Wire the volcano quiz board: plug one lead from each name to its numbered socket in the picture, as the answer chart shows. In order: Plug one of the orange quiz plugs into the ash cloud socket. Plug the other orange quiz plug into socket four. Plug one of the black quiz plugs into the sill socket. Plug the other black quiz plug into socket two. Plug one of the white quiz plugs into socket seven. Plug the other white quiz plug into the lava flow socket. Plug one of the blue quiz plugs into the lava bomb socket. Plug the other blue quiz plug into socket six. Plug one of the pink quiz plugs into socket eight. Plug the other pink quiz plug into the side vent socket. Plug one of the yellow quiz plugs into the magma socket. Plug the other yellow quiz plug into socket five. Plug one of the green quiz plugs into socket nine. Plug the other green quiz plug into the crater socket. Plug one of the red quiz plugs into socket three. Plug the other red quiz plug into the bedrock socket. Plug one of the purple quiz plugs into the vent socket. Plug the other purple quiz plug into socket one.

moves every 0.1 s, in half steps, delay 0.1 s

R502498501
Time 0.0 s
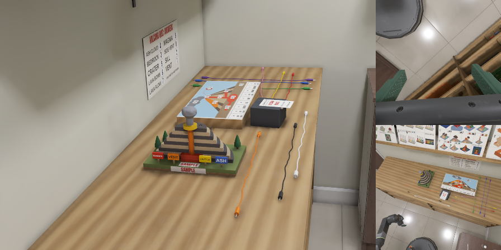C521 R662619556500600500418500443110e734503562

B502500502
B508499506
R501500503 B516499511
B525499517
B532499522
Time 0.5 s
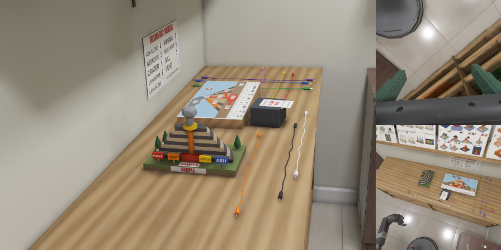C521 R659619558500600500420500441110e731503566

B539498528
B546498532
B553498537
B558498540
B562498544
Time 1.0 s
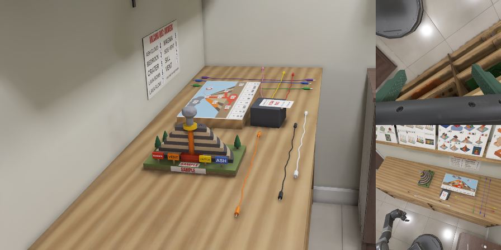C521 R646619564500600500428500431110e716503581

B565498546
B568498549
B571498550
B572498550
B572498550
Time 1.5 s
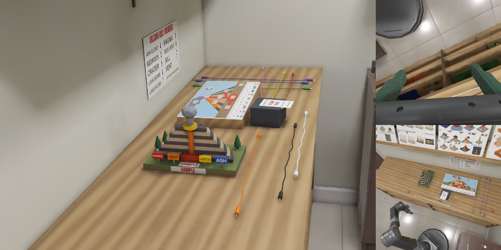C521 R626619569500600500441500419110e692503599

B570498550
B568498549
B566499547
B563499544
B558498540
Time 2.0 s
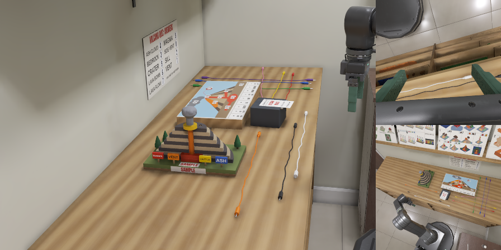C521 R606619571500600500457500410110e666503612

B552498537
B546498533
B539498528
B532498522
B524499517
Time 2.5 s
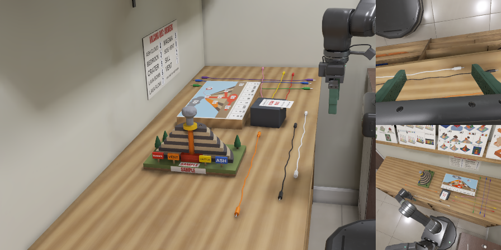C521 R592619570500600500467500405110e647503618

B517499512
B509499506
hold
hold
hold
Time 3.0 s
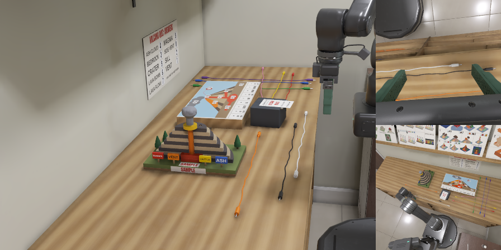C521 R590619570500600500470500405110e644503619

hold
R500498506
R495494526
R491490552
R486484578501498503500
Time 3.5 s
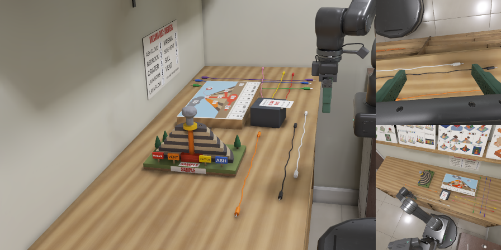C521 R589618575500600500470500405110e644502622

R482480595
R481480603501498503500
R481482603501498504500
R479480603502498505500
R479480603503496503500
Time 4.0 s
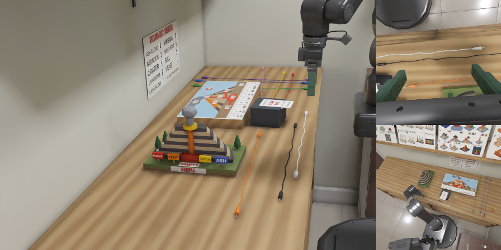C521 R584613601497600500471499404110e650498636

R479480603503496503500
R481480603502498505500
R481480603502498505500
R478480605502498505500
R478480605502498505500
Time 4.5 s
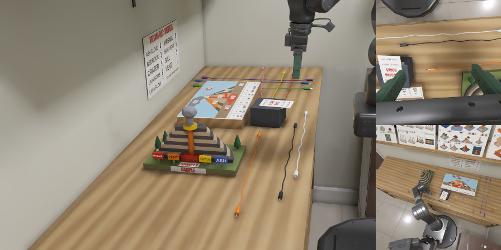C521 R578608629493600501474499403110e655496646

R479480603503496503500
R479480603503496503500
R479480603502498505500
R480480605502498505500
R478478605503498503500
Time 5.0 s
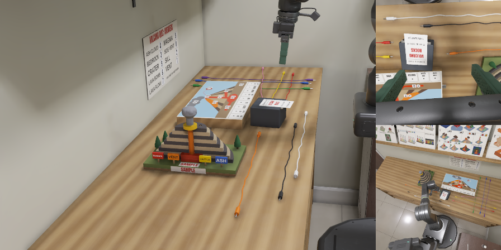C521 R572602659489599502477499403110e657496650

R479480603503498503500
R477480602502496505500
R479480603
R479480603503498503500
R479482603503498503500
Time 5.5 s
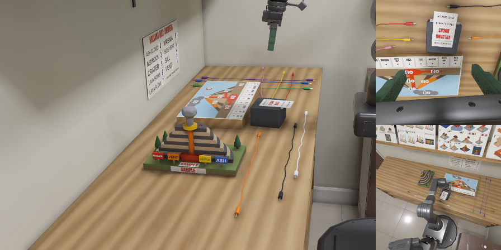C521 R567597684486599502479499402110e652496654

R479480603503498503500
R479480603501498503500
R479480597501498503500
R484486577
R491490552501500503500
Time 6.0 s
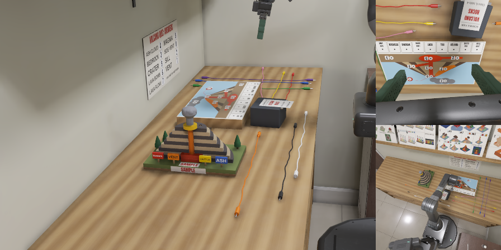C521 R562593709484599502481499402110e643499661

R495494526
R499496508502500501500
hold
hold
hold
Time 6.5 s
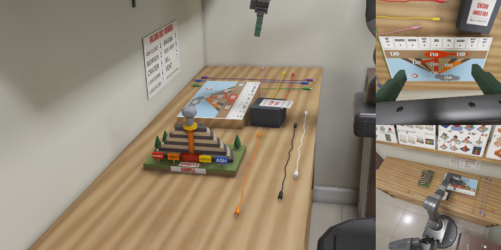C521 R561592713483599503481500402110e642499663

hold
hold
R503498497
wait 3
R496508475499504497460
R491516448499510496460
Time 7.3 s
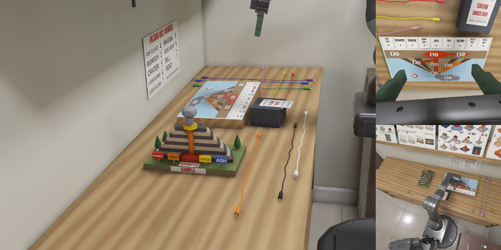C521 R561593711484599503480500402110e642499662

R486524423499514491460
R485528410498518489500
R481534402496520488460
R482534400494522487460
R482534399492522487460
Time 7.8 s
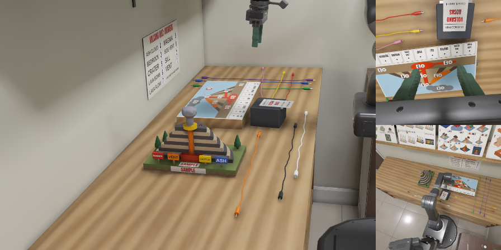C521 R556601687495600502464500407041e636500657

R482532400492524487500
R482532400492524487500
R482532400492526487500
R480532398490526486500
R480534398488526485500
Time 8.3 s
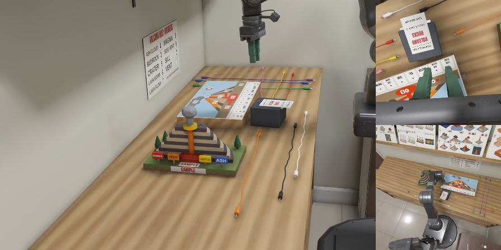C521 R551610660508600495443501418022e625504650

R480534400488528487500
R480532400488528487500
R480532398485528488500
R480532398483530488500
R480532400483530488500
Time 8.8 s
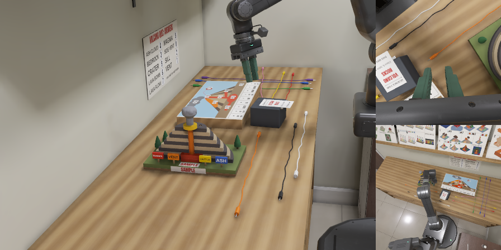C521 R545619632517597481423501436022e612511642

R480534400482530490500
R480534400482530492500
R478532399482530492500
R478532399481530493500
R478532397480530495500
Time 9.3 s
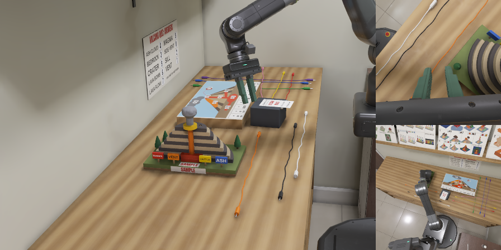C521 R539629605518591462409501459022e602519633

R478532399480530495500
R478534399480530495500
R478534399480530497500
R478532399479530499500
R477532401481528500500
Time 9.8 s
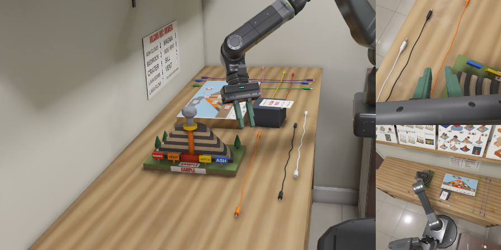C521 R532639574508581442401501488022e596527624

R477532401483528500500
R477532401482528502500
R479532402482526502500
R478534404482524502500
R477534403483524505500
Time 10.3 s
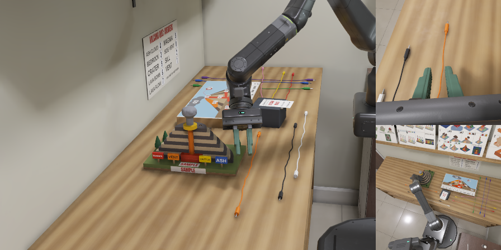C521 R527648549495572431400501509022e592537612

R478534405485522506500
R480532411486520504500
R484526429490516503500
R487518451494510504500
R493506477
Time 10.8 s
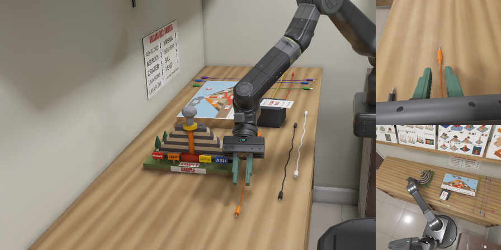C521 R523657528482565426403500524022e590548600

R498500495497502501500
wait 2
R501498503
hold
R502498505
R502496505
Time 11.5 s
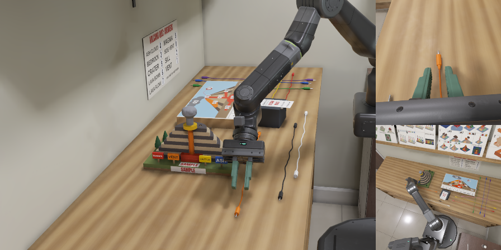C521 R522657527481564426403500525022e589548600

hold
hold
hold
R498508487
R494520468
R490532454
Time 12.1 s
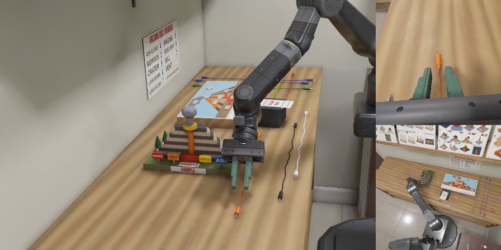C521 R522658526481564426403500525022e589551598

R490536450499498502500
R492534461
R495524477
R499510491
hold
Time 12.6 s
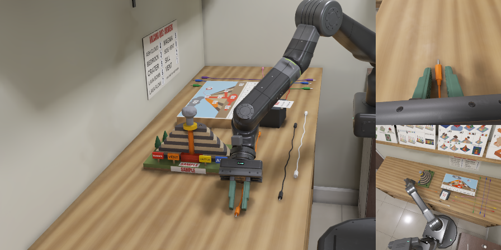C521 R519667516482564426403500524022e587561592

R502500501500500500478
hold
hold
hold
hold
hold
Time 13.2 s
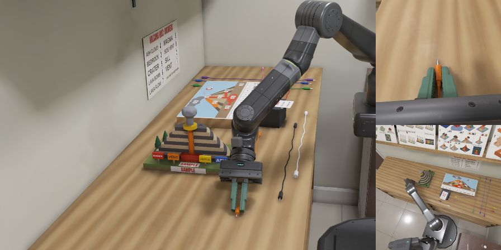C521 R519667516482564425403500524010e587561592

hold
hold
hold
R500478513504496499500
R500454525511490498500
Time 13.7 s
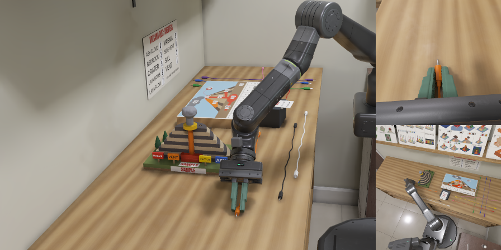C521 R520667516482565426403500523010e587560593

R501434539518482498500
R505430546524476498500
R507434553527472497500
R508442558528472499500
R510456563527472501500
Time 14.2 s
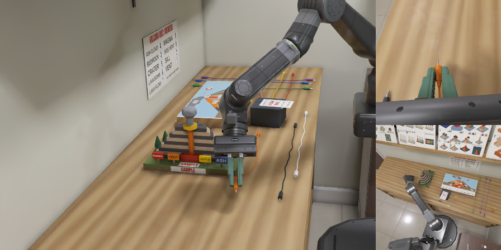C521 R520650527497578437400500504010e591549598

R514466564527472501500
R518478565527472501500
R518482565527470503500
R518488565524470504500
R518490563523470506500
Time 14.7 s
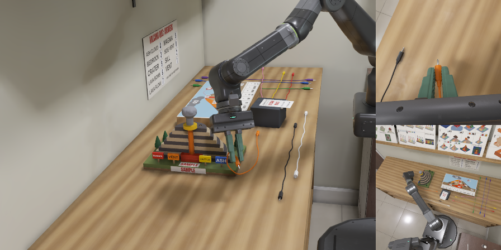C521 R523644544509591459403500477010e592543602

R519492562525470509500
R519492562525470509500
R520492560522470510500
R518490559521470512500
R520490558521470512500
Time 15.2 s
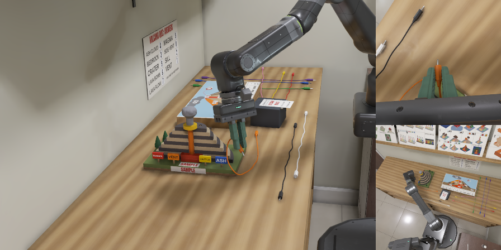C521 R527642561510598481413499451010e597537604

R520490558519470513500
R520492558518470515500
R520492560518470515500
R520492558516470514500
R522492558514468515500
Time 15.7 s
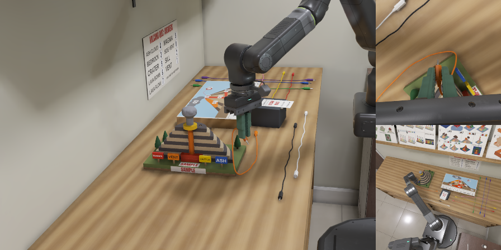C521 R532640576500600500430500429010e604528607

R521492560513468517500
R523492561513468517500
R523494561513468517500
R523494561511468517500
R523492563509468518500
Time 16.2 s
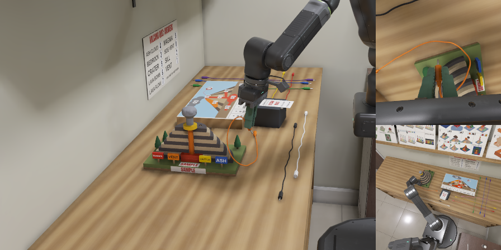C521 R538639592483598509454500411010e612518613

R520492564507468517500
R518494565505468517500
R514494568504468518500
R511494572504468518500
R509494573502466518500
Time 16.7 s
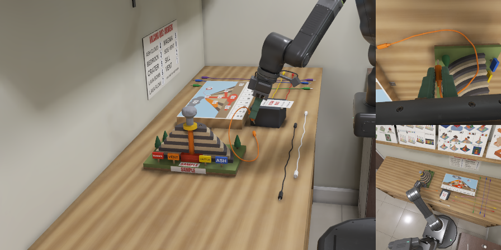C521 R542637612463593505486500401010e618511624

R504494573501466515500
R501494570499468515500
R499494552500476513500
R501498534500486506500
R500498523499490504500
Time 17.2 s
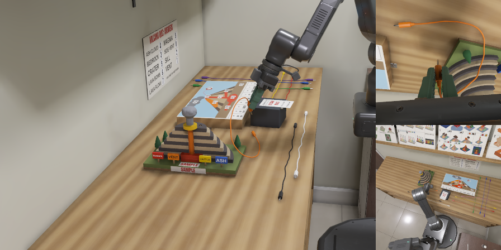C521 R542636627453588495511500401010e618508636

R499496521499490504500
R497494522499490504500
R495494526501490504500e502498507
R498498525501490504500e506498496
R500498525500490506500e500498506
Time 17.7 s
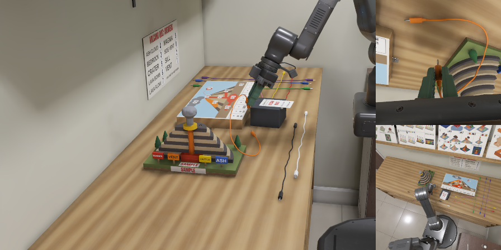C521 R541636633451586490520500402010e618508639

R500498530500488506500e495500528
R501498534498486506500e491500539
R501498534498486506500
R500496538498484506500
R496496556497478508500
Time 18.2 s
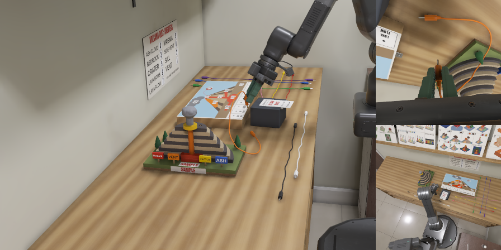C521 R541635641448584483531501405010e616508648

R494494578495470509500
R493494595494464511500
R493496599495462509500
R491500599495464509500
R491510599494466506500
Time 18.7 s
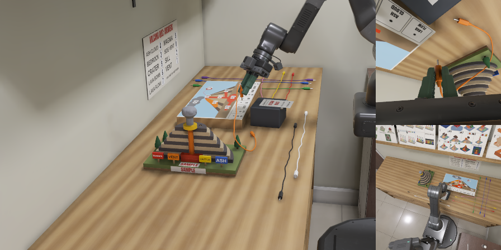C521 R538634663449579465558501418010e613512673

R493538587494472504500
R496564566497480503500
R498566537
R500554513
R502530501
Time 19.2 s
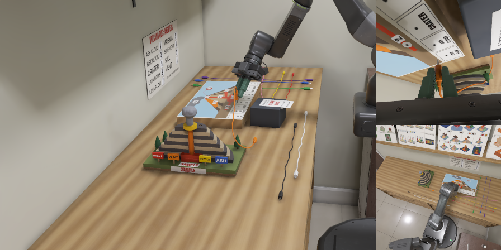C521 R537647681455575453572500431010e603525690

hold
hold
hold
hold
R501500498
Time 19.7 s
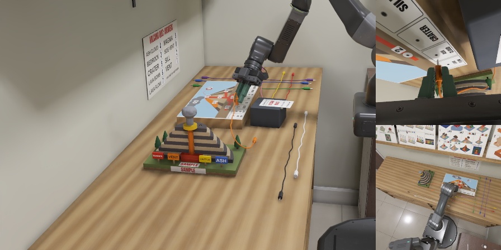C521 R537650681454576453572500430010e603526691

R499500496
hold
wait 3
R500500500
R500504500
R497508501
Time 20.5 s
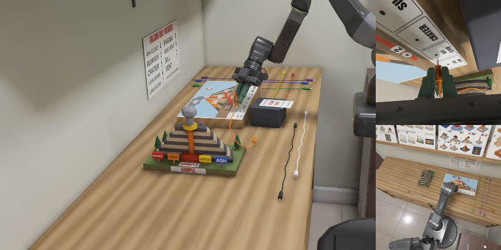C521 R536650681454576453572500430010e602526690

R497510501
R500510500
R503508499
R503508499
R503510499
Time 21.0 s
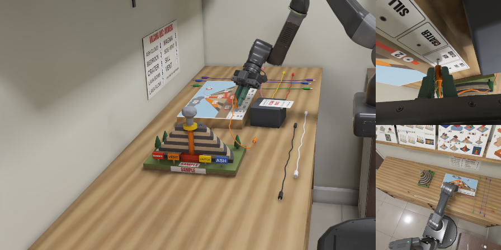C521 R536653681454576453572500430010e600528691

R501510498
R501512498
R501514498
R501512498
R501516498501500498500
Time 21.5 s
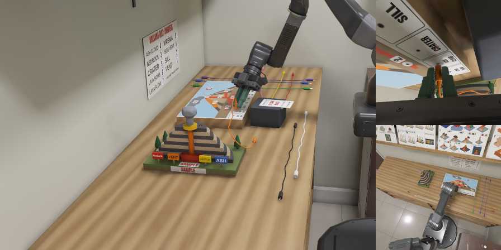C521 R536655681454575453572500430010e599530692

R501518498
R501518498
R501514498
hold
hold
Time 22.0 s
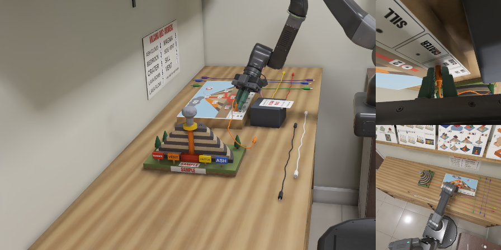C521 R536656681454575452572500431010e598531693

R503506499
R503500499503500497511
R503498499
hold
hold
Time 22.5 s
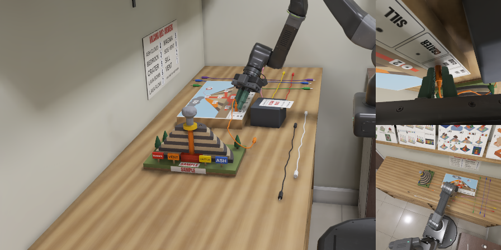C521 R536656681455576453572500430021e598530692

R502494501
R508474507
R515452518
R517434529506500502500
R509430535513500505500
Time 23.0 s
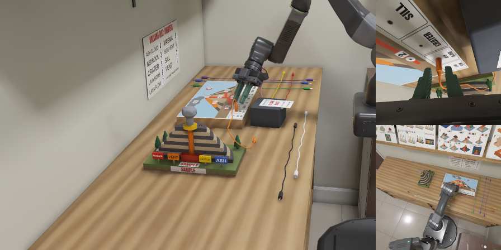C521 R538647685454576455572502430021e606524692

R481450529522500510500
R453478520531500513500
R437494512534500512500
R435498509536500512500
R440498507536500512500
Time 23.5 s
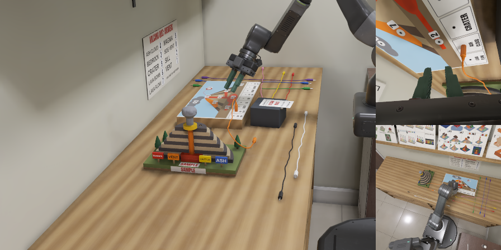C521 R526641690446581476571527435021e607520684

R446498504537502511500
R449496501536502506500
R454496499537502504500
R460494494538502500500
R467492493537504498500
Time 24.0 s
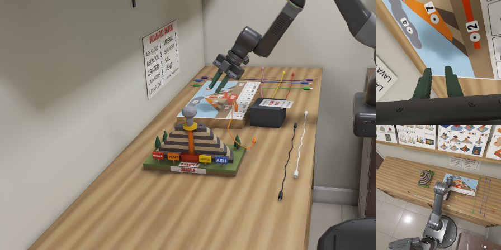C521 R513640691442582504568551447021e600521673

R473488493532502500500e479502446
R487494489523502495500e482504443
R497500484522502493500e485502457
R497498484525502490500
R501496479530502487500
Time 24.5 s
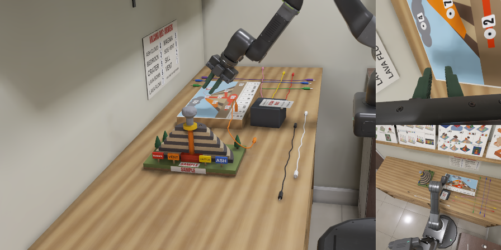C521 R509639688447581524570559460021e597522661

R507496467531502483500
R517498464529502478500
R527500459526502475500
R535498453524502472500
R540498451523500470500
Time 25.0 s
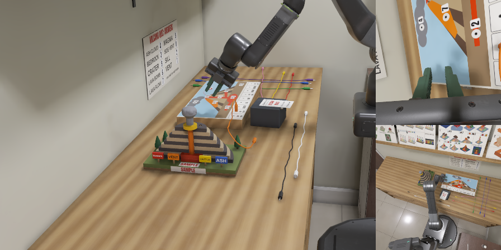C521 R514639677464581546581552473021e595523647

R547500449521498469500
R553500446517498468500
R556498443514500467500
R558496442512498466500
R560496443512498466500
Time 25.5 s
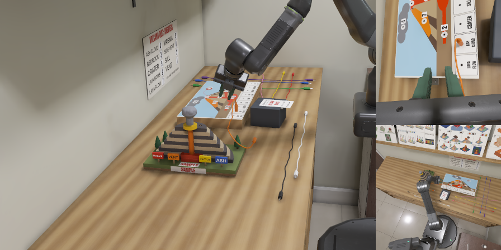C521 R527638662487580558594529482021e596524633

R563496439510498465500
R563500433509496463500
R554510423505496468500
R543526413502498477500
R527540410500500487500
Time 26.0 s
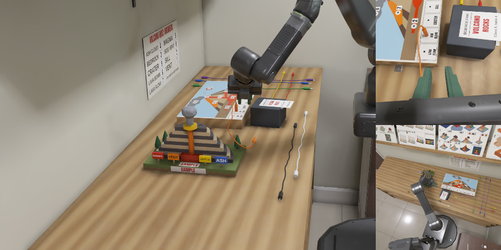C521 R542641643507577564599502486021e597528619

R514550412
R507554413
R507556413500500500500
R506546428
R505534449
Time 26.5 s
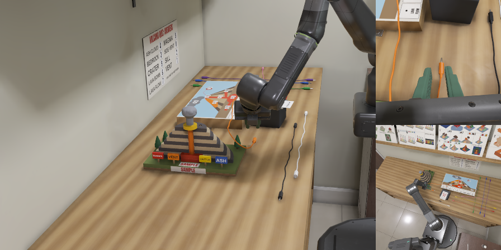C521 R544655619509576564599500486021e594540602

R505518474
R503506491
hold
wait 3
R503498503
hold
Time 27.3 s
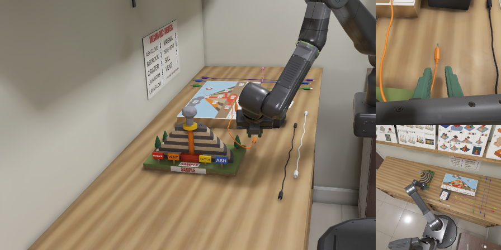C521 R544657616509576564599500486021e594542600

R503498503
hold
hold
R503496516
R506496532
R507504547
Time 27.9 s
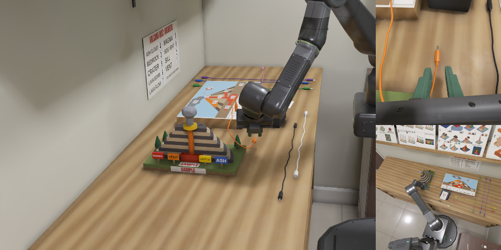C521 R545657619509576564599500486021e594541602

R507516553
R505532542
R503544527497500501500
R504540514
R504526508
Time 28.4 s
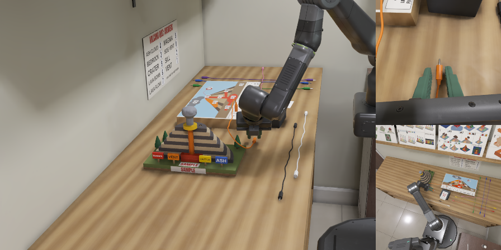C521 R546666629509577563599500486021e589544605

R503512503
R502502501
hold
R502498501500498500478
hold
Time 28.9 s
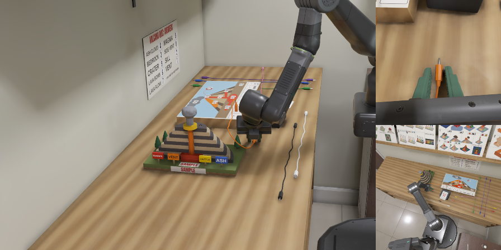C521 R546667629509577563599500486021e589545605

hold
hold
hold
hold
hold
hold
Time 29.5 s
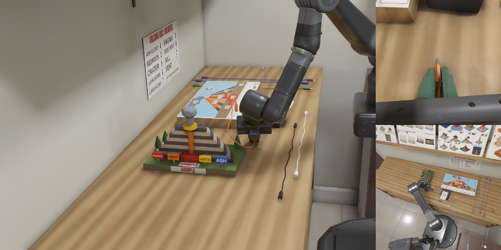C521 R546667629509577563599500487010e589545605

R498474493496504501500
R496446488490508503500
R493418483483512505500
R491404478477516505500
R490396475473518505500
R486396478472520507500
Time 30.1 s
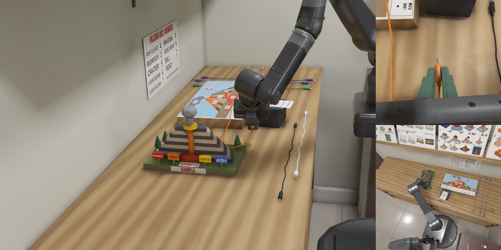C521 R543649624511585551597501477010e598530613

R482398492472520507500
R477404507471520509500
R468426538471520511500
R461452565470522513500
R458476579472522514500
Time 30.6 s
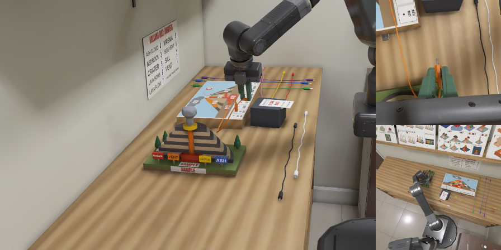C521 R536626627511597524591500459010e606517629

R459490583473520516500
R460496584473520516500
R462496584473520518500
R464496585474520519500
R465498583476522519500
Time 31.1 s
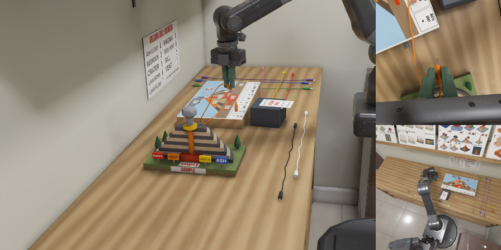C521 R525624649498600497581500442010e604516646

R465498583478522522500
R465498583478520522500
R466498586478520522500
R466500586478520522500
R466498586479520524500
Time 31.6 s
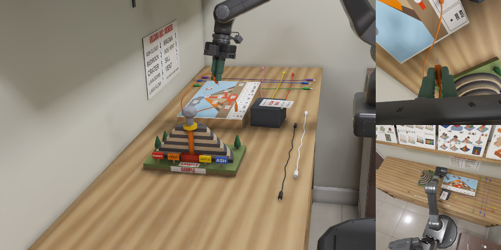C521 R515624672477595478569500427010e602517661

R464498585481522525500
R465500587483522526500
R464502591482520528500
R463506593482520528500
R462512593484522528500
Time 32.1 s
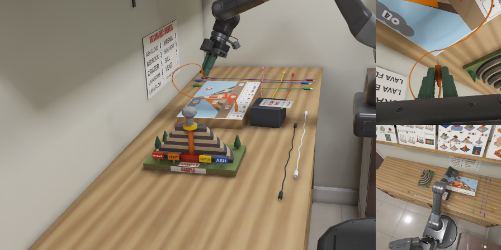C521 R505624696451581469553500415010e600523678

R467534584486520527500
R474560569489518526500
R486584542491514520500
R496594518495510513500
R501580503497506508500
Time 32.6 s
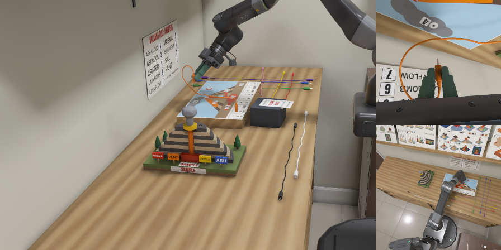C521 R497639714430565470539500408010e593536692

R503556497
R503528497
hold
hold
hold
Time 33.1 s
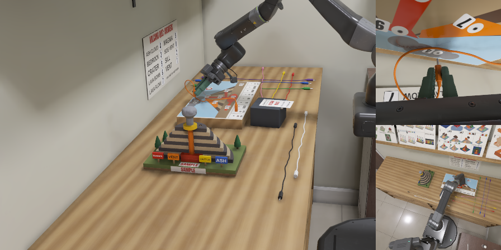C521 R497650714428563471538500407010e590541695

hold
hold
R501498496
hold
R501498496
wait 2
R501500498
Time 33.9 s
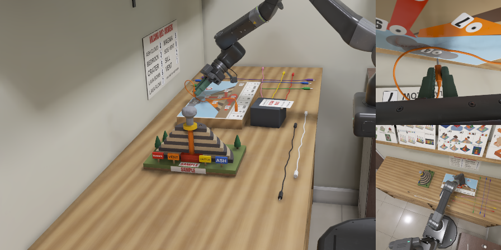C521 R497650713428563471538500407010e590541694

R499504497
R499508497501500498500
R499510497
R501508498
R500508500
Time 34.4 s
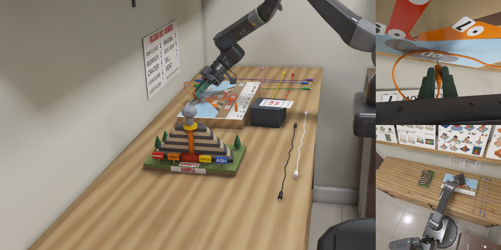C521 R497652713429564471538500407010e589542695

R502510501
R503510499
R501512498
R499514497
R499514497
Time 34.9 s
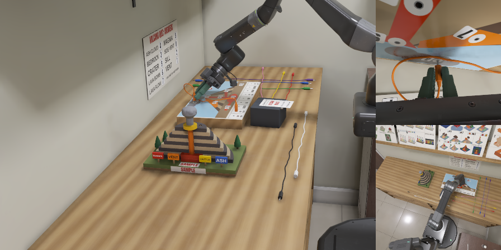C521 R497654713429564471538500407010e588544695

R501512498
R501516498
R501518498
R499522497
R499516497
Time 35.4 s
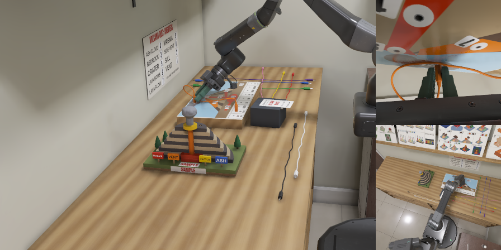C521 R497656713428563471538500407010e587545696

hold
hold
R501508498
R501500498501500496511
hold
hold
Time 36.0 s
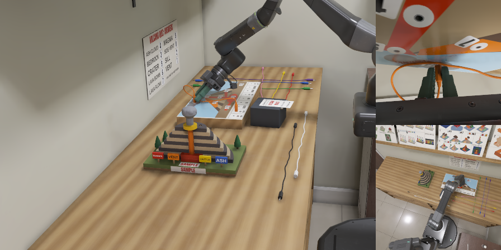C521 R497656713429564471538500407010e587545696

hold
hold
hold
R503500499
hold
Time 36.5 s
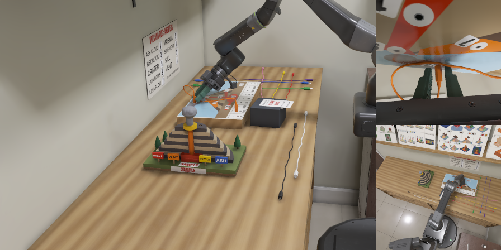C521 R497656713429564471538500407021e587545696

R503492499
R509472503
R517448506
R526422509501506496500
R533406507503514491500
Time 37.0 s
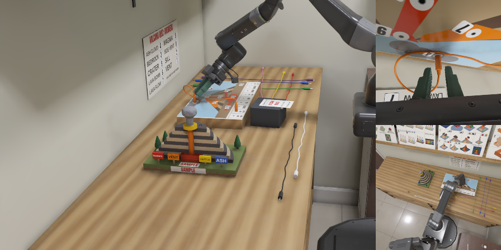C521 R500646715429565473536500407021e592537694

R538402500505520485500
R537408490506522483500
R535426468505524480500
R534448446505524480500
R530470432504524482500
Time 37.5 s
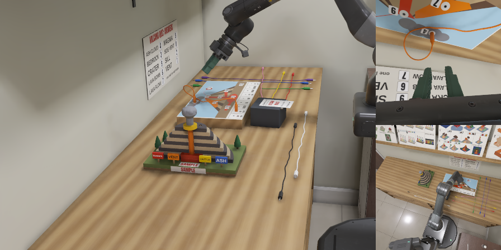C521 R510625709436576489517500401021e606518677

R524486430503522484500
R519496433501520484500
R518498436501520484500
R518498436501520484500
R520498435499522485500
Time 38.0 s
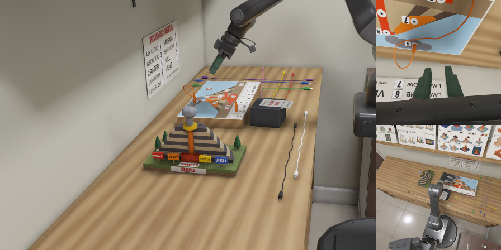C521 R515623691448585502497501400021e610512662

R521498433498524482500
R520498429498524482500
R522498423496526480500
R524498417495530479500
R523498417493530478500
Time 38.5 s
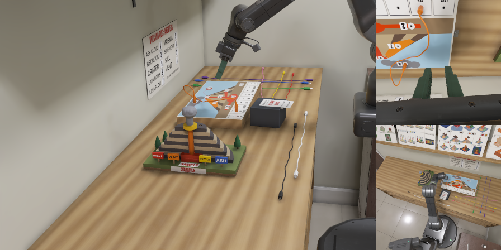C521 R521623671465593510474500403021e611511651

R523498417493530478500
R524500419491530478500
R524504419488530479500
R523508421488530479500
R523510421488530481500
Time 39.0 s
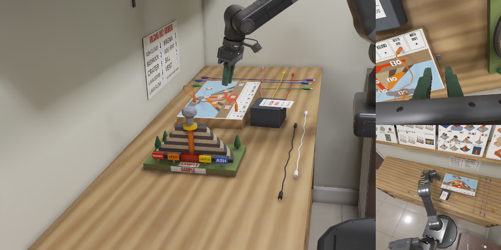C521 R526624649487599508448501415021e609513641

R521512422485528482500
R520514424485528482500
R521518427483530481500
R522520425482530483500
R522520425482528485500
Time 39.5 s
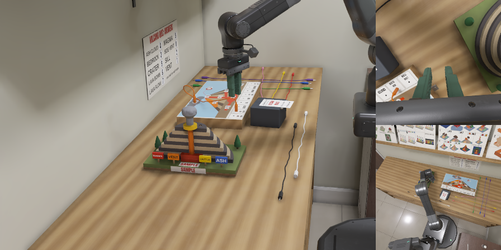C521 R531629629504600496427500432021e605517635

R519520426482528485500
R519520426481530487500
R519522426479530488500
R521520427478530490500
R521520427478530490500
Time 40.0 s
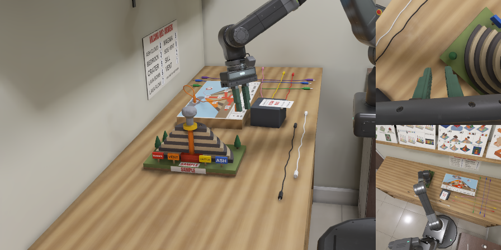C521 R536635608512596476411500455021e602520630

R522520423478528490500
R522522423477528492500
R521522422477530494500
R521520422476530496500
R523522421476530496500
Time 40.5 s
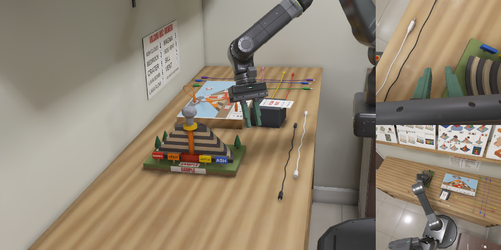C521 R541641587510588454402500480021e601522625

R524524419477530498500
R523524417477530500500
R524524413477528500500
R524528411476528502500
R525528416478528503500
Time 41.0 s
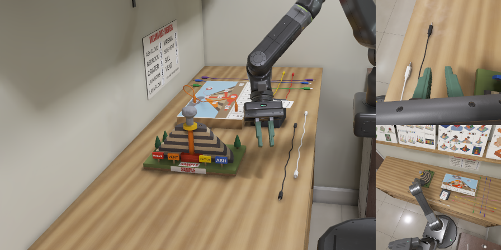C521 R547648563495576436400500508021e600525617

R518516449487518502500
R506504483
hold
hold
hold
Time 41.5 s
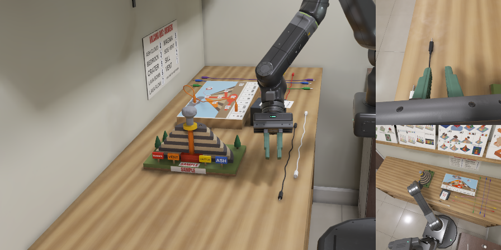C521 R549651556490572432401500515021e600527614

hold
R503498503
hold
R503498503
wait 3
R513514462490512503500
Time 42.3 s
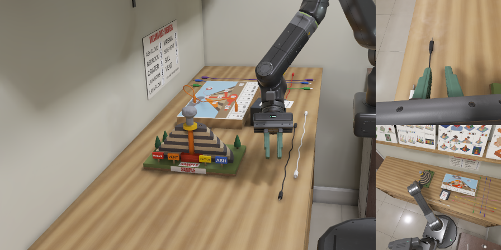C521 R549651557490572432401500515021e600527614

R522528425483522505500
R523530428486520504500
R517520451490512503500
R509508475493506502500
hold
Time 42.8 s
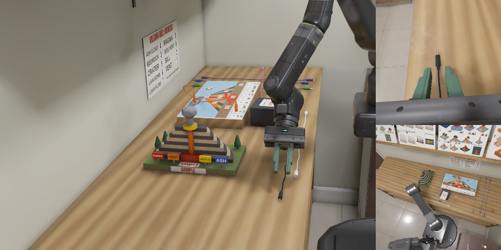C521 R553657542478565427404500528021e599533607

hold
hold
R498508489
R494520475
R489532464500502500500
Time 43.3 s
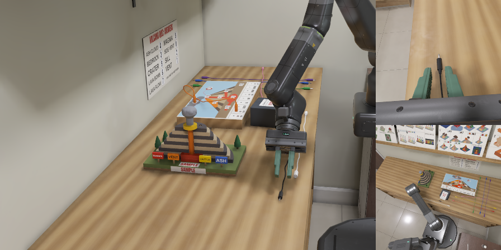C521 R552659539478564427404500529021e598535605

R487538464
R491532471
R495522483
R500510494
hold
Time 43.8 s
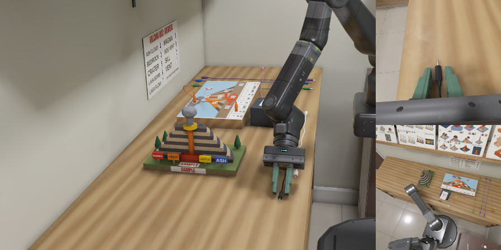C521 R550667533477564427404500530021e594542599

hold
R502498501500500500478
hold
hold
hold
hold
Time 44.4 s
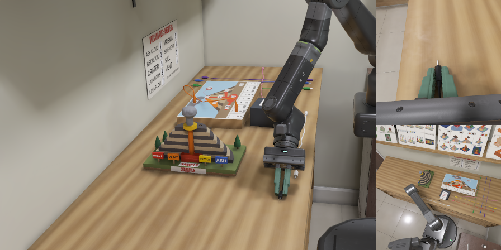C521 R550667533477564427404500530010e595543599

hold
R500478513502496501500
R499456527504492499500
R498434542510486497500
R496424554516478497500
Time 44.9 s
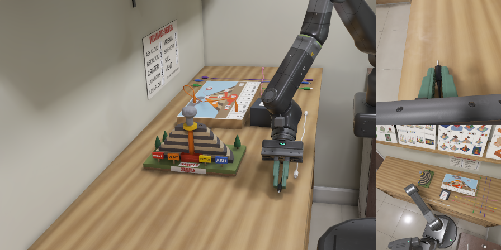C521 R550659538483567428403500524010e598536603

R493424568520474498500
R492432578520472496500
R493446587520470496500
R491458592522470499500
R491466592521470501500
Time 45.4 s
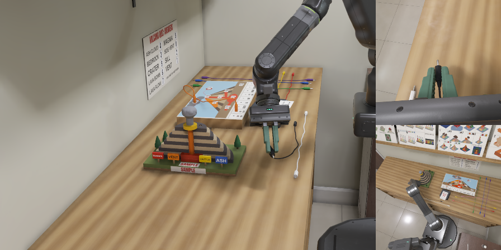C521 R547643559501579439400500498010e604524615

R494470591520468503500
R494474589522468503500
R493476587522470503500
R495476583521468505500
R495474581519468507500
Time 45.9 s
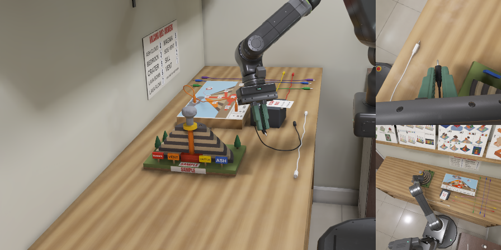C521 R545635584514590459406500467010e605520623

R496476579519468507500
R496476579520470509500
R497476577519470511500
R499476576518468510500
R497478575517468512500
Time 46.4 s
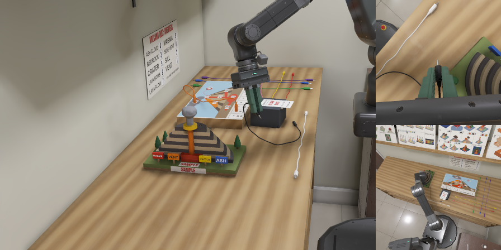C521 R544630602515596477417500444010e608516628

R497478575517470512500
R500478574516470514500
R500478574516470514500
R500478574516470516500
R500478572513470517500
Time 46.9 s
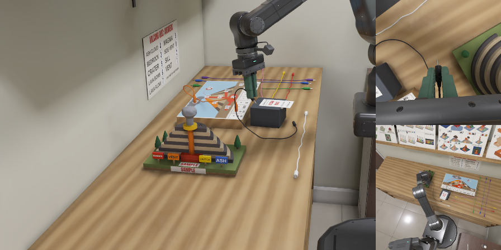C521 R542624622506600495436500423010e614511634

R502478575513470517500
R502478575513468517500
R502478575511470517500
R504480575509470518500
R503484577508470520500
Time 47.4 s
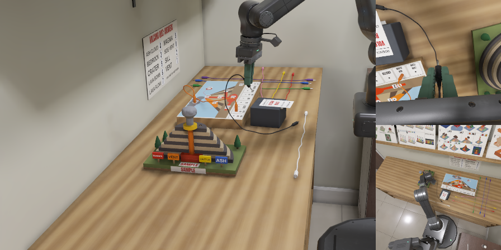C521 R542619642490599504461499408010e623505641

R502488579508470520500
R504490580506470519500
R503494582505470521500
R503496582504472520500
R503498582504472520500
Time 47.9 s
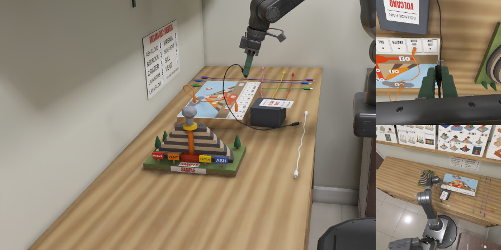C521 R543617664470595503488499401010e630502650

R505498578502472520500
R504500573500474517500
R502500568501478515500
R503500565501480515500
R504500563500480513500
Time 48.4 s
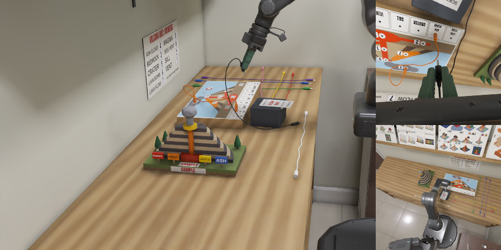C521 R543617683455589495511500401010e632501658

R504502563498480512500
R503506565498480512500
R503514565497480514500
R502530560497478514500
R503546552495478513500
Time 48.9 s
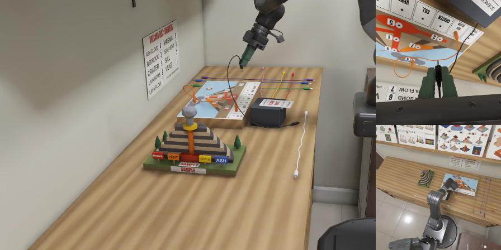C521 R543621700447583484529500404010e627505671

R505566535495478515500
R504580520495478515500
R503592510496482511500
R503590503497486508500
R504556499
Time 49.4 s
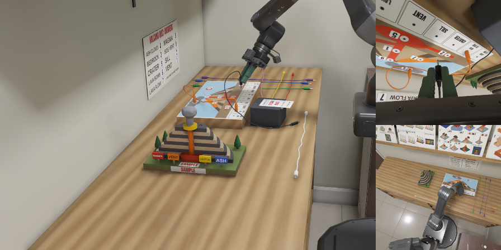C521 R544643706442576470545500411010e613518689

hold
R503498497
hold
hold
hold
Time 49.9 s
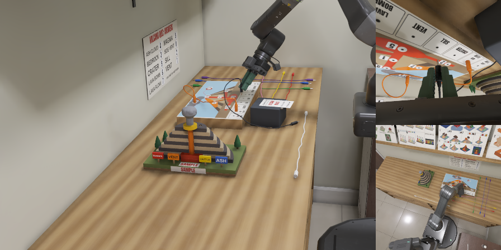C521 R544645706442576470546500411010e611519690

hold
R501498496
hold
hold
hold
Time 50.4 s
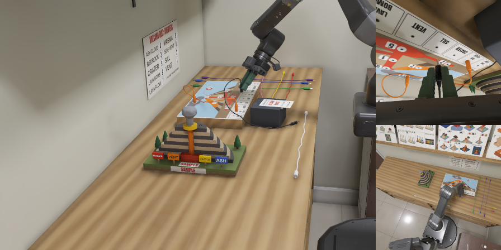C521 R544645706442576470546500411010e611519690

hold
R501518498
R501536498
R500528500
R503508499
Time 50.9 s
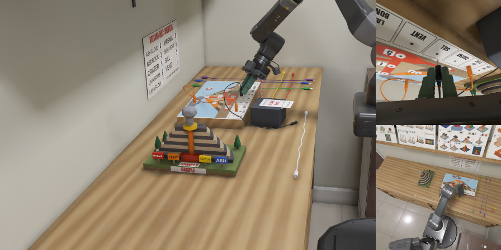C521 R543650706442576470546500411010e609522692

hold
R503498499
hold
R501500498
R501504498
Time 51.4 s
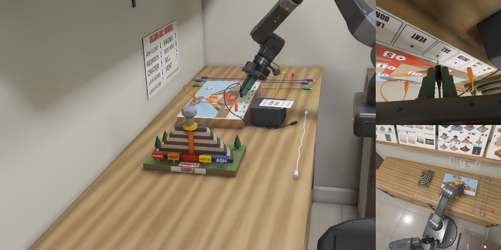C521 R544650706442576470546500411010e609522692

R499506497
R498508499
R501508498
R503508499
R503508499
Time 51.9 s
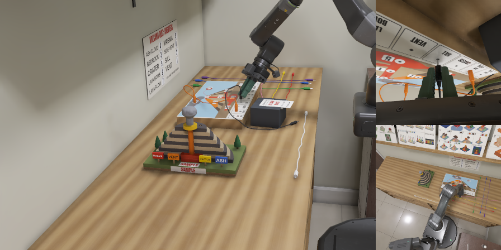C521 R543653706442576470546500411010e607524693

R501510498
R500512500
R500512500
R501512498
R501514498
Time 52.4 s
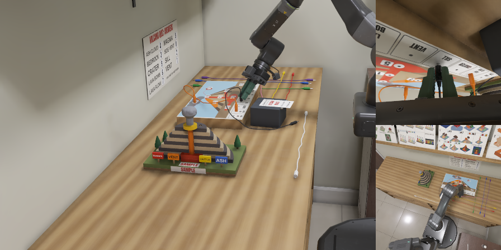C521 R543655706442576470546500411010e606525695

R501516498
R501520498
R501516498
hold
hold
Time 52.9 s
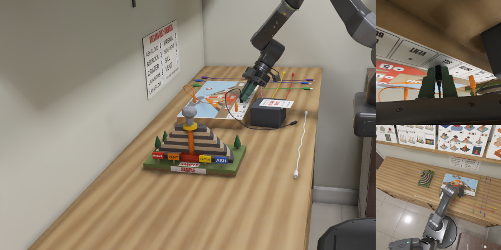C521 R544656706441575470546500411010e605526696

R500506500
R503500499503500497512
R503498499
hold
hold
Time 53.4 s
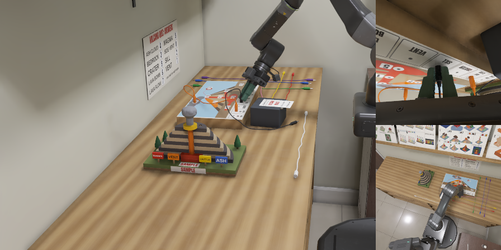C521 R543656706442576470546500411011e605526695

hold
hold
R503494499
R508474503
R513450506500498500500
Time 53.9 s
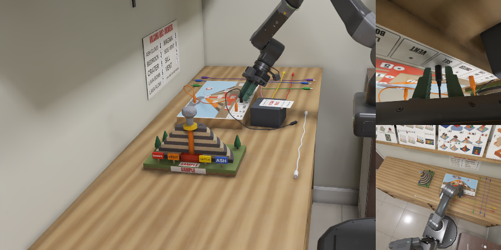C521 R544654706442576470546500411022e607524694

R520424509501494498500
R526408511501492496500
R530402506504486495500
R535406497505482491500
R541422472509478486500
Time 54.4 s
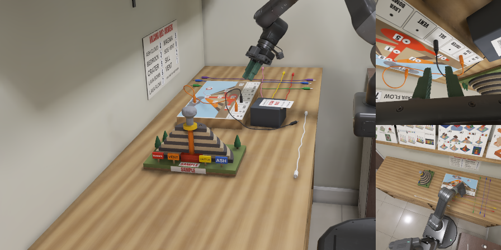C521 R551631708449579467555500416022e622511685

R549444445513476481500
R548474428518478479500
R545498427519480477500
R539510431521480477500
R534514438522480478500
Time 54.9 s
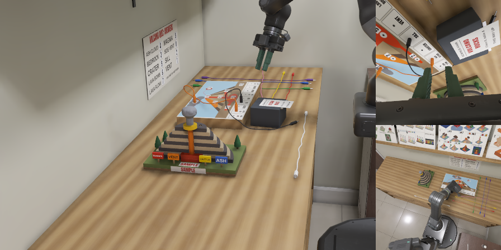C521 R563625691471592472570500429022e631503668

R530516443522482478500
R528518448525484477500
R527518452525486477500
R526518454526486479500
R523520457526486481500
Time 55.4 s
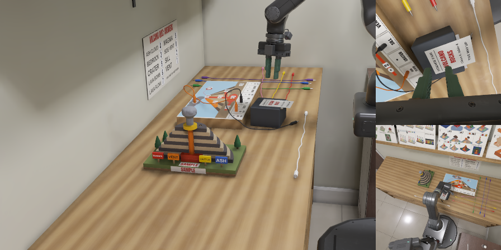C521 R570629678494600492580500440022e630502657

R523520459527486482500
R522522461528488480500
R521522463528488480500
R519526464529488483500
R518526466529490483500
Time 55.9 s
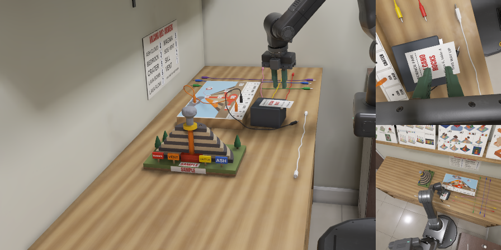C521 R576636667511598519586500450022e623505647

R517528468529490485500
R517530470531490485500
R516532472531488485500
R516536474531490485500
R515538476531490485500
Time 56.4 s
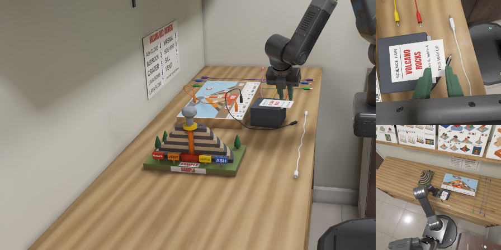C521 R580644659521586547591501459022e611513632

R512538477532490486500
R512540477532492488500
R512540477529492489500
R513534481522494491500
R512526485515496494500
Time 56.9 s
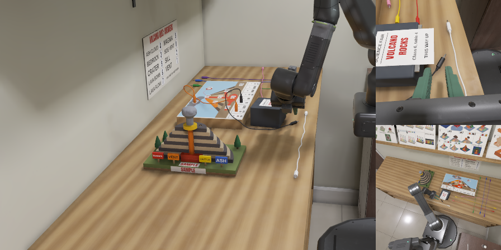C521 R583655653525567570594500466022e598530613

R507514492
hold
hold
hold
hold
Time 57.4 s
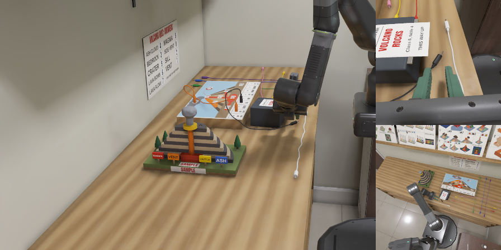C521 R583657652525564572594500467022e597532610

R501500503
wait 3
R506506513500496500518
R508512526500492500500
R510520537500486500500
R510524544500482500500
R510528544500484500500
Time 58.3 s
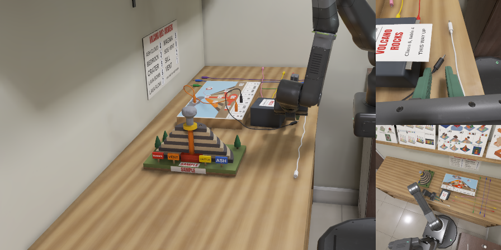C521 R585660658520564574597500474028e594534612

R510530537500486500500
R508526526
R506518515
R504508508
hold
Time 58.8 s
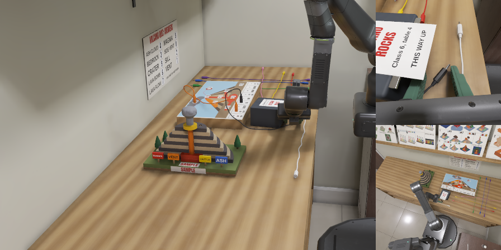C521 R586667665514564576598500482040e588539614

hold
R502500501500500500460
hold
hold
R501498503
hold
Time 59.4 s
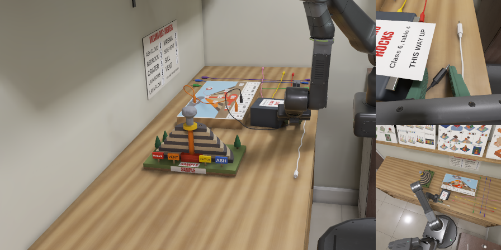C521 R586667665514564576598500482015e588539614

hold
hold
hold
R503496497
R504494495
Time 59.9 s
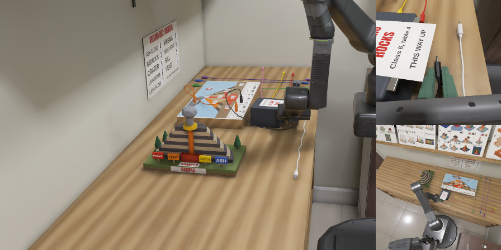C521 R586666664514564576598500482010e589539614

R505496493
R505500493500500500510
R504502495500500500505
R503500499
hold
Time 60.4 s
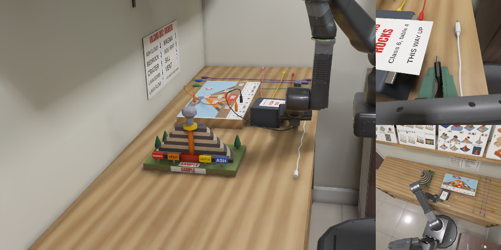C521 R587666663514564576598500482015e589539612

hold
hold
hold
R502498505
R503498510
R505500510
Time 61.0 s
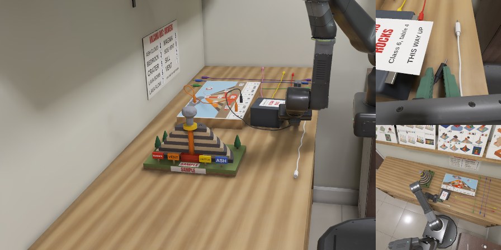C521 R587666663514564576598500482015e589539613

R504502508
hold
hold
R501500503500500500492
R501500503500500500492
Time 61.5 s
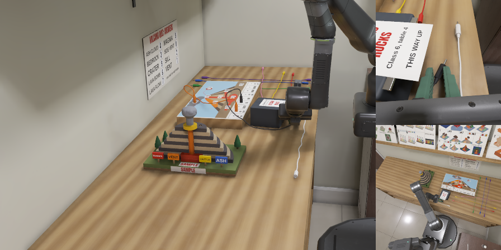C521 R587667665514564576598500482015e589539614

R501500503500500500492
hold
R502498501498500499494
R502498501498500499494
R502500501500500500495
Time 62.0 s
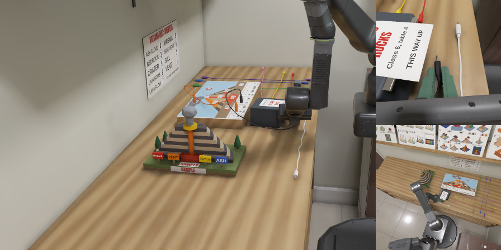C521 R587667665514564575598499482011e589539614

hold
R502498501
hold
hold
hold
R510480489
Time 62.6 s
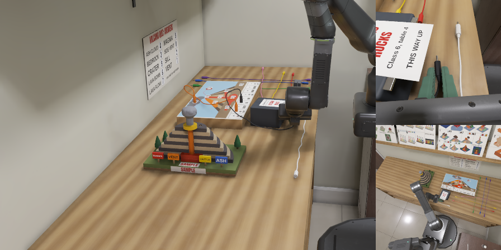C521 R587667665514564576598499482010e589539614

R519456477499500502500
R519426475495500502500
R513406486491500501500
R505398498480500504500
R498398506471500505500
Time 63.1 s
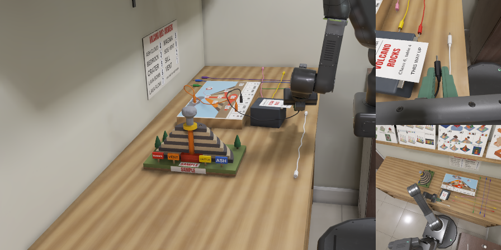C521 R590647660513570570598500482010e609518619

R487404512466500505500
R473414516466502507500
R456432523464502507500
R446448528464500507500
R437466529464500507500
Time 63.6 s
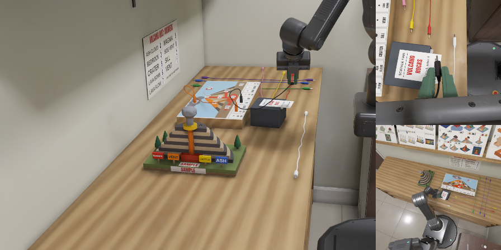C521 R582626665508590542598499481010e633501642

R435478528465500509500
R434484530465498509500
R436486531463498508500
R436488531464500507500
R436490531464500507500
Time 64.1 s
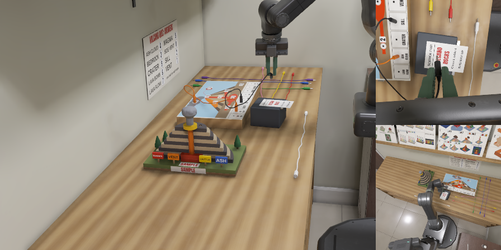C521 R564622673502600510598500482010e630502651

R436490531464500507500
R438490532463500508500
R438490532463500508500
R438490532463500508500
R436492533463500508500
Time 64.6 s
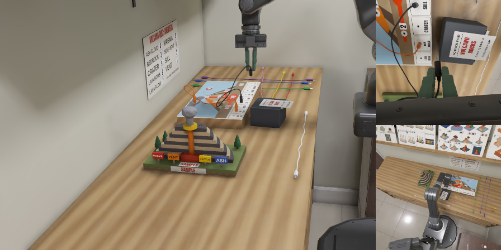C521 R545619682495596472598500482010e618508663

R433498534463500508500
R435512535464500507500
R440528532464500507500
R455552527463500508500
R469572521463502508500
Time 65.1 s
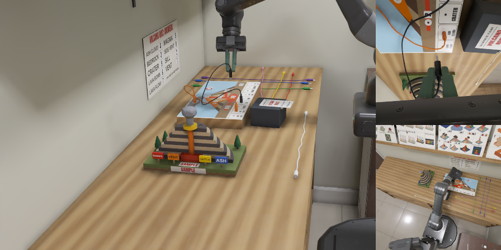C521 R530625690490583445598500482010e600523680

R487590514471502505500
R497594508480500504500
R503578499490500503500
R503556499
R503528497
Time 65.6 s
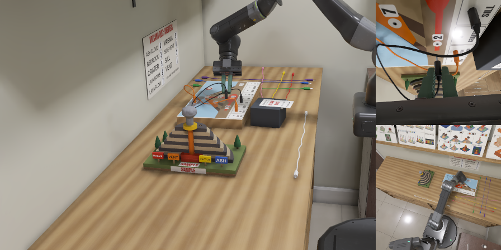C521 R528646692487572432598500482010e589539691

R503508499
hold
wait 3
R501498496
hold
hold
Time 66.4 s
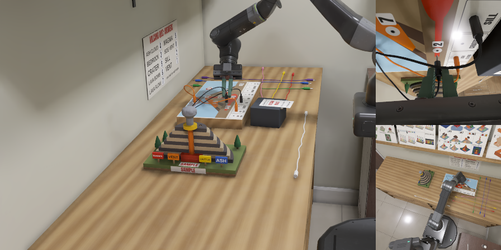C521 R528648692487572432598500482010e589539691

hold
R503502499
R503506499503500499500
R503510499
R501510498
R503510499
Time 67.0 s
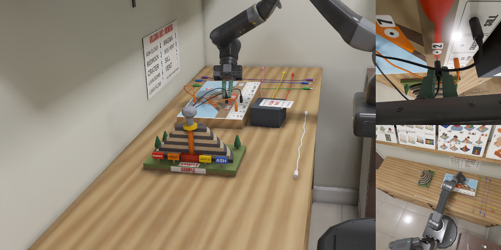C521 R528649692488573433598500482010e588540691

R503508499
R503508499
R501510498
R501512498
R501514498
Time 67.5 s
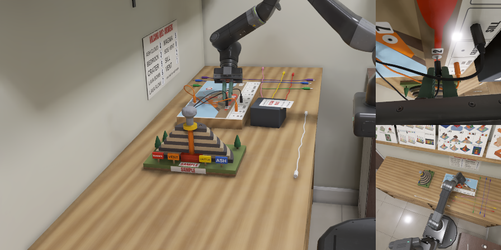C521 R528652692488573433598500482010e587542691

R503512499
R503516499
R503518499
R501520498
R503514497
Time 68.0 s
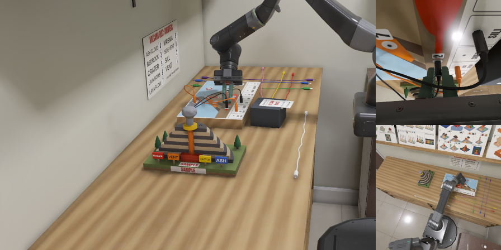C521 R528654692487572432598500482011e586543692

R503514497
hold
hold
R503506499
R503500499503500499511
R503498499
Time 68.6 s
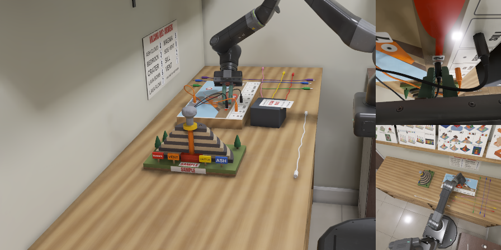C521 R528654692487573432598500482010e586543692

hold
hold
hold
hold
hold
hold
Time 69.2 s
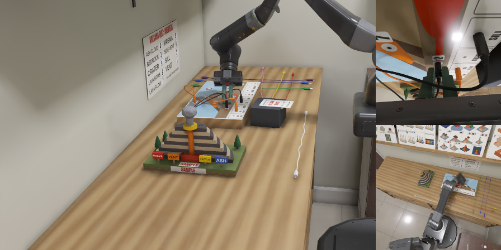C521 R528654692487573433598500482022e587543692

R500496500
R502476507
R503450516503500499500
R507424523509498499500
R508410526516496497500
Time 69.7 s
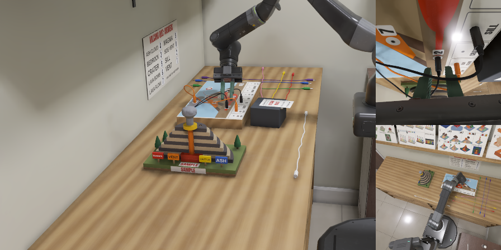C521 R528647694488574434598500482021e591537691

R516406527525494496500
R526412522531492496500
R544428507534492495500
R561448494535492495500
R571470484535490495500
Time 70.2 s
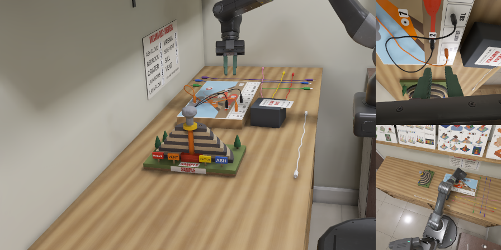C521 R536625699494589455599500488021e605519679

R573486479535490495500
R572498474535492497500
R571502474537492498500
R570506476537490498500
R567510477535490497500
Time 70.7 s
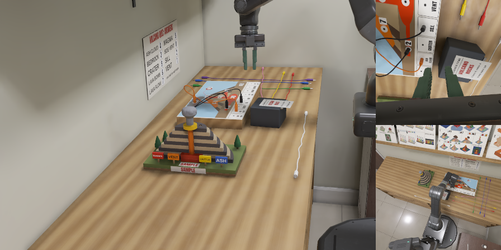C521 R555623693499599486600501496021e620507665

R565516476534492499500
R564520475536492500500
R563524477536492500500
R560528479536492500500
R556530479534492501500
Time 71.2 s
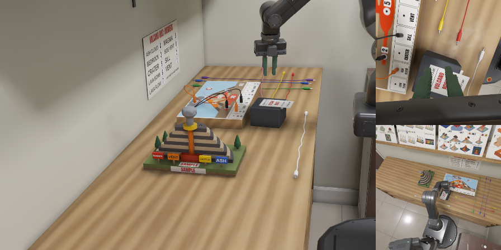C521 R573630687499598522600500504021e629502654

R553530480531492502500
R551528482528492504500
R546526482527494503500
R544526483527494503500
R544530483524494504500
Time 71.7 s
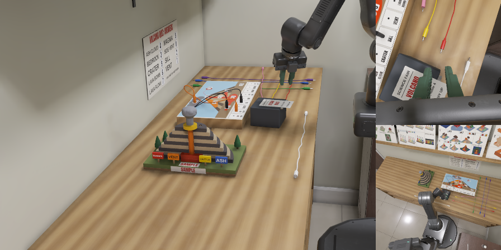C521 R585636682496589545599500511021e626503648

R544532483522494503500
R541532485522494503500
R541536485524494504500
R544540483524494504500
R546544482523494506500
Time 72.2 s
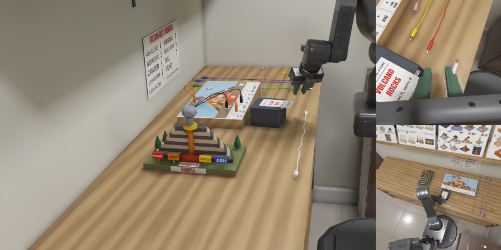C521 R598647677489575565599500517021e609513639

R536536487518496504500
R519520494510500501500
R506506500502502501500
hold
hold
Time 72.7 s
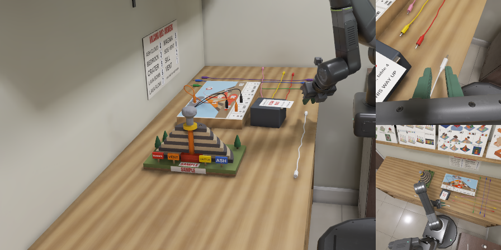C521 R602652675487569572598500519021e599522631

hold
hold
R501500503
hold
hold
hold
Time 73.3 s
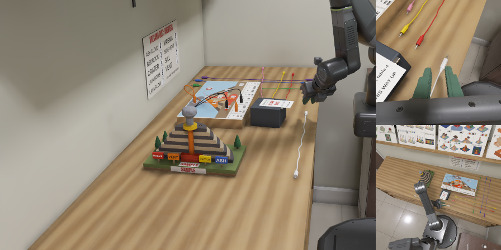C521 R602652676487569571598500518021e599522631

R503508510502500501510
R504520520506498502500
R502536530510498501500
R502544537512500502500
R501546539512500502500
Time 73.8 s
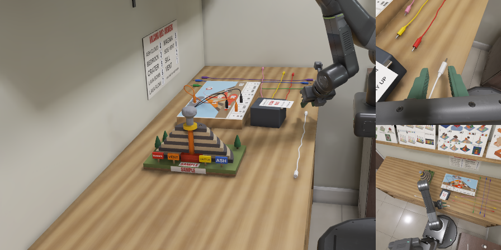C521 R603659681486564576598500519031e584535636

R503542535509498503500
R502534526
R501524515
R502512507
hold
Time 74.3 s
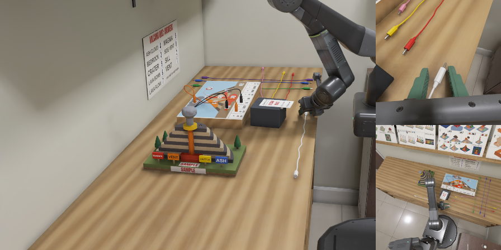C521 R603667687484560578598500520031e573550646

hold
R502498501500500500468
hold
hold
hold
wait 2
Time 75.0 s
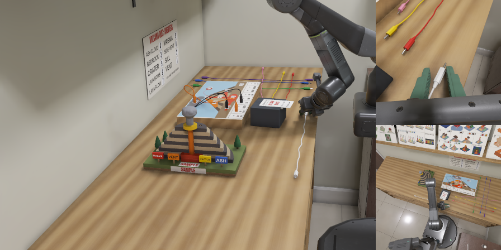C521 R603667687484560578598500520011e573550646

hold
hold
R499472496
R496444492
R492422493494506500500
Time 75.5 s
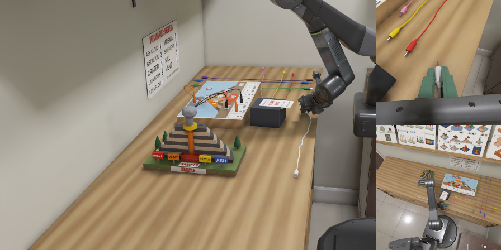C521 R602659686485561578598500519010e578542643

R484412497488512498500
R479416499484516499500
R474428502482516498500
R471436505480516497500
R468438506479518499500
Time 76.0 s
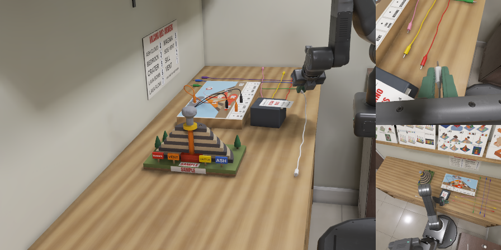C521 R596640686495572569600500506010e614509645

R465438509479520499500
R461438510477522500500
R454442511474522502500
R447448513472524503500
R440456515472524503500
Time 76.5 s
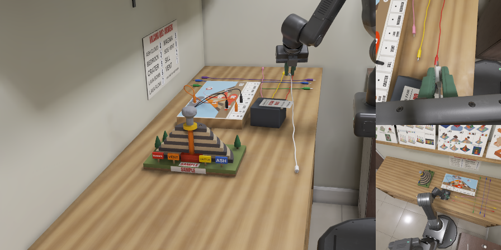C521 R584625689506587549599501486010e633501650

R435466518471524505500
R432478519472524507500
R432484519472524507500
R434490519473524510500
R434494519473524512500
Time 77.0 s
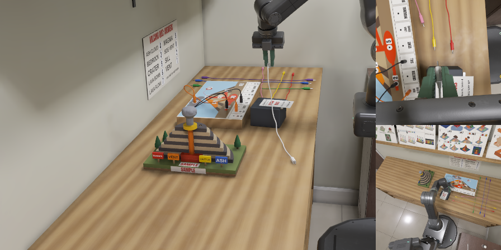C521 R565619694508597523593500464010e627503657

R436498520475524512500
R436498520475524512500
R437496518476524515500
R436496520475524517500
R437496518475524517500
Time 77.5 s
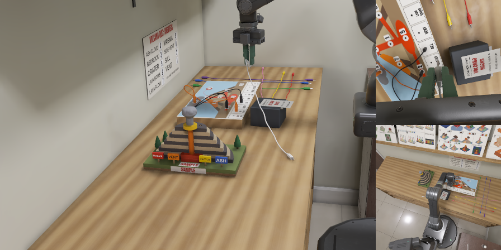C521 R547618699499600498583500444010e617508665

R436498520476524519500
R437498518478524520500
R436498520478524520500
R434500519479524523500
R434506519481524523500
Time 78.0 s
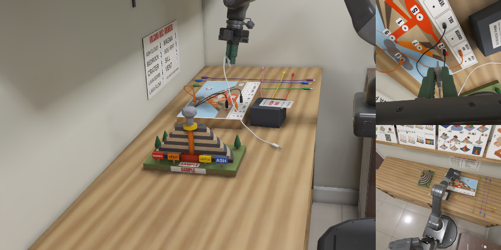C521 R529618704478596480568500427010e610514674

R439522517481524523500
R444540514481524525500
R462562512483524526500
R480580508485524524500
R496592505488520521500
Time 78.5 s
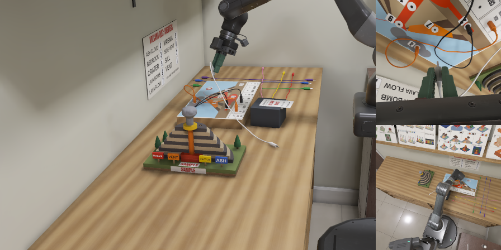C521 R516631708453584473550500414010e603522682

R504598501492514516500
R506584500497508509500
R505560498
R503530497
hold
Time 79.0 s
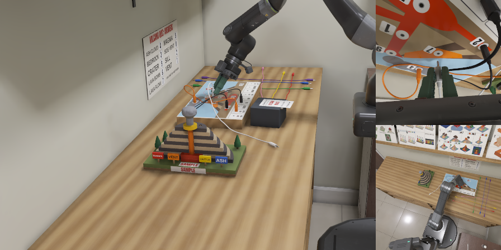C521 R517650709445579473544500410010e596530688

R503500499
hold
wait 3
R501496496
hold
hold
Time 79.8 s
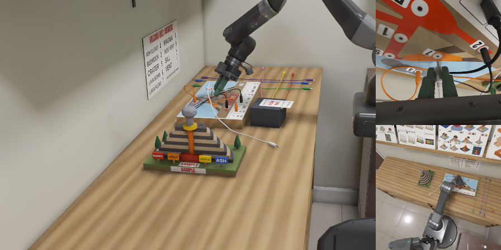C521 R517650708445579473544500410010e596530688

hold
R502500501
R502506501
R500510500
R501510498501500498500
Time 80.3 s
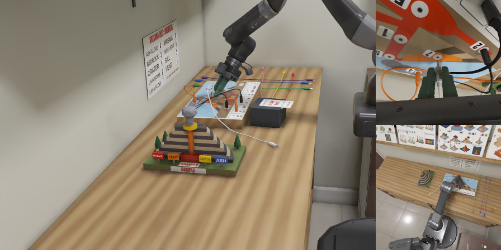C521 R517652709445579473544500410010e595531689

R503510499
R503510499
R501508498
R501508498
R502510501
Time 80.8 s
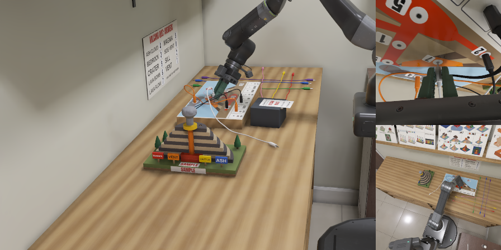C521 R517654708446580473544500410010e594533689

R502514501
R500514500
R501514498
R501516498
R501520498
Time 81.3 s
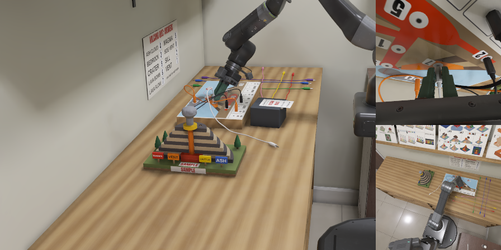C521 R517656708445579473544500410010e593534690

R500520500
hold
hold
R503508499
R503500499501502496511
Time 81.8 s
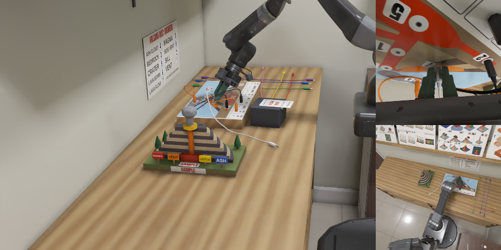C521 R517656708445579473545500410010e593534690

hold
R502498501
hold
R503492499
R508472501
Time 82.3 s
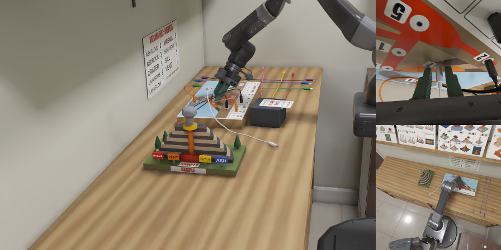C521 R517656709446580473544500410021e593534690

R515446505
R523420508504506495500
R525408509506514487500
R525406502508518482500
R525414494508522477500
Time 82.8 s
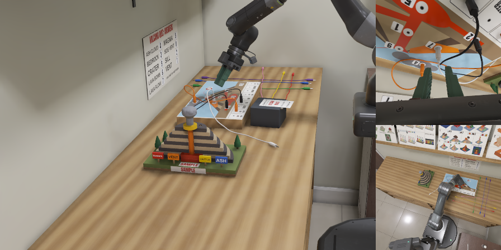C521 R522636710450585481536500407021e604520682

R529426476509524475500
R532442458507526473500
R531460441507526473500
R530478432505526472500
R527490427504526472500
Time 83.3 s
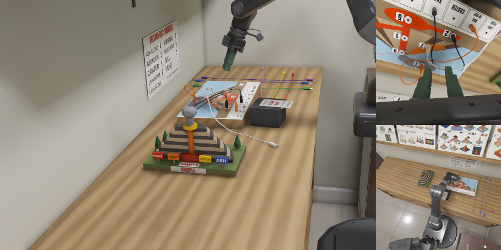C521 R530623699470595496514500401021e613511667

R525496428503526473500
R526498431501526473500
R526498431499526472500
R524498432497526472500
R524498432497526473500
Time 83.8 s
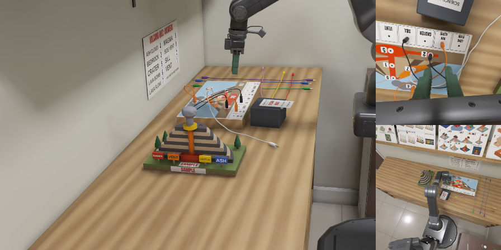C521 R537622678497600501487500401021e612511657

R523496434495526473500
R523496434493526472500
R523498434492526474500
R523498434492526474500
R523496434490526475500
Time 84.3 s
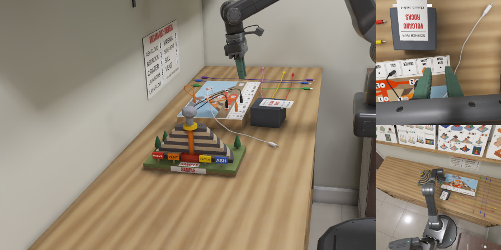C521 R542622662519598494465501406021e607513651

R523500434488526475500
R523504434485526476500
R522508436485526476500
R520522441484526478500
R518538447483526477500
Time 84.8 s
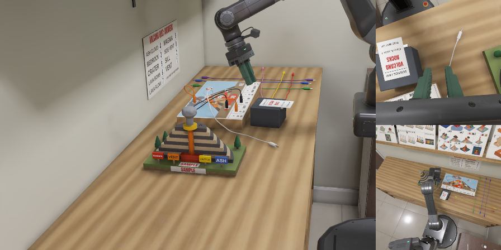C521 R548624644536590476444500417021e601518648

R515552457482526479500
R513560462481526481500
R512566466481526481500
R511572468479528480500
R511576468479528482500
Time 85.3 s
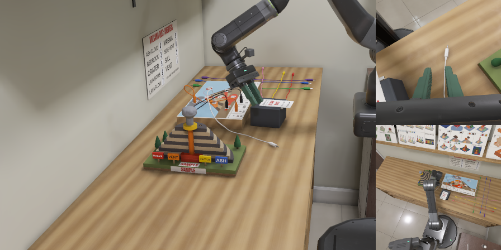C521 R551641634544575451425501434021e588529650

R510576470480524485500
R509564474484518490500
R509548480489512494500
R506524489494506498500
R503508499
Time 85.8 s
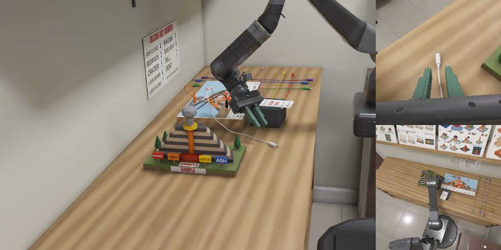C521 R552656627542564436416500445021e579541652

hold
hold
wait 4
R503498503
hold
R502498501
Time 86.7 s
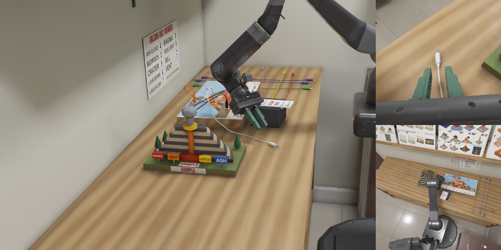C521 R552656628542564436416500445021e579541653

hold
R506502496
R511510487
R519518475
R527524465500502500500
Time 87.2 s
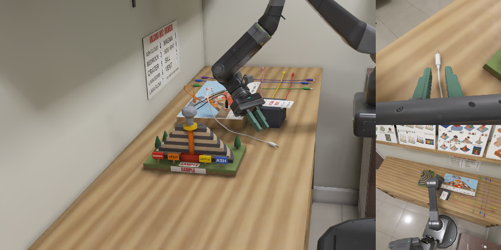C521 R554659625542564436416500445021e578541651

R528528461
R525530464
R520528473
R514522484
R509512493
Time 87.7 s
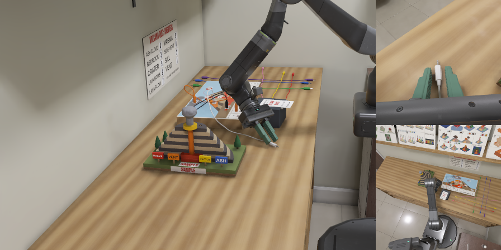C521 R560666617541564436416500446021e577544646

R504504499
hold
R502498501500500500478
R502498501
hold
hold
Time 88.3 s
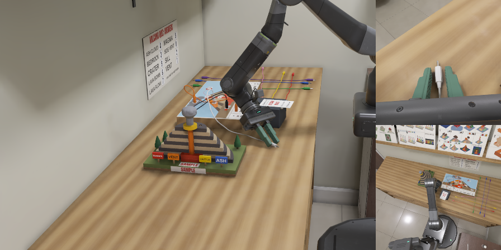C521 R560667616541564436416500446018e576545645

hold
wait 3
R497476508503496503500
R492452516510492508500
R488432521517486512500
R486424523522482516500
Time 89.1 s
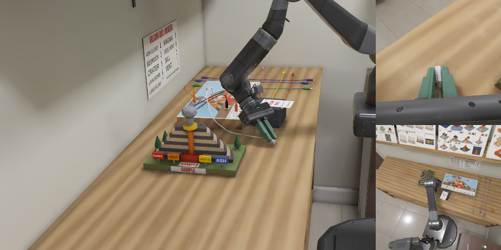C521 R559660619541569441418500443010e582537644

R483422524523480519500
R485428524523480521500
R484434528523480521500
R483438530523480521500
R481444531522480522500
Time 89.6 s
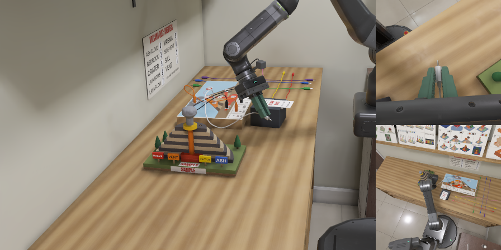C521 R554641625536586464430500429010e598521641

R480450533521478524500
R481454536519478526500
R480458540517480525500
R479460541517480525500
R480464540517480525500
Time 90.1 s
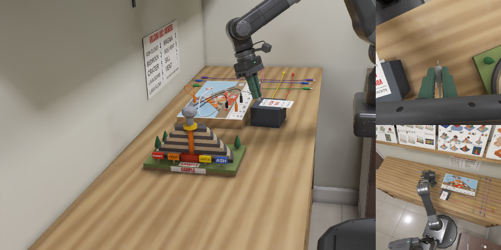C521 R548629635520597486445499416010e609513641

R480466540516480527500
R479468541515480529500
R480470544513480530500
R480474546513480530500
R479480548511480529500
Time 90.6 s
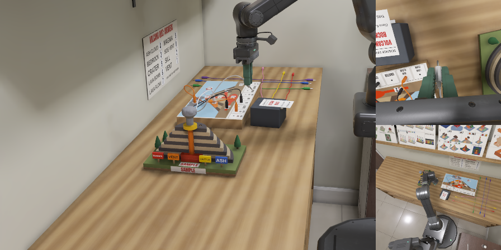C521 R542620646496600501462499407010e620506643

R479484548511480529500
R478490552509482529500
R478496552508480530500
R478506552506480532500
R479520550506480532500
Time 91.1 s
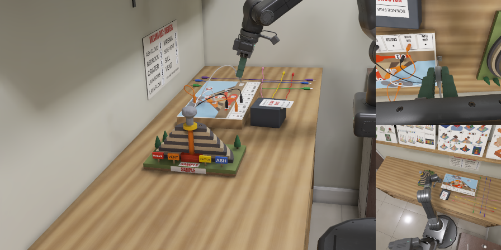C521 R535618659468595506480500402010e625504648

R483540543504480531500
R490552530503482528500
R496546518503486522500
R502534507501490515500
R504528501500492513500
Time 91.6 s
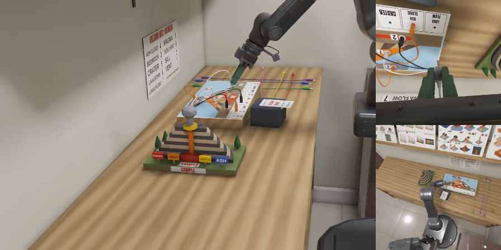C521 R532629668445583501497500400010e618507651

R505528504500494513500
R505528504501494511500e480508508
R504530501499494508500e480508514
R504534501498494506500
R504536499496494505500e458524511
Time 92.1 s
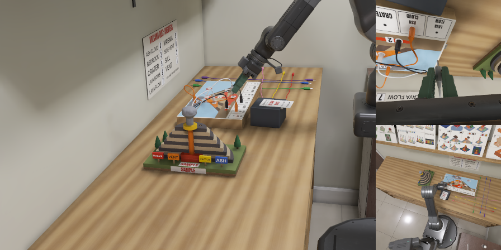C521 R532636668438578500501501400010e611511652

R506540496496494505500e458524506
R503538499500496506500e461526503
R503538499501498504500e461528501
R503540499e461530501
R500532500e508504600
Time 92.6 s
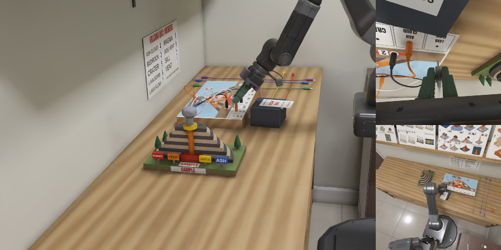C521 R532647668435576497505500400010e600518653

Re525492600
Re531486600
Re530486602
hold
hold
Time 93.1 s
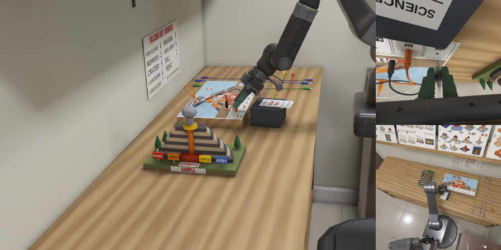C521 R532649668435576497505500400010e599519653

hold
hold
R504502499
R503508499
R502510501
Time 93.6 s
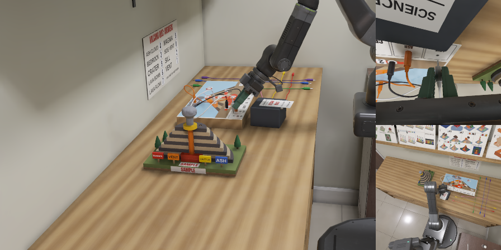C521 R532651668435576497505500400010e598520653

R502510501
R502508501
R502508501
R502510501
R502514501
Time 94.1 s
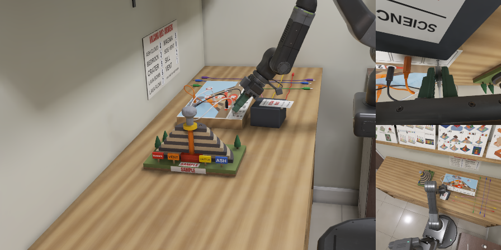C521 R532653668435576497505500400010e596522654

R500516500
R500514500
R500512500
R500516500500500500500
R500520500
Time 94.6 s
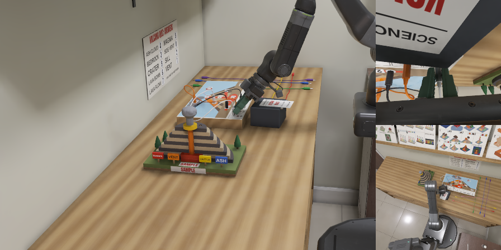C521 R532655668434575497505500400010e594524653

R502522501
R502518501
R502522501
hold
hold
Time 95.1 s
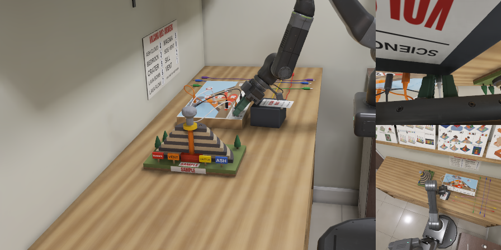C521 R532657668433574497505500400011e592526654

R500500500501500498500
hold
hold
hold
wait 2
R502500501499500496500
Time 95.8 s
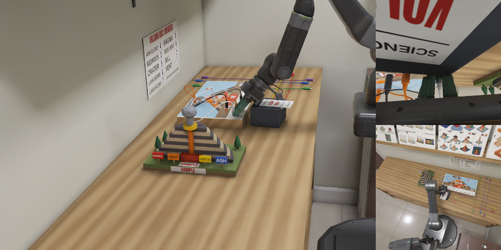C521 R532657668433575497505500400010e592525653

R502500501499500496511
hold
hold
hold
R502496501
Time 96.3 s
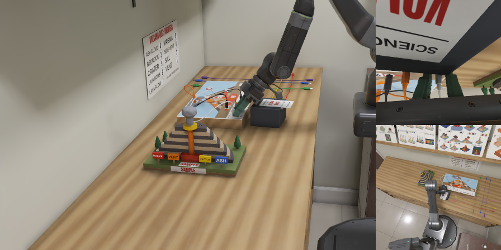C521 R532657668435576496505500400021e593525653

R504474499
R508446496497500501500
R517420495497498501500
R524404498498498499500
R529398502500500500500
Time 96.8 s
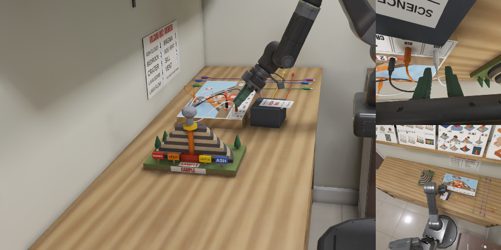C521 R535642667435576495506498400021e607513654

R532406507503502499500
R524438517504504495500
R514470528505506491500
R507486534506508489500
R505486534508508490500
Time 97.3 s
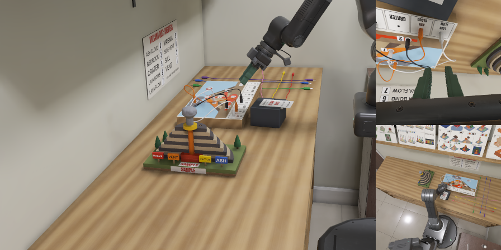C521 R540627673439579501502502400021e623505655

R507488530508506490500e511496523
R504494518505504493500e505498527
R506500508e502500520
Re500500506
R501498498500500500500
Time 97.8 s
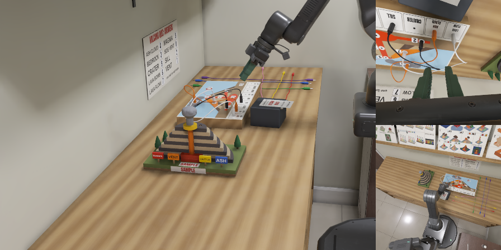C521 R541626677443582506498506400021e625504659

hold
hold
R495498528507506498500
R489498556514510496500
R488498564515512494500
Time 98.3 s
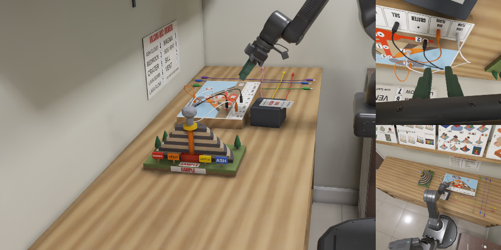C521 R540626683445583512495511401021e624505660

R495496557513512494500
R497496556513512492500
R497494563514514490500
R500494578517520487500
R508494594521522482500
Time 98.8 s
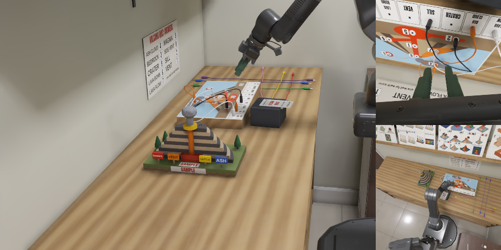C521 R538625700455584530483525405021e620507662

R515494596521524477500
R522494588519524477500
R531494581515524476500
R536496574510524472500
R540496562507522468500
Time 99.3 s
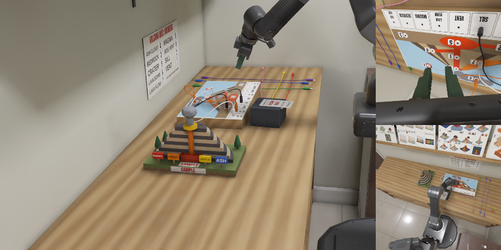C521 R545624723482586549471543414021e614511667

R545496554502522469500
R546494544500522468500
R547496535496520469500
R545496524490518467500
R545496516488516468500
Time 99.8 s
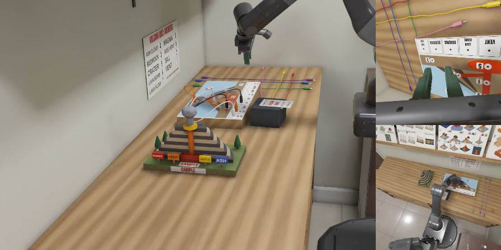C521 R556624734517587546470549418021e608515672

R544498509485516469500
R540498501480516472500
R535496495478514473500
R533496490475512474500
R528496486472510476500
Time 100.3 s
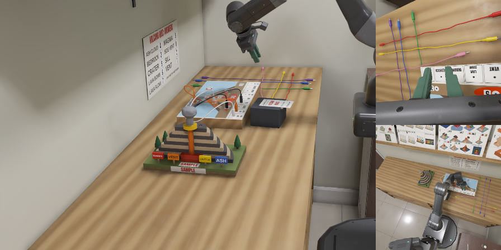C521 R566623735544586526471541414021e603520678

R525494483472508478500
R524494481471508479500
R520494479469506481500
R515492480466506482500
R515492482465506484500
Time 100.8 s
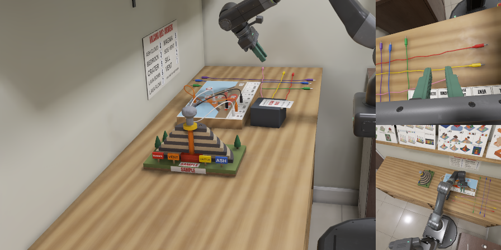C521 R571622730561579499471520406021e598526684

R517494495467504486500
R523498519470504490500
R534504554477502494500
R546508582486502497500
R553512592
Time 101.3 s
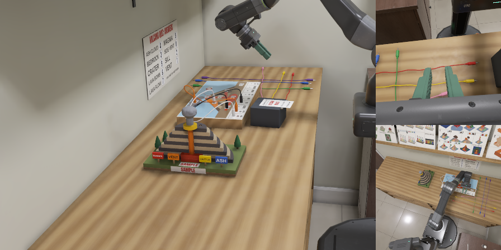C521 R579622739567571479469500405021e597534696

R555516593
R556518589
R559520586
R565520582
R568526579
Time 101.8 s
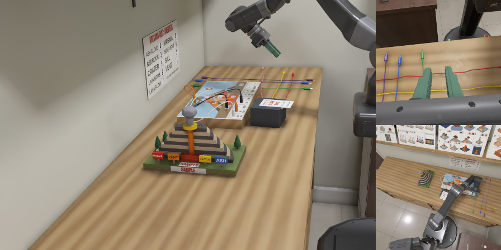C521 R594628764566571478469499405021e602541712

R566534574501498498500
R560546570
R554562563
R548574557
R541582548
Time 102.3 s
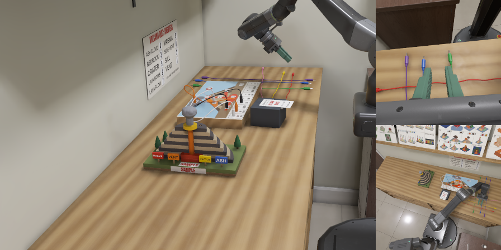C521 R609642783567571478469499405021e607553726

R532580541
R524566527
R518544517
R508518507
hold
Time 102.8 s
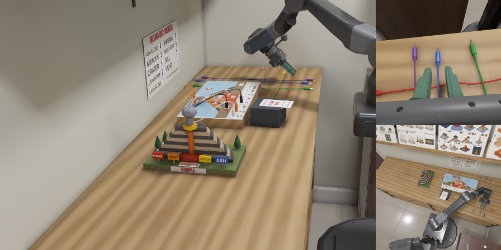C521 R615657790567571478470500405021e608564733

hold
hold
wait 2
R499498496
R500498494
hold
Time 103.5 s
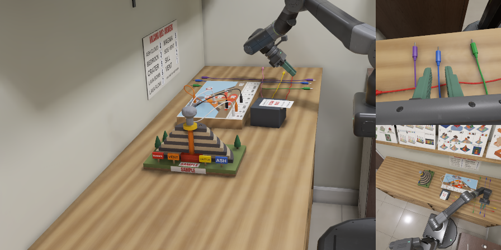C521 R615657790567571478470500405021e607564733

hold
R517508493499502496500
R536520489496504492500
R550530485495508490500
R553534482496510488500
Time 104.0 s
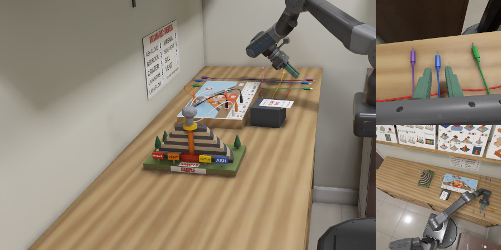C521 R621661788570567475467499406021e609566735

R541532485
R525524490
R511512493
hold
hold
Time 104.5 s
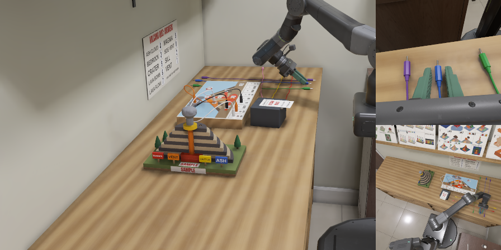C521 R627667786571564472464500407021e610569737

R503498499500500500478
hold
hold
hold
hold
hold
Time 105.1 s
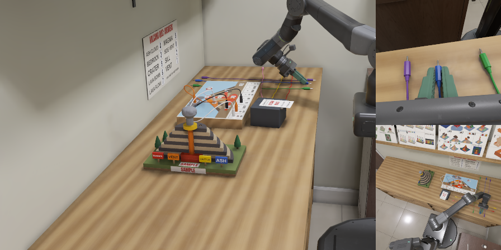C521 R627667786571564472464499407010e610569737

hold
hold
R491476490503498503500
R480452485505494510500
R470428477507488517500
R464416470507484523500
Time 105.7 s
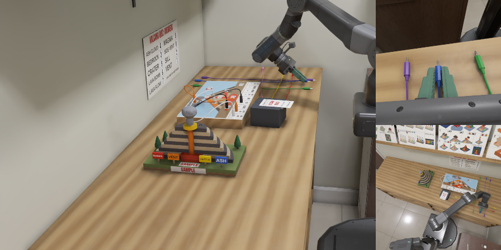C521 R624660784569568476467500406010e611558732

R456414463507480528500
R451422460507480530500
R445434458507480530500
R444442455504480531500
R442450454502480530500
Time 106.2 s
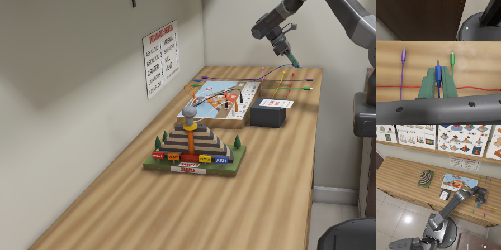C521 R611641774552585492485500401010e615531713

R442458454502480530500
R442462454502480530500
R444462455502480532500
R444462455500480532500
R446464456498480531500
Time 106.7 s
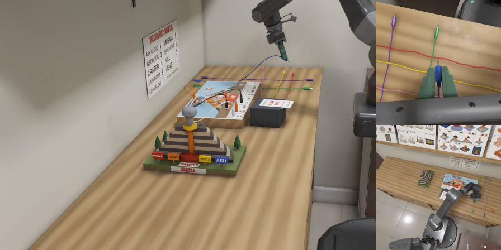C521 R595630762526597502505501400010e621517697

R447464458495480532500
R449466459495480532500
R447468458493480532500
R446470456492480529500
R445476458492480529500
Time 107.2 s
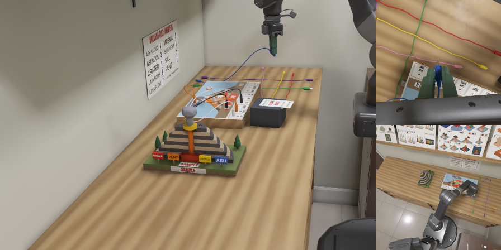C521 R579620750495600499525500403010e627510688

R443482457491480531500
R441486456490480530500
R440490454488480530500
R438498453486478529500
R437506455486478529500
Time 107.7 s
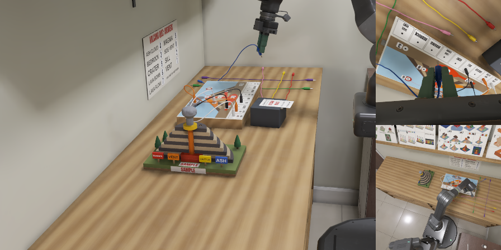C521 R564617739472595487541500409010e627509686

R440524458486480529500
R447544463484480528500
R464570475483480526500
R481590487483482524500
R496600494485486518500
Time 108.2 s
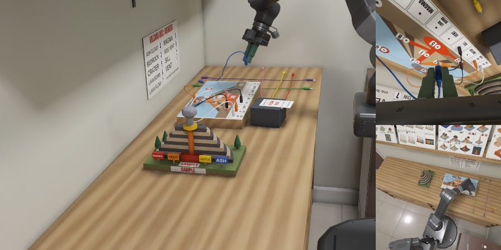C521 R551629730454583468558500419010e618518697

R504598499489490513500
R506580500
R504556499
R503528497
hold
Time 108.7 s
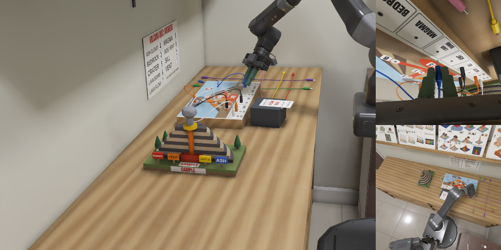C521 R551650731450577460563500422010e611530708

hold
hold
hold
hold
R501502498
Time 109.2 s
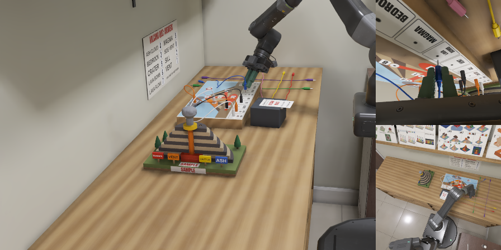C521 R551651731450577460563500422010e611530708

R501504498499500502500
R501506498
R503508499
R503510499
R501508498
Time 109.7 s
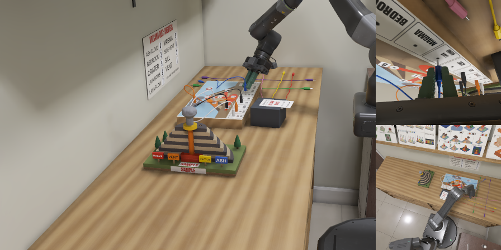C521 R551653731450576459563500422010e610531709

R501508498
R501512498
R499514497
R499514497
R499512497
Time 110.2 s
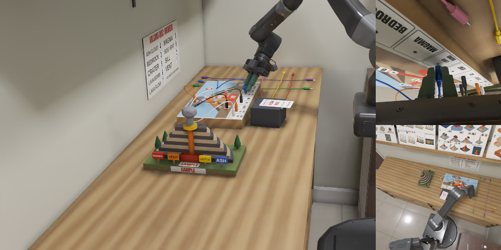C521 R551655731450576459563500422010e610533710

R499516497
R499518497
R499516497
R499514497
hold
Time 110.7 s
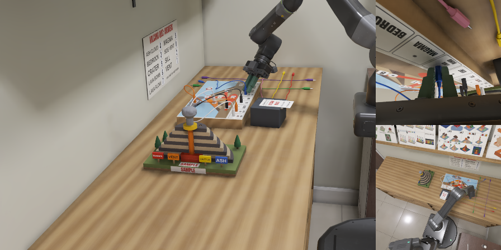C521 R551656731449576459563500422010e609534711

hold
hold
hold
hold
R501506498
R501500498503500497511
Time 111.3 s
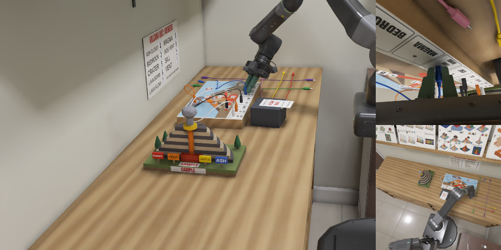C521 R551656731449575459563500422010e609534711

R501498498
hold
R501498498500500500500
R503494499
R508474503
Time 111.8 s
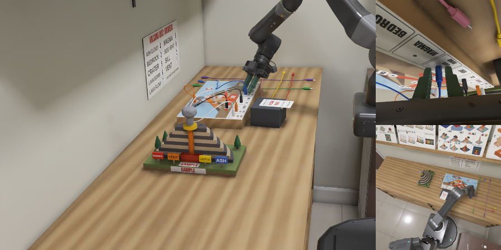C521 R551656731450576459563500422021e609533710

R513448506
R519424511504494495500
R522414516510488491500
R517412519513480486500
R514418522517476482500
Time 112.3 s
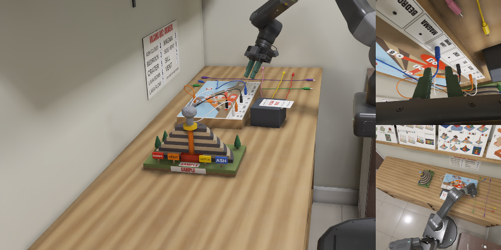C521 R555637735458581460569500428021e617523703

R503430533519474481500
R494442542521474482500
R482458551520476484500
R475474555522476486500
R470488557522474486500
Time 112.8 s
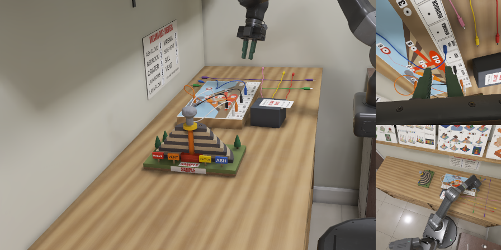C521 R552623747480593470584500446021e613523700

R468496555524474487500
R467498552523474489500
R467498552525476490500
R467498552526476492500
R466498550526474492500
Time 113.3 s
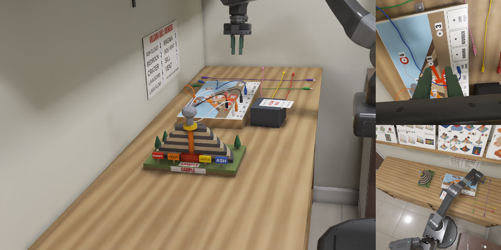C521 R543623762496599488595500467021e603533703

R468498550526474492500
R468500550525476494500
R468498548527476497500
R468498548526474498500
R470498549528474499500
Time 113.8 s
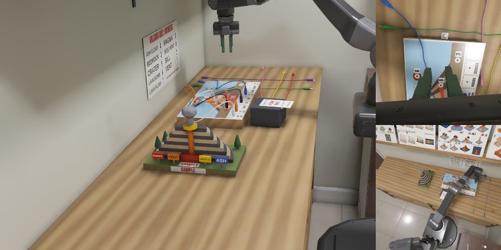C521 R534623776501599511600500491021e595542704

R468498550528476499500
R468498548527476501500
R468500548527474503500
R469508546527474503500
R469514546528474505500
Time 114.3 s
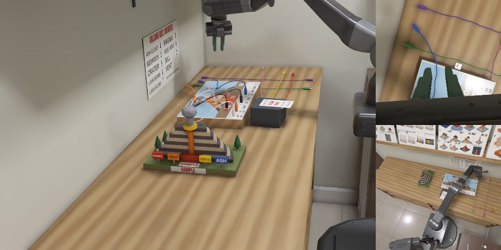C521 R525623790495594534599500514021e591548706

R472524545527474507500
R475532542525476507500
R477542535525476509500
R479552529526474509500
R485558524526474511500
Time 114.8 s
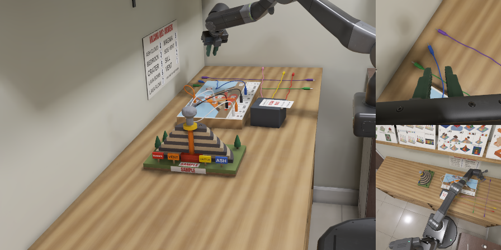C521 R518633801479583552593500537021e590553708

R486564521525474513500
R488568521523476514500
R488570521523476514500
R490558518519480513500
R492546510511484510500
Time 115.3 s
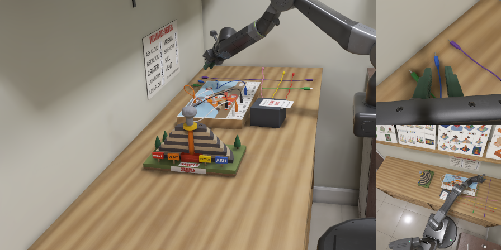C521 R514652808458567561582499557021e590561715

R494532504506490506500
R497524503
R499512502501498503500
hold
hold
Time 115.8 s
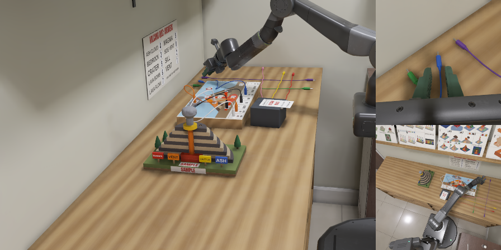C521 R513656809454564561580500560021e591566719

hold
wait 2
R503498497
hold
R503496497
hold
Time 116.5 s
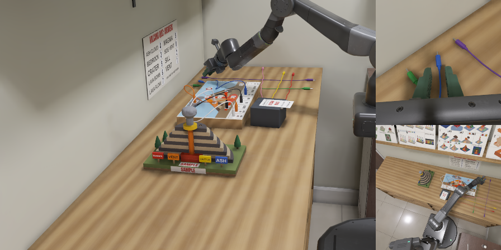C521 R513656809454564561580500560021e591566719

hold
R499502502
R495506507
R492512512500498500500
R487514514
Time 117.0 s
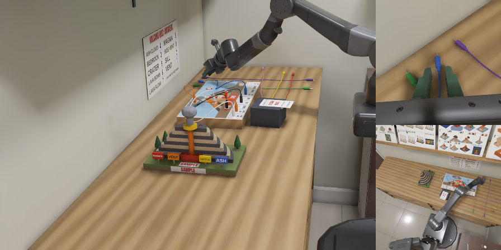C521 R512658811454564561580500561021e590569719

R485516518500496500500
R483520519500496500500
R483520519500496500500
R485524520
R488522515
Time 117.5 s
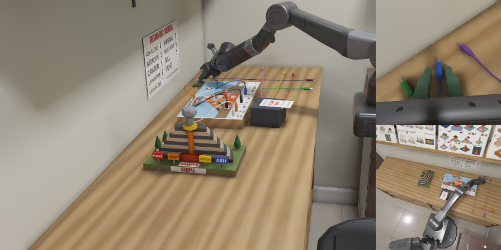C521 R507664816452565559578500563021e586580720

R492520510
R497508503
hold
hold
R501500498500498500478
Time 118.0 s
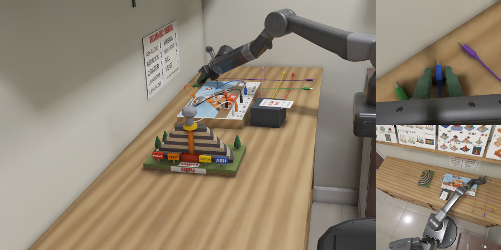C521 R506667818452565559578500563021e586585721

hold
hold
hold
hold
hold
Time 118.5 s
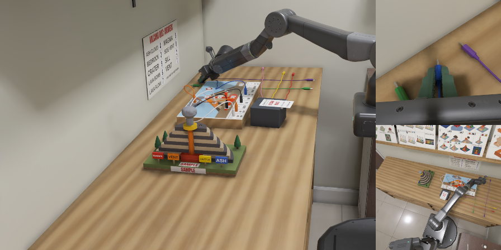C521 R506667818451565559577500564010e586585721

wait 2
R500474494
R500444487
R499410478502500501500
R502398471
R505392466500502500500
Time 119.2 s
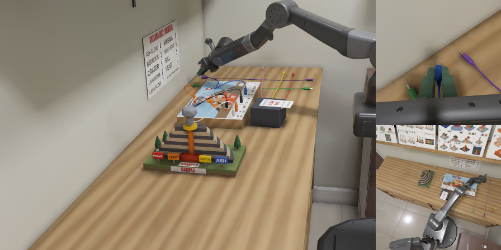C521 R506651814451564559577500564010e587571717

R508396465497502501500
R512412470491510507500
R516430478485518514500
R515454488481524517500
R510470495481524519500
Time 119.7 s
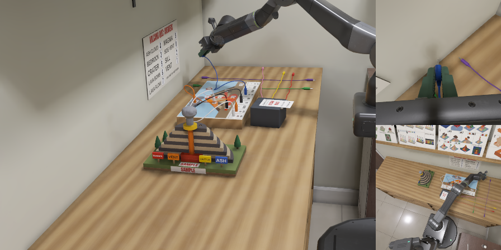C521 R509630808452566559583513553010e592553711

R509486499481524519500
R508488501480524521500
R506492500480526521500
R506492500479526518500
R506494500479524518500
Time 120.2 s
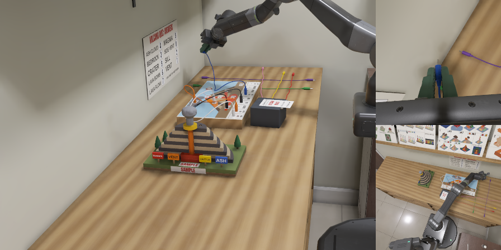C521 R510628808454568557589537528010e593551711

R506494500480524521500
R504494499480524521500
R505494498479524518500
R505494498479524518500
R503494497479524518500
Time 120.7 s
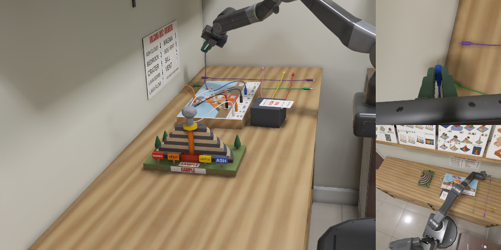C521 R511627809454570554583555499010e594551712

R503494497479524518500
R501494496478524520500
R501492496478524520500
R501492496479524518500
R502492494479524518500
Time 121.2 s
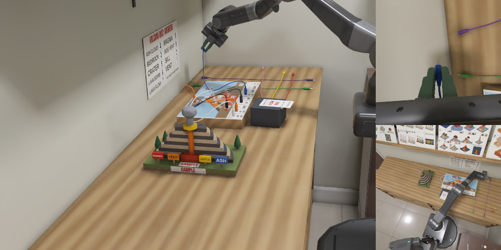C521 R512626809453573550569566469010e594551712

R502492494479524518500
R502492494477524517500
R500492494477524517500
R500492494477524517500
R500492494477524517500
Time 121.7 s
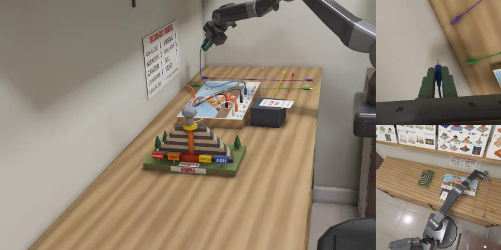C521 R511624807451575545547566442010e595550713

R498492493477524517500
R498492493477524517500
R499490491477524517500
R497488490477524517500
R495488490475522517500
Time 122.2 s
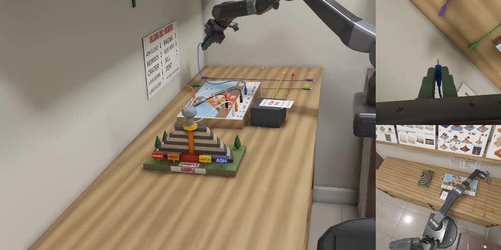C521 R511623806448576540521556420010e596550713

R497490490475522517500
R497490490475522517500
R495488490476522515500
R495486490476522515500
R496488488474524514500
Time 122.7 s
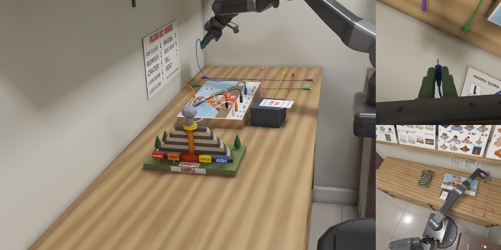C521 R509620804445577533496537407010e597550714

R494486487473522516500
R493486485473522516500
R494486481474522514500
R493486472474522514500
R492486455476520513500
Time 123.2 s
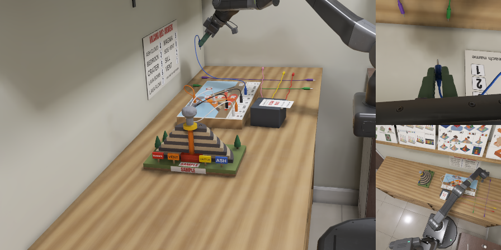C521 R507617800440576526472511405010e598548713

R493488434480516510500
R499492411487508506500
R506500403
R506500434
R504498476
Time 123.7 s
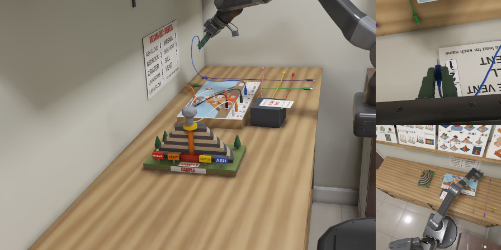C521 R507616780438575523465500406010e600535703

hold
hold
R501498496500502500500
R501498496
hold
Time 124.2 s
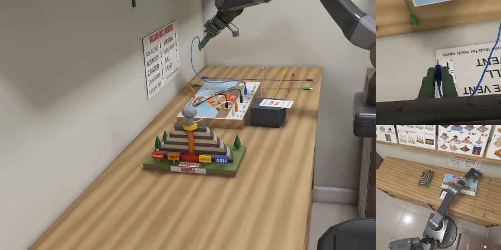C521 R507617780439575523464500407010e600535703

R507498475
R517500432
R525510405
R530526402500498500500
R524554426
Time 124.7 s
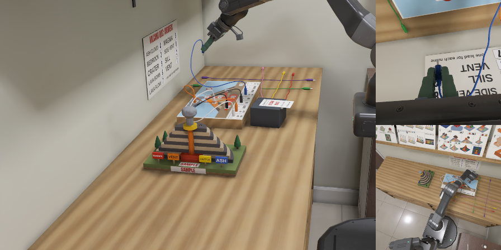C521 R511619763438575523464500407010e604526694

R513582456500498500500
R505602480
R505608493
R507592498
R509568499
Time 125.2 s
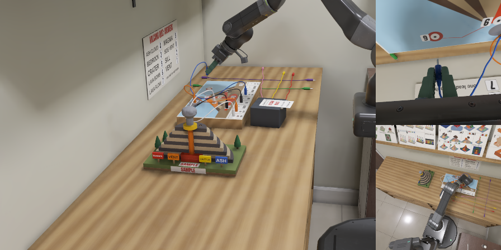C521 R513645758438575523465500406010e597535697

R507540498
R503516499501502498500
hold
R501496498
hold
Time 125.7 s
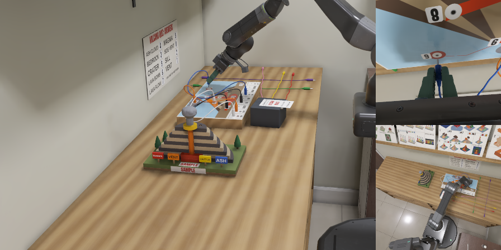C521 R514650758439576524464500407010e595538698

R503498499501500503500
R503502499
R504504499499500502500
R503508499499500502500
R503508499
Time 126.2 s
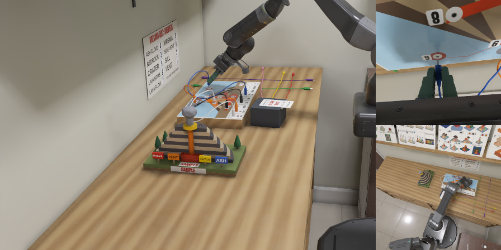C521 R514652758438575524464500407010e595538699

R501508498
R501508498
R501510498
R501512498
R501514498
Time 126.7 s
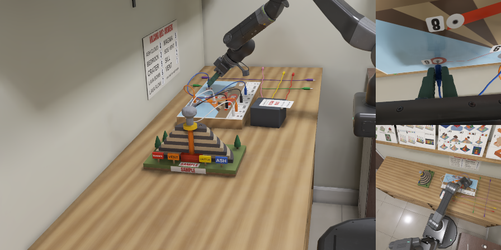C521 R514654758437574524464500407010e594539699

R501514498
R503514499
R501518498
R501520498
R501522498
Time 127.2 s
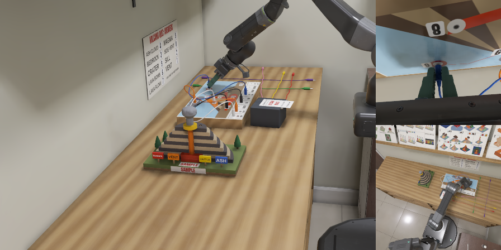C521 R514656758437574524464500407010e593541700

hold
hold
R503506499
R503498499499498497512
hold
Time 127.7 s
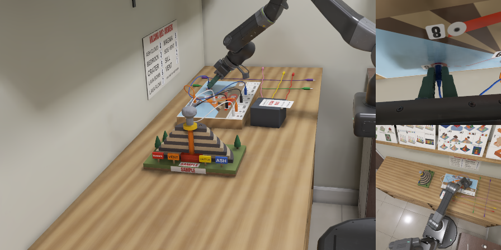C521 R514656758437574524465500406010e593541700

hold
hold
hold
hold
R503492497
R508472494
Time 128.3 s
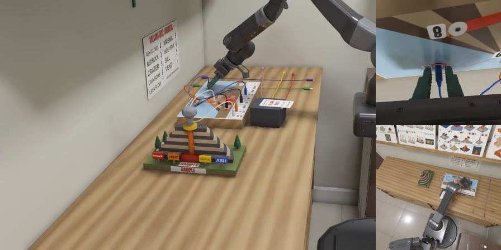C521 R514656758438575523465500406022e593540700

R515450493500502500500
R520440492499504497500
R518440491498506493500
R516444491496512488500
R516446491493518485500
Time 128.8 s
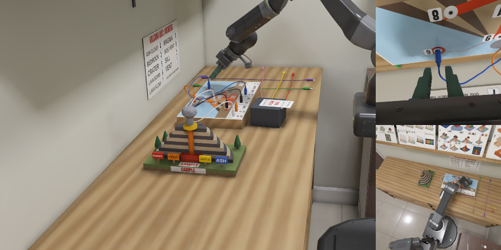C521 R518643756441577525462500408022e599530694

R518448489489522482500
R522450491488526479500
R527452490486526478500
R531456490486526478500
R537460492486526478500
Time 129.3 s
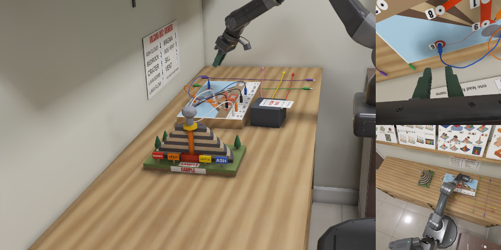C521 R524629754462589526443499418022e603524688

R542470489484526480500
R544478490481526481500
R546484490481526481500
R545490492481526483500
R545496492478526484500
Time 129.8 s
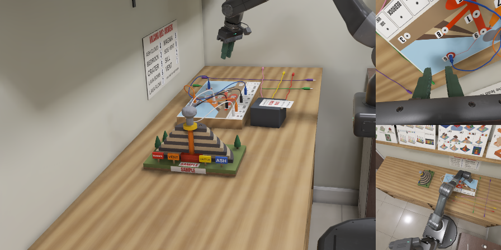C521 R535623752484597518425500434022e605522687

R543498492478526484500
R543500492477526486500
R543498492477526486500
R545498492477526488500
R543500492476526490500
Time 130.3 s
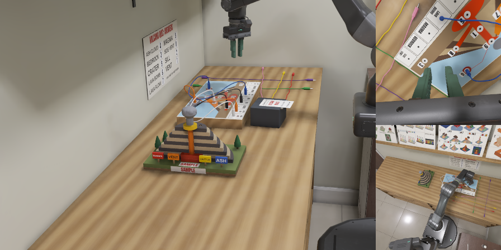C521 R546623750500600499411500455022e606524692

R542504494476526490500
R541508493475526491500
R541512493475526493500
R541514493475526493500
R538518494474526495500
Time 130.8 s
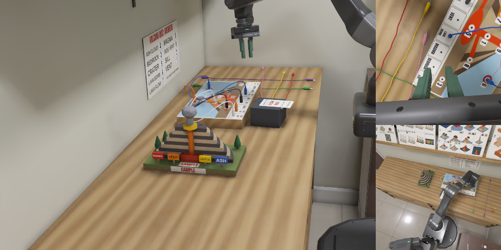C521 R557625748505597476402499478022e608527700

R535524495473526497500
R531528496473526497500
R527532495473526499500
R525538494472524501500
R524540498474524502500
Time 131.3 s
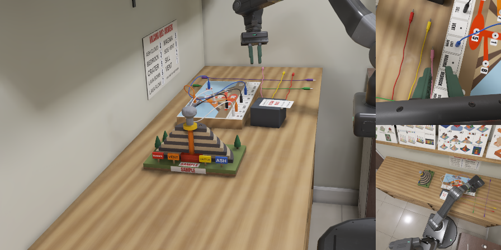C521 R565633748498588452400499503022e610533711

R520544496474526502500
R520546496475526504500
R522548497475526506500
R522550497475526506500
R522550497477524507500
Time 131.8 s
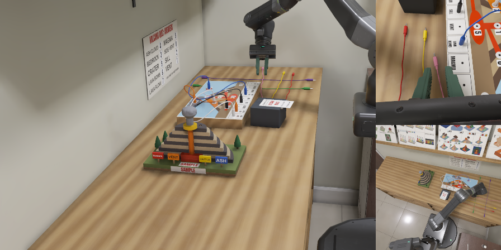C521 R571646747482573434404500527022e614543723

R520542498483518507500
R516532497490512505500
R508518496
R503506497499502502500
hold
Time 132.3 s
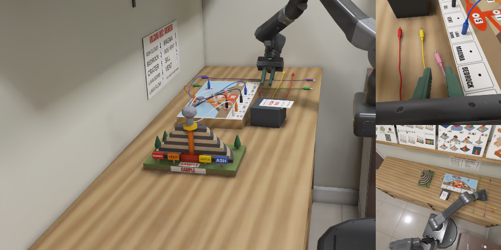C521 R574655747470564429408499538022e616548729

hold
R496506488501502498507
R492514474
R486524461500504500500
R482530454500506500500
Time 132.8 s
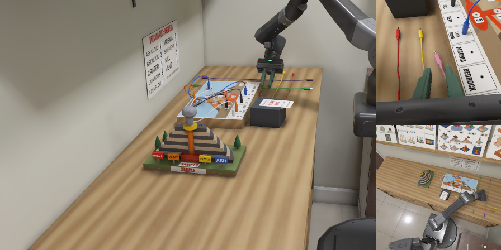C521 R573657744470564430408500539024e614548728

R482534454501506498500
R484534461501506498500
R491528471
R493520483
hold
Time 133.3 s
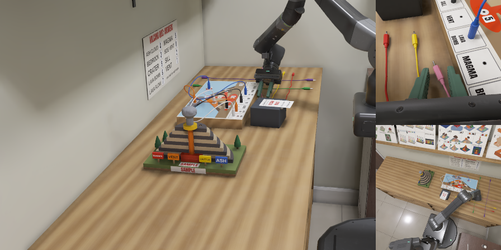C521 R569666734467564431410501543029e610550727

R501502496
R503498499502500501471
R501498498
hold
hold
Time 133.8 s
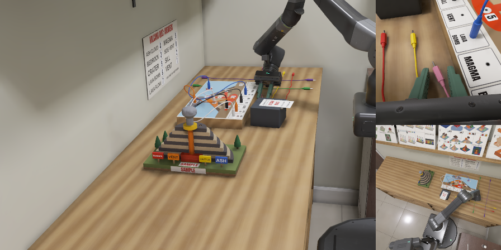C521 R569667734467565431410500543017e610550726

hold
hold
hold
hold
hold
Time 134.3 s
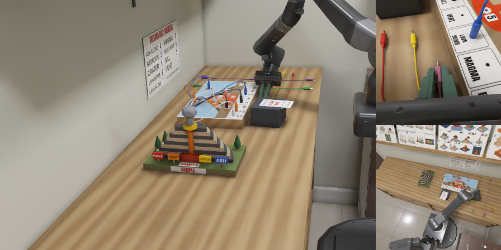C521 R569667734467565431410500543010e610550726

hold
R501500498
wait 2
R496476501505498498500
R490452503513496494500
R486430504522492491500
R484422503530488487500
R484420503534488487500
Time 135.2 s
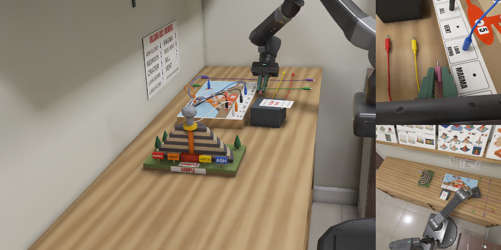C521 R566654735475576440408500538010e610538716

R484426503534488487500
R486430504534488488500
R487432502534488488500
R485434501533488490500
R482436502533488490500
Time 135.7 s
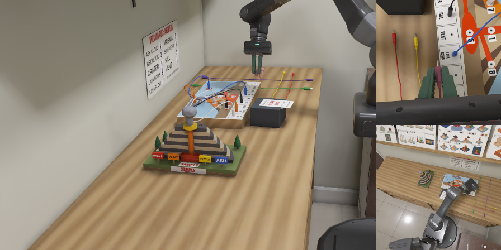C521 R562635736490593465404500528010e612523698

R477440505535488491500
R473444505537488492500
R466452507536488493500
R460460512534488493500
R452470515534488493500
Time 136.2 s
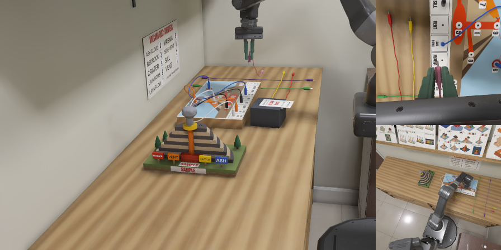C521 R553621739499600496401500517010e612517686

R450480516535488495500
R449488514537488498500
R448496516537488498500
R450508516537488498500
R452520517537488498500
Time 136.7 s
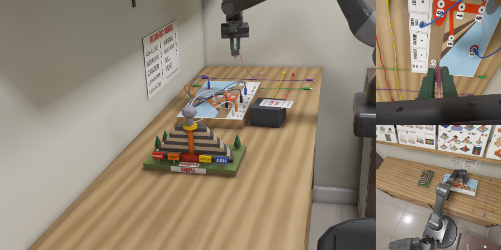C521 R539619743502596529400500506010e604520680

R460536512536488500500
R468550506536488500500
R480562502535488502500
R492570497535488502500
R500582494527490503500
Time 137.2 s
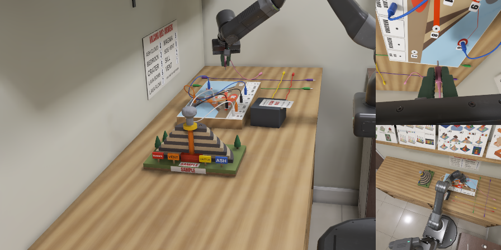C521 R531633745498581559400500496010e594528677

R503588492518494502500
R503576497
R504556499504498501500
R504528499
hold
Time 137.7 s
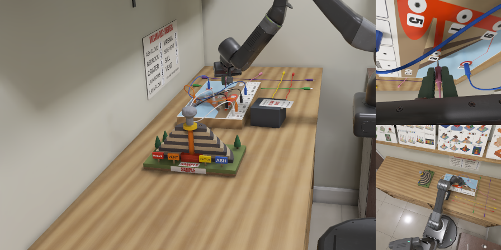C521 R531650744495575566400500492010e587537680

hold
hold
hold
R502498501
hold
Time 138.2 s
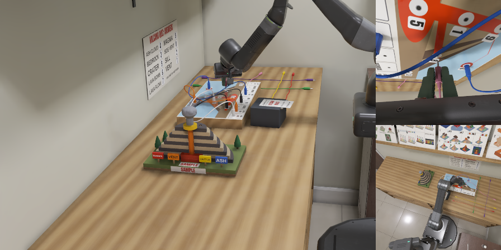C521 R531650744495575565400500492010e587537680

hold
hold
R503502499
R503506499
R503508499
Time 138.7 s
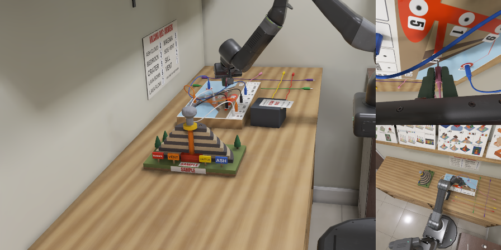C521 R531651744495575565400500492010e586537681

R503508499
R503508499
R502510501
R500510500
R501510498
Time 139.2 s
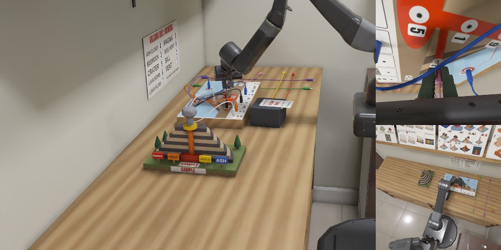C521 R531654744495575565400500492010e585539681

R503510499
R502512501
R502514501
R502514501
R502518501
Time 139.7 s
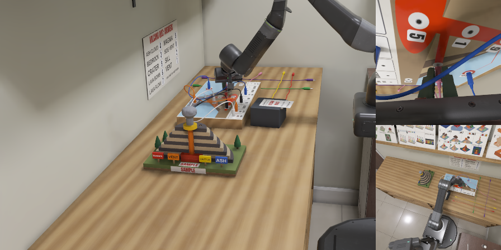C521 R531655744495575566400500492010e584540682

R502520501498500499500
R502518501
hold
R502516501
hold
hold
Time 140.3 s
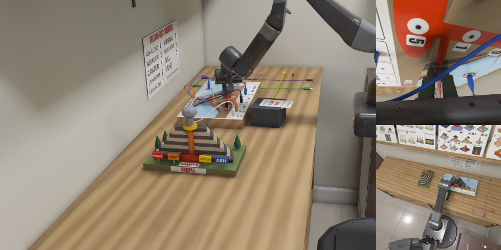C521 R531657744495574567400500493010e584541682

R503506499
R503500499496500499511
R503498499
hold
hold
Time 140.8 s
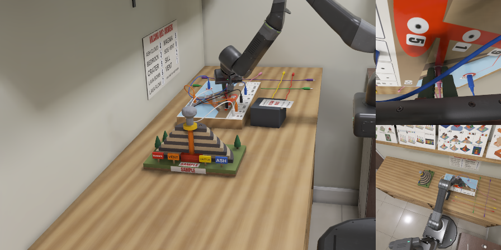C521 R531657744495575566400500493022e584541682

hold
hold
R501494498
R501474492
R501448484500498500500
R503428478494492500500
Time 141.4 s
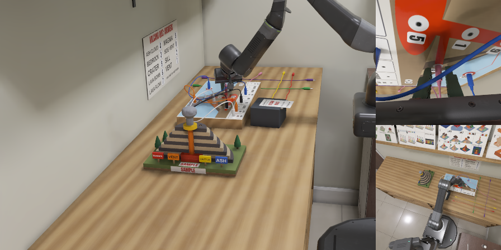C521 R531653743495575566400500492021e586537679

R506420477490484499500
R507424479486476497500
R506432483482472496500
R507440492480472495500
R513446500482472496500
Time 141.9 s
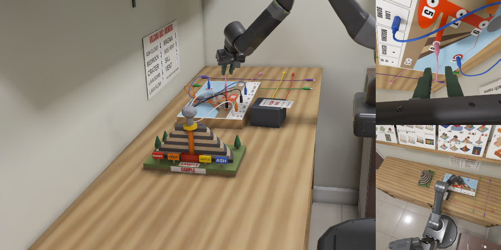C521 R532634738485583554404500473021e601521675

R518454510485472495500
R520462522486474493500
R521472531486474491500
R524480536486474491500
R525488538484472490500
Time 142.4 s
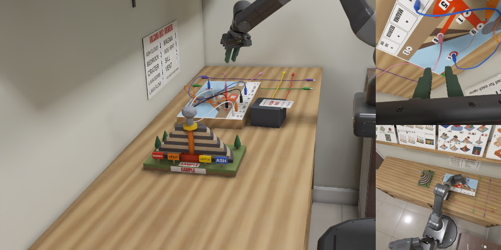C521 R537624743479590537413500450021e610516679

R525494543484470490500
R525498545485470488500
R525498545486470487500
R525496545486468485500
R527498545486468485500
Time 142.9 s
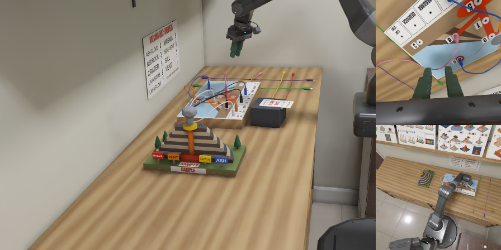C521 R543623755481596518430500429021e611519689

R527498545486468485500
R525498545489468483500
R523496544491468482500
R524496542491468482500
R524498542491468482500
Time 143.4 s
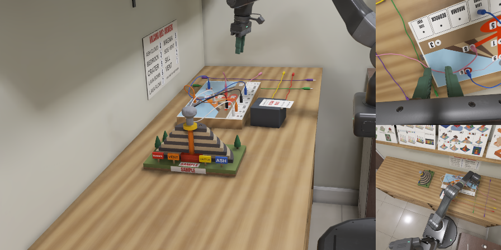C521 R549622767493600503455500411021e608528701

R523498544493468483500
R523498544494470481500
R522498541496470480500
R522502541498468480500
R522502541498468480500
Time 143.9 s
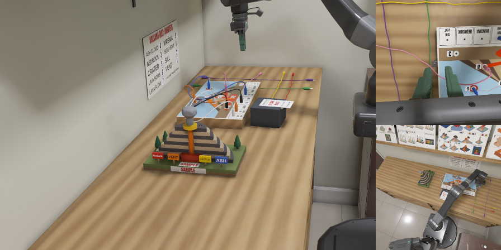C521 R555622780511599498483500402021e602540711

R521504543498468480500
R522506541500468481500
R520508541501470479500
R520510541503470480500
R520516541505468480500
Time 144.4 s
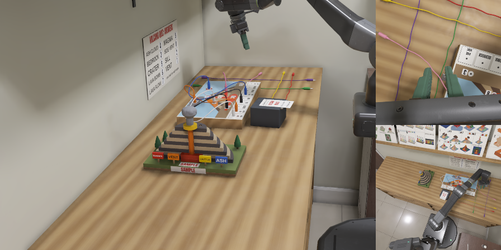C521 R561624792529596503512499401021e597553717

R520516539505468480500
R519518538507468481500
R519520538508468482500
R519524538508468482500
R517528538510468482500
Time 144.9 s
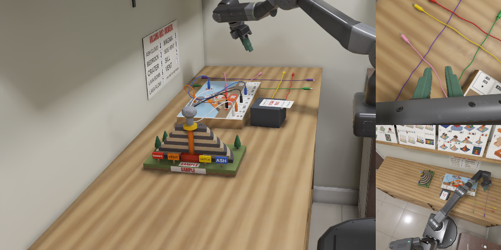C521 R565629803542589518541499409021e595561720

R517530536510468482500
R516530533512468485500
R516536533513468486500
R516540533513468486500
R515544531515468486500
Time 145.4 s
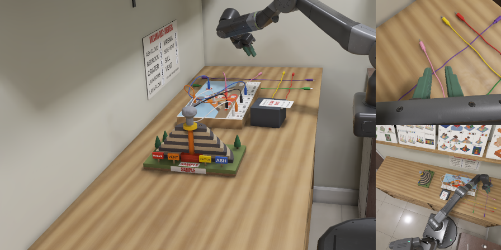C521 R569639813547579540566499425021e595563721

R514542528515470488500
R507526515509480493500
R503508503
hold
hold
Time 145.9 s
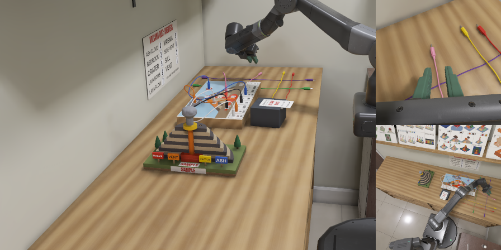C521 R571646818544572554578499437021e595563722

hold
hold
hold
R503496497
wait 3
R507520511508488496500
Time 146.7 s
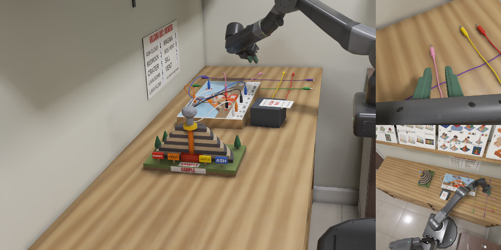C521 R572646818544572554578500437021e596562722

R511542523513476492500
R513548524511476491500
R509534518508484494500
R506516508505492498500
R504504501
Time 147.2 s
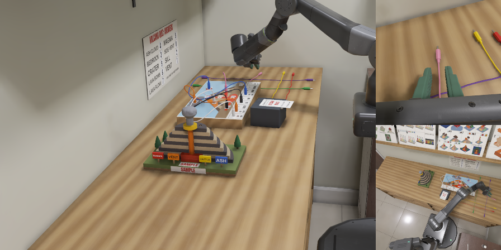C521 R574656823538564566587499450021e597566725

hold
hold
R507504509
R516512522
R524522536500502500500
R529526544
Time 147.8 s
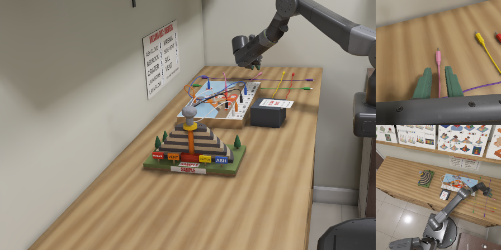C521 R576658827538564566587500450021e598570728

R529530544502502501500
R525530536501502503500
R519526526
R510518514
R505508504
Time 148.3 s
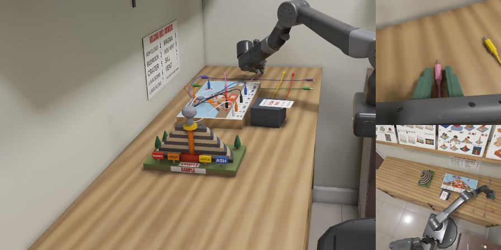C521 R582666837539565566586500449021e601580734

hold
hold
R501498498500500500478
hold
hold
hold
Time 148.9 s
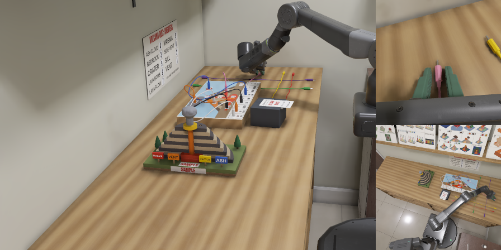C521 R582667837539565566586500449020e601580734

hold
hold
hold
hold
R498476489495504502500
R493454477492510506500
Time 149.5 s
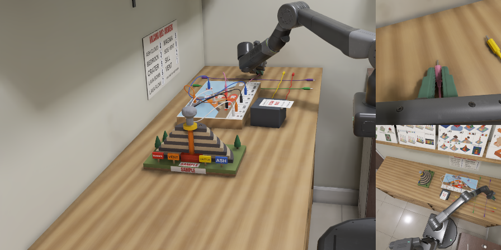C521 R582667837539565565586500449010e601579734

R488434466486516510500
R486428461480522514500
R483426458477524517500
R482434454476524519500
R482442454478524520500
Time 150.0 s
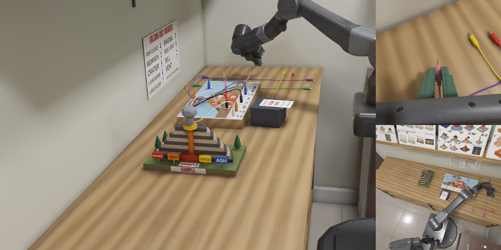C521 R578650828540579547576501435010e600567729

R482446454478524520500
R483452452480524521500
R484456450482524521500
R485460450481524523500
R485460450481524523500
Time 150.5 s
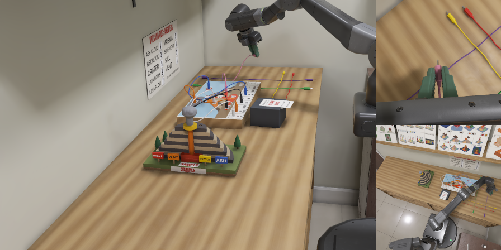C521 R573637816531592524560501420010e602558726

R487462451483524524500
R487464453485524524500
R487464453487524525500
R487466453489524526500
R489466452489524526500
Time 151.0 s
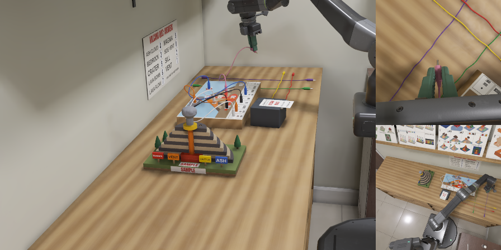C521 R569628804512599506540500408010e608546722

R490466450490524528500
R490468450492522529500
R488470449493522527500
R489474447493524527500
R489478445495524528500
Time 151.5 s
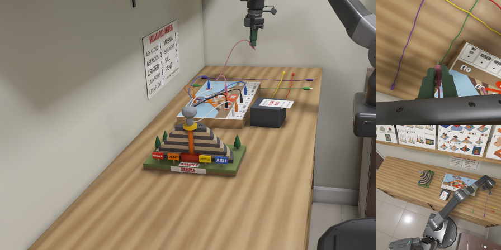C521 R566620791487599498519500402010e617530713

R489482441496522528500
R487488440498522529500
R487498438498522529500
R489512439501522528500
R491532448501524528500
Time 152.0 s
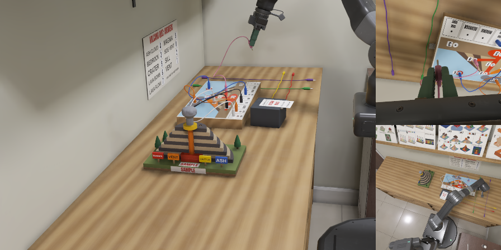C521 R562618775461592501498500400010e625518702

R493550459503524528500
R500566475505522529500
R505576485505522527500
R507586492504518520500
R506590496504512514500
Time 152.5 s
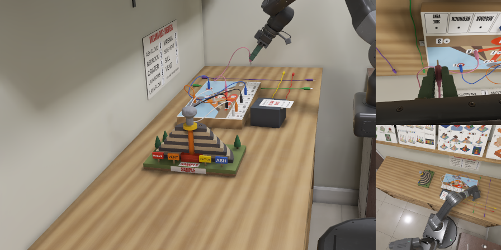C521 R561635768441579515476500403010e625519705

R505574498
R503552497501502503500
R501524496
R501508496
hold
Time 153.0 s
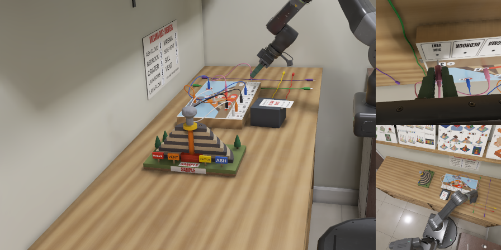C521 R562650768438576518472500404010e622526712

hold
hold
R501502498
R500506500499500502500
R502508501
R503508499
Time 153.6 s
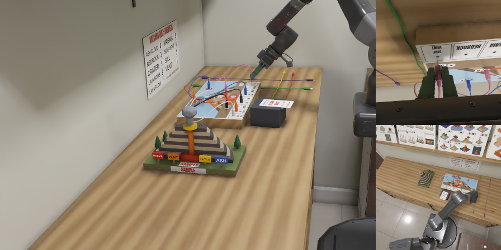C521 R562652768437576518472500404010e622527713

R501508496
R501508496
R501508498
R501510498
R501512498
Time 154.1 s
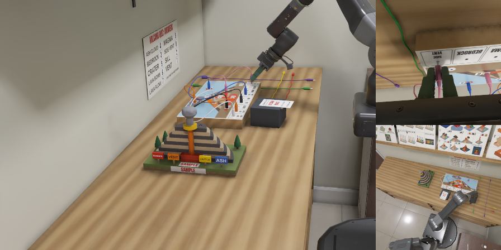C521 R562654768437576518472499404010e621528714

R501514498
R501512498
R500516500
R500518500
R500520500
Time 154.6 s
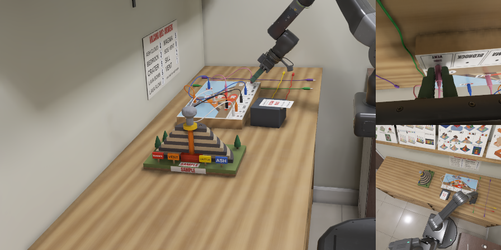C521 R562656768436575518473499404011e621530716

R501514498
hold
hold
R501506498
R501498498499500497511
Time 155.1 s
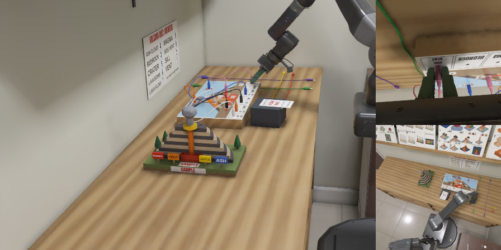C521 R562656768436575518472500404010e621530716

hold
R503496499
hold
hold
hold
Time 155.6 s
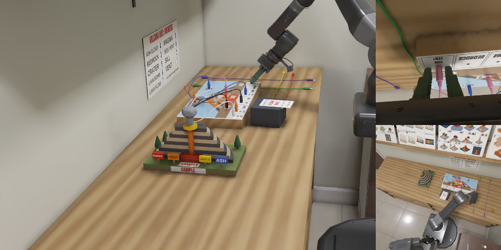C521 R562656768437576518473499404021e621529716

R501494496
R508474494
R515450494501500498500
R520436492499504496500
R520436492497510490500
R515446493496514486500
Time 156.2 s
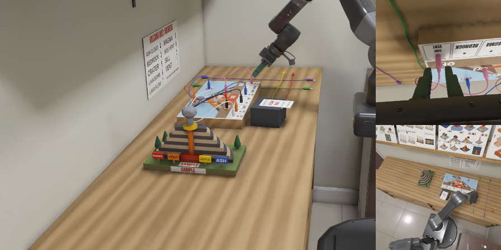C521 R565645767439577518470500404021e625521707

R513456492495516483500
R511460493493518483500
R511462493493520483500
R510462489491522482500
R512462483489522482500
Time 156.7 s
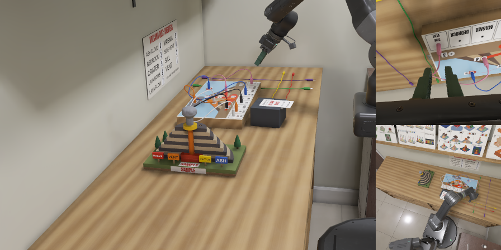C521 R569634765455586522456499410021e626514696

R514462479488524479500
R516464474486526478500
R514468467486528478500
R513474462484528480500
R510482459483526481500
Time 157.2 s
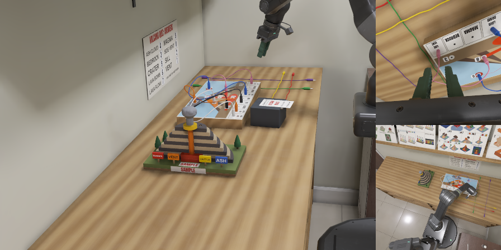C521 R572625759477596519436500423021e626510688

R510488459481526481500
R507494456481526481500
R507498456479528482500
R504500457478528484500
R506504460477526486500
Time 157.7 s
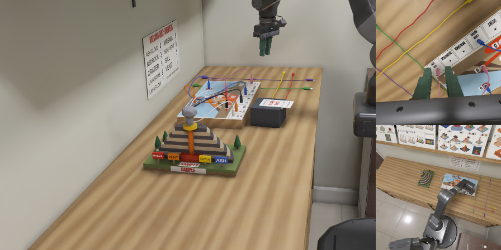C521 R574623748497600504419500442021e623511687

R506508460477526488500
R506512460477526488500
R504514463476526490500
R504518465474526491500
R505522468474526491500
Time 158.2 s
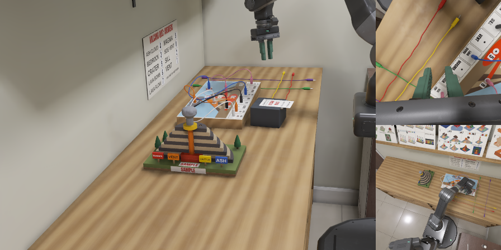C521 R575626738507598482407500464021e618515691

R506526470475526493500
R505530474474528495500
R502532477474528495500
R500534481474526495500
R501536484473526497500
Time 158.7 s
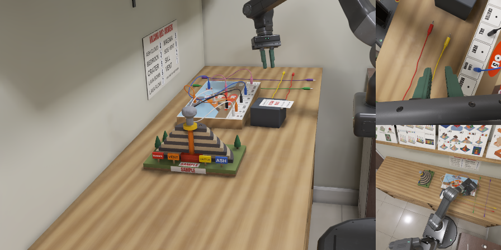C521 R575634731505590457401500488021e614522699

R503538484472526501500
R503540484474526502500
R501540484474526502500
R500542481473528503500
R501546484475528506500
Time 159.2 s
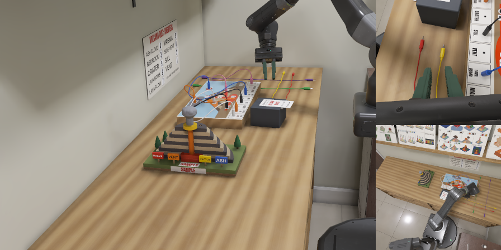C521 R575645727492577436401500513021e612532711

R503546484477526507500
R503540484482518504500
R503532486489512502500
R501518490495506502500
hold
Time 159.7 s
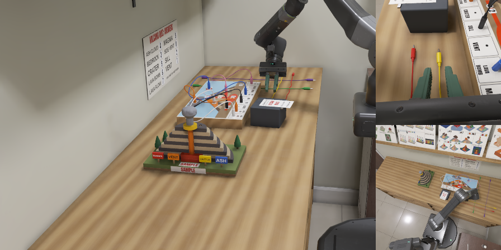C521 R576656723477564427405500530021e611540720

R503498499500500500500
hold
R501500496
R498506487
R494512475
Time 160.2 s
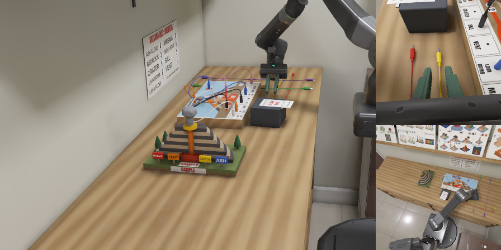C521 R576657723476564427405500531021e611540719

R488520462
R486526455
R485530457501498498500
R490530463
R493524472
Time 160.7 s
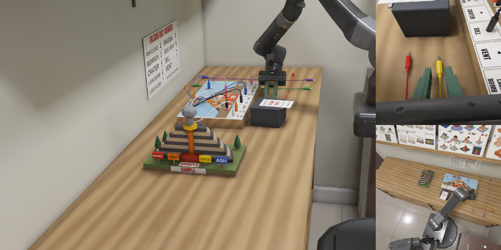C521 R572663713478564427404501529021e605543717

R497518484
R498508493
hold
hold
R503498499500500500478
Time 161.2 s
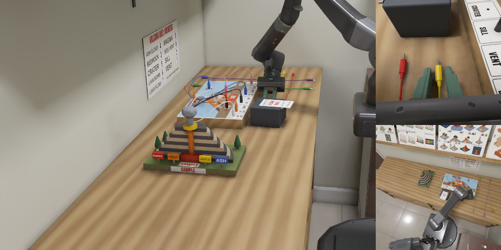C521 R571667711478564427404501530021e604545717

hold
R501500498
hold
hold
hold
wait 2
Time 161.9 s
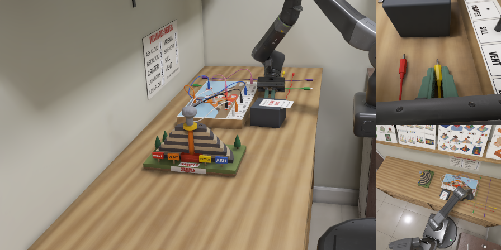C521 R571667710478564427404501530011e604545717

hold
hold
hold
R501494498502500501500
R499478502506496500500
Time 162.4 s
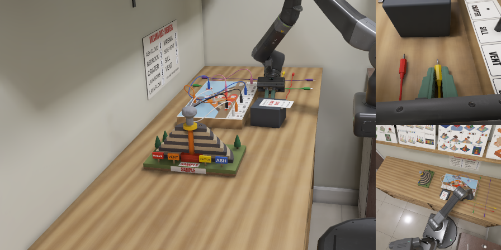C521 R571667710478564427404501530010e604544717

R495460507511490498500
R493444508518482496500
R490438509523476495500
R490436509525474496500
R490440509527474497500
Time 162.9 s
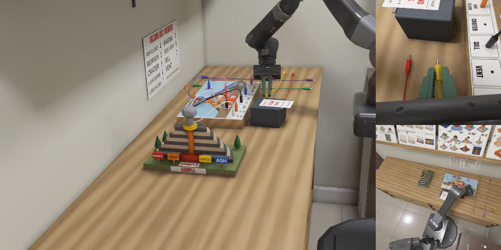C521 R569653713492577436401500513010e606532705

R491442507528472499500
R491444507528472499500
R492446506525474500500
R492448506527474501500
R492450506527474503500
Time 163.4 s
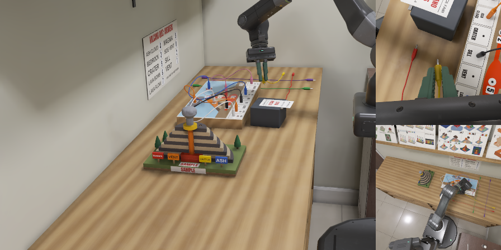C521 R566638716505590457401500488010e609521691

R492450504526474505500
R493452508525474507500
R492454510527474507500
R491458514526474509500
R488460517525474509500
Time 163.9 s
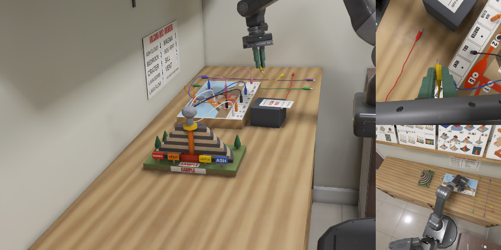C521 R564625719506599484408500462010e616513680

R488464523524474510500
R486472527523474512500
R488478530523474514500
R487482531523474514500
R486486533522474516500
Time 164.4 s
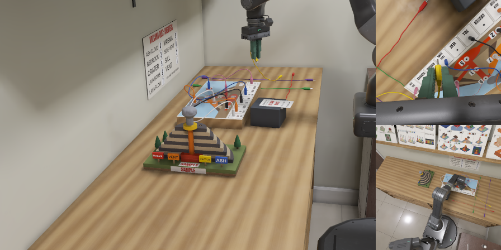C521 R560619726497600504418500443010e621509675

R486492533522474516500
R488496534521474518500
R488498534521474520500
R490504535518474521500
R490512535518474521500
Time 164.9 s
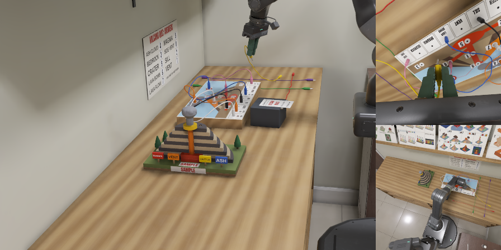C521 R556618736478596519435500424010e624507675

R491522531516474520500
R493528527516474522500
R495534520514474522500
R501538511512478521500
R502536505509482518500
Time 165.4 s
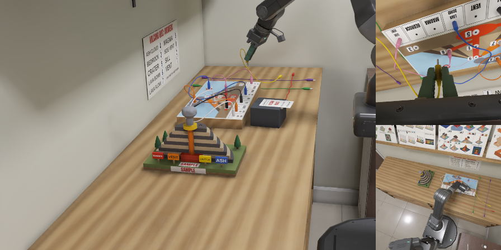C521 R554627742454586523454500411010e623509681

R504532501507484515500
R503528499506486513500
R505528498505486510500
R505530498504486512500
R503534497504486512500
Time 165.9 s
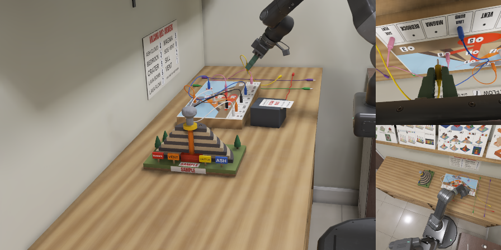C521 R555636743442578521466500406010e622512688

R503542499504490508500
R501548498
R501550496499498502500
R501544498
R503526499
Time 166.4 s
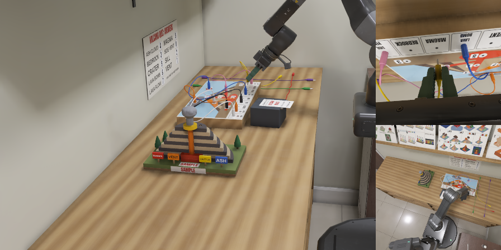C521 R555648743438576520470500405010e618519698

hold
hold
hold
hold
R501500498
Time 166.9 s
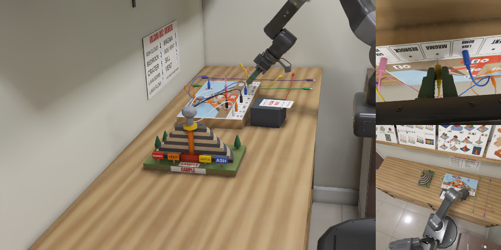C521 R555649743438576519470500405010e618520699

R501504498
R501508498
R501508498
R501508498
R501508498
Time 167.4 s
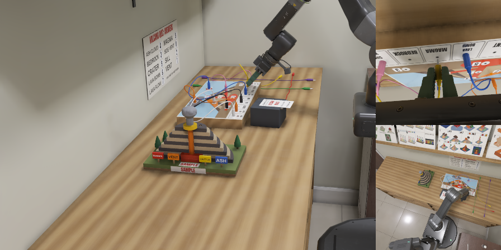C521 R555652743438576519470500404010e617521701

R501508498498500499500
R503508499
R501510498500500500500
R501512496
R501514496
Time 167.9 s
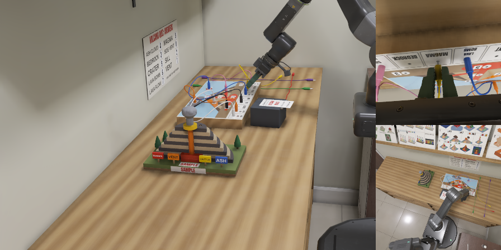C521 R555654743438576519470500405010e616523702

R501512496
R501514496
R501518496
R501520496
R501518498
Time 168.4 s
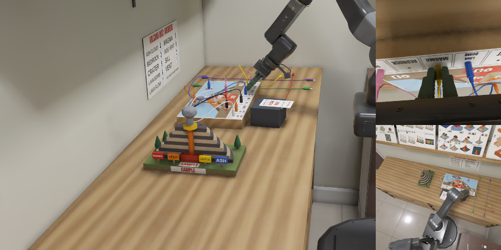C521 R555656743437575520470500405010e615524704

hold
hold
hold
hold
R501508496
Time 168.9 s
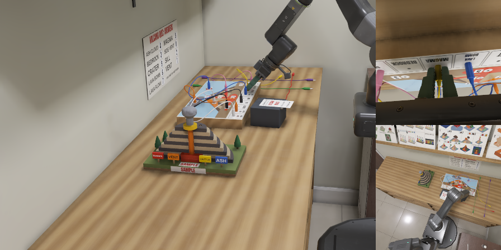C521 R555656743437575519470500404010e615524704

R501500498499500497511
hold
hold
R501498496
hold
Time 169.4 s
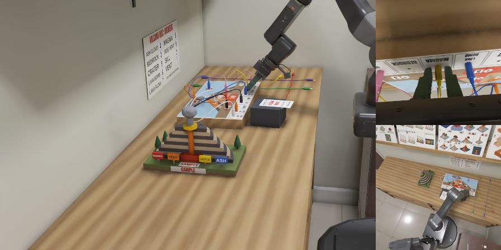C521 R554656743438576519470500404021e615524704

hold
R503494499
R510474497
R515450493
R520436492499498496500
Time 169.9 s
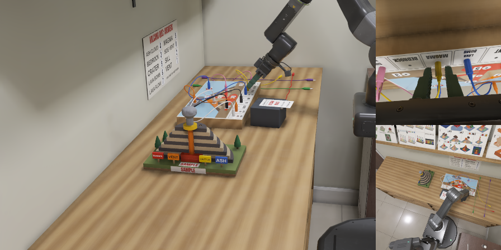C521 R556651742438576519470499404021e618520700

R520434492499494491500
R519434494498488487500
R518436496496482482500
R522436503495478477500
R530436512497478473500
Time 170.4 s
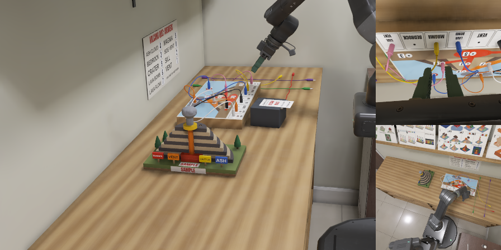C521 R561633741447584509483500401021e626510689

R534444524497476473500
R536456536499476472500
R537472547499476472500
R535482552501476473500
R532492554502474471500
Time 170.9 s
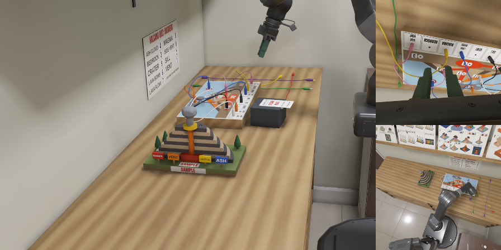C521 R571623752469595498505500400021e628510691

R530496553504474472500
R528498552505476474500
R529498550505476474500
R527498550507476473500
R527498550509476474500
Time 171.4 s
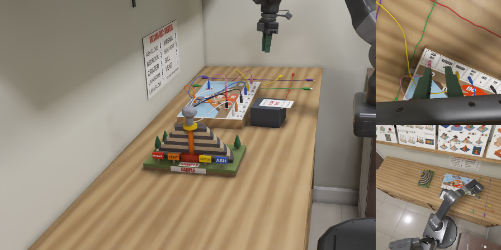C521 R578622767495600498528499404021e623517699

R527500550511476474500
R527502550511474474500
R526504547513474475500
R526508547515476476500
R526512547515476476500
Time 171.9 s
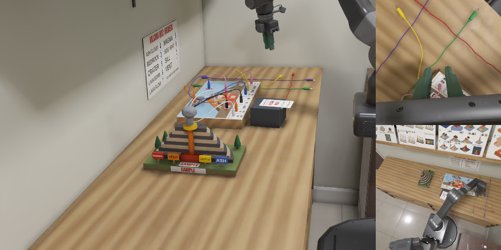C521 R585624780518598510550500413021e618523705

R526516547514476477500
R525522545516474478500
R525526543518474479500
R524530542520476479500
R522534541522476480500
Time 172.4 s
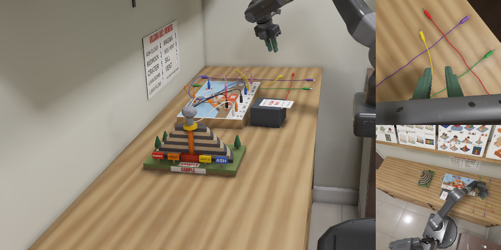C521 R591630793533590530568499427021e614529710

R521540537521474482500
R519544536523474483500
R520548534523476483500
R520552534522476484500
R520558533524476487500
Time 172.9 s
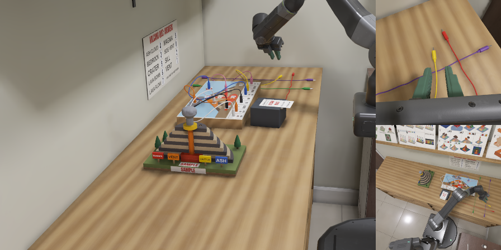C521 R596643804537575554583499444021e611537716

R517560529523476489500
R513552524518482491500
R511538517512488496500
R508520507
R504504501
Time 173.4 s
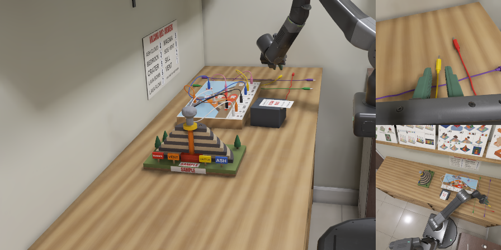C521 R600655810533564569590500457021e612545724

hold
hold
R507512509500504500500
R511526523500510500500
R516540533500516500500
R518544534502518501500
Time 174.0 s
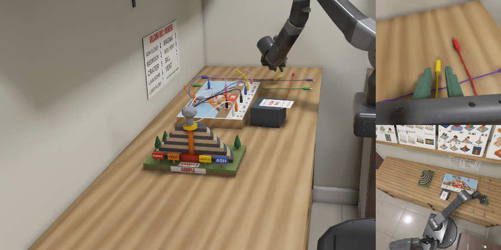C521 R601659814537565567588500452021e610552728

R516538527502512501500
R511526517
R506512506
hold
hold
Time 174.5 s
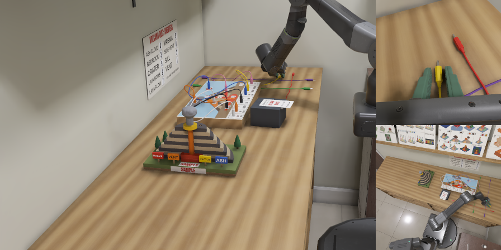C521 R604667819541564564584500446021e610559732

R501498496500500500478
hold
hold
hold
hold
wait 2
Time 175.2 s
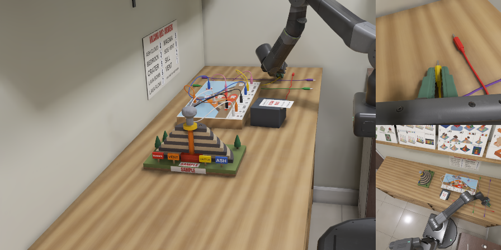C521 R604667819541564564584500446010e610559732

hold
R493474489497504501500
R486446480492508504500
R477422469488514511500
R471412460483518513500
R463408453480522514500
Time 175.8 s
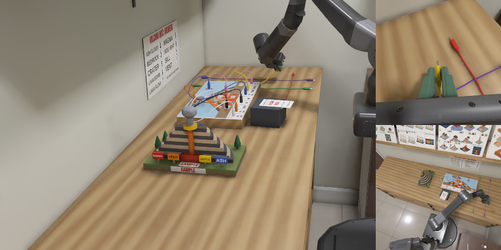C521 R599652813542572555579501439010e609548724

R458412445479522518500
R453422439478524520500
R453430435478526520500
R451438434479526523500
R453442435481524523500
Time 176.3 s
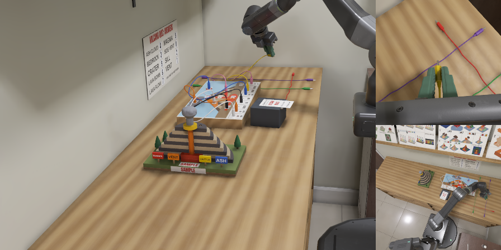C521 R587633798537588531564501423010e609536713

R453446435481524523500
R453450435483526524500
R455456436483526526500
R453462433484524526500
R454472431486524527500
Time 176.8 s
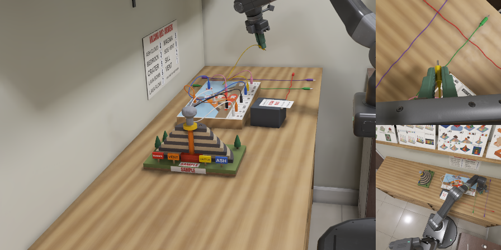C521 R574621781520597510545500411010e611528705

R454480431488526528500
R455488429488526528500
R455490429490524528500
R455494429492524529500
R455496429492524529500
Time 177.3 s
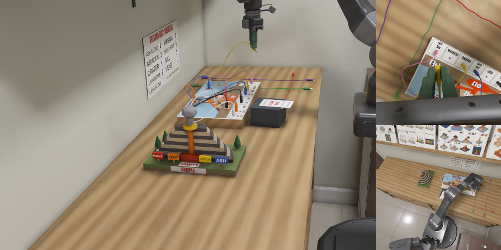C521 R562618763495600499523501403010e616519696

R453498427494524530500
R456498425496524528500
R455496423498524529500
R453496422498524529500
R452498420500524530500
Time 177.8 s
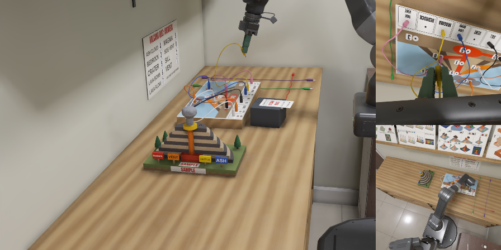C521 R549617743469595500500500400010e620512685

R450504417502524530500
R450516417502524530500
R455536423503522528500
R469564443505522527500
R485586465506520525500
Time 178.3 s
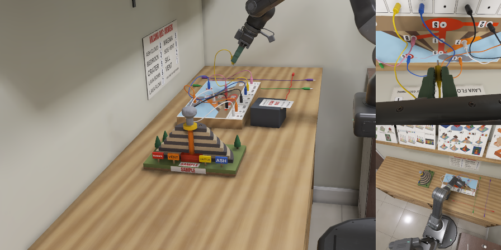C521 R536626723446584512478500402010e618510675

R497588484505516521500
R504578495504510514500
R506566500502506507500
R504556501
R501544498
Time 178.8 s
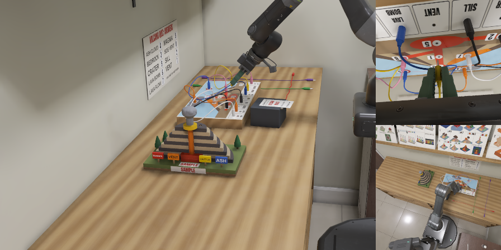C521 R536646721439576520469501405010e607518681

R503530499
R503514499
hold
hold
hold
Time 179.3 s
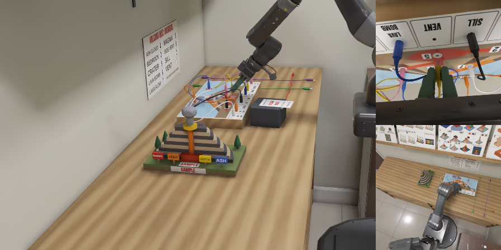C521 R536650721439577520469500405010e605521684

hold
R501500498
R501506498
R500508500
R502508501
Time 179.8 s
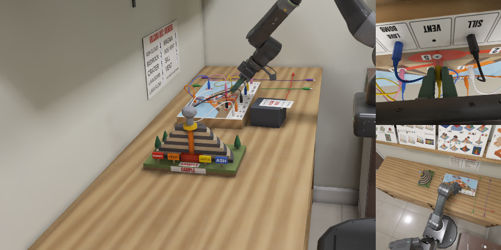C521 R536652721439577520470500405010e605521685

R503510499
R503510499
R501510498
R501512498
R501516498
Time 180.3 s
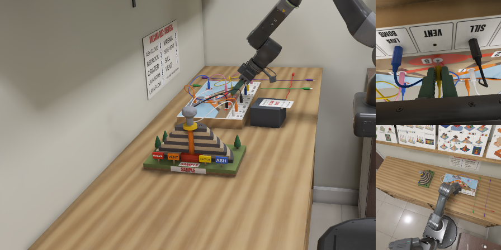C521 R536653721438576520469500405010e604523687

R501520498
R500516500
R501516498
R500518500
R500520500
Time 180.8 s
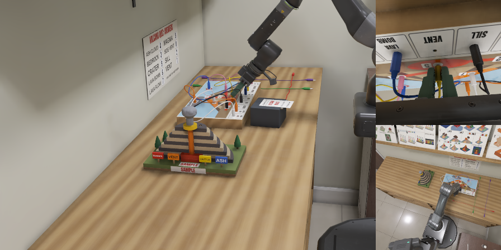C521 R536656721438576520470500405010e603525689

R501514498
hold
hold
R501506498
R501500498499500497512
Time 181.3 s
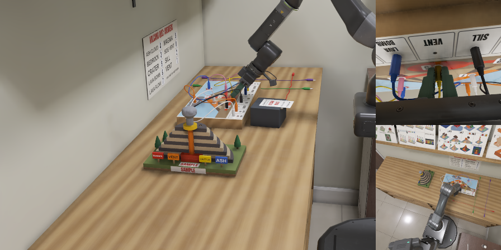C521 R536656721438576520470500405010e603525689

R501498498
hold
hold
R503498499
hold
R503496499
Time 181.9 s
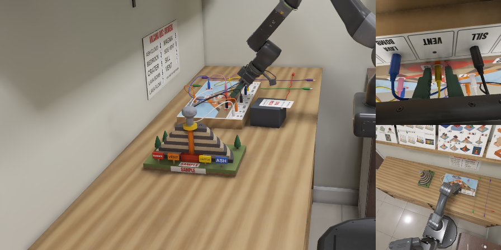C521 R536656721439577520470500405022e603524688

R507482498
R510466495
R513456494
R515454494
R515456494499500497500
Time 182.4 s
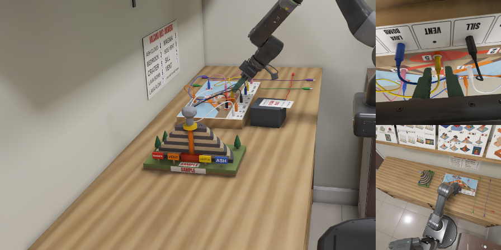C521 R538648720439577519470500405022e608518683

R515460494498500493500
R510462495499500491500
R510460495499500491500
R516450497496500486500
R527442501494502481500
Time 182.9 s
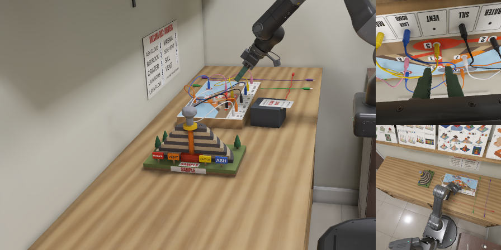C521 R542636719446582517470500404022e615512675

R545434511492502474500
R561434525490500467500
R571452539489500464500
R575474547489500464500
R573490551489500464500
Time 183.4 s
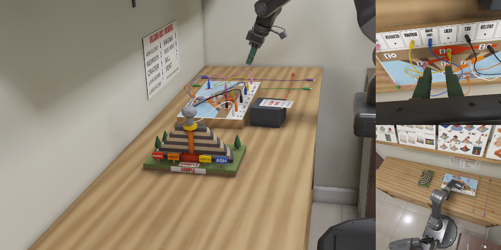C521 R557623727472595509470500405022e626506674

R571496552488500462500
R569500551488500462500
R570502550487500464500
R570506550489500464500
R568510549489500464500
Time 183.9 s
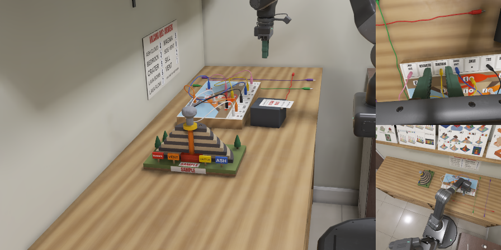C521 R576622741505600499470500405022e623510684

R566514548489500464500
R566518548487500464500
R565522546487500464500
R563528545490500463500
R561538544490500463500
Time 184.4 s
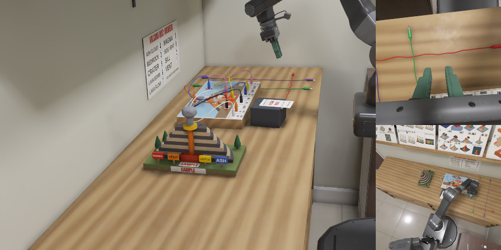C521 R593628754537592488470500405022e615521699

R560548542489500464500
R556560539489500464500
R551570537491500465500
R544580532490498467500
R539582528490498469500
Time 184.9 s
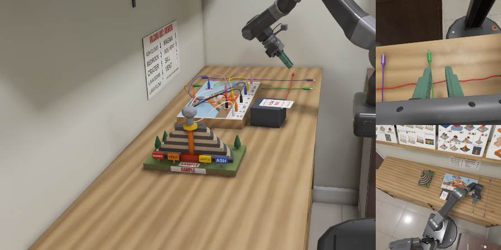C521 R607645765565573479469500405022e605543717

R531568521493500477500
R521546514496500486500
R513522505
hold
R501498498
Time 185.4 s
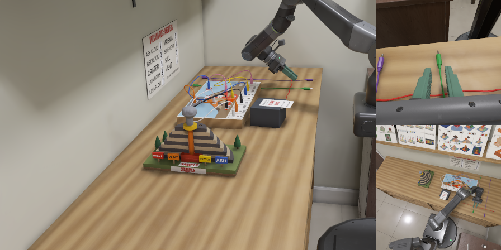C521 R612656769573564476469499405022e602556724

hold
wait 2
R517508493
R532520486501498498500
R547532480503496499500
R550538479502496501500
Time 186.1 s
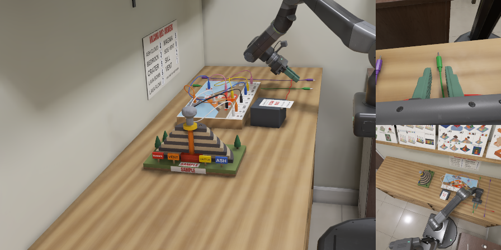C521 R616660767574564477471500404022e603555725

R541534485
R524528491500498500500
R510514495
hold
R503498497
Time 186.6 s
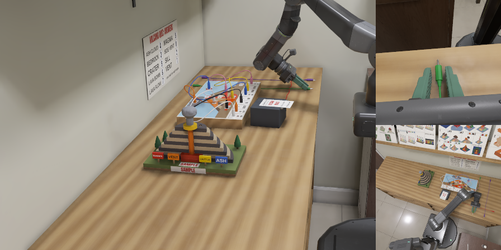C521 R624667765574564479472500404022e604557726

R503500499500500500478
hold
R501498498
hold
hold
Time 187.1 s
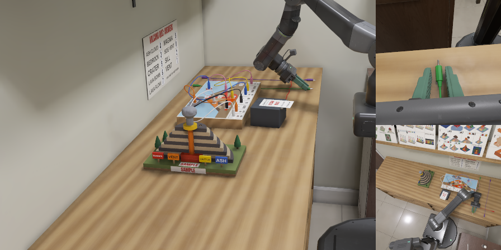C521 R624667765574564479472500404013e604557726

hold
hold
hold
R488480511501498503500
R473458522502496507500
R459438532502494511500
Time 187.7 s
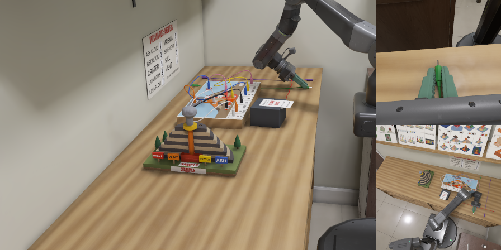C521 R621663767573566480474500403010e604554725

R452426541504490514500
R448420546505488517500
R448420546504488518500
R448420546504488518500
R448418546504488518500
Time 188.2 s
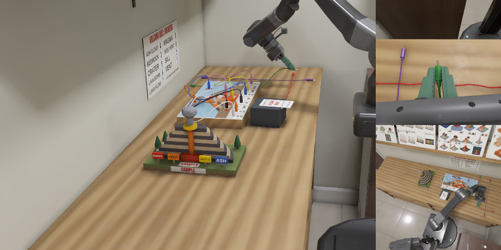C521 R607642779563577490484500401010e607545720

R448418546504486520500
R448418546503486522500
R450420546503486522500
R450418546501486522500
R450418546500484523500
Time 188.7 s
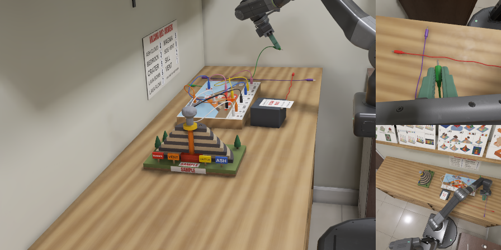C521 R593620792548588499497500400010e609540718

R450418546500484523500
R448418541500484523500
R442420533500484523500
R428434505498484525500
R419452472497484527500
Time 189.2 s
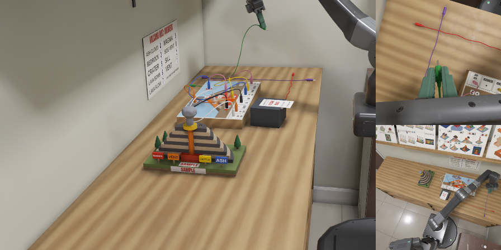C521 R576600802527596503512500401010e608544720

R419474440497484527500
R426490421495482526500
R430500414493482525500
R429504412493482527500
R429504412493482527500
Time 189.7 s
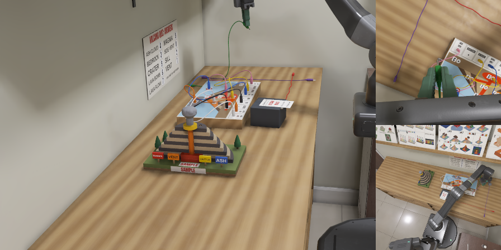C521 R556598782503600501528500404010e609531707

R429504412491482526500
R429504412489484526500
R429504412489484526500
R429504412490482524500
R429504412490482524500
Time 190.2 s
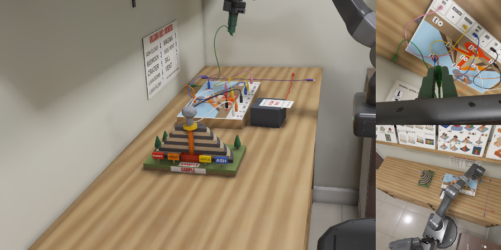C521 R536599759481598491543500410010e609524697

R428506414488484523500
R428506414488484523500
R428510414488484521500
R431516417486484521500
R440540430487484519500
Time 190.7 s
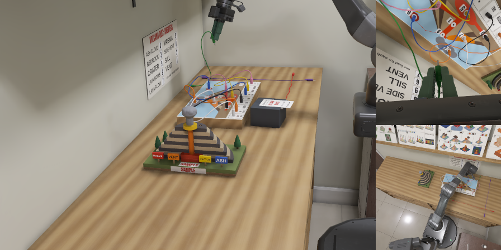C521 R517602736464590476556500417010e605524691

R453568446487486519500
R475590468486488516500
R493598489488488515500
R504602501488488515500
R506602502489490513500
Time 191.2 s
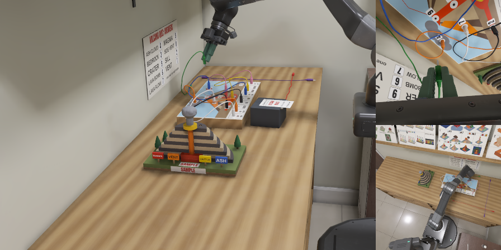C521 R510626729455581461566500425010e598533696

R504602501492492510500
R504598501494494506500
R503578499
R503554499
R503526499
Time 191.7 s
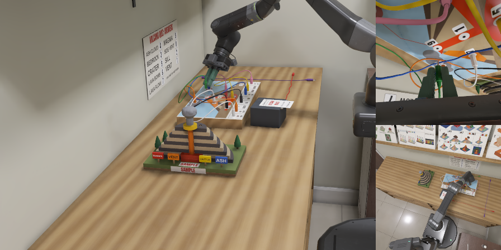C521 R510649729453576455569500428010e592546704

R503508499
hold
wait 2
R501502498
R501508498503500499500
R501510498
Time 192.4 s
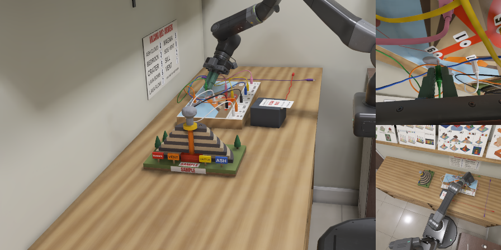C521 R510650729453576456569500428010e591547704

R503510497
R503510497
R501510498
R501508498
R501510498
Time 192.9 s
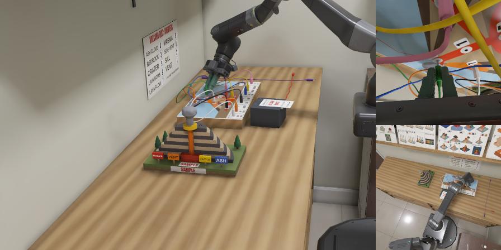C521 R510653729454577456569500428010e590549705

R501512498500500500500
R501514498
R501512498
R501516498
R501518498
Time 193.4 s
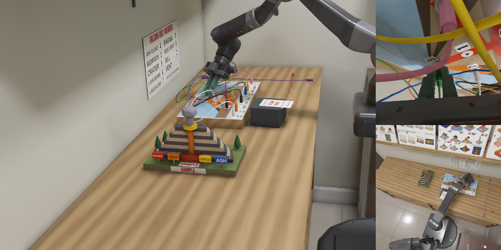C521 R510655729453576455569500428010e590550705

R501522498
hold
hold
hold
hold
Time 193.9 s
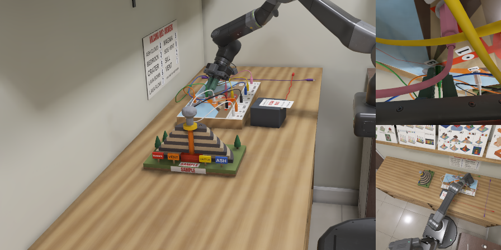C521 R510656729453576455569500428010e589551706

R501506498
R501498498501500498512
hold
R501496498
hold
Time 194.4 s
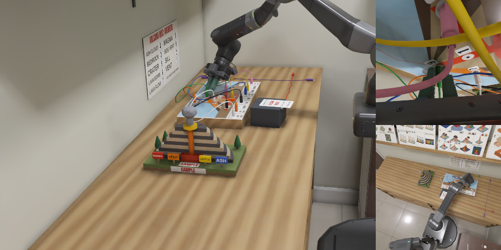C521 R510656729454576455570500428012e589551705

hold
hold
R503494499
R505474504
R509446510
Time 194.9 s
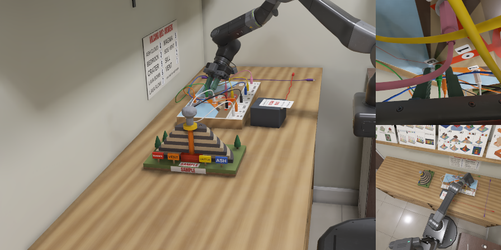C521 R510654730454577455569500428022e590549705

R514418515
R521404520503500499500
R527406526510498497500
R531420534518494496500
R529448540525490494500
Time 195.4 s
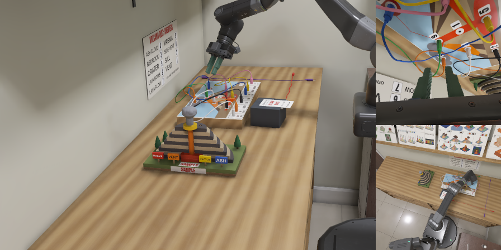C521 R516631737456580460571504429022e599536702

R525474543530488492500
R519486543534486493500
R513486541534486493500
R510482537534486493500
R508480537534484493500
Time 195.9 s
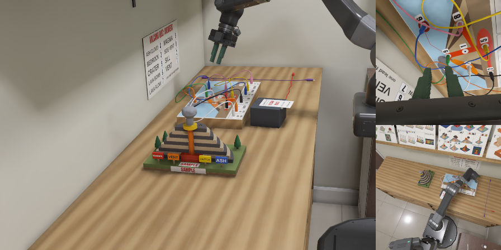C521 R521626748465592481579518442022e601532699

R508484539534482493500
R505490540532482492500
R502494537532482494500
R500496536532480494500
R499496534532480494500
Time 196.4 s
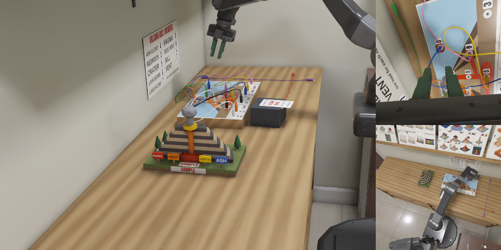C521 R522624759472596504589527464022e599532696

R497496533532480494500
R495494532530478493500
R492494529530478493500
R488494528530478493500
R487494525530476493500
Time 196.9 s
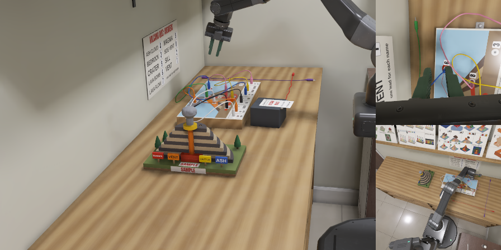C521 R519623768475594525596528491022e597533695

R485498524528476493500
R484502522528476493500
R481508519528476493500
R478510514527476495500
R475508512525474494500
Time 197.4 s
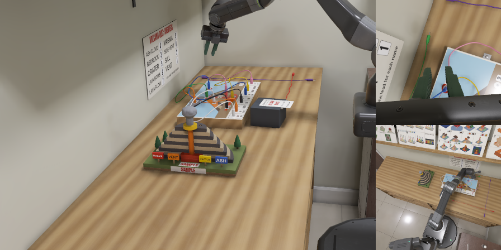C521 R514624774474587543596520519022e594536694

R475506512526474492500
R473504510526474492500
R469504510526474492500
R463512515525474494500
R461532520523476493500
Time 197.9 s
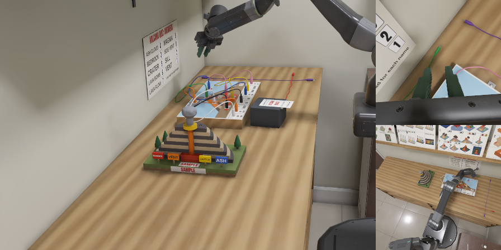C521 R506627777468577555589505545022e589541694

R469560527515484494500
R481584536507492498500
R491594539
R496592535
R500574525
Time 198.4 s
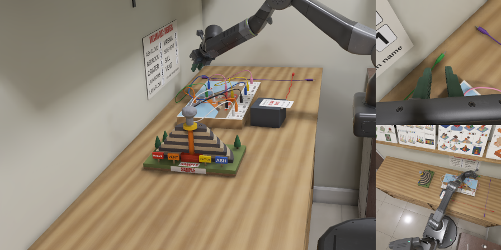C521 R500648787465574558585499552022e582560702

R500552517
R502524507
hold
R501496498
hold
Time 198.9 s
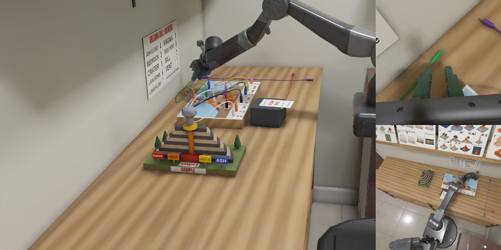C521 R500656789465574558585499552022e580565704

R500500500500500500507
R495506507498502499500
R488514517
R480526527500504500500
R476530534499506502500
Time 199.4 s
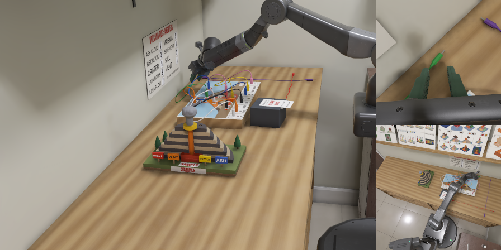C521 R497659793466574558586500551029e578573706

R476532534499506502500
R479528529500506500500
R487524519
R493518508
R499508504
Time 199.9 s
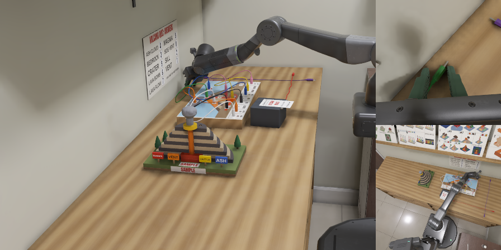C521 R492667800469575558588500547029e576591709

hold
hold
R501498498500500500470
hold
hold
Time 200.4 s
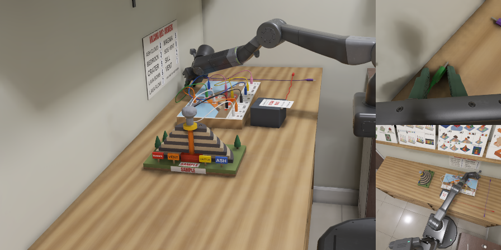C521 R492667800468575558588500547028e576592709

hold
hold
R503498497
hold
hold
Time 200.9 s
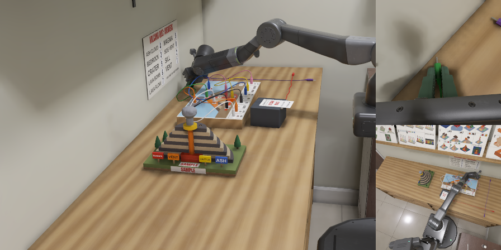C521 R492667800468575558588500547010e576592709

hold
R500472494
R502442488
R505412480
R509400474
R510392470
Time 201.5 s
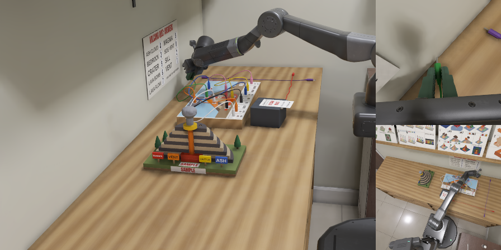C521 R493651797468575559588500547010e577576706

R515396469499502502500
R522412474494508506500
R527430482486516510500
R526458492480522514500
R524482498480524516500
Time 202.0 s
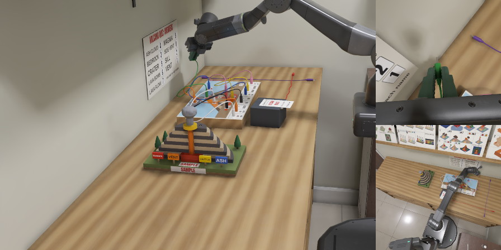C521 R498631791468577555592511538010e583557702

R520496503480526516500
R516500503477526517500
R514504503477524517500
R513506500477524517500
R511504499477526517500
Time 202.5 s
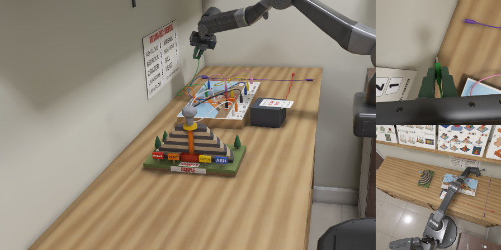C521 R502632792467583546594531511010e585556705

R510502501478526516500
R509502499478524516500
R508502496475522517500
R506500496475524517500
R507500498476524515500
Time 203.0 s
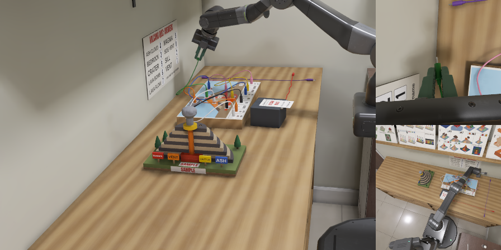C521 R504633792464587535588544481010e587556708

R504498495476522515500
R502496494475522517500
R501496492475522517500
R502494494473522516500
R500492494473522516500
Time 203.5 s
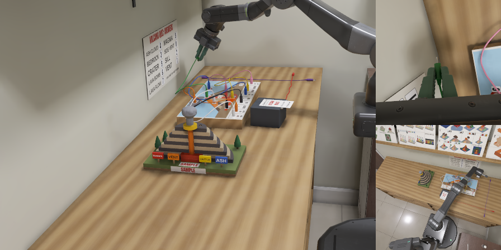C521 R504632792456587521572548450010e590557711

R499490491474522514500
R495488490474520514500
R495486490471520515500
R497486490471520515500
R495480490471520515500
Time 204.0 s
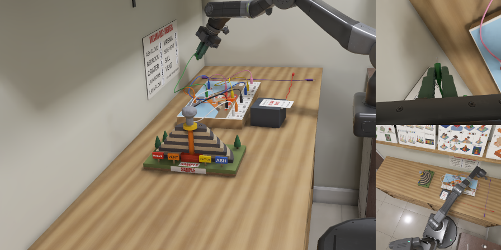C521 R503630790448585509555542428010e592557715

R493478489471518515500
R493476489469518515500
R493474489469516515500
R493472489469516515500
R491468489469516515500
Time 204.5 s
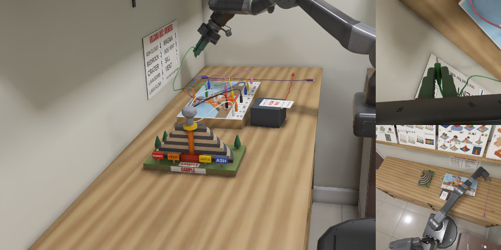C521 R501624787437578496537525411010e595558718

R493466485468514514500
R491462478468512514500
R488460466469510515500
R487464438476506515500
R489470409483502513500
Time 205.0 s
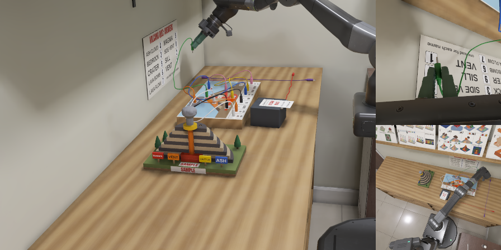C521 R497615779427566483525503403010e598553718

R495476392490498509500
R503482389494496504500
R513488390497496503500
R519490390
R529492392499498502500
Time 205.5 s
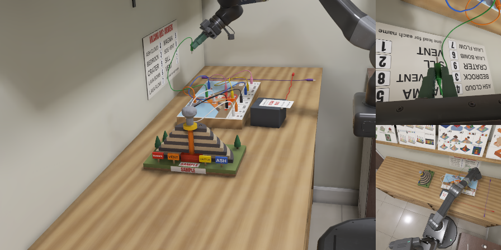C521 R499611751423560478527499404010e603533703

R537494392
R544498397
R545502408500500500500
R530502443
R512500479
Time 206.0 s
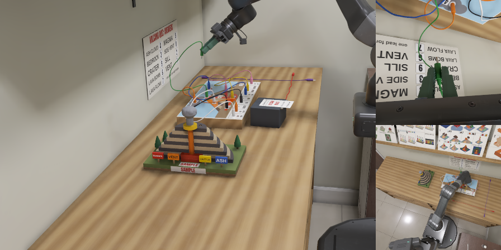C521 R508611727423560478526499404010e611519690

hold
R500498500
hold
hold
hold
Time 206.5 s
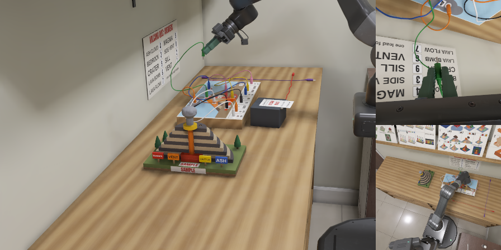C521 R508611727423560478527499404010e611519690

R526502460501502498500
R554506423
R570506408501502498500
R572510415501502496500
R572514419502502494500
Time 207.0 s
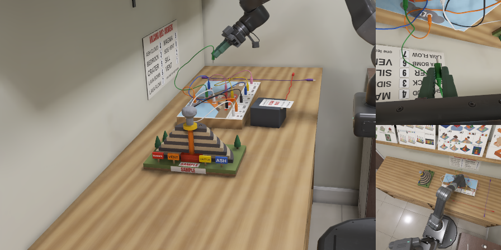C521 R521613710424561480525499403010e620511681

R576518422503502492500
R576530429503500492500
R568548439502500494500
R543576460
R517598481499498497500
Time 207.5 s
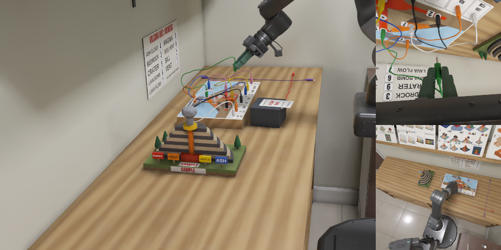C521 R539624693426565482523500403010e625507675

R504606495498498499500
R504602501500500500500
R508582503502502501500
R508556503
R506528500
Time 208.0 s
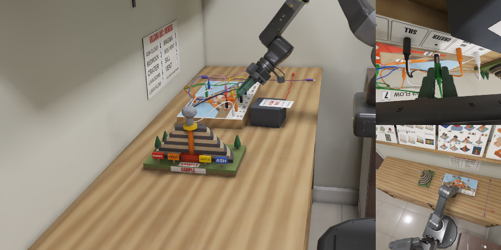C521 R540648693427566483523500403010e609520688

R503508499
hold
hold
R500500500
R499502497
R499506497
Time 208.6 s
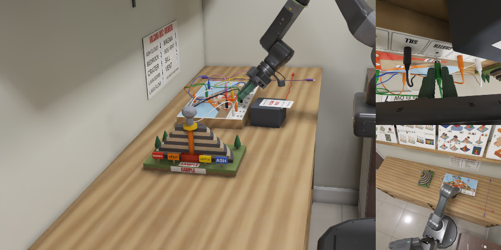C521 R540650693427566482523500403010e608521689

R501508498
R500510500
R503510499
R503510499
R503510499
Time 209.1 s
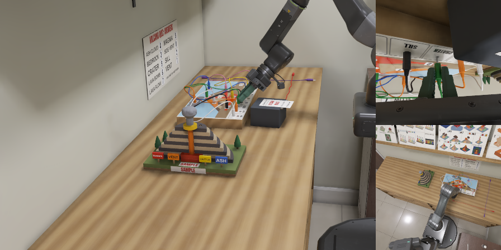C521 R540652693427566482523500403010e606523691

R500510500
R500512500
R500514500
R501514498
R501516498
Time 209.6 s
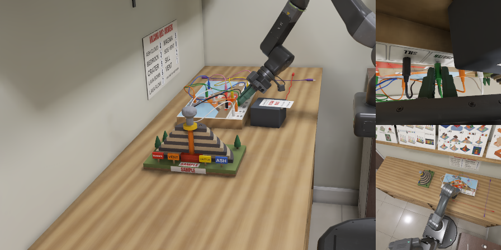C521 R540654693426565482523500403010e605525692

R501520498
R501514498
hold
hold
R501506498
R500500500501500496512
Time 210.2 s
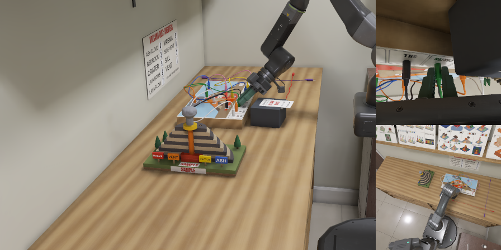C521 R540655693426564482523500403010e604526693

R501498498
hold
hold
hold
hold
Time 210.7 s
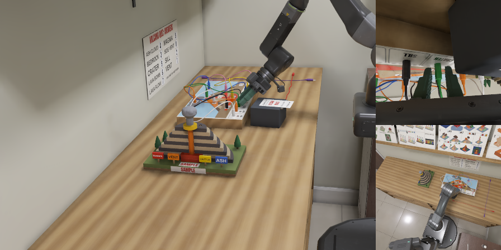C521 R539655693427566483523500403022e604525692

R504494499
R508472501
R512448502498500499500
R522422503498498499500
R530406504
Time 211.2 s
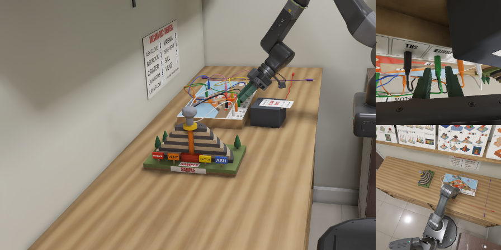C521 R541648693427566482524499403022e612517687

R536400506499500497500
R536408506495504496500
R528432505486510493500
R520458505475514491500
R511480504470514490500
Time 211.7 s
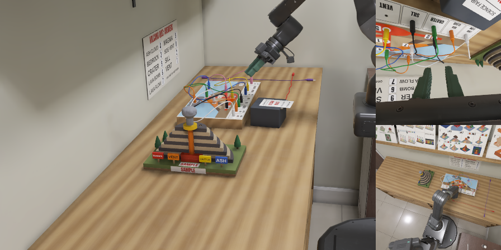C521 R550625695428567480519491402022e630505676

R508494503468514489500
R504500499468514489500
R504502499469514487500
R506502500469516487500
R506502502469516485500
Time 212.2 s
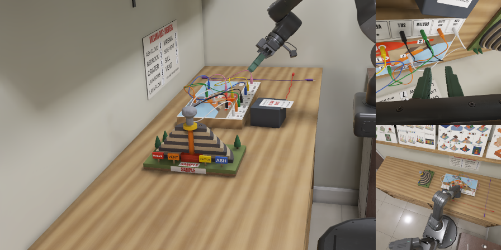C521 R551624696433567469504461408022e629506679

R508502501471514486500
R508502501472514484500
R510502501470514483500
R509502503472514482500
R511502504472516482500
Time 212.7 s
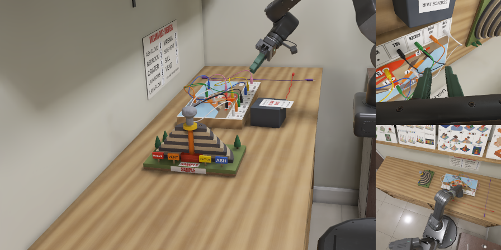C521 R553625697438567459484438423022e627508683

R512502502473516480500
R514502503473514480500
R514500503473514480500
R514498503476516479500
R514494503476514477500
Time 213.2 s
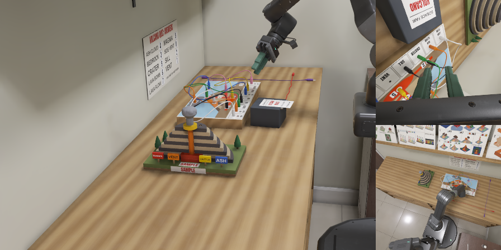C521 R556626698444567451461427444022e626510686

R516492503476514477500
R517490506476516477500
R517490506476516477500
R517490506477514475500
R518492504479514474500
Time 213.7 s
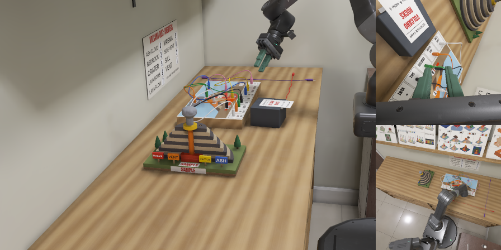C521 R560624700451567444438428468022e626510688

R518494504479514474500
R520496505479516474500
R519498507479516474500
R521498507482514473500
R521500507482514473500
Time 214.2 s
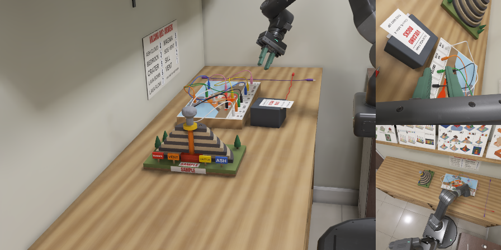C521 R565623701459566437419442491022e625512690

R521504507483514471500
R521508507483514471500
R521510507485514471500
R522512510485516471500
R522514510485516469500
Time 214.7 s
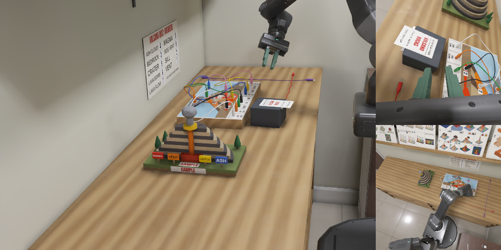C521 R570624704469566431407466510022e623515695

R524516510487514470500
R527524514487514470500
R532538517487514470500
R537562521491512478500
R540576520496506486500
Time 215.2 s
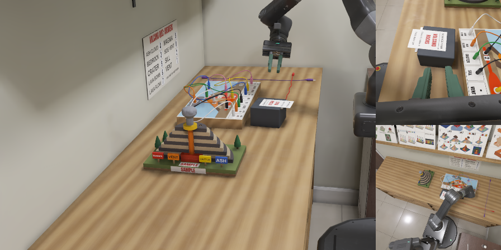C521 R577632709477564427404495526022e620521704

R527552514498502493500
R510518501
R503500497
hold
R504504499
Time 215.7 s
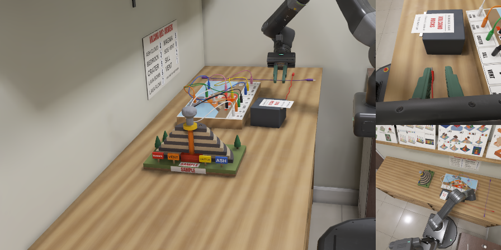C521 R582642711478564426404500528022e618525708

R518538504
R533570509
R535570510
R526550505
R515524499
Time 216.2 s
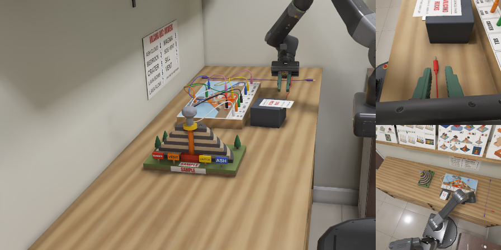C521 R588654713478564426404500528022e616534717

hold
R501500498
hold
hold
hold
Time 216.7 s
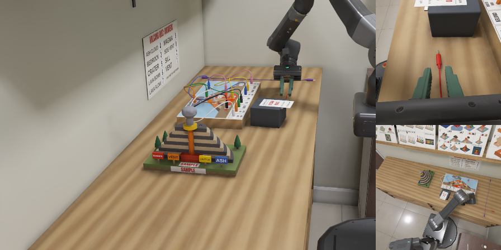C521 R589656713479564426404500528022e616535718

R498508482
R493520466
R487532451502498501500
R486538449
R489534458501498498500
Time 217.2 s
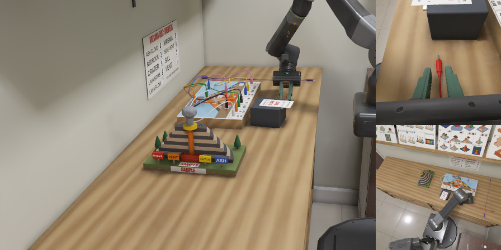C521 R586663705479565427404499527022e610537716

R495528473
R498514487
hold
hold
R501498498499500502478
hold
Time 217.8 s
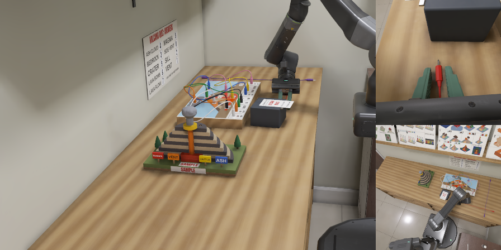C521 R585667701480564426404500526022e607540716

hold
hold
hold
hold
R496476505507496498500
R492450512511492498500
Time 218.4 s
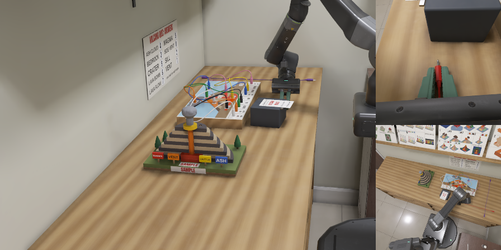C521 R585666701480564426404500526010e608538715

R488426515518484496500
R487416519525478494500
R485412520529476495500
R485416518528476497500
R485420518528476499500
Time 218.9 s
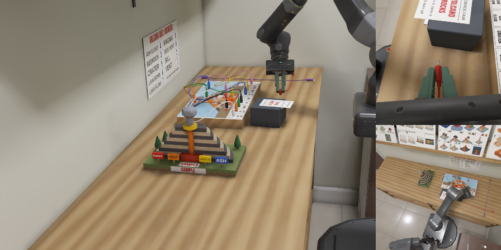C521 R581646707494579439400500509010e615520696

R483424519528476499500
R481430525528478499500
R479438529529476502500
R477446535528476504500
R475452540528476504500
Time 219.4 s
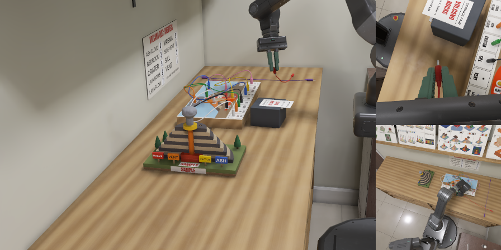C521 R576627714505593462401500487010e621511683

R474462546528476505500
R473472548527476507500
R472480550526478509500
R470482549528478510500
R472486550528476510500
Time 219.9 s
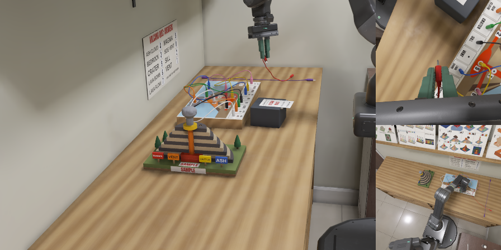C521 R568619727505599488406500466010e621510680

R472490550528476512500
R474494550525476513500
R474496550524476515500
R473498552524476515500
R475498553526476517500
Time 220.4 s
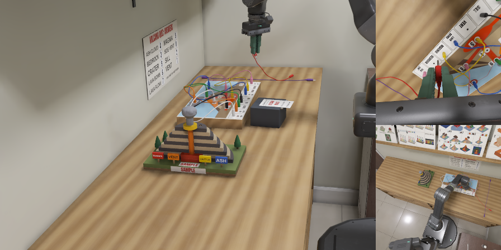C521 R560617741493599511416500446010e621510680

R475498555523476519500
R475498555523478519500
R474506557523478521500
R475514555521476520500
R479530550520476522500
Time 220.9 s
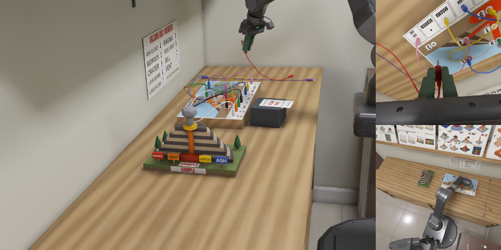C521 R553618756472592528430500429010e620512685

R484548541517478523500
R491558525516480520500
R498560512515482518500
R504558501511484517500
R504556499508486513500
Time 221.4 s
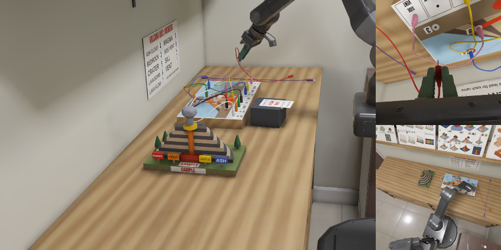C521 R549632764451580534445501417010e616518694

R505556498506492508500
R503558499502496505500
R501556496
R501546498
R503526497
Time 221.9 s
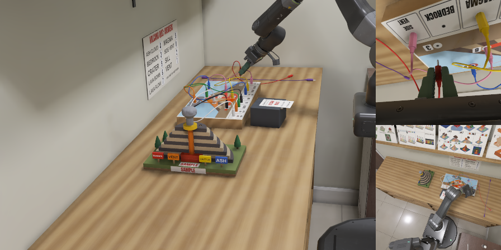C521 R550648764444576534449501414010e612525702

R503508497
hold
hold
hold
hold
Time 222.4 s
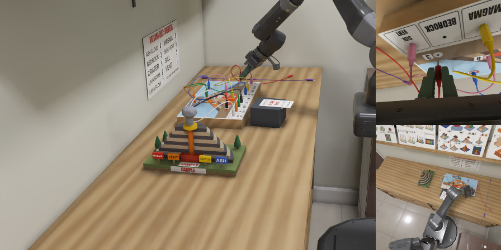C521 R550650764444576533449500414010e612526703

R499502497
R499508497
R501510496
R503510497
R503508499
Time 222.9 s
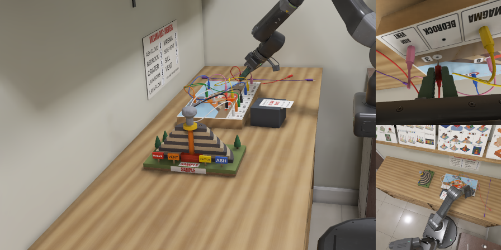C521 R550652764444576533449500414010e611527704

R501508498
R501508498
R501510498
R501512498
R501514498
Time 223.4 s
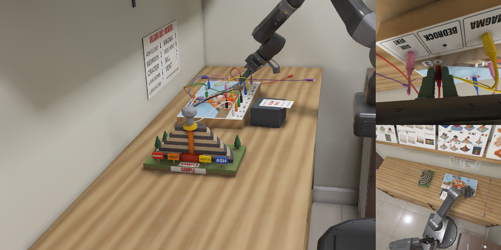C521 R550654764444576533449500414010e610529705

R501512498
R501516498
R501520498
R501522498
R501518498
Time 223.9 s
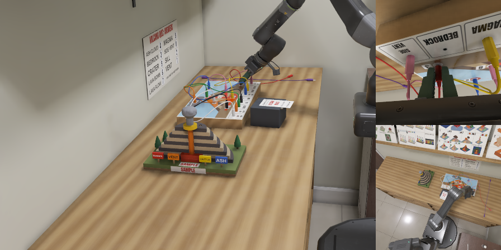C521 R550656764444575534449501414011e610530707

hold
hold
R501506498
R501500498497500497511
R501498498
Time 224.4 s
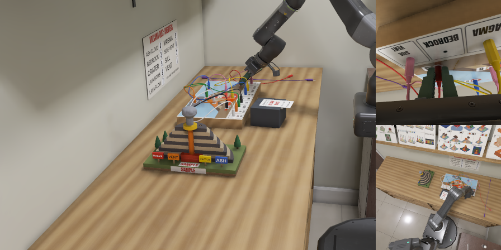C521 R550656764444576533449500414010e610530706

hold
hold
R501498496
hold
R503494497
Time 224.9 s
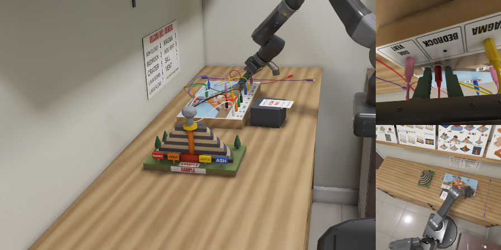C521 R550656764445576533449500414021e609530706

R508474494
R514450490500498500500
R519428488498492495500
R522422486495486490500
R521424488493480485500
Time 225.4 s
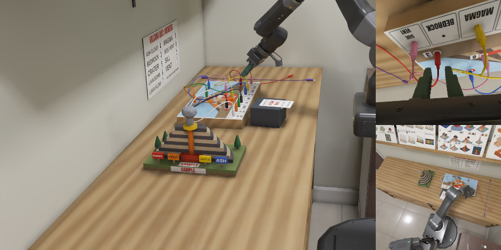C521 R554640761446580527456500410021e616520699

R522432493490476480500
R524438498491474476500
R530446504492474474500
R536454512494474475500
R540462518494474475500
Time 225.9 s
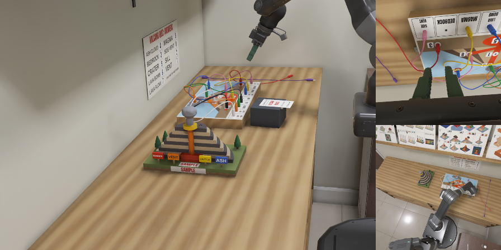C521 R560627762460591510476501403021e623515695

R543472523496474475500
R543480528496474475500
R543488530498472476500
R542494532498472474500
R542498532500474475500
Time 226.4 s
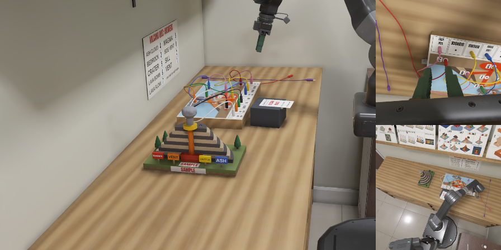C521 R572622770481598500501500400021e623518701

R540500531502474475500
R538500530505474474500
R538502530505474474500
R536506530507472475500
R536508530507472475500
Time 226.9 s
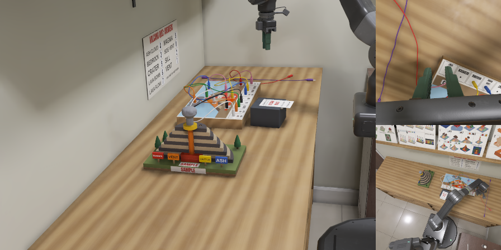C521 R582623779504600501526500404021e620523706

R535510527509474475500
R534512529510474476500
R534514529512474477500
R535516527512472477500
R534520524514472479500
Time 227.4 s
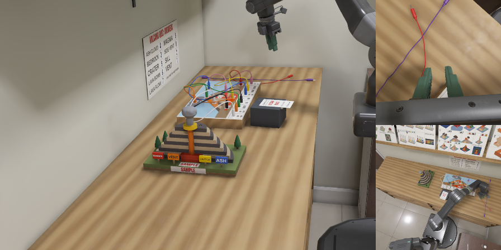C521 R591627788524596514550500413021e617527709

R531524526514474479500
R531524526515474480500
R531526526517474481500
R532528524519474481500
R530532523519472481500
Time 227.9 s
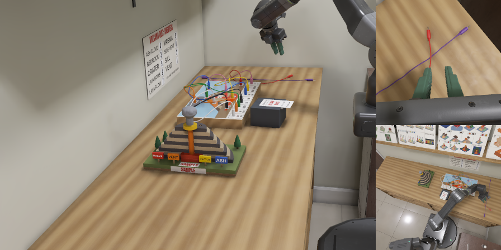C521 R599634795535587534569500428021e616529711

R530536523519472483500
R528538522520474484500
R527540520522474486500
R525544519522474486500
R527546520521474488500
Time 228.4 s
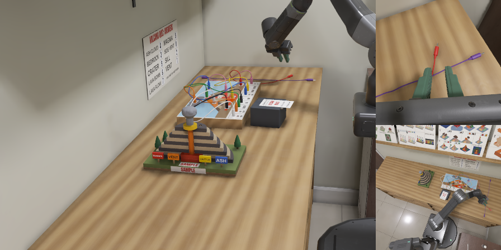C521 R607646802536573558585500447021e616534717

R526544517518476491500
R521536514513484494500
R514526509510490497500
R507512505
hold
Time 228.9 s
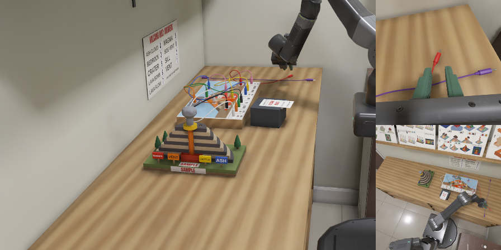C521 R611655805531564570591500459021e619540725

hold
R501498498
R502500501
R504504508500506500500
R507508515500514500500
R509514522500522500500
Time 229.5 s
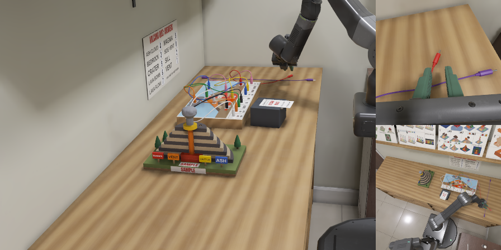C521 R611655807533564569590500456021e618542726

R512518527500528500500
R510522531501534498500
R510522531501536498500
R512524527500532500500
R513524524502528501500
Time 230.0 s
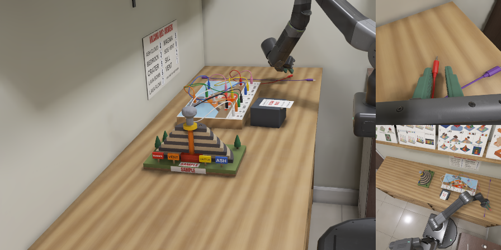C521 R614661815552564556574500433021e612556732

R512524519502516501500
R511522512500506500500
R507512505
R502502501
hold
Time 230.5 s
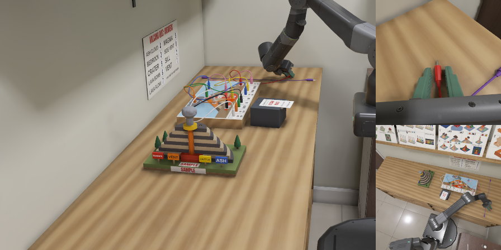C521 R616667819557565551567500425021e611562735

R501498498500500500478
hold
hold
hold
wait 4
R493474489499502504500
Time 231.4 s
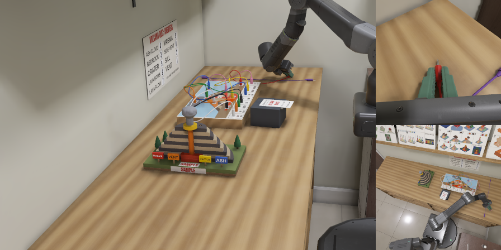C521 R616667819557565551567500425010e611562735

R484450480493506508500
R472426471488514515500
R466418465484520522500
R459418458481520525500
R458424456481520525500
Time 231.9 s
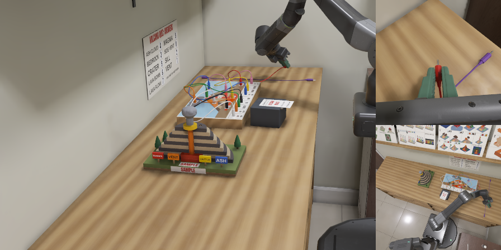C521 R609649812551578536557501418010e612548726

R456434455483522526500
R455442453484522528500
R455448453486522529500
R455452453486522529500
R457456453488520530500
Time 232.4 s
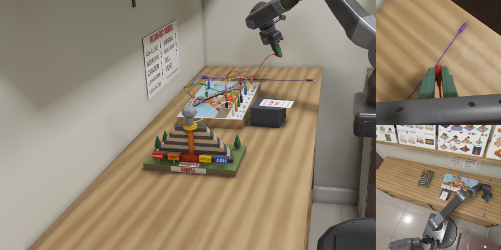C521 R596634800535593516540501408010e614537719

R459456454488520530500
R461456453490522530500
R461458455490522530500
R459462452491520531500
R459466452493520532500
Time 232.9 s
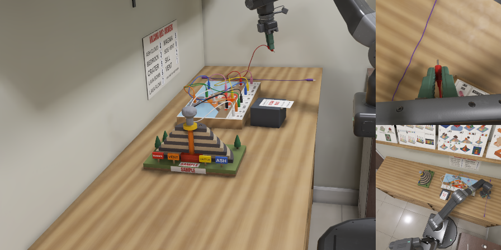C521 R584623786507600502520501402010e619527711

R460470450495520532500
R458474450495520532500
R457480447495522532500
R458484445498522531500
R456490443500520532500
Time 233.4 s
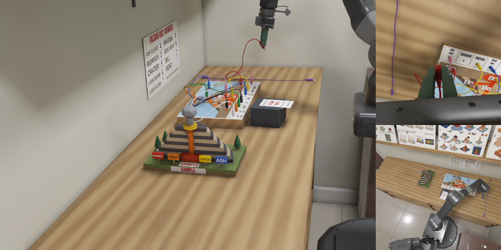C521 R573618774480598500502501400010e625517702

R455494442502520532500
R455502442502520532500
R455510440504520531500
R458532443504520531500
R466552450506520532500
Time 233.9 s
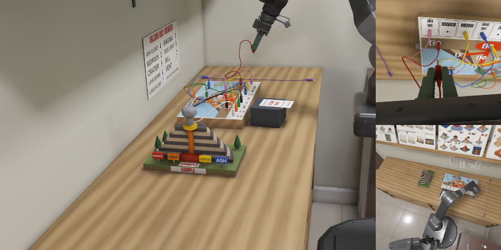C521 R561621759454588509483501402010e627511692

R481570468507518530500
R495580483506516525500
R502588494504512518500
R505586498504508512500
R505572498502504507500
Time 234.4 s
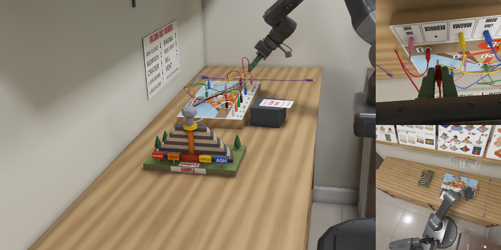C521 R559643755439576520469501405010e622518701

R503552499
R501526498
hold
hold
hold
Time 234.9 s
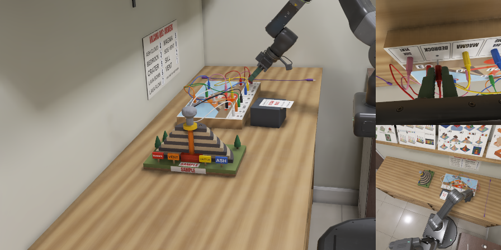C521 R559650755438576521469500405010e620522705

R501500498
R500504500
R500506500
R501508498
R501508498
R501508498
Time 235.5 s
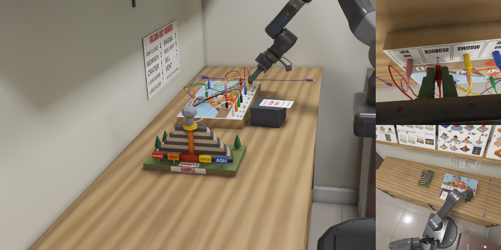C521 R558652755438576520469500405010e619524707

R503508499
R503508497
R503512499
R503514499
R501514498
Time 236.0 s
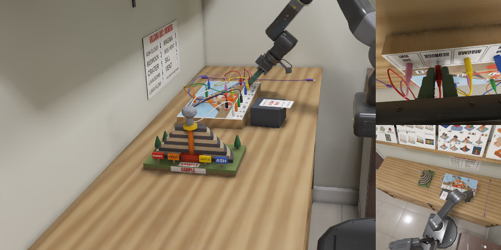C521 R558654755438575520469500405010e618525709

R501514498
R501516498
R501520498
R501518498
hold
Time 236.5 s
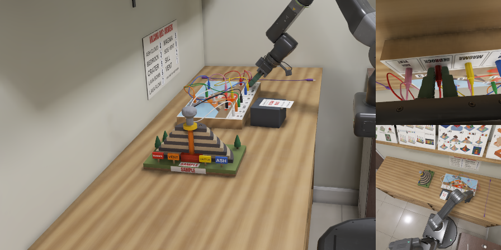C521 R558656755437575521469500405010e618527710

hold
R503508499
R503500499499500497511
hold
hold
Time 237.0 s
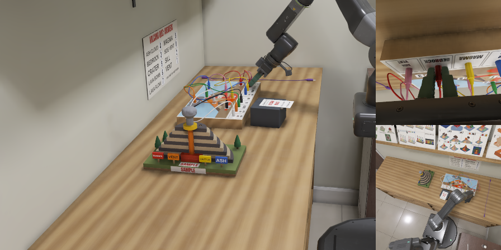C521 R558656755437575520469500405010e618526710

hold
R501492496501500498500
R508470494
R516446491
R522430491498500495500
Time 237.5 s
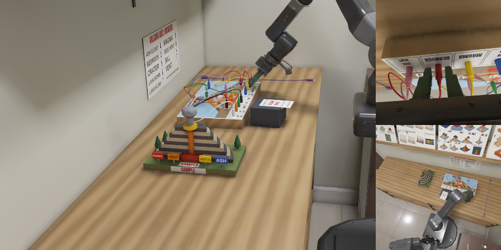C521 R559652755438576520469500405021e620522706

R522426491498500489500
R520430492495500483500
R519436494494500481500
R525434500491500476500
R538432507492500470500
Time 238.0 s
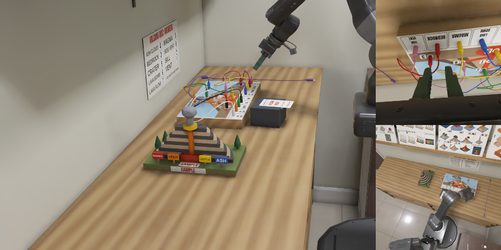C521 R565634753448584516470500405021e627511692

R552442522491502465500
R560458536489502464500
R565478546487500464500
R565494550488500462500
R561506549488500462500
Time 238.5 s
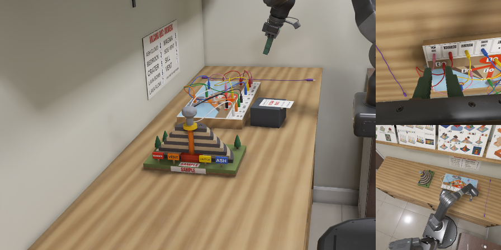C521 R580623762477597507469500405021e630511694

R558512548488500462500
R556518547488500462500
R556522545489500464500
R553526544489500464500
R553528544490500463500
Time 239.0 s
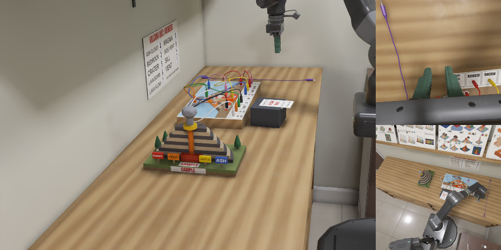C521 R595627775511599496469500405021e623522708

R551532541490500463500
R551534541489500464500
R553536544487500464500
R553540544488500462500
R551546543490500463500
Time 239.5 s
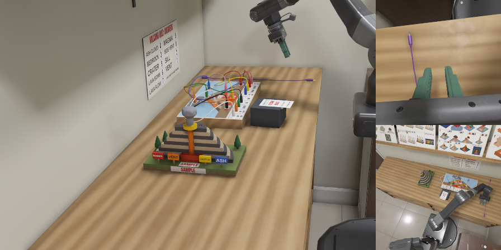C521 R608636787544589485469499405021e615542724

R549552540489500464500
R551560541489498464500
R548566540489498464500
R538556532492500474500
R529542521497500484500
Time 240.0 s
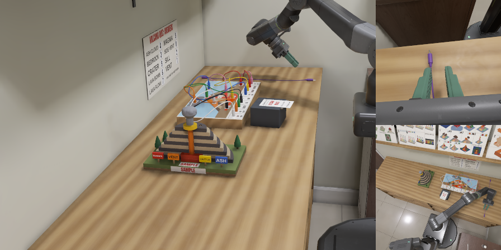C521 R621652799570568477469500405021e611571739

R516520510
hold
R501498498500500500500
hold
hold
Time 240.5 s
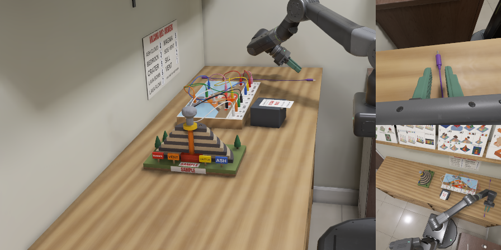C521 R624656801573564476469500405021e611575740

R515508493500498500500
R532520488500496500500
R546530484500496500500
R550536484500496500500
R539534486500496500500
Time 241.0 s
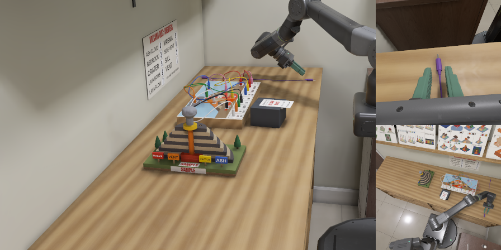C521 R631662799574564478471500404021e614573741

R523526489
R511514493
hold
hold
R501498498500500500478
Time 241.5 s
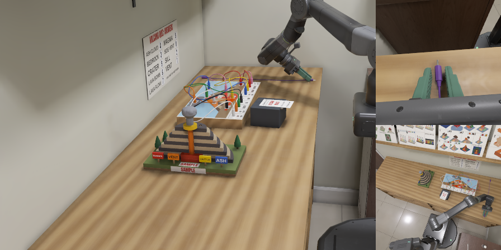C521 R635667798574564479472500404021e615573742

hold
hold
hold
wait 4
R493476489502498505500
R481452481503496510500
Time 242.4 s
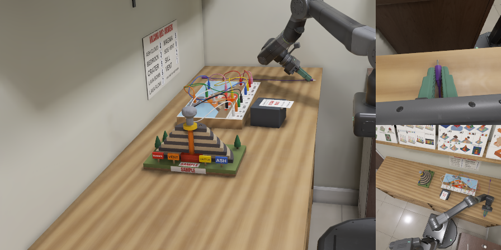C521 R635667797574564479473500404010e615571741

R470430471505492517500
R462422463505490521500
R452418454505488523500
R446426447504486525500
R437438442505486529500
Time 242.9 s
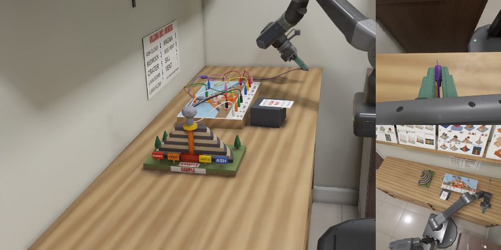C521 R625648788563577488482500402010e616544726

R433446437504486531500
R432452434504486531500
R430456433502484532500
R432460434501484534500
R433460437501484534500
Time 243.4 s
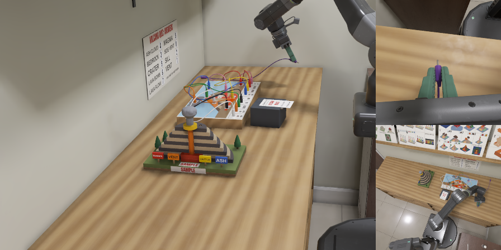C521 R606635772540592499496500400010e619523706

R435460437499484534500
R435462437497484533500
R437462438497484533500
R438462440497484533500
R439464439495484534500
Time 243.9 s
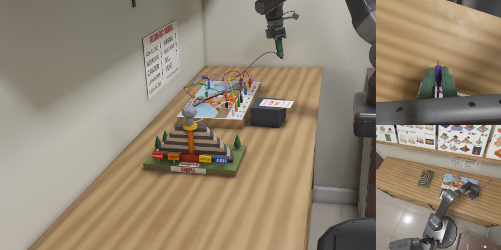C521 R589625755510599502511501401010e625512690

R436466440495484534500
R436470440493484533500
R435476437491484533500
R433484437491484533500
R431490436491484533500
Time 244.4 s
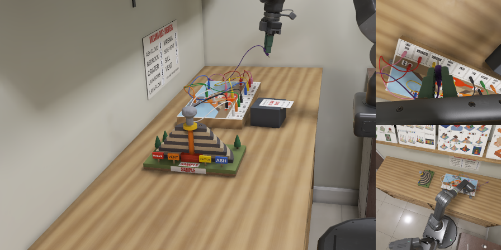C521 R571617739480598495526500403010e630506681

R428496433489482532500
R426504432489482532500
R427524436488484530500
R437546444488484530500
R456572462486486527500
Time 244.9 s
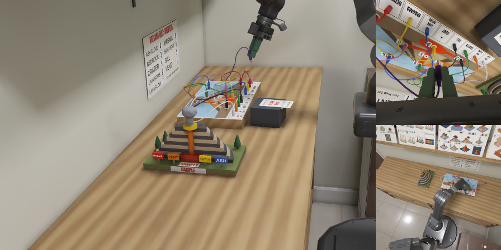C521 R552620722455588481540501408010e625508682

R479592480487488525500
R496602494490490518500
R504600499494492513500
R504580499
R504556499
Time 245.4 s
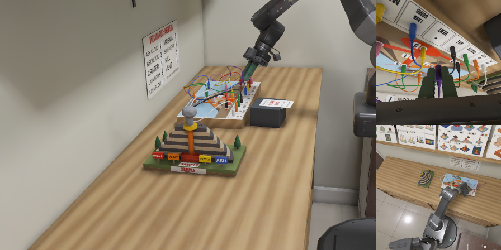C521 R547644718444577469549501413010e613522697

R503526499
R503508499
hold
hold
hold
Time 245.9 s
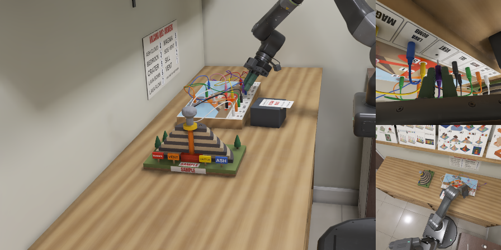C521 R548650718444577469549501413010e611524699

hold
hold
R501502498
R498506499
R498508499
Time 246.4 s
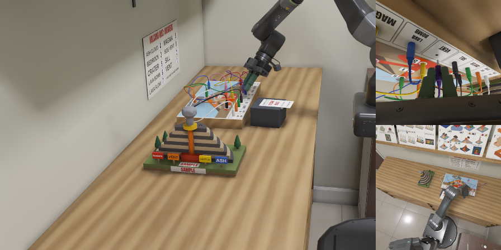C521 R547650718444577469549501413010e611524699

R500508500498500499500
R501510498
R501510498
R501508498
R501510498
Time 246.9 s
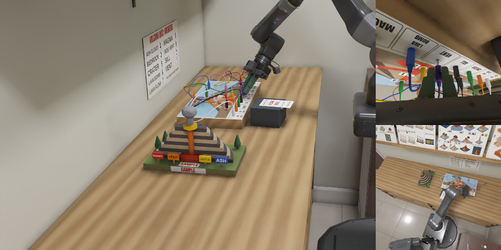C521 R547653718444576468549500413010e609526700

R499512497
R499512497
R499512497
R501514498
R501516498
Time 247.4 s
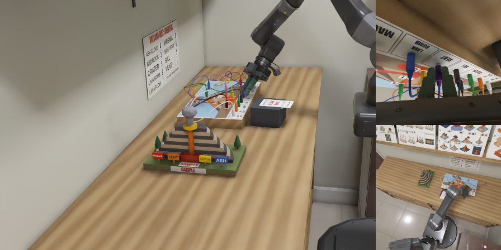C521 R547655718444576468549500413010e608528702

R499520497
R499516497
R499516497
hold
hold
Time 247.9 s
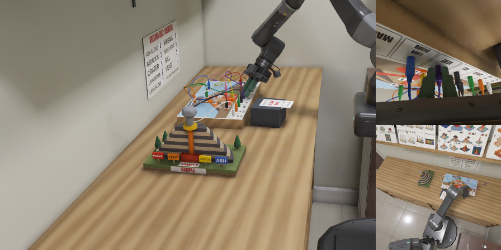C521 R547656718443575468549500413010e608529703

R501508498
R501500498503500497512
hold
hold
R501498498
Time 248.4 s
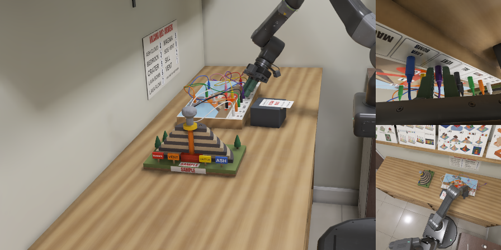C521 R547656718444576468549500413022e608528702

R503492499
R509472503
R514448507501500498500
R522422510505494493500
R523408512508488488500
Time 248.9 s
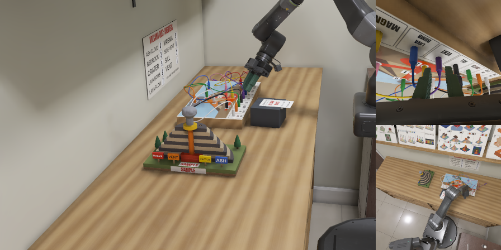C521 R550646720446578469550500414022e614521698

R521406518510482482500
R519414526514476477500
R509430541517474476500
R498444554518474479500
R490466564520474479500
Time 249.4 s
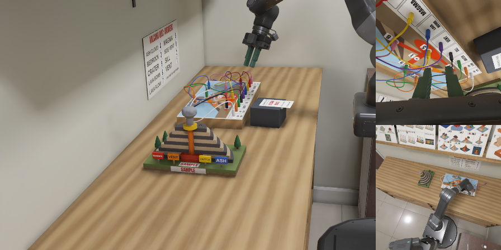C521 R553625729468590471567500426022e619514690

R485482569520476479500
R480492569521476482500
R479498567523474483500
R480498563522474484500
R480498563522476484500
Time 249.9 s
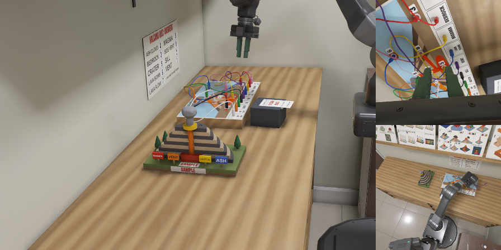C521 R548623748489598484583500444022e609523695

R480498563524476485500
R478500562525474488500
R480500563527474490500
R481498561527476490500
R479498560527476490500
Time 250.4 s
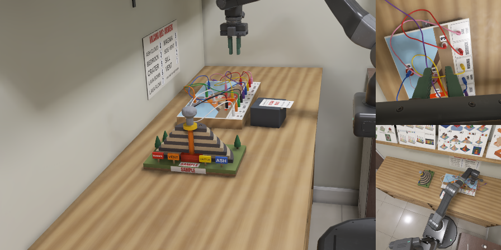C521 R542623766502600506593500464022e601532699

R479498560529476491500
R481498561528476493500
R479498560527474495500
R479504560528474497500
R480510559530474498500
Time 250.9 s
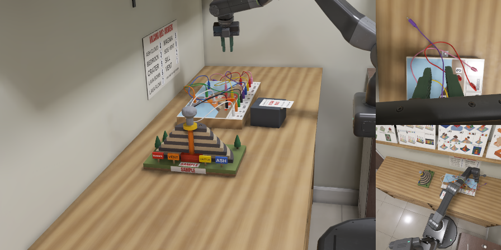C521 R536623783504595532599500487022e595539702

R482518557530476500500
R483530555528476499500
R485542550529476502500
R487554542528474504500
R491562533528474504500
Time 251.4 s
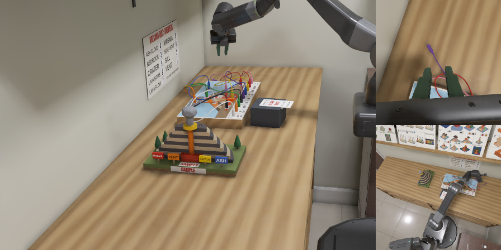C521 R531632797495583555599500510022e593546705

R491568526528476505500
R490566522525478507500
R493562519523478508500
R494558517519480507500
R495554513514484507500
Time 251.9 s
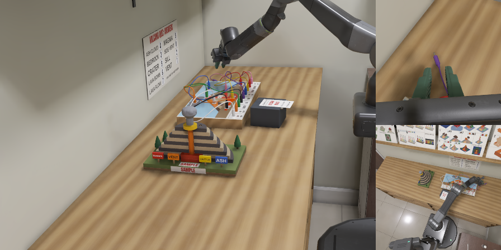C521 R528649804479569570595499530022e593554713

R497542509511490506500
R500528506505494504500
R499514502
hold
hold
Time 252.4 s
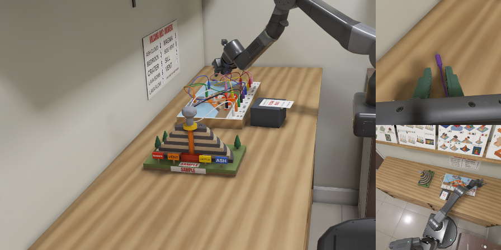C521 R527656806473565572594500535022e594559718

hold
R499498508500496500500
R495496520498490499500
R493496527496486499500
R492500529496484499500
R491506525496482499500
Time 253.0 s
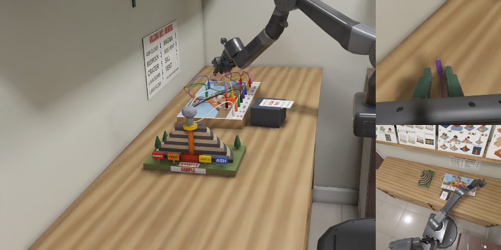C521 R526657812468567567590500543022e594562720

R492510523496482499500
R494514517497484497500
R496520511497486497500
R495522507497486497500
R496526505497488497500
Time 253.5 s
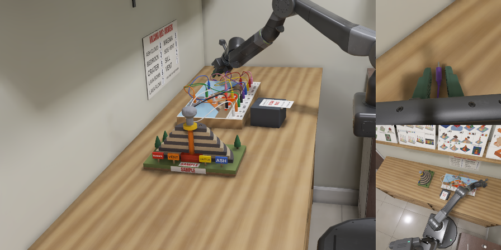C521 R524662817460570559583500556022e593568722

R497526503498492499500
R500524500
R500514500
R501502498
hold
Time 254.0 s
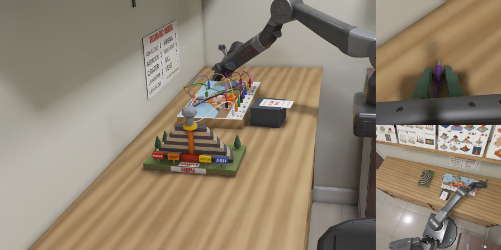C521 R523667817458570557581500559022e592572723

R503498497500500500478
R501498498
hold
hold
hold
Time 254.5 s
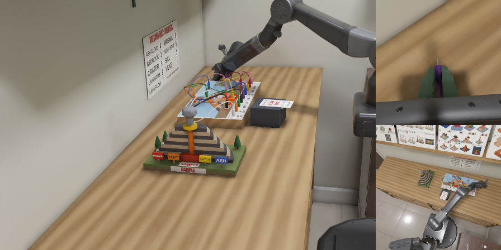C521 R523667817458570557581500559010e592572723

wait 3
R501498496
hold
hold
R501476490497502497500
R500450483494506494500
R498420476488508492500
R500408470481512487500
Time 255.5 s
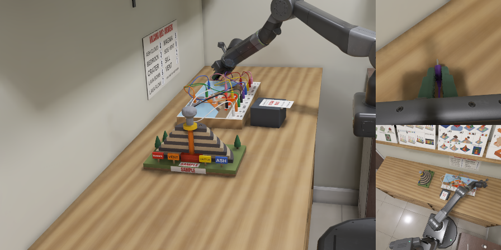C521 R523660815461573556582500557010e592565720

R500400470477514486500
R498400470476514485500
R497400465474514484500
R497402461472516484500
R498410451471516486500
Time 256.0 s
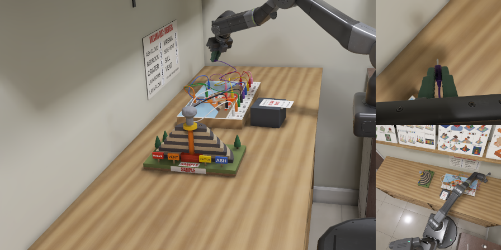C521 R522635807478588542589500546010e592557714

R500424439471516486500
R500444426470516488500
R499464417469518487500
R500478413469518487500
R501488411468516489500
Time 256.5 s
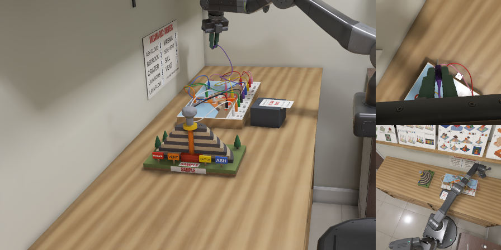C521 R522619789494598519595500532010e588558710

R502492414467516491500
R502494414467516491500
R500498413467518493500
R500498413468518493500
R504496415468516495500
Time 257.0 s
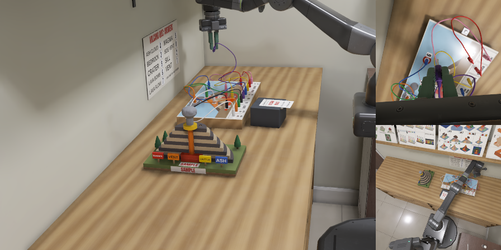C521 R521618767502599490598500518010e586557707

R502496414466516495500
R503498412465516496500
R502500410467518497500
R504500408466518499500
R504504408466516499500
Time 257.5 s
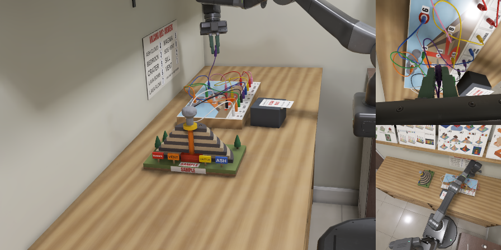C521 R522618741501590457600500502010e589549703

R505524413468516502500
R504546421468518502500
R503572448470516502500
R502590475473514503500
R503600492480512504500
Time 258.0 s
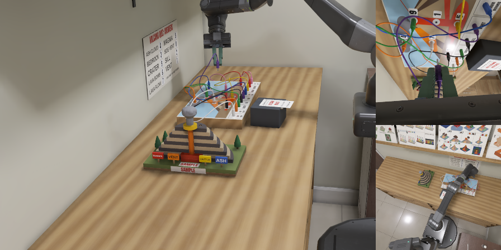C521 R522630725493577436599500489010e589550705

R503596499487508502500
R504576499
R503552499
R503526499
hold
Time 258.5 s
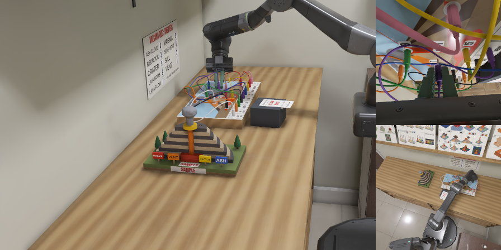C521 R523650725490571430599500485010e586560709

hold
hold
hold
R501498490
R501500484499500502500
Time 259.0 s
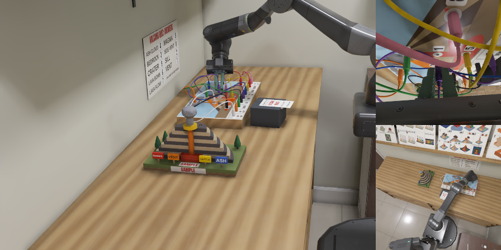C521 R523650725489571430599500485010e586560709

R500502481
R499502485
R499504489
R499504496
R502502505
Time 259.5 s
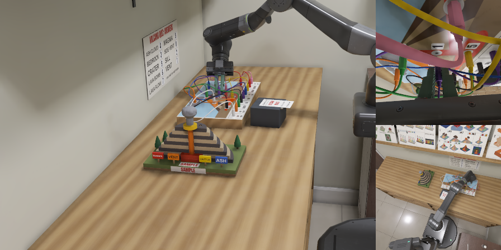C521 R522652722489571430599500485010e586559708

R504500512
R505498517
R504498514
R502498507
hold
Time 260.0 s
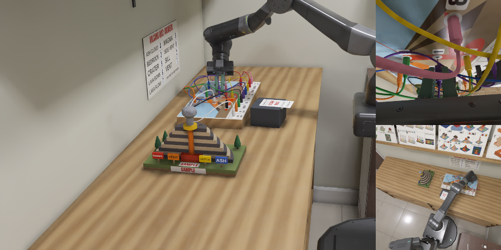C521 R523652725489571430599500485010e586561710

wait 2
R503500499
R503502499498500499500
R503506499
R501508498
R501510498
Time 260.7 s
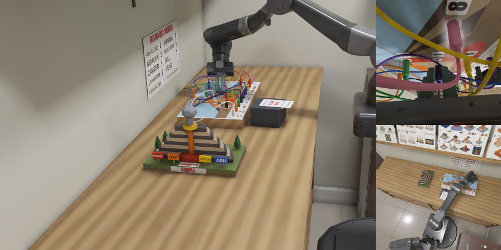C521 R523653725489570429599500485010e586562710

R501512498
R501512498
R501512498
R501514498
R501518498503500499500
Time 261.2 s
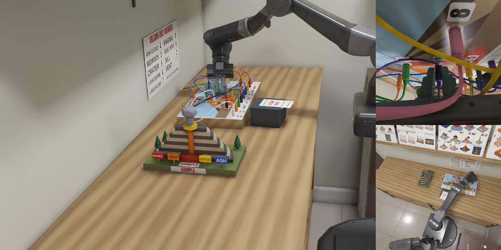C521 R523655725489569429599500485010e585564711

R501520498
R501518498
hold
hold
R501508498
R501500498503500499511
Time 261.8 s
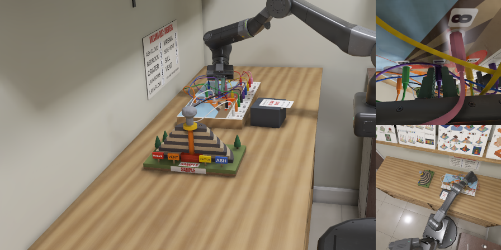C521 R523656725489569429599500485010e585565711

hold
hold
hold
R503492499
R502474505
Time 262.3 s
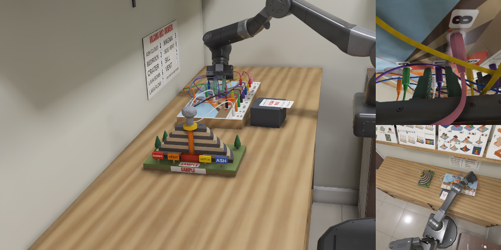C521 R523656725490570429599499485021e585564711

R504452514502500501500
R505430521509500499500
R506414525516500497500
R508406526520500498500
R513406524522500497500
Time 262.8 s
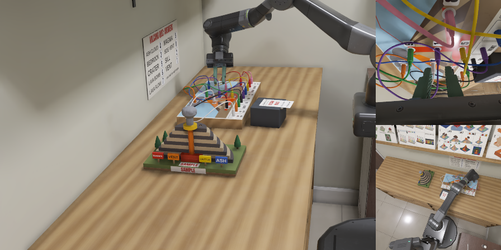C521 R524640731490575435599499485021e590553708

R524408517525500496500
R535410508525500496530
R547414497525500496500
R558420491523498495540
R565428484522498497540
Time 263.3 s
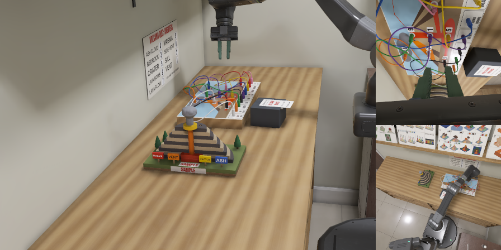C521 R532616734493588453599500484023e601531698

R565436482520500496540
R553450482516500497540
R536466487510500497536
R517482493
hold
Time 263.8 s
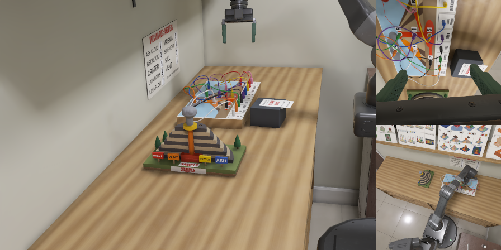C521 R546603730495594466599500484110e612518689

hold
R503500497
hold
hold
hold
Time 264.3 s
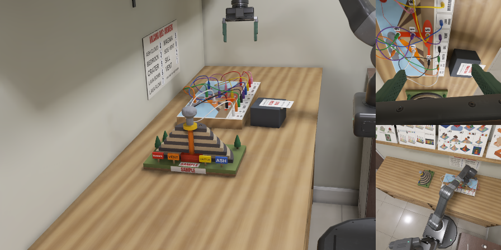C521 R546603730495594466599499485110e612518689

hold
R501498498
hold
hold
hold
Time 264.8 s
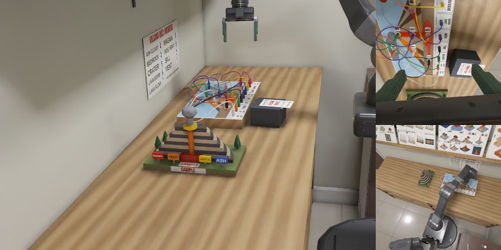C521 R546603730495594466599499485110e612518689

hold
hold
hold
hold
hold
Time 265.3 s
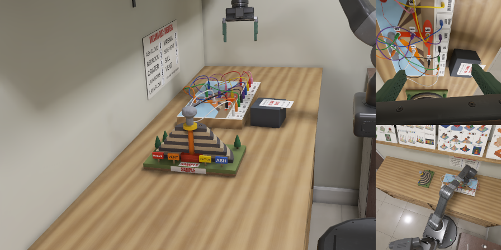C521 R546603730495594466599499485110e612518689

done
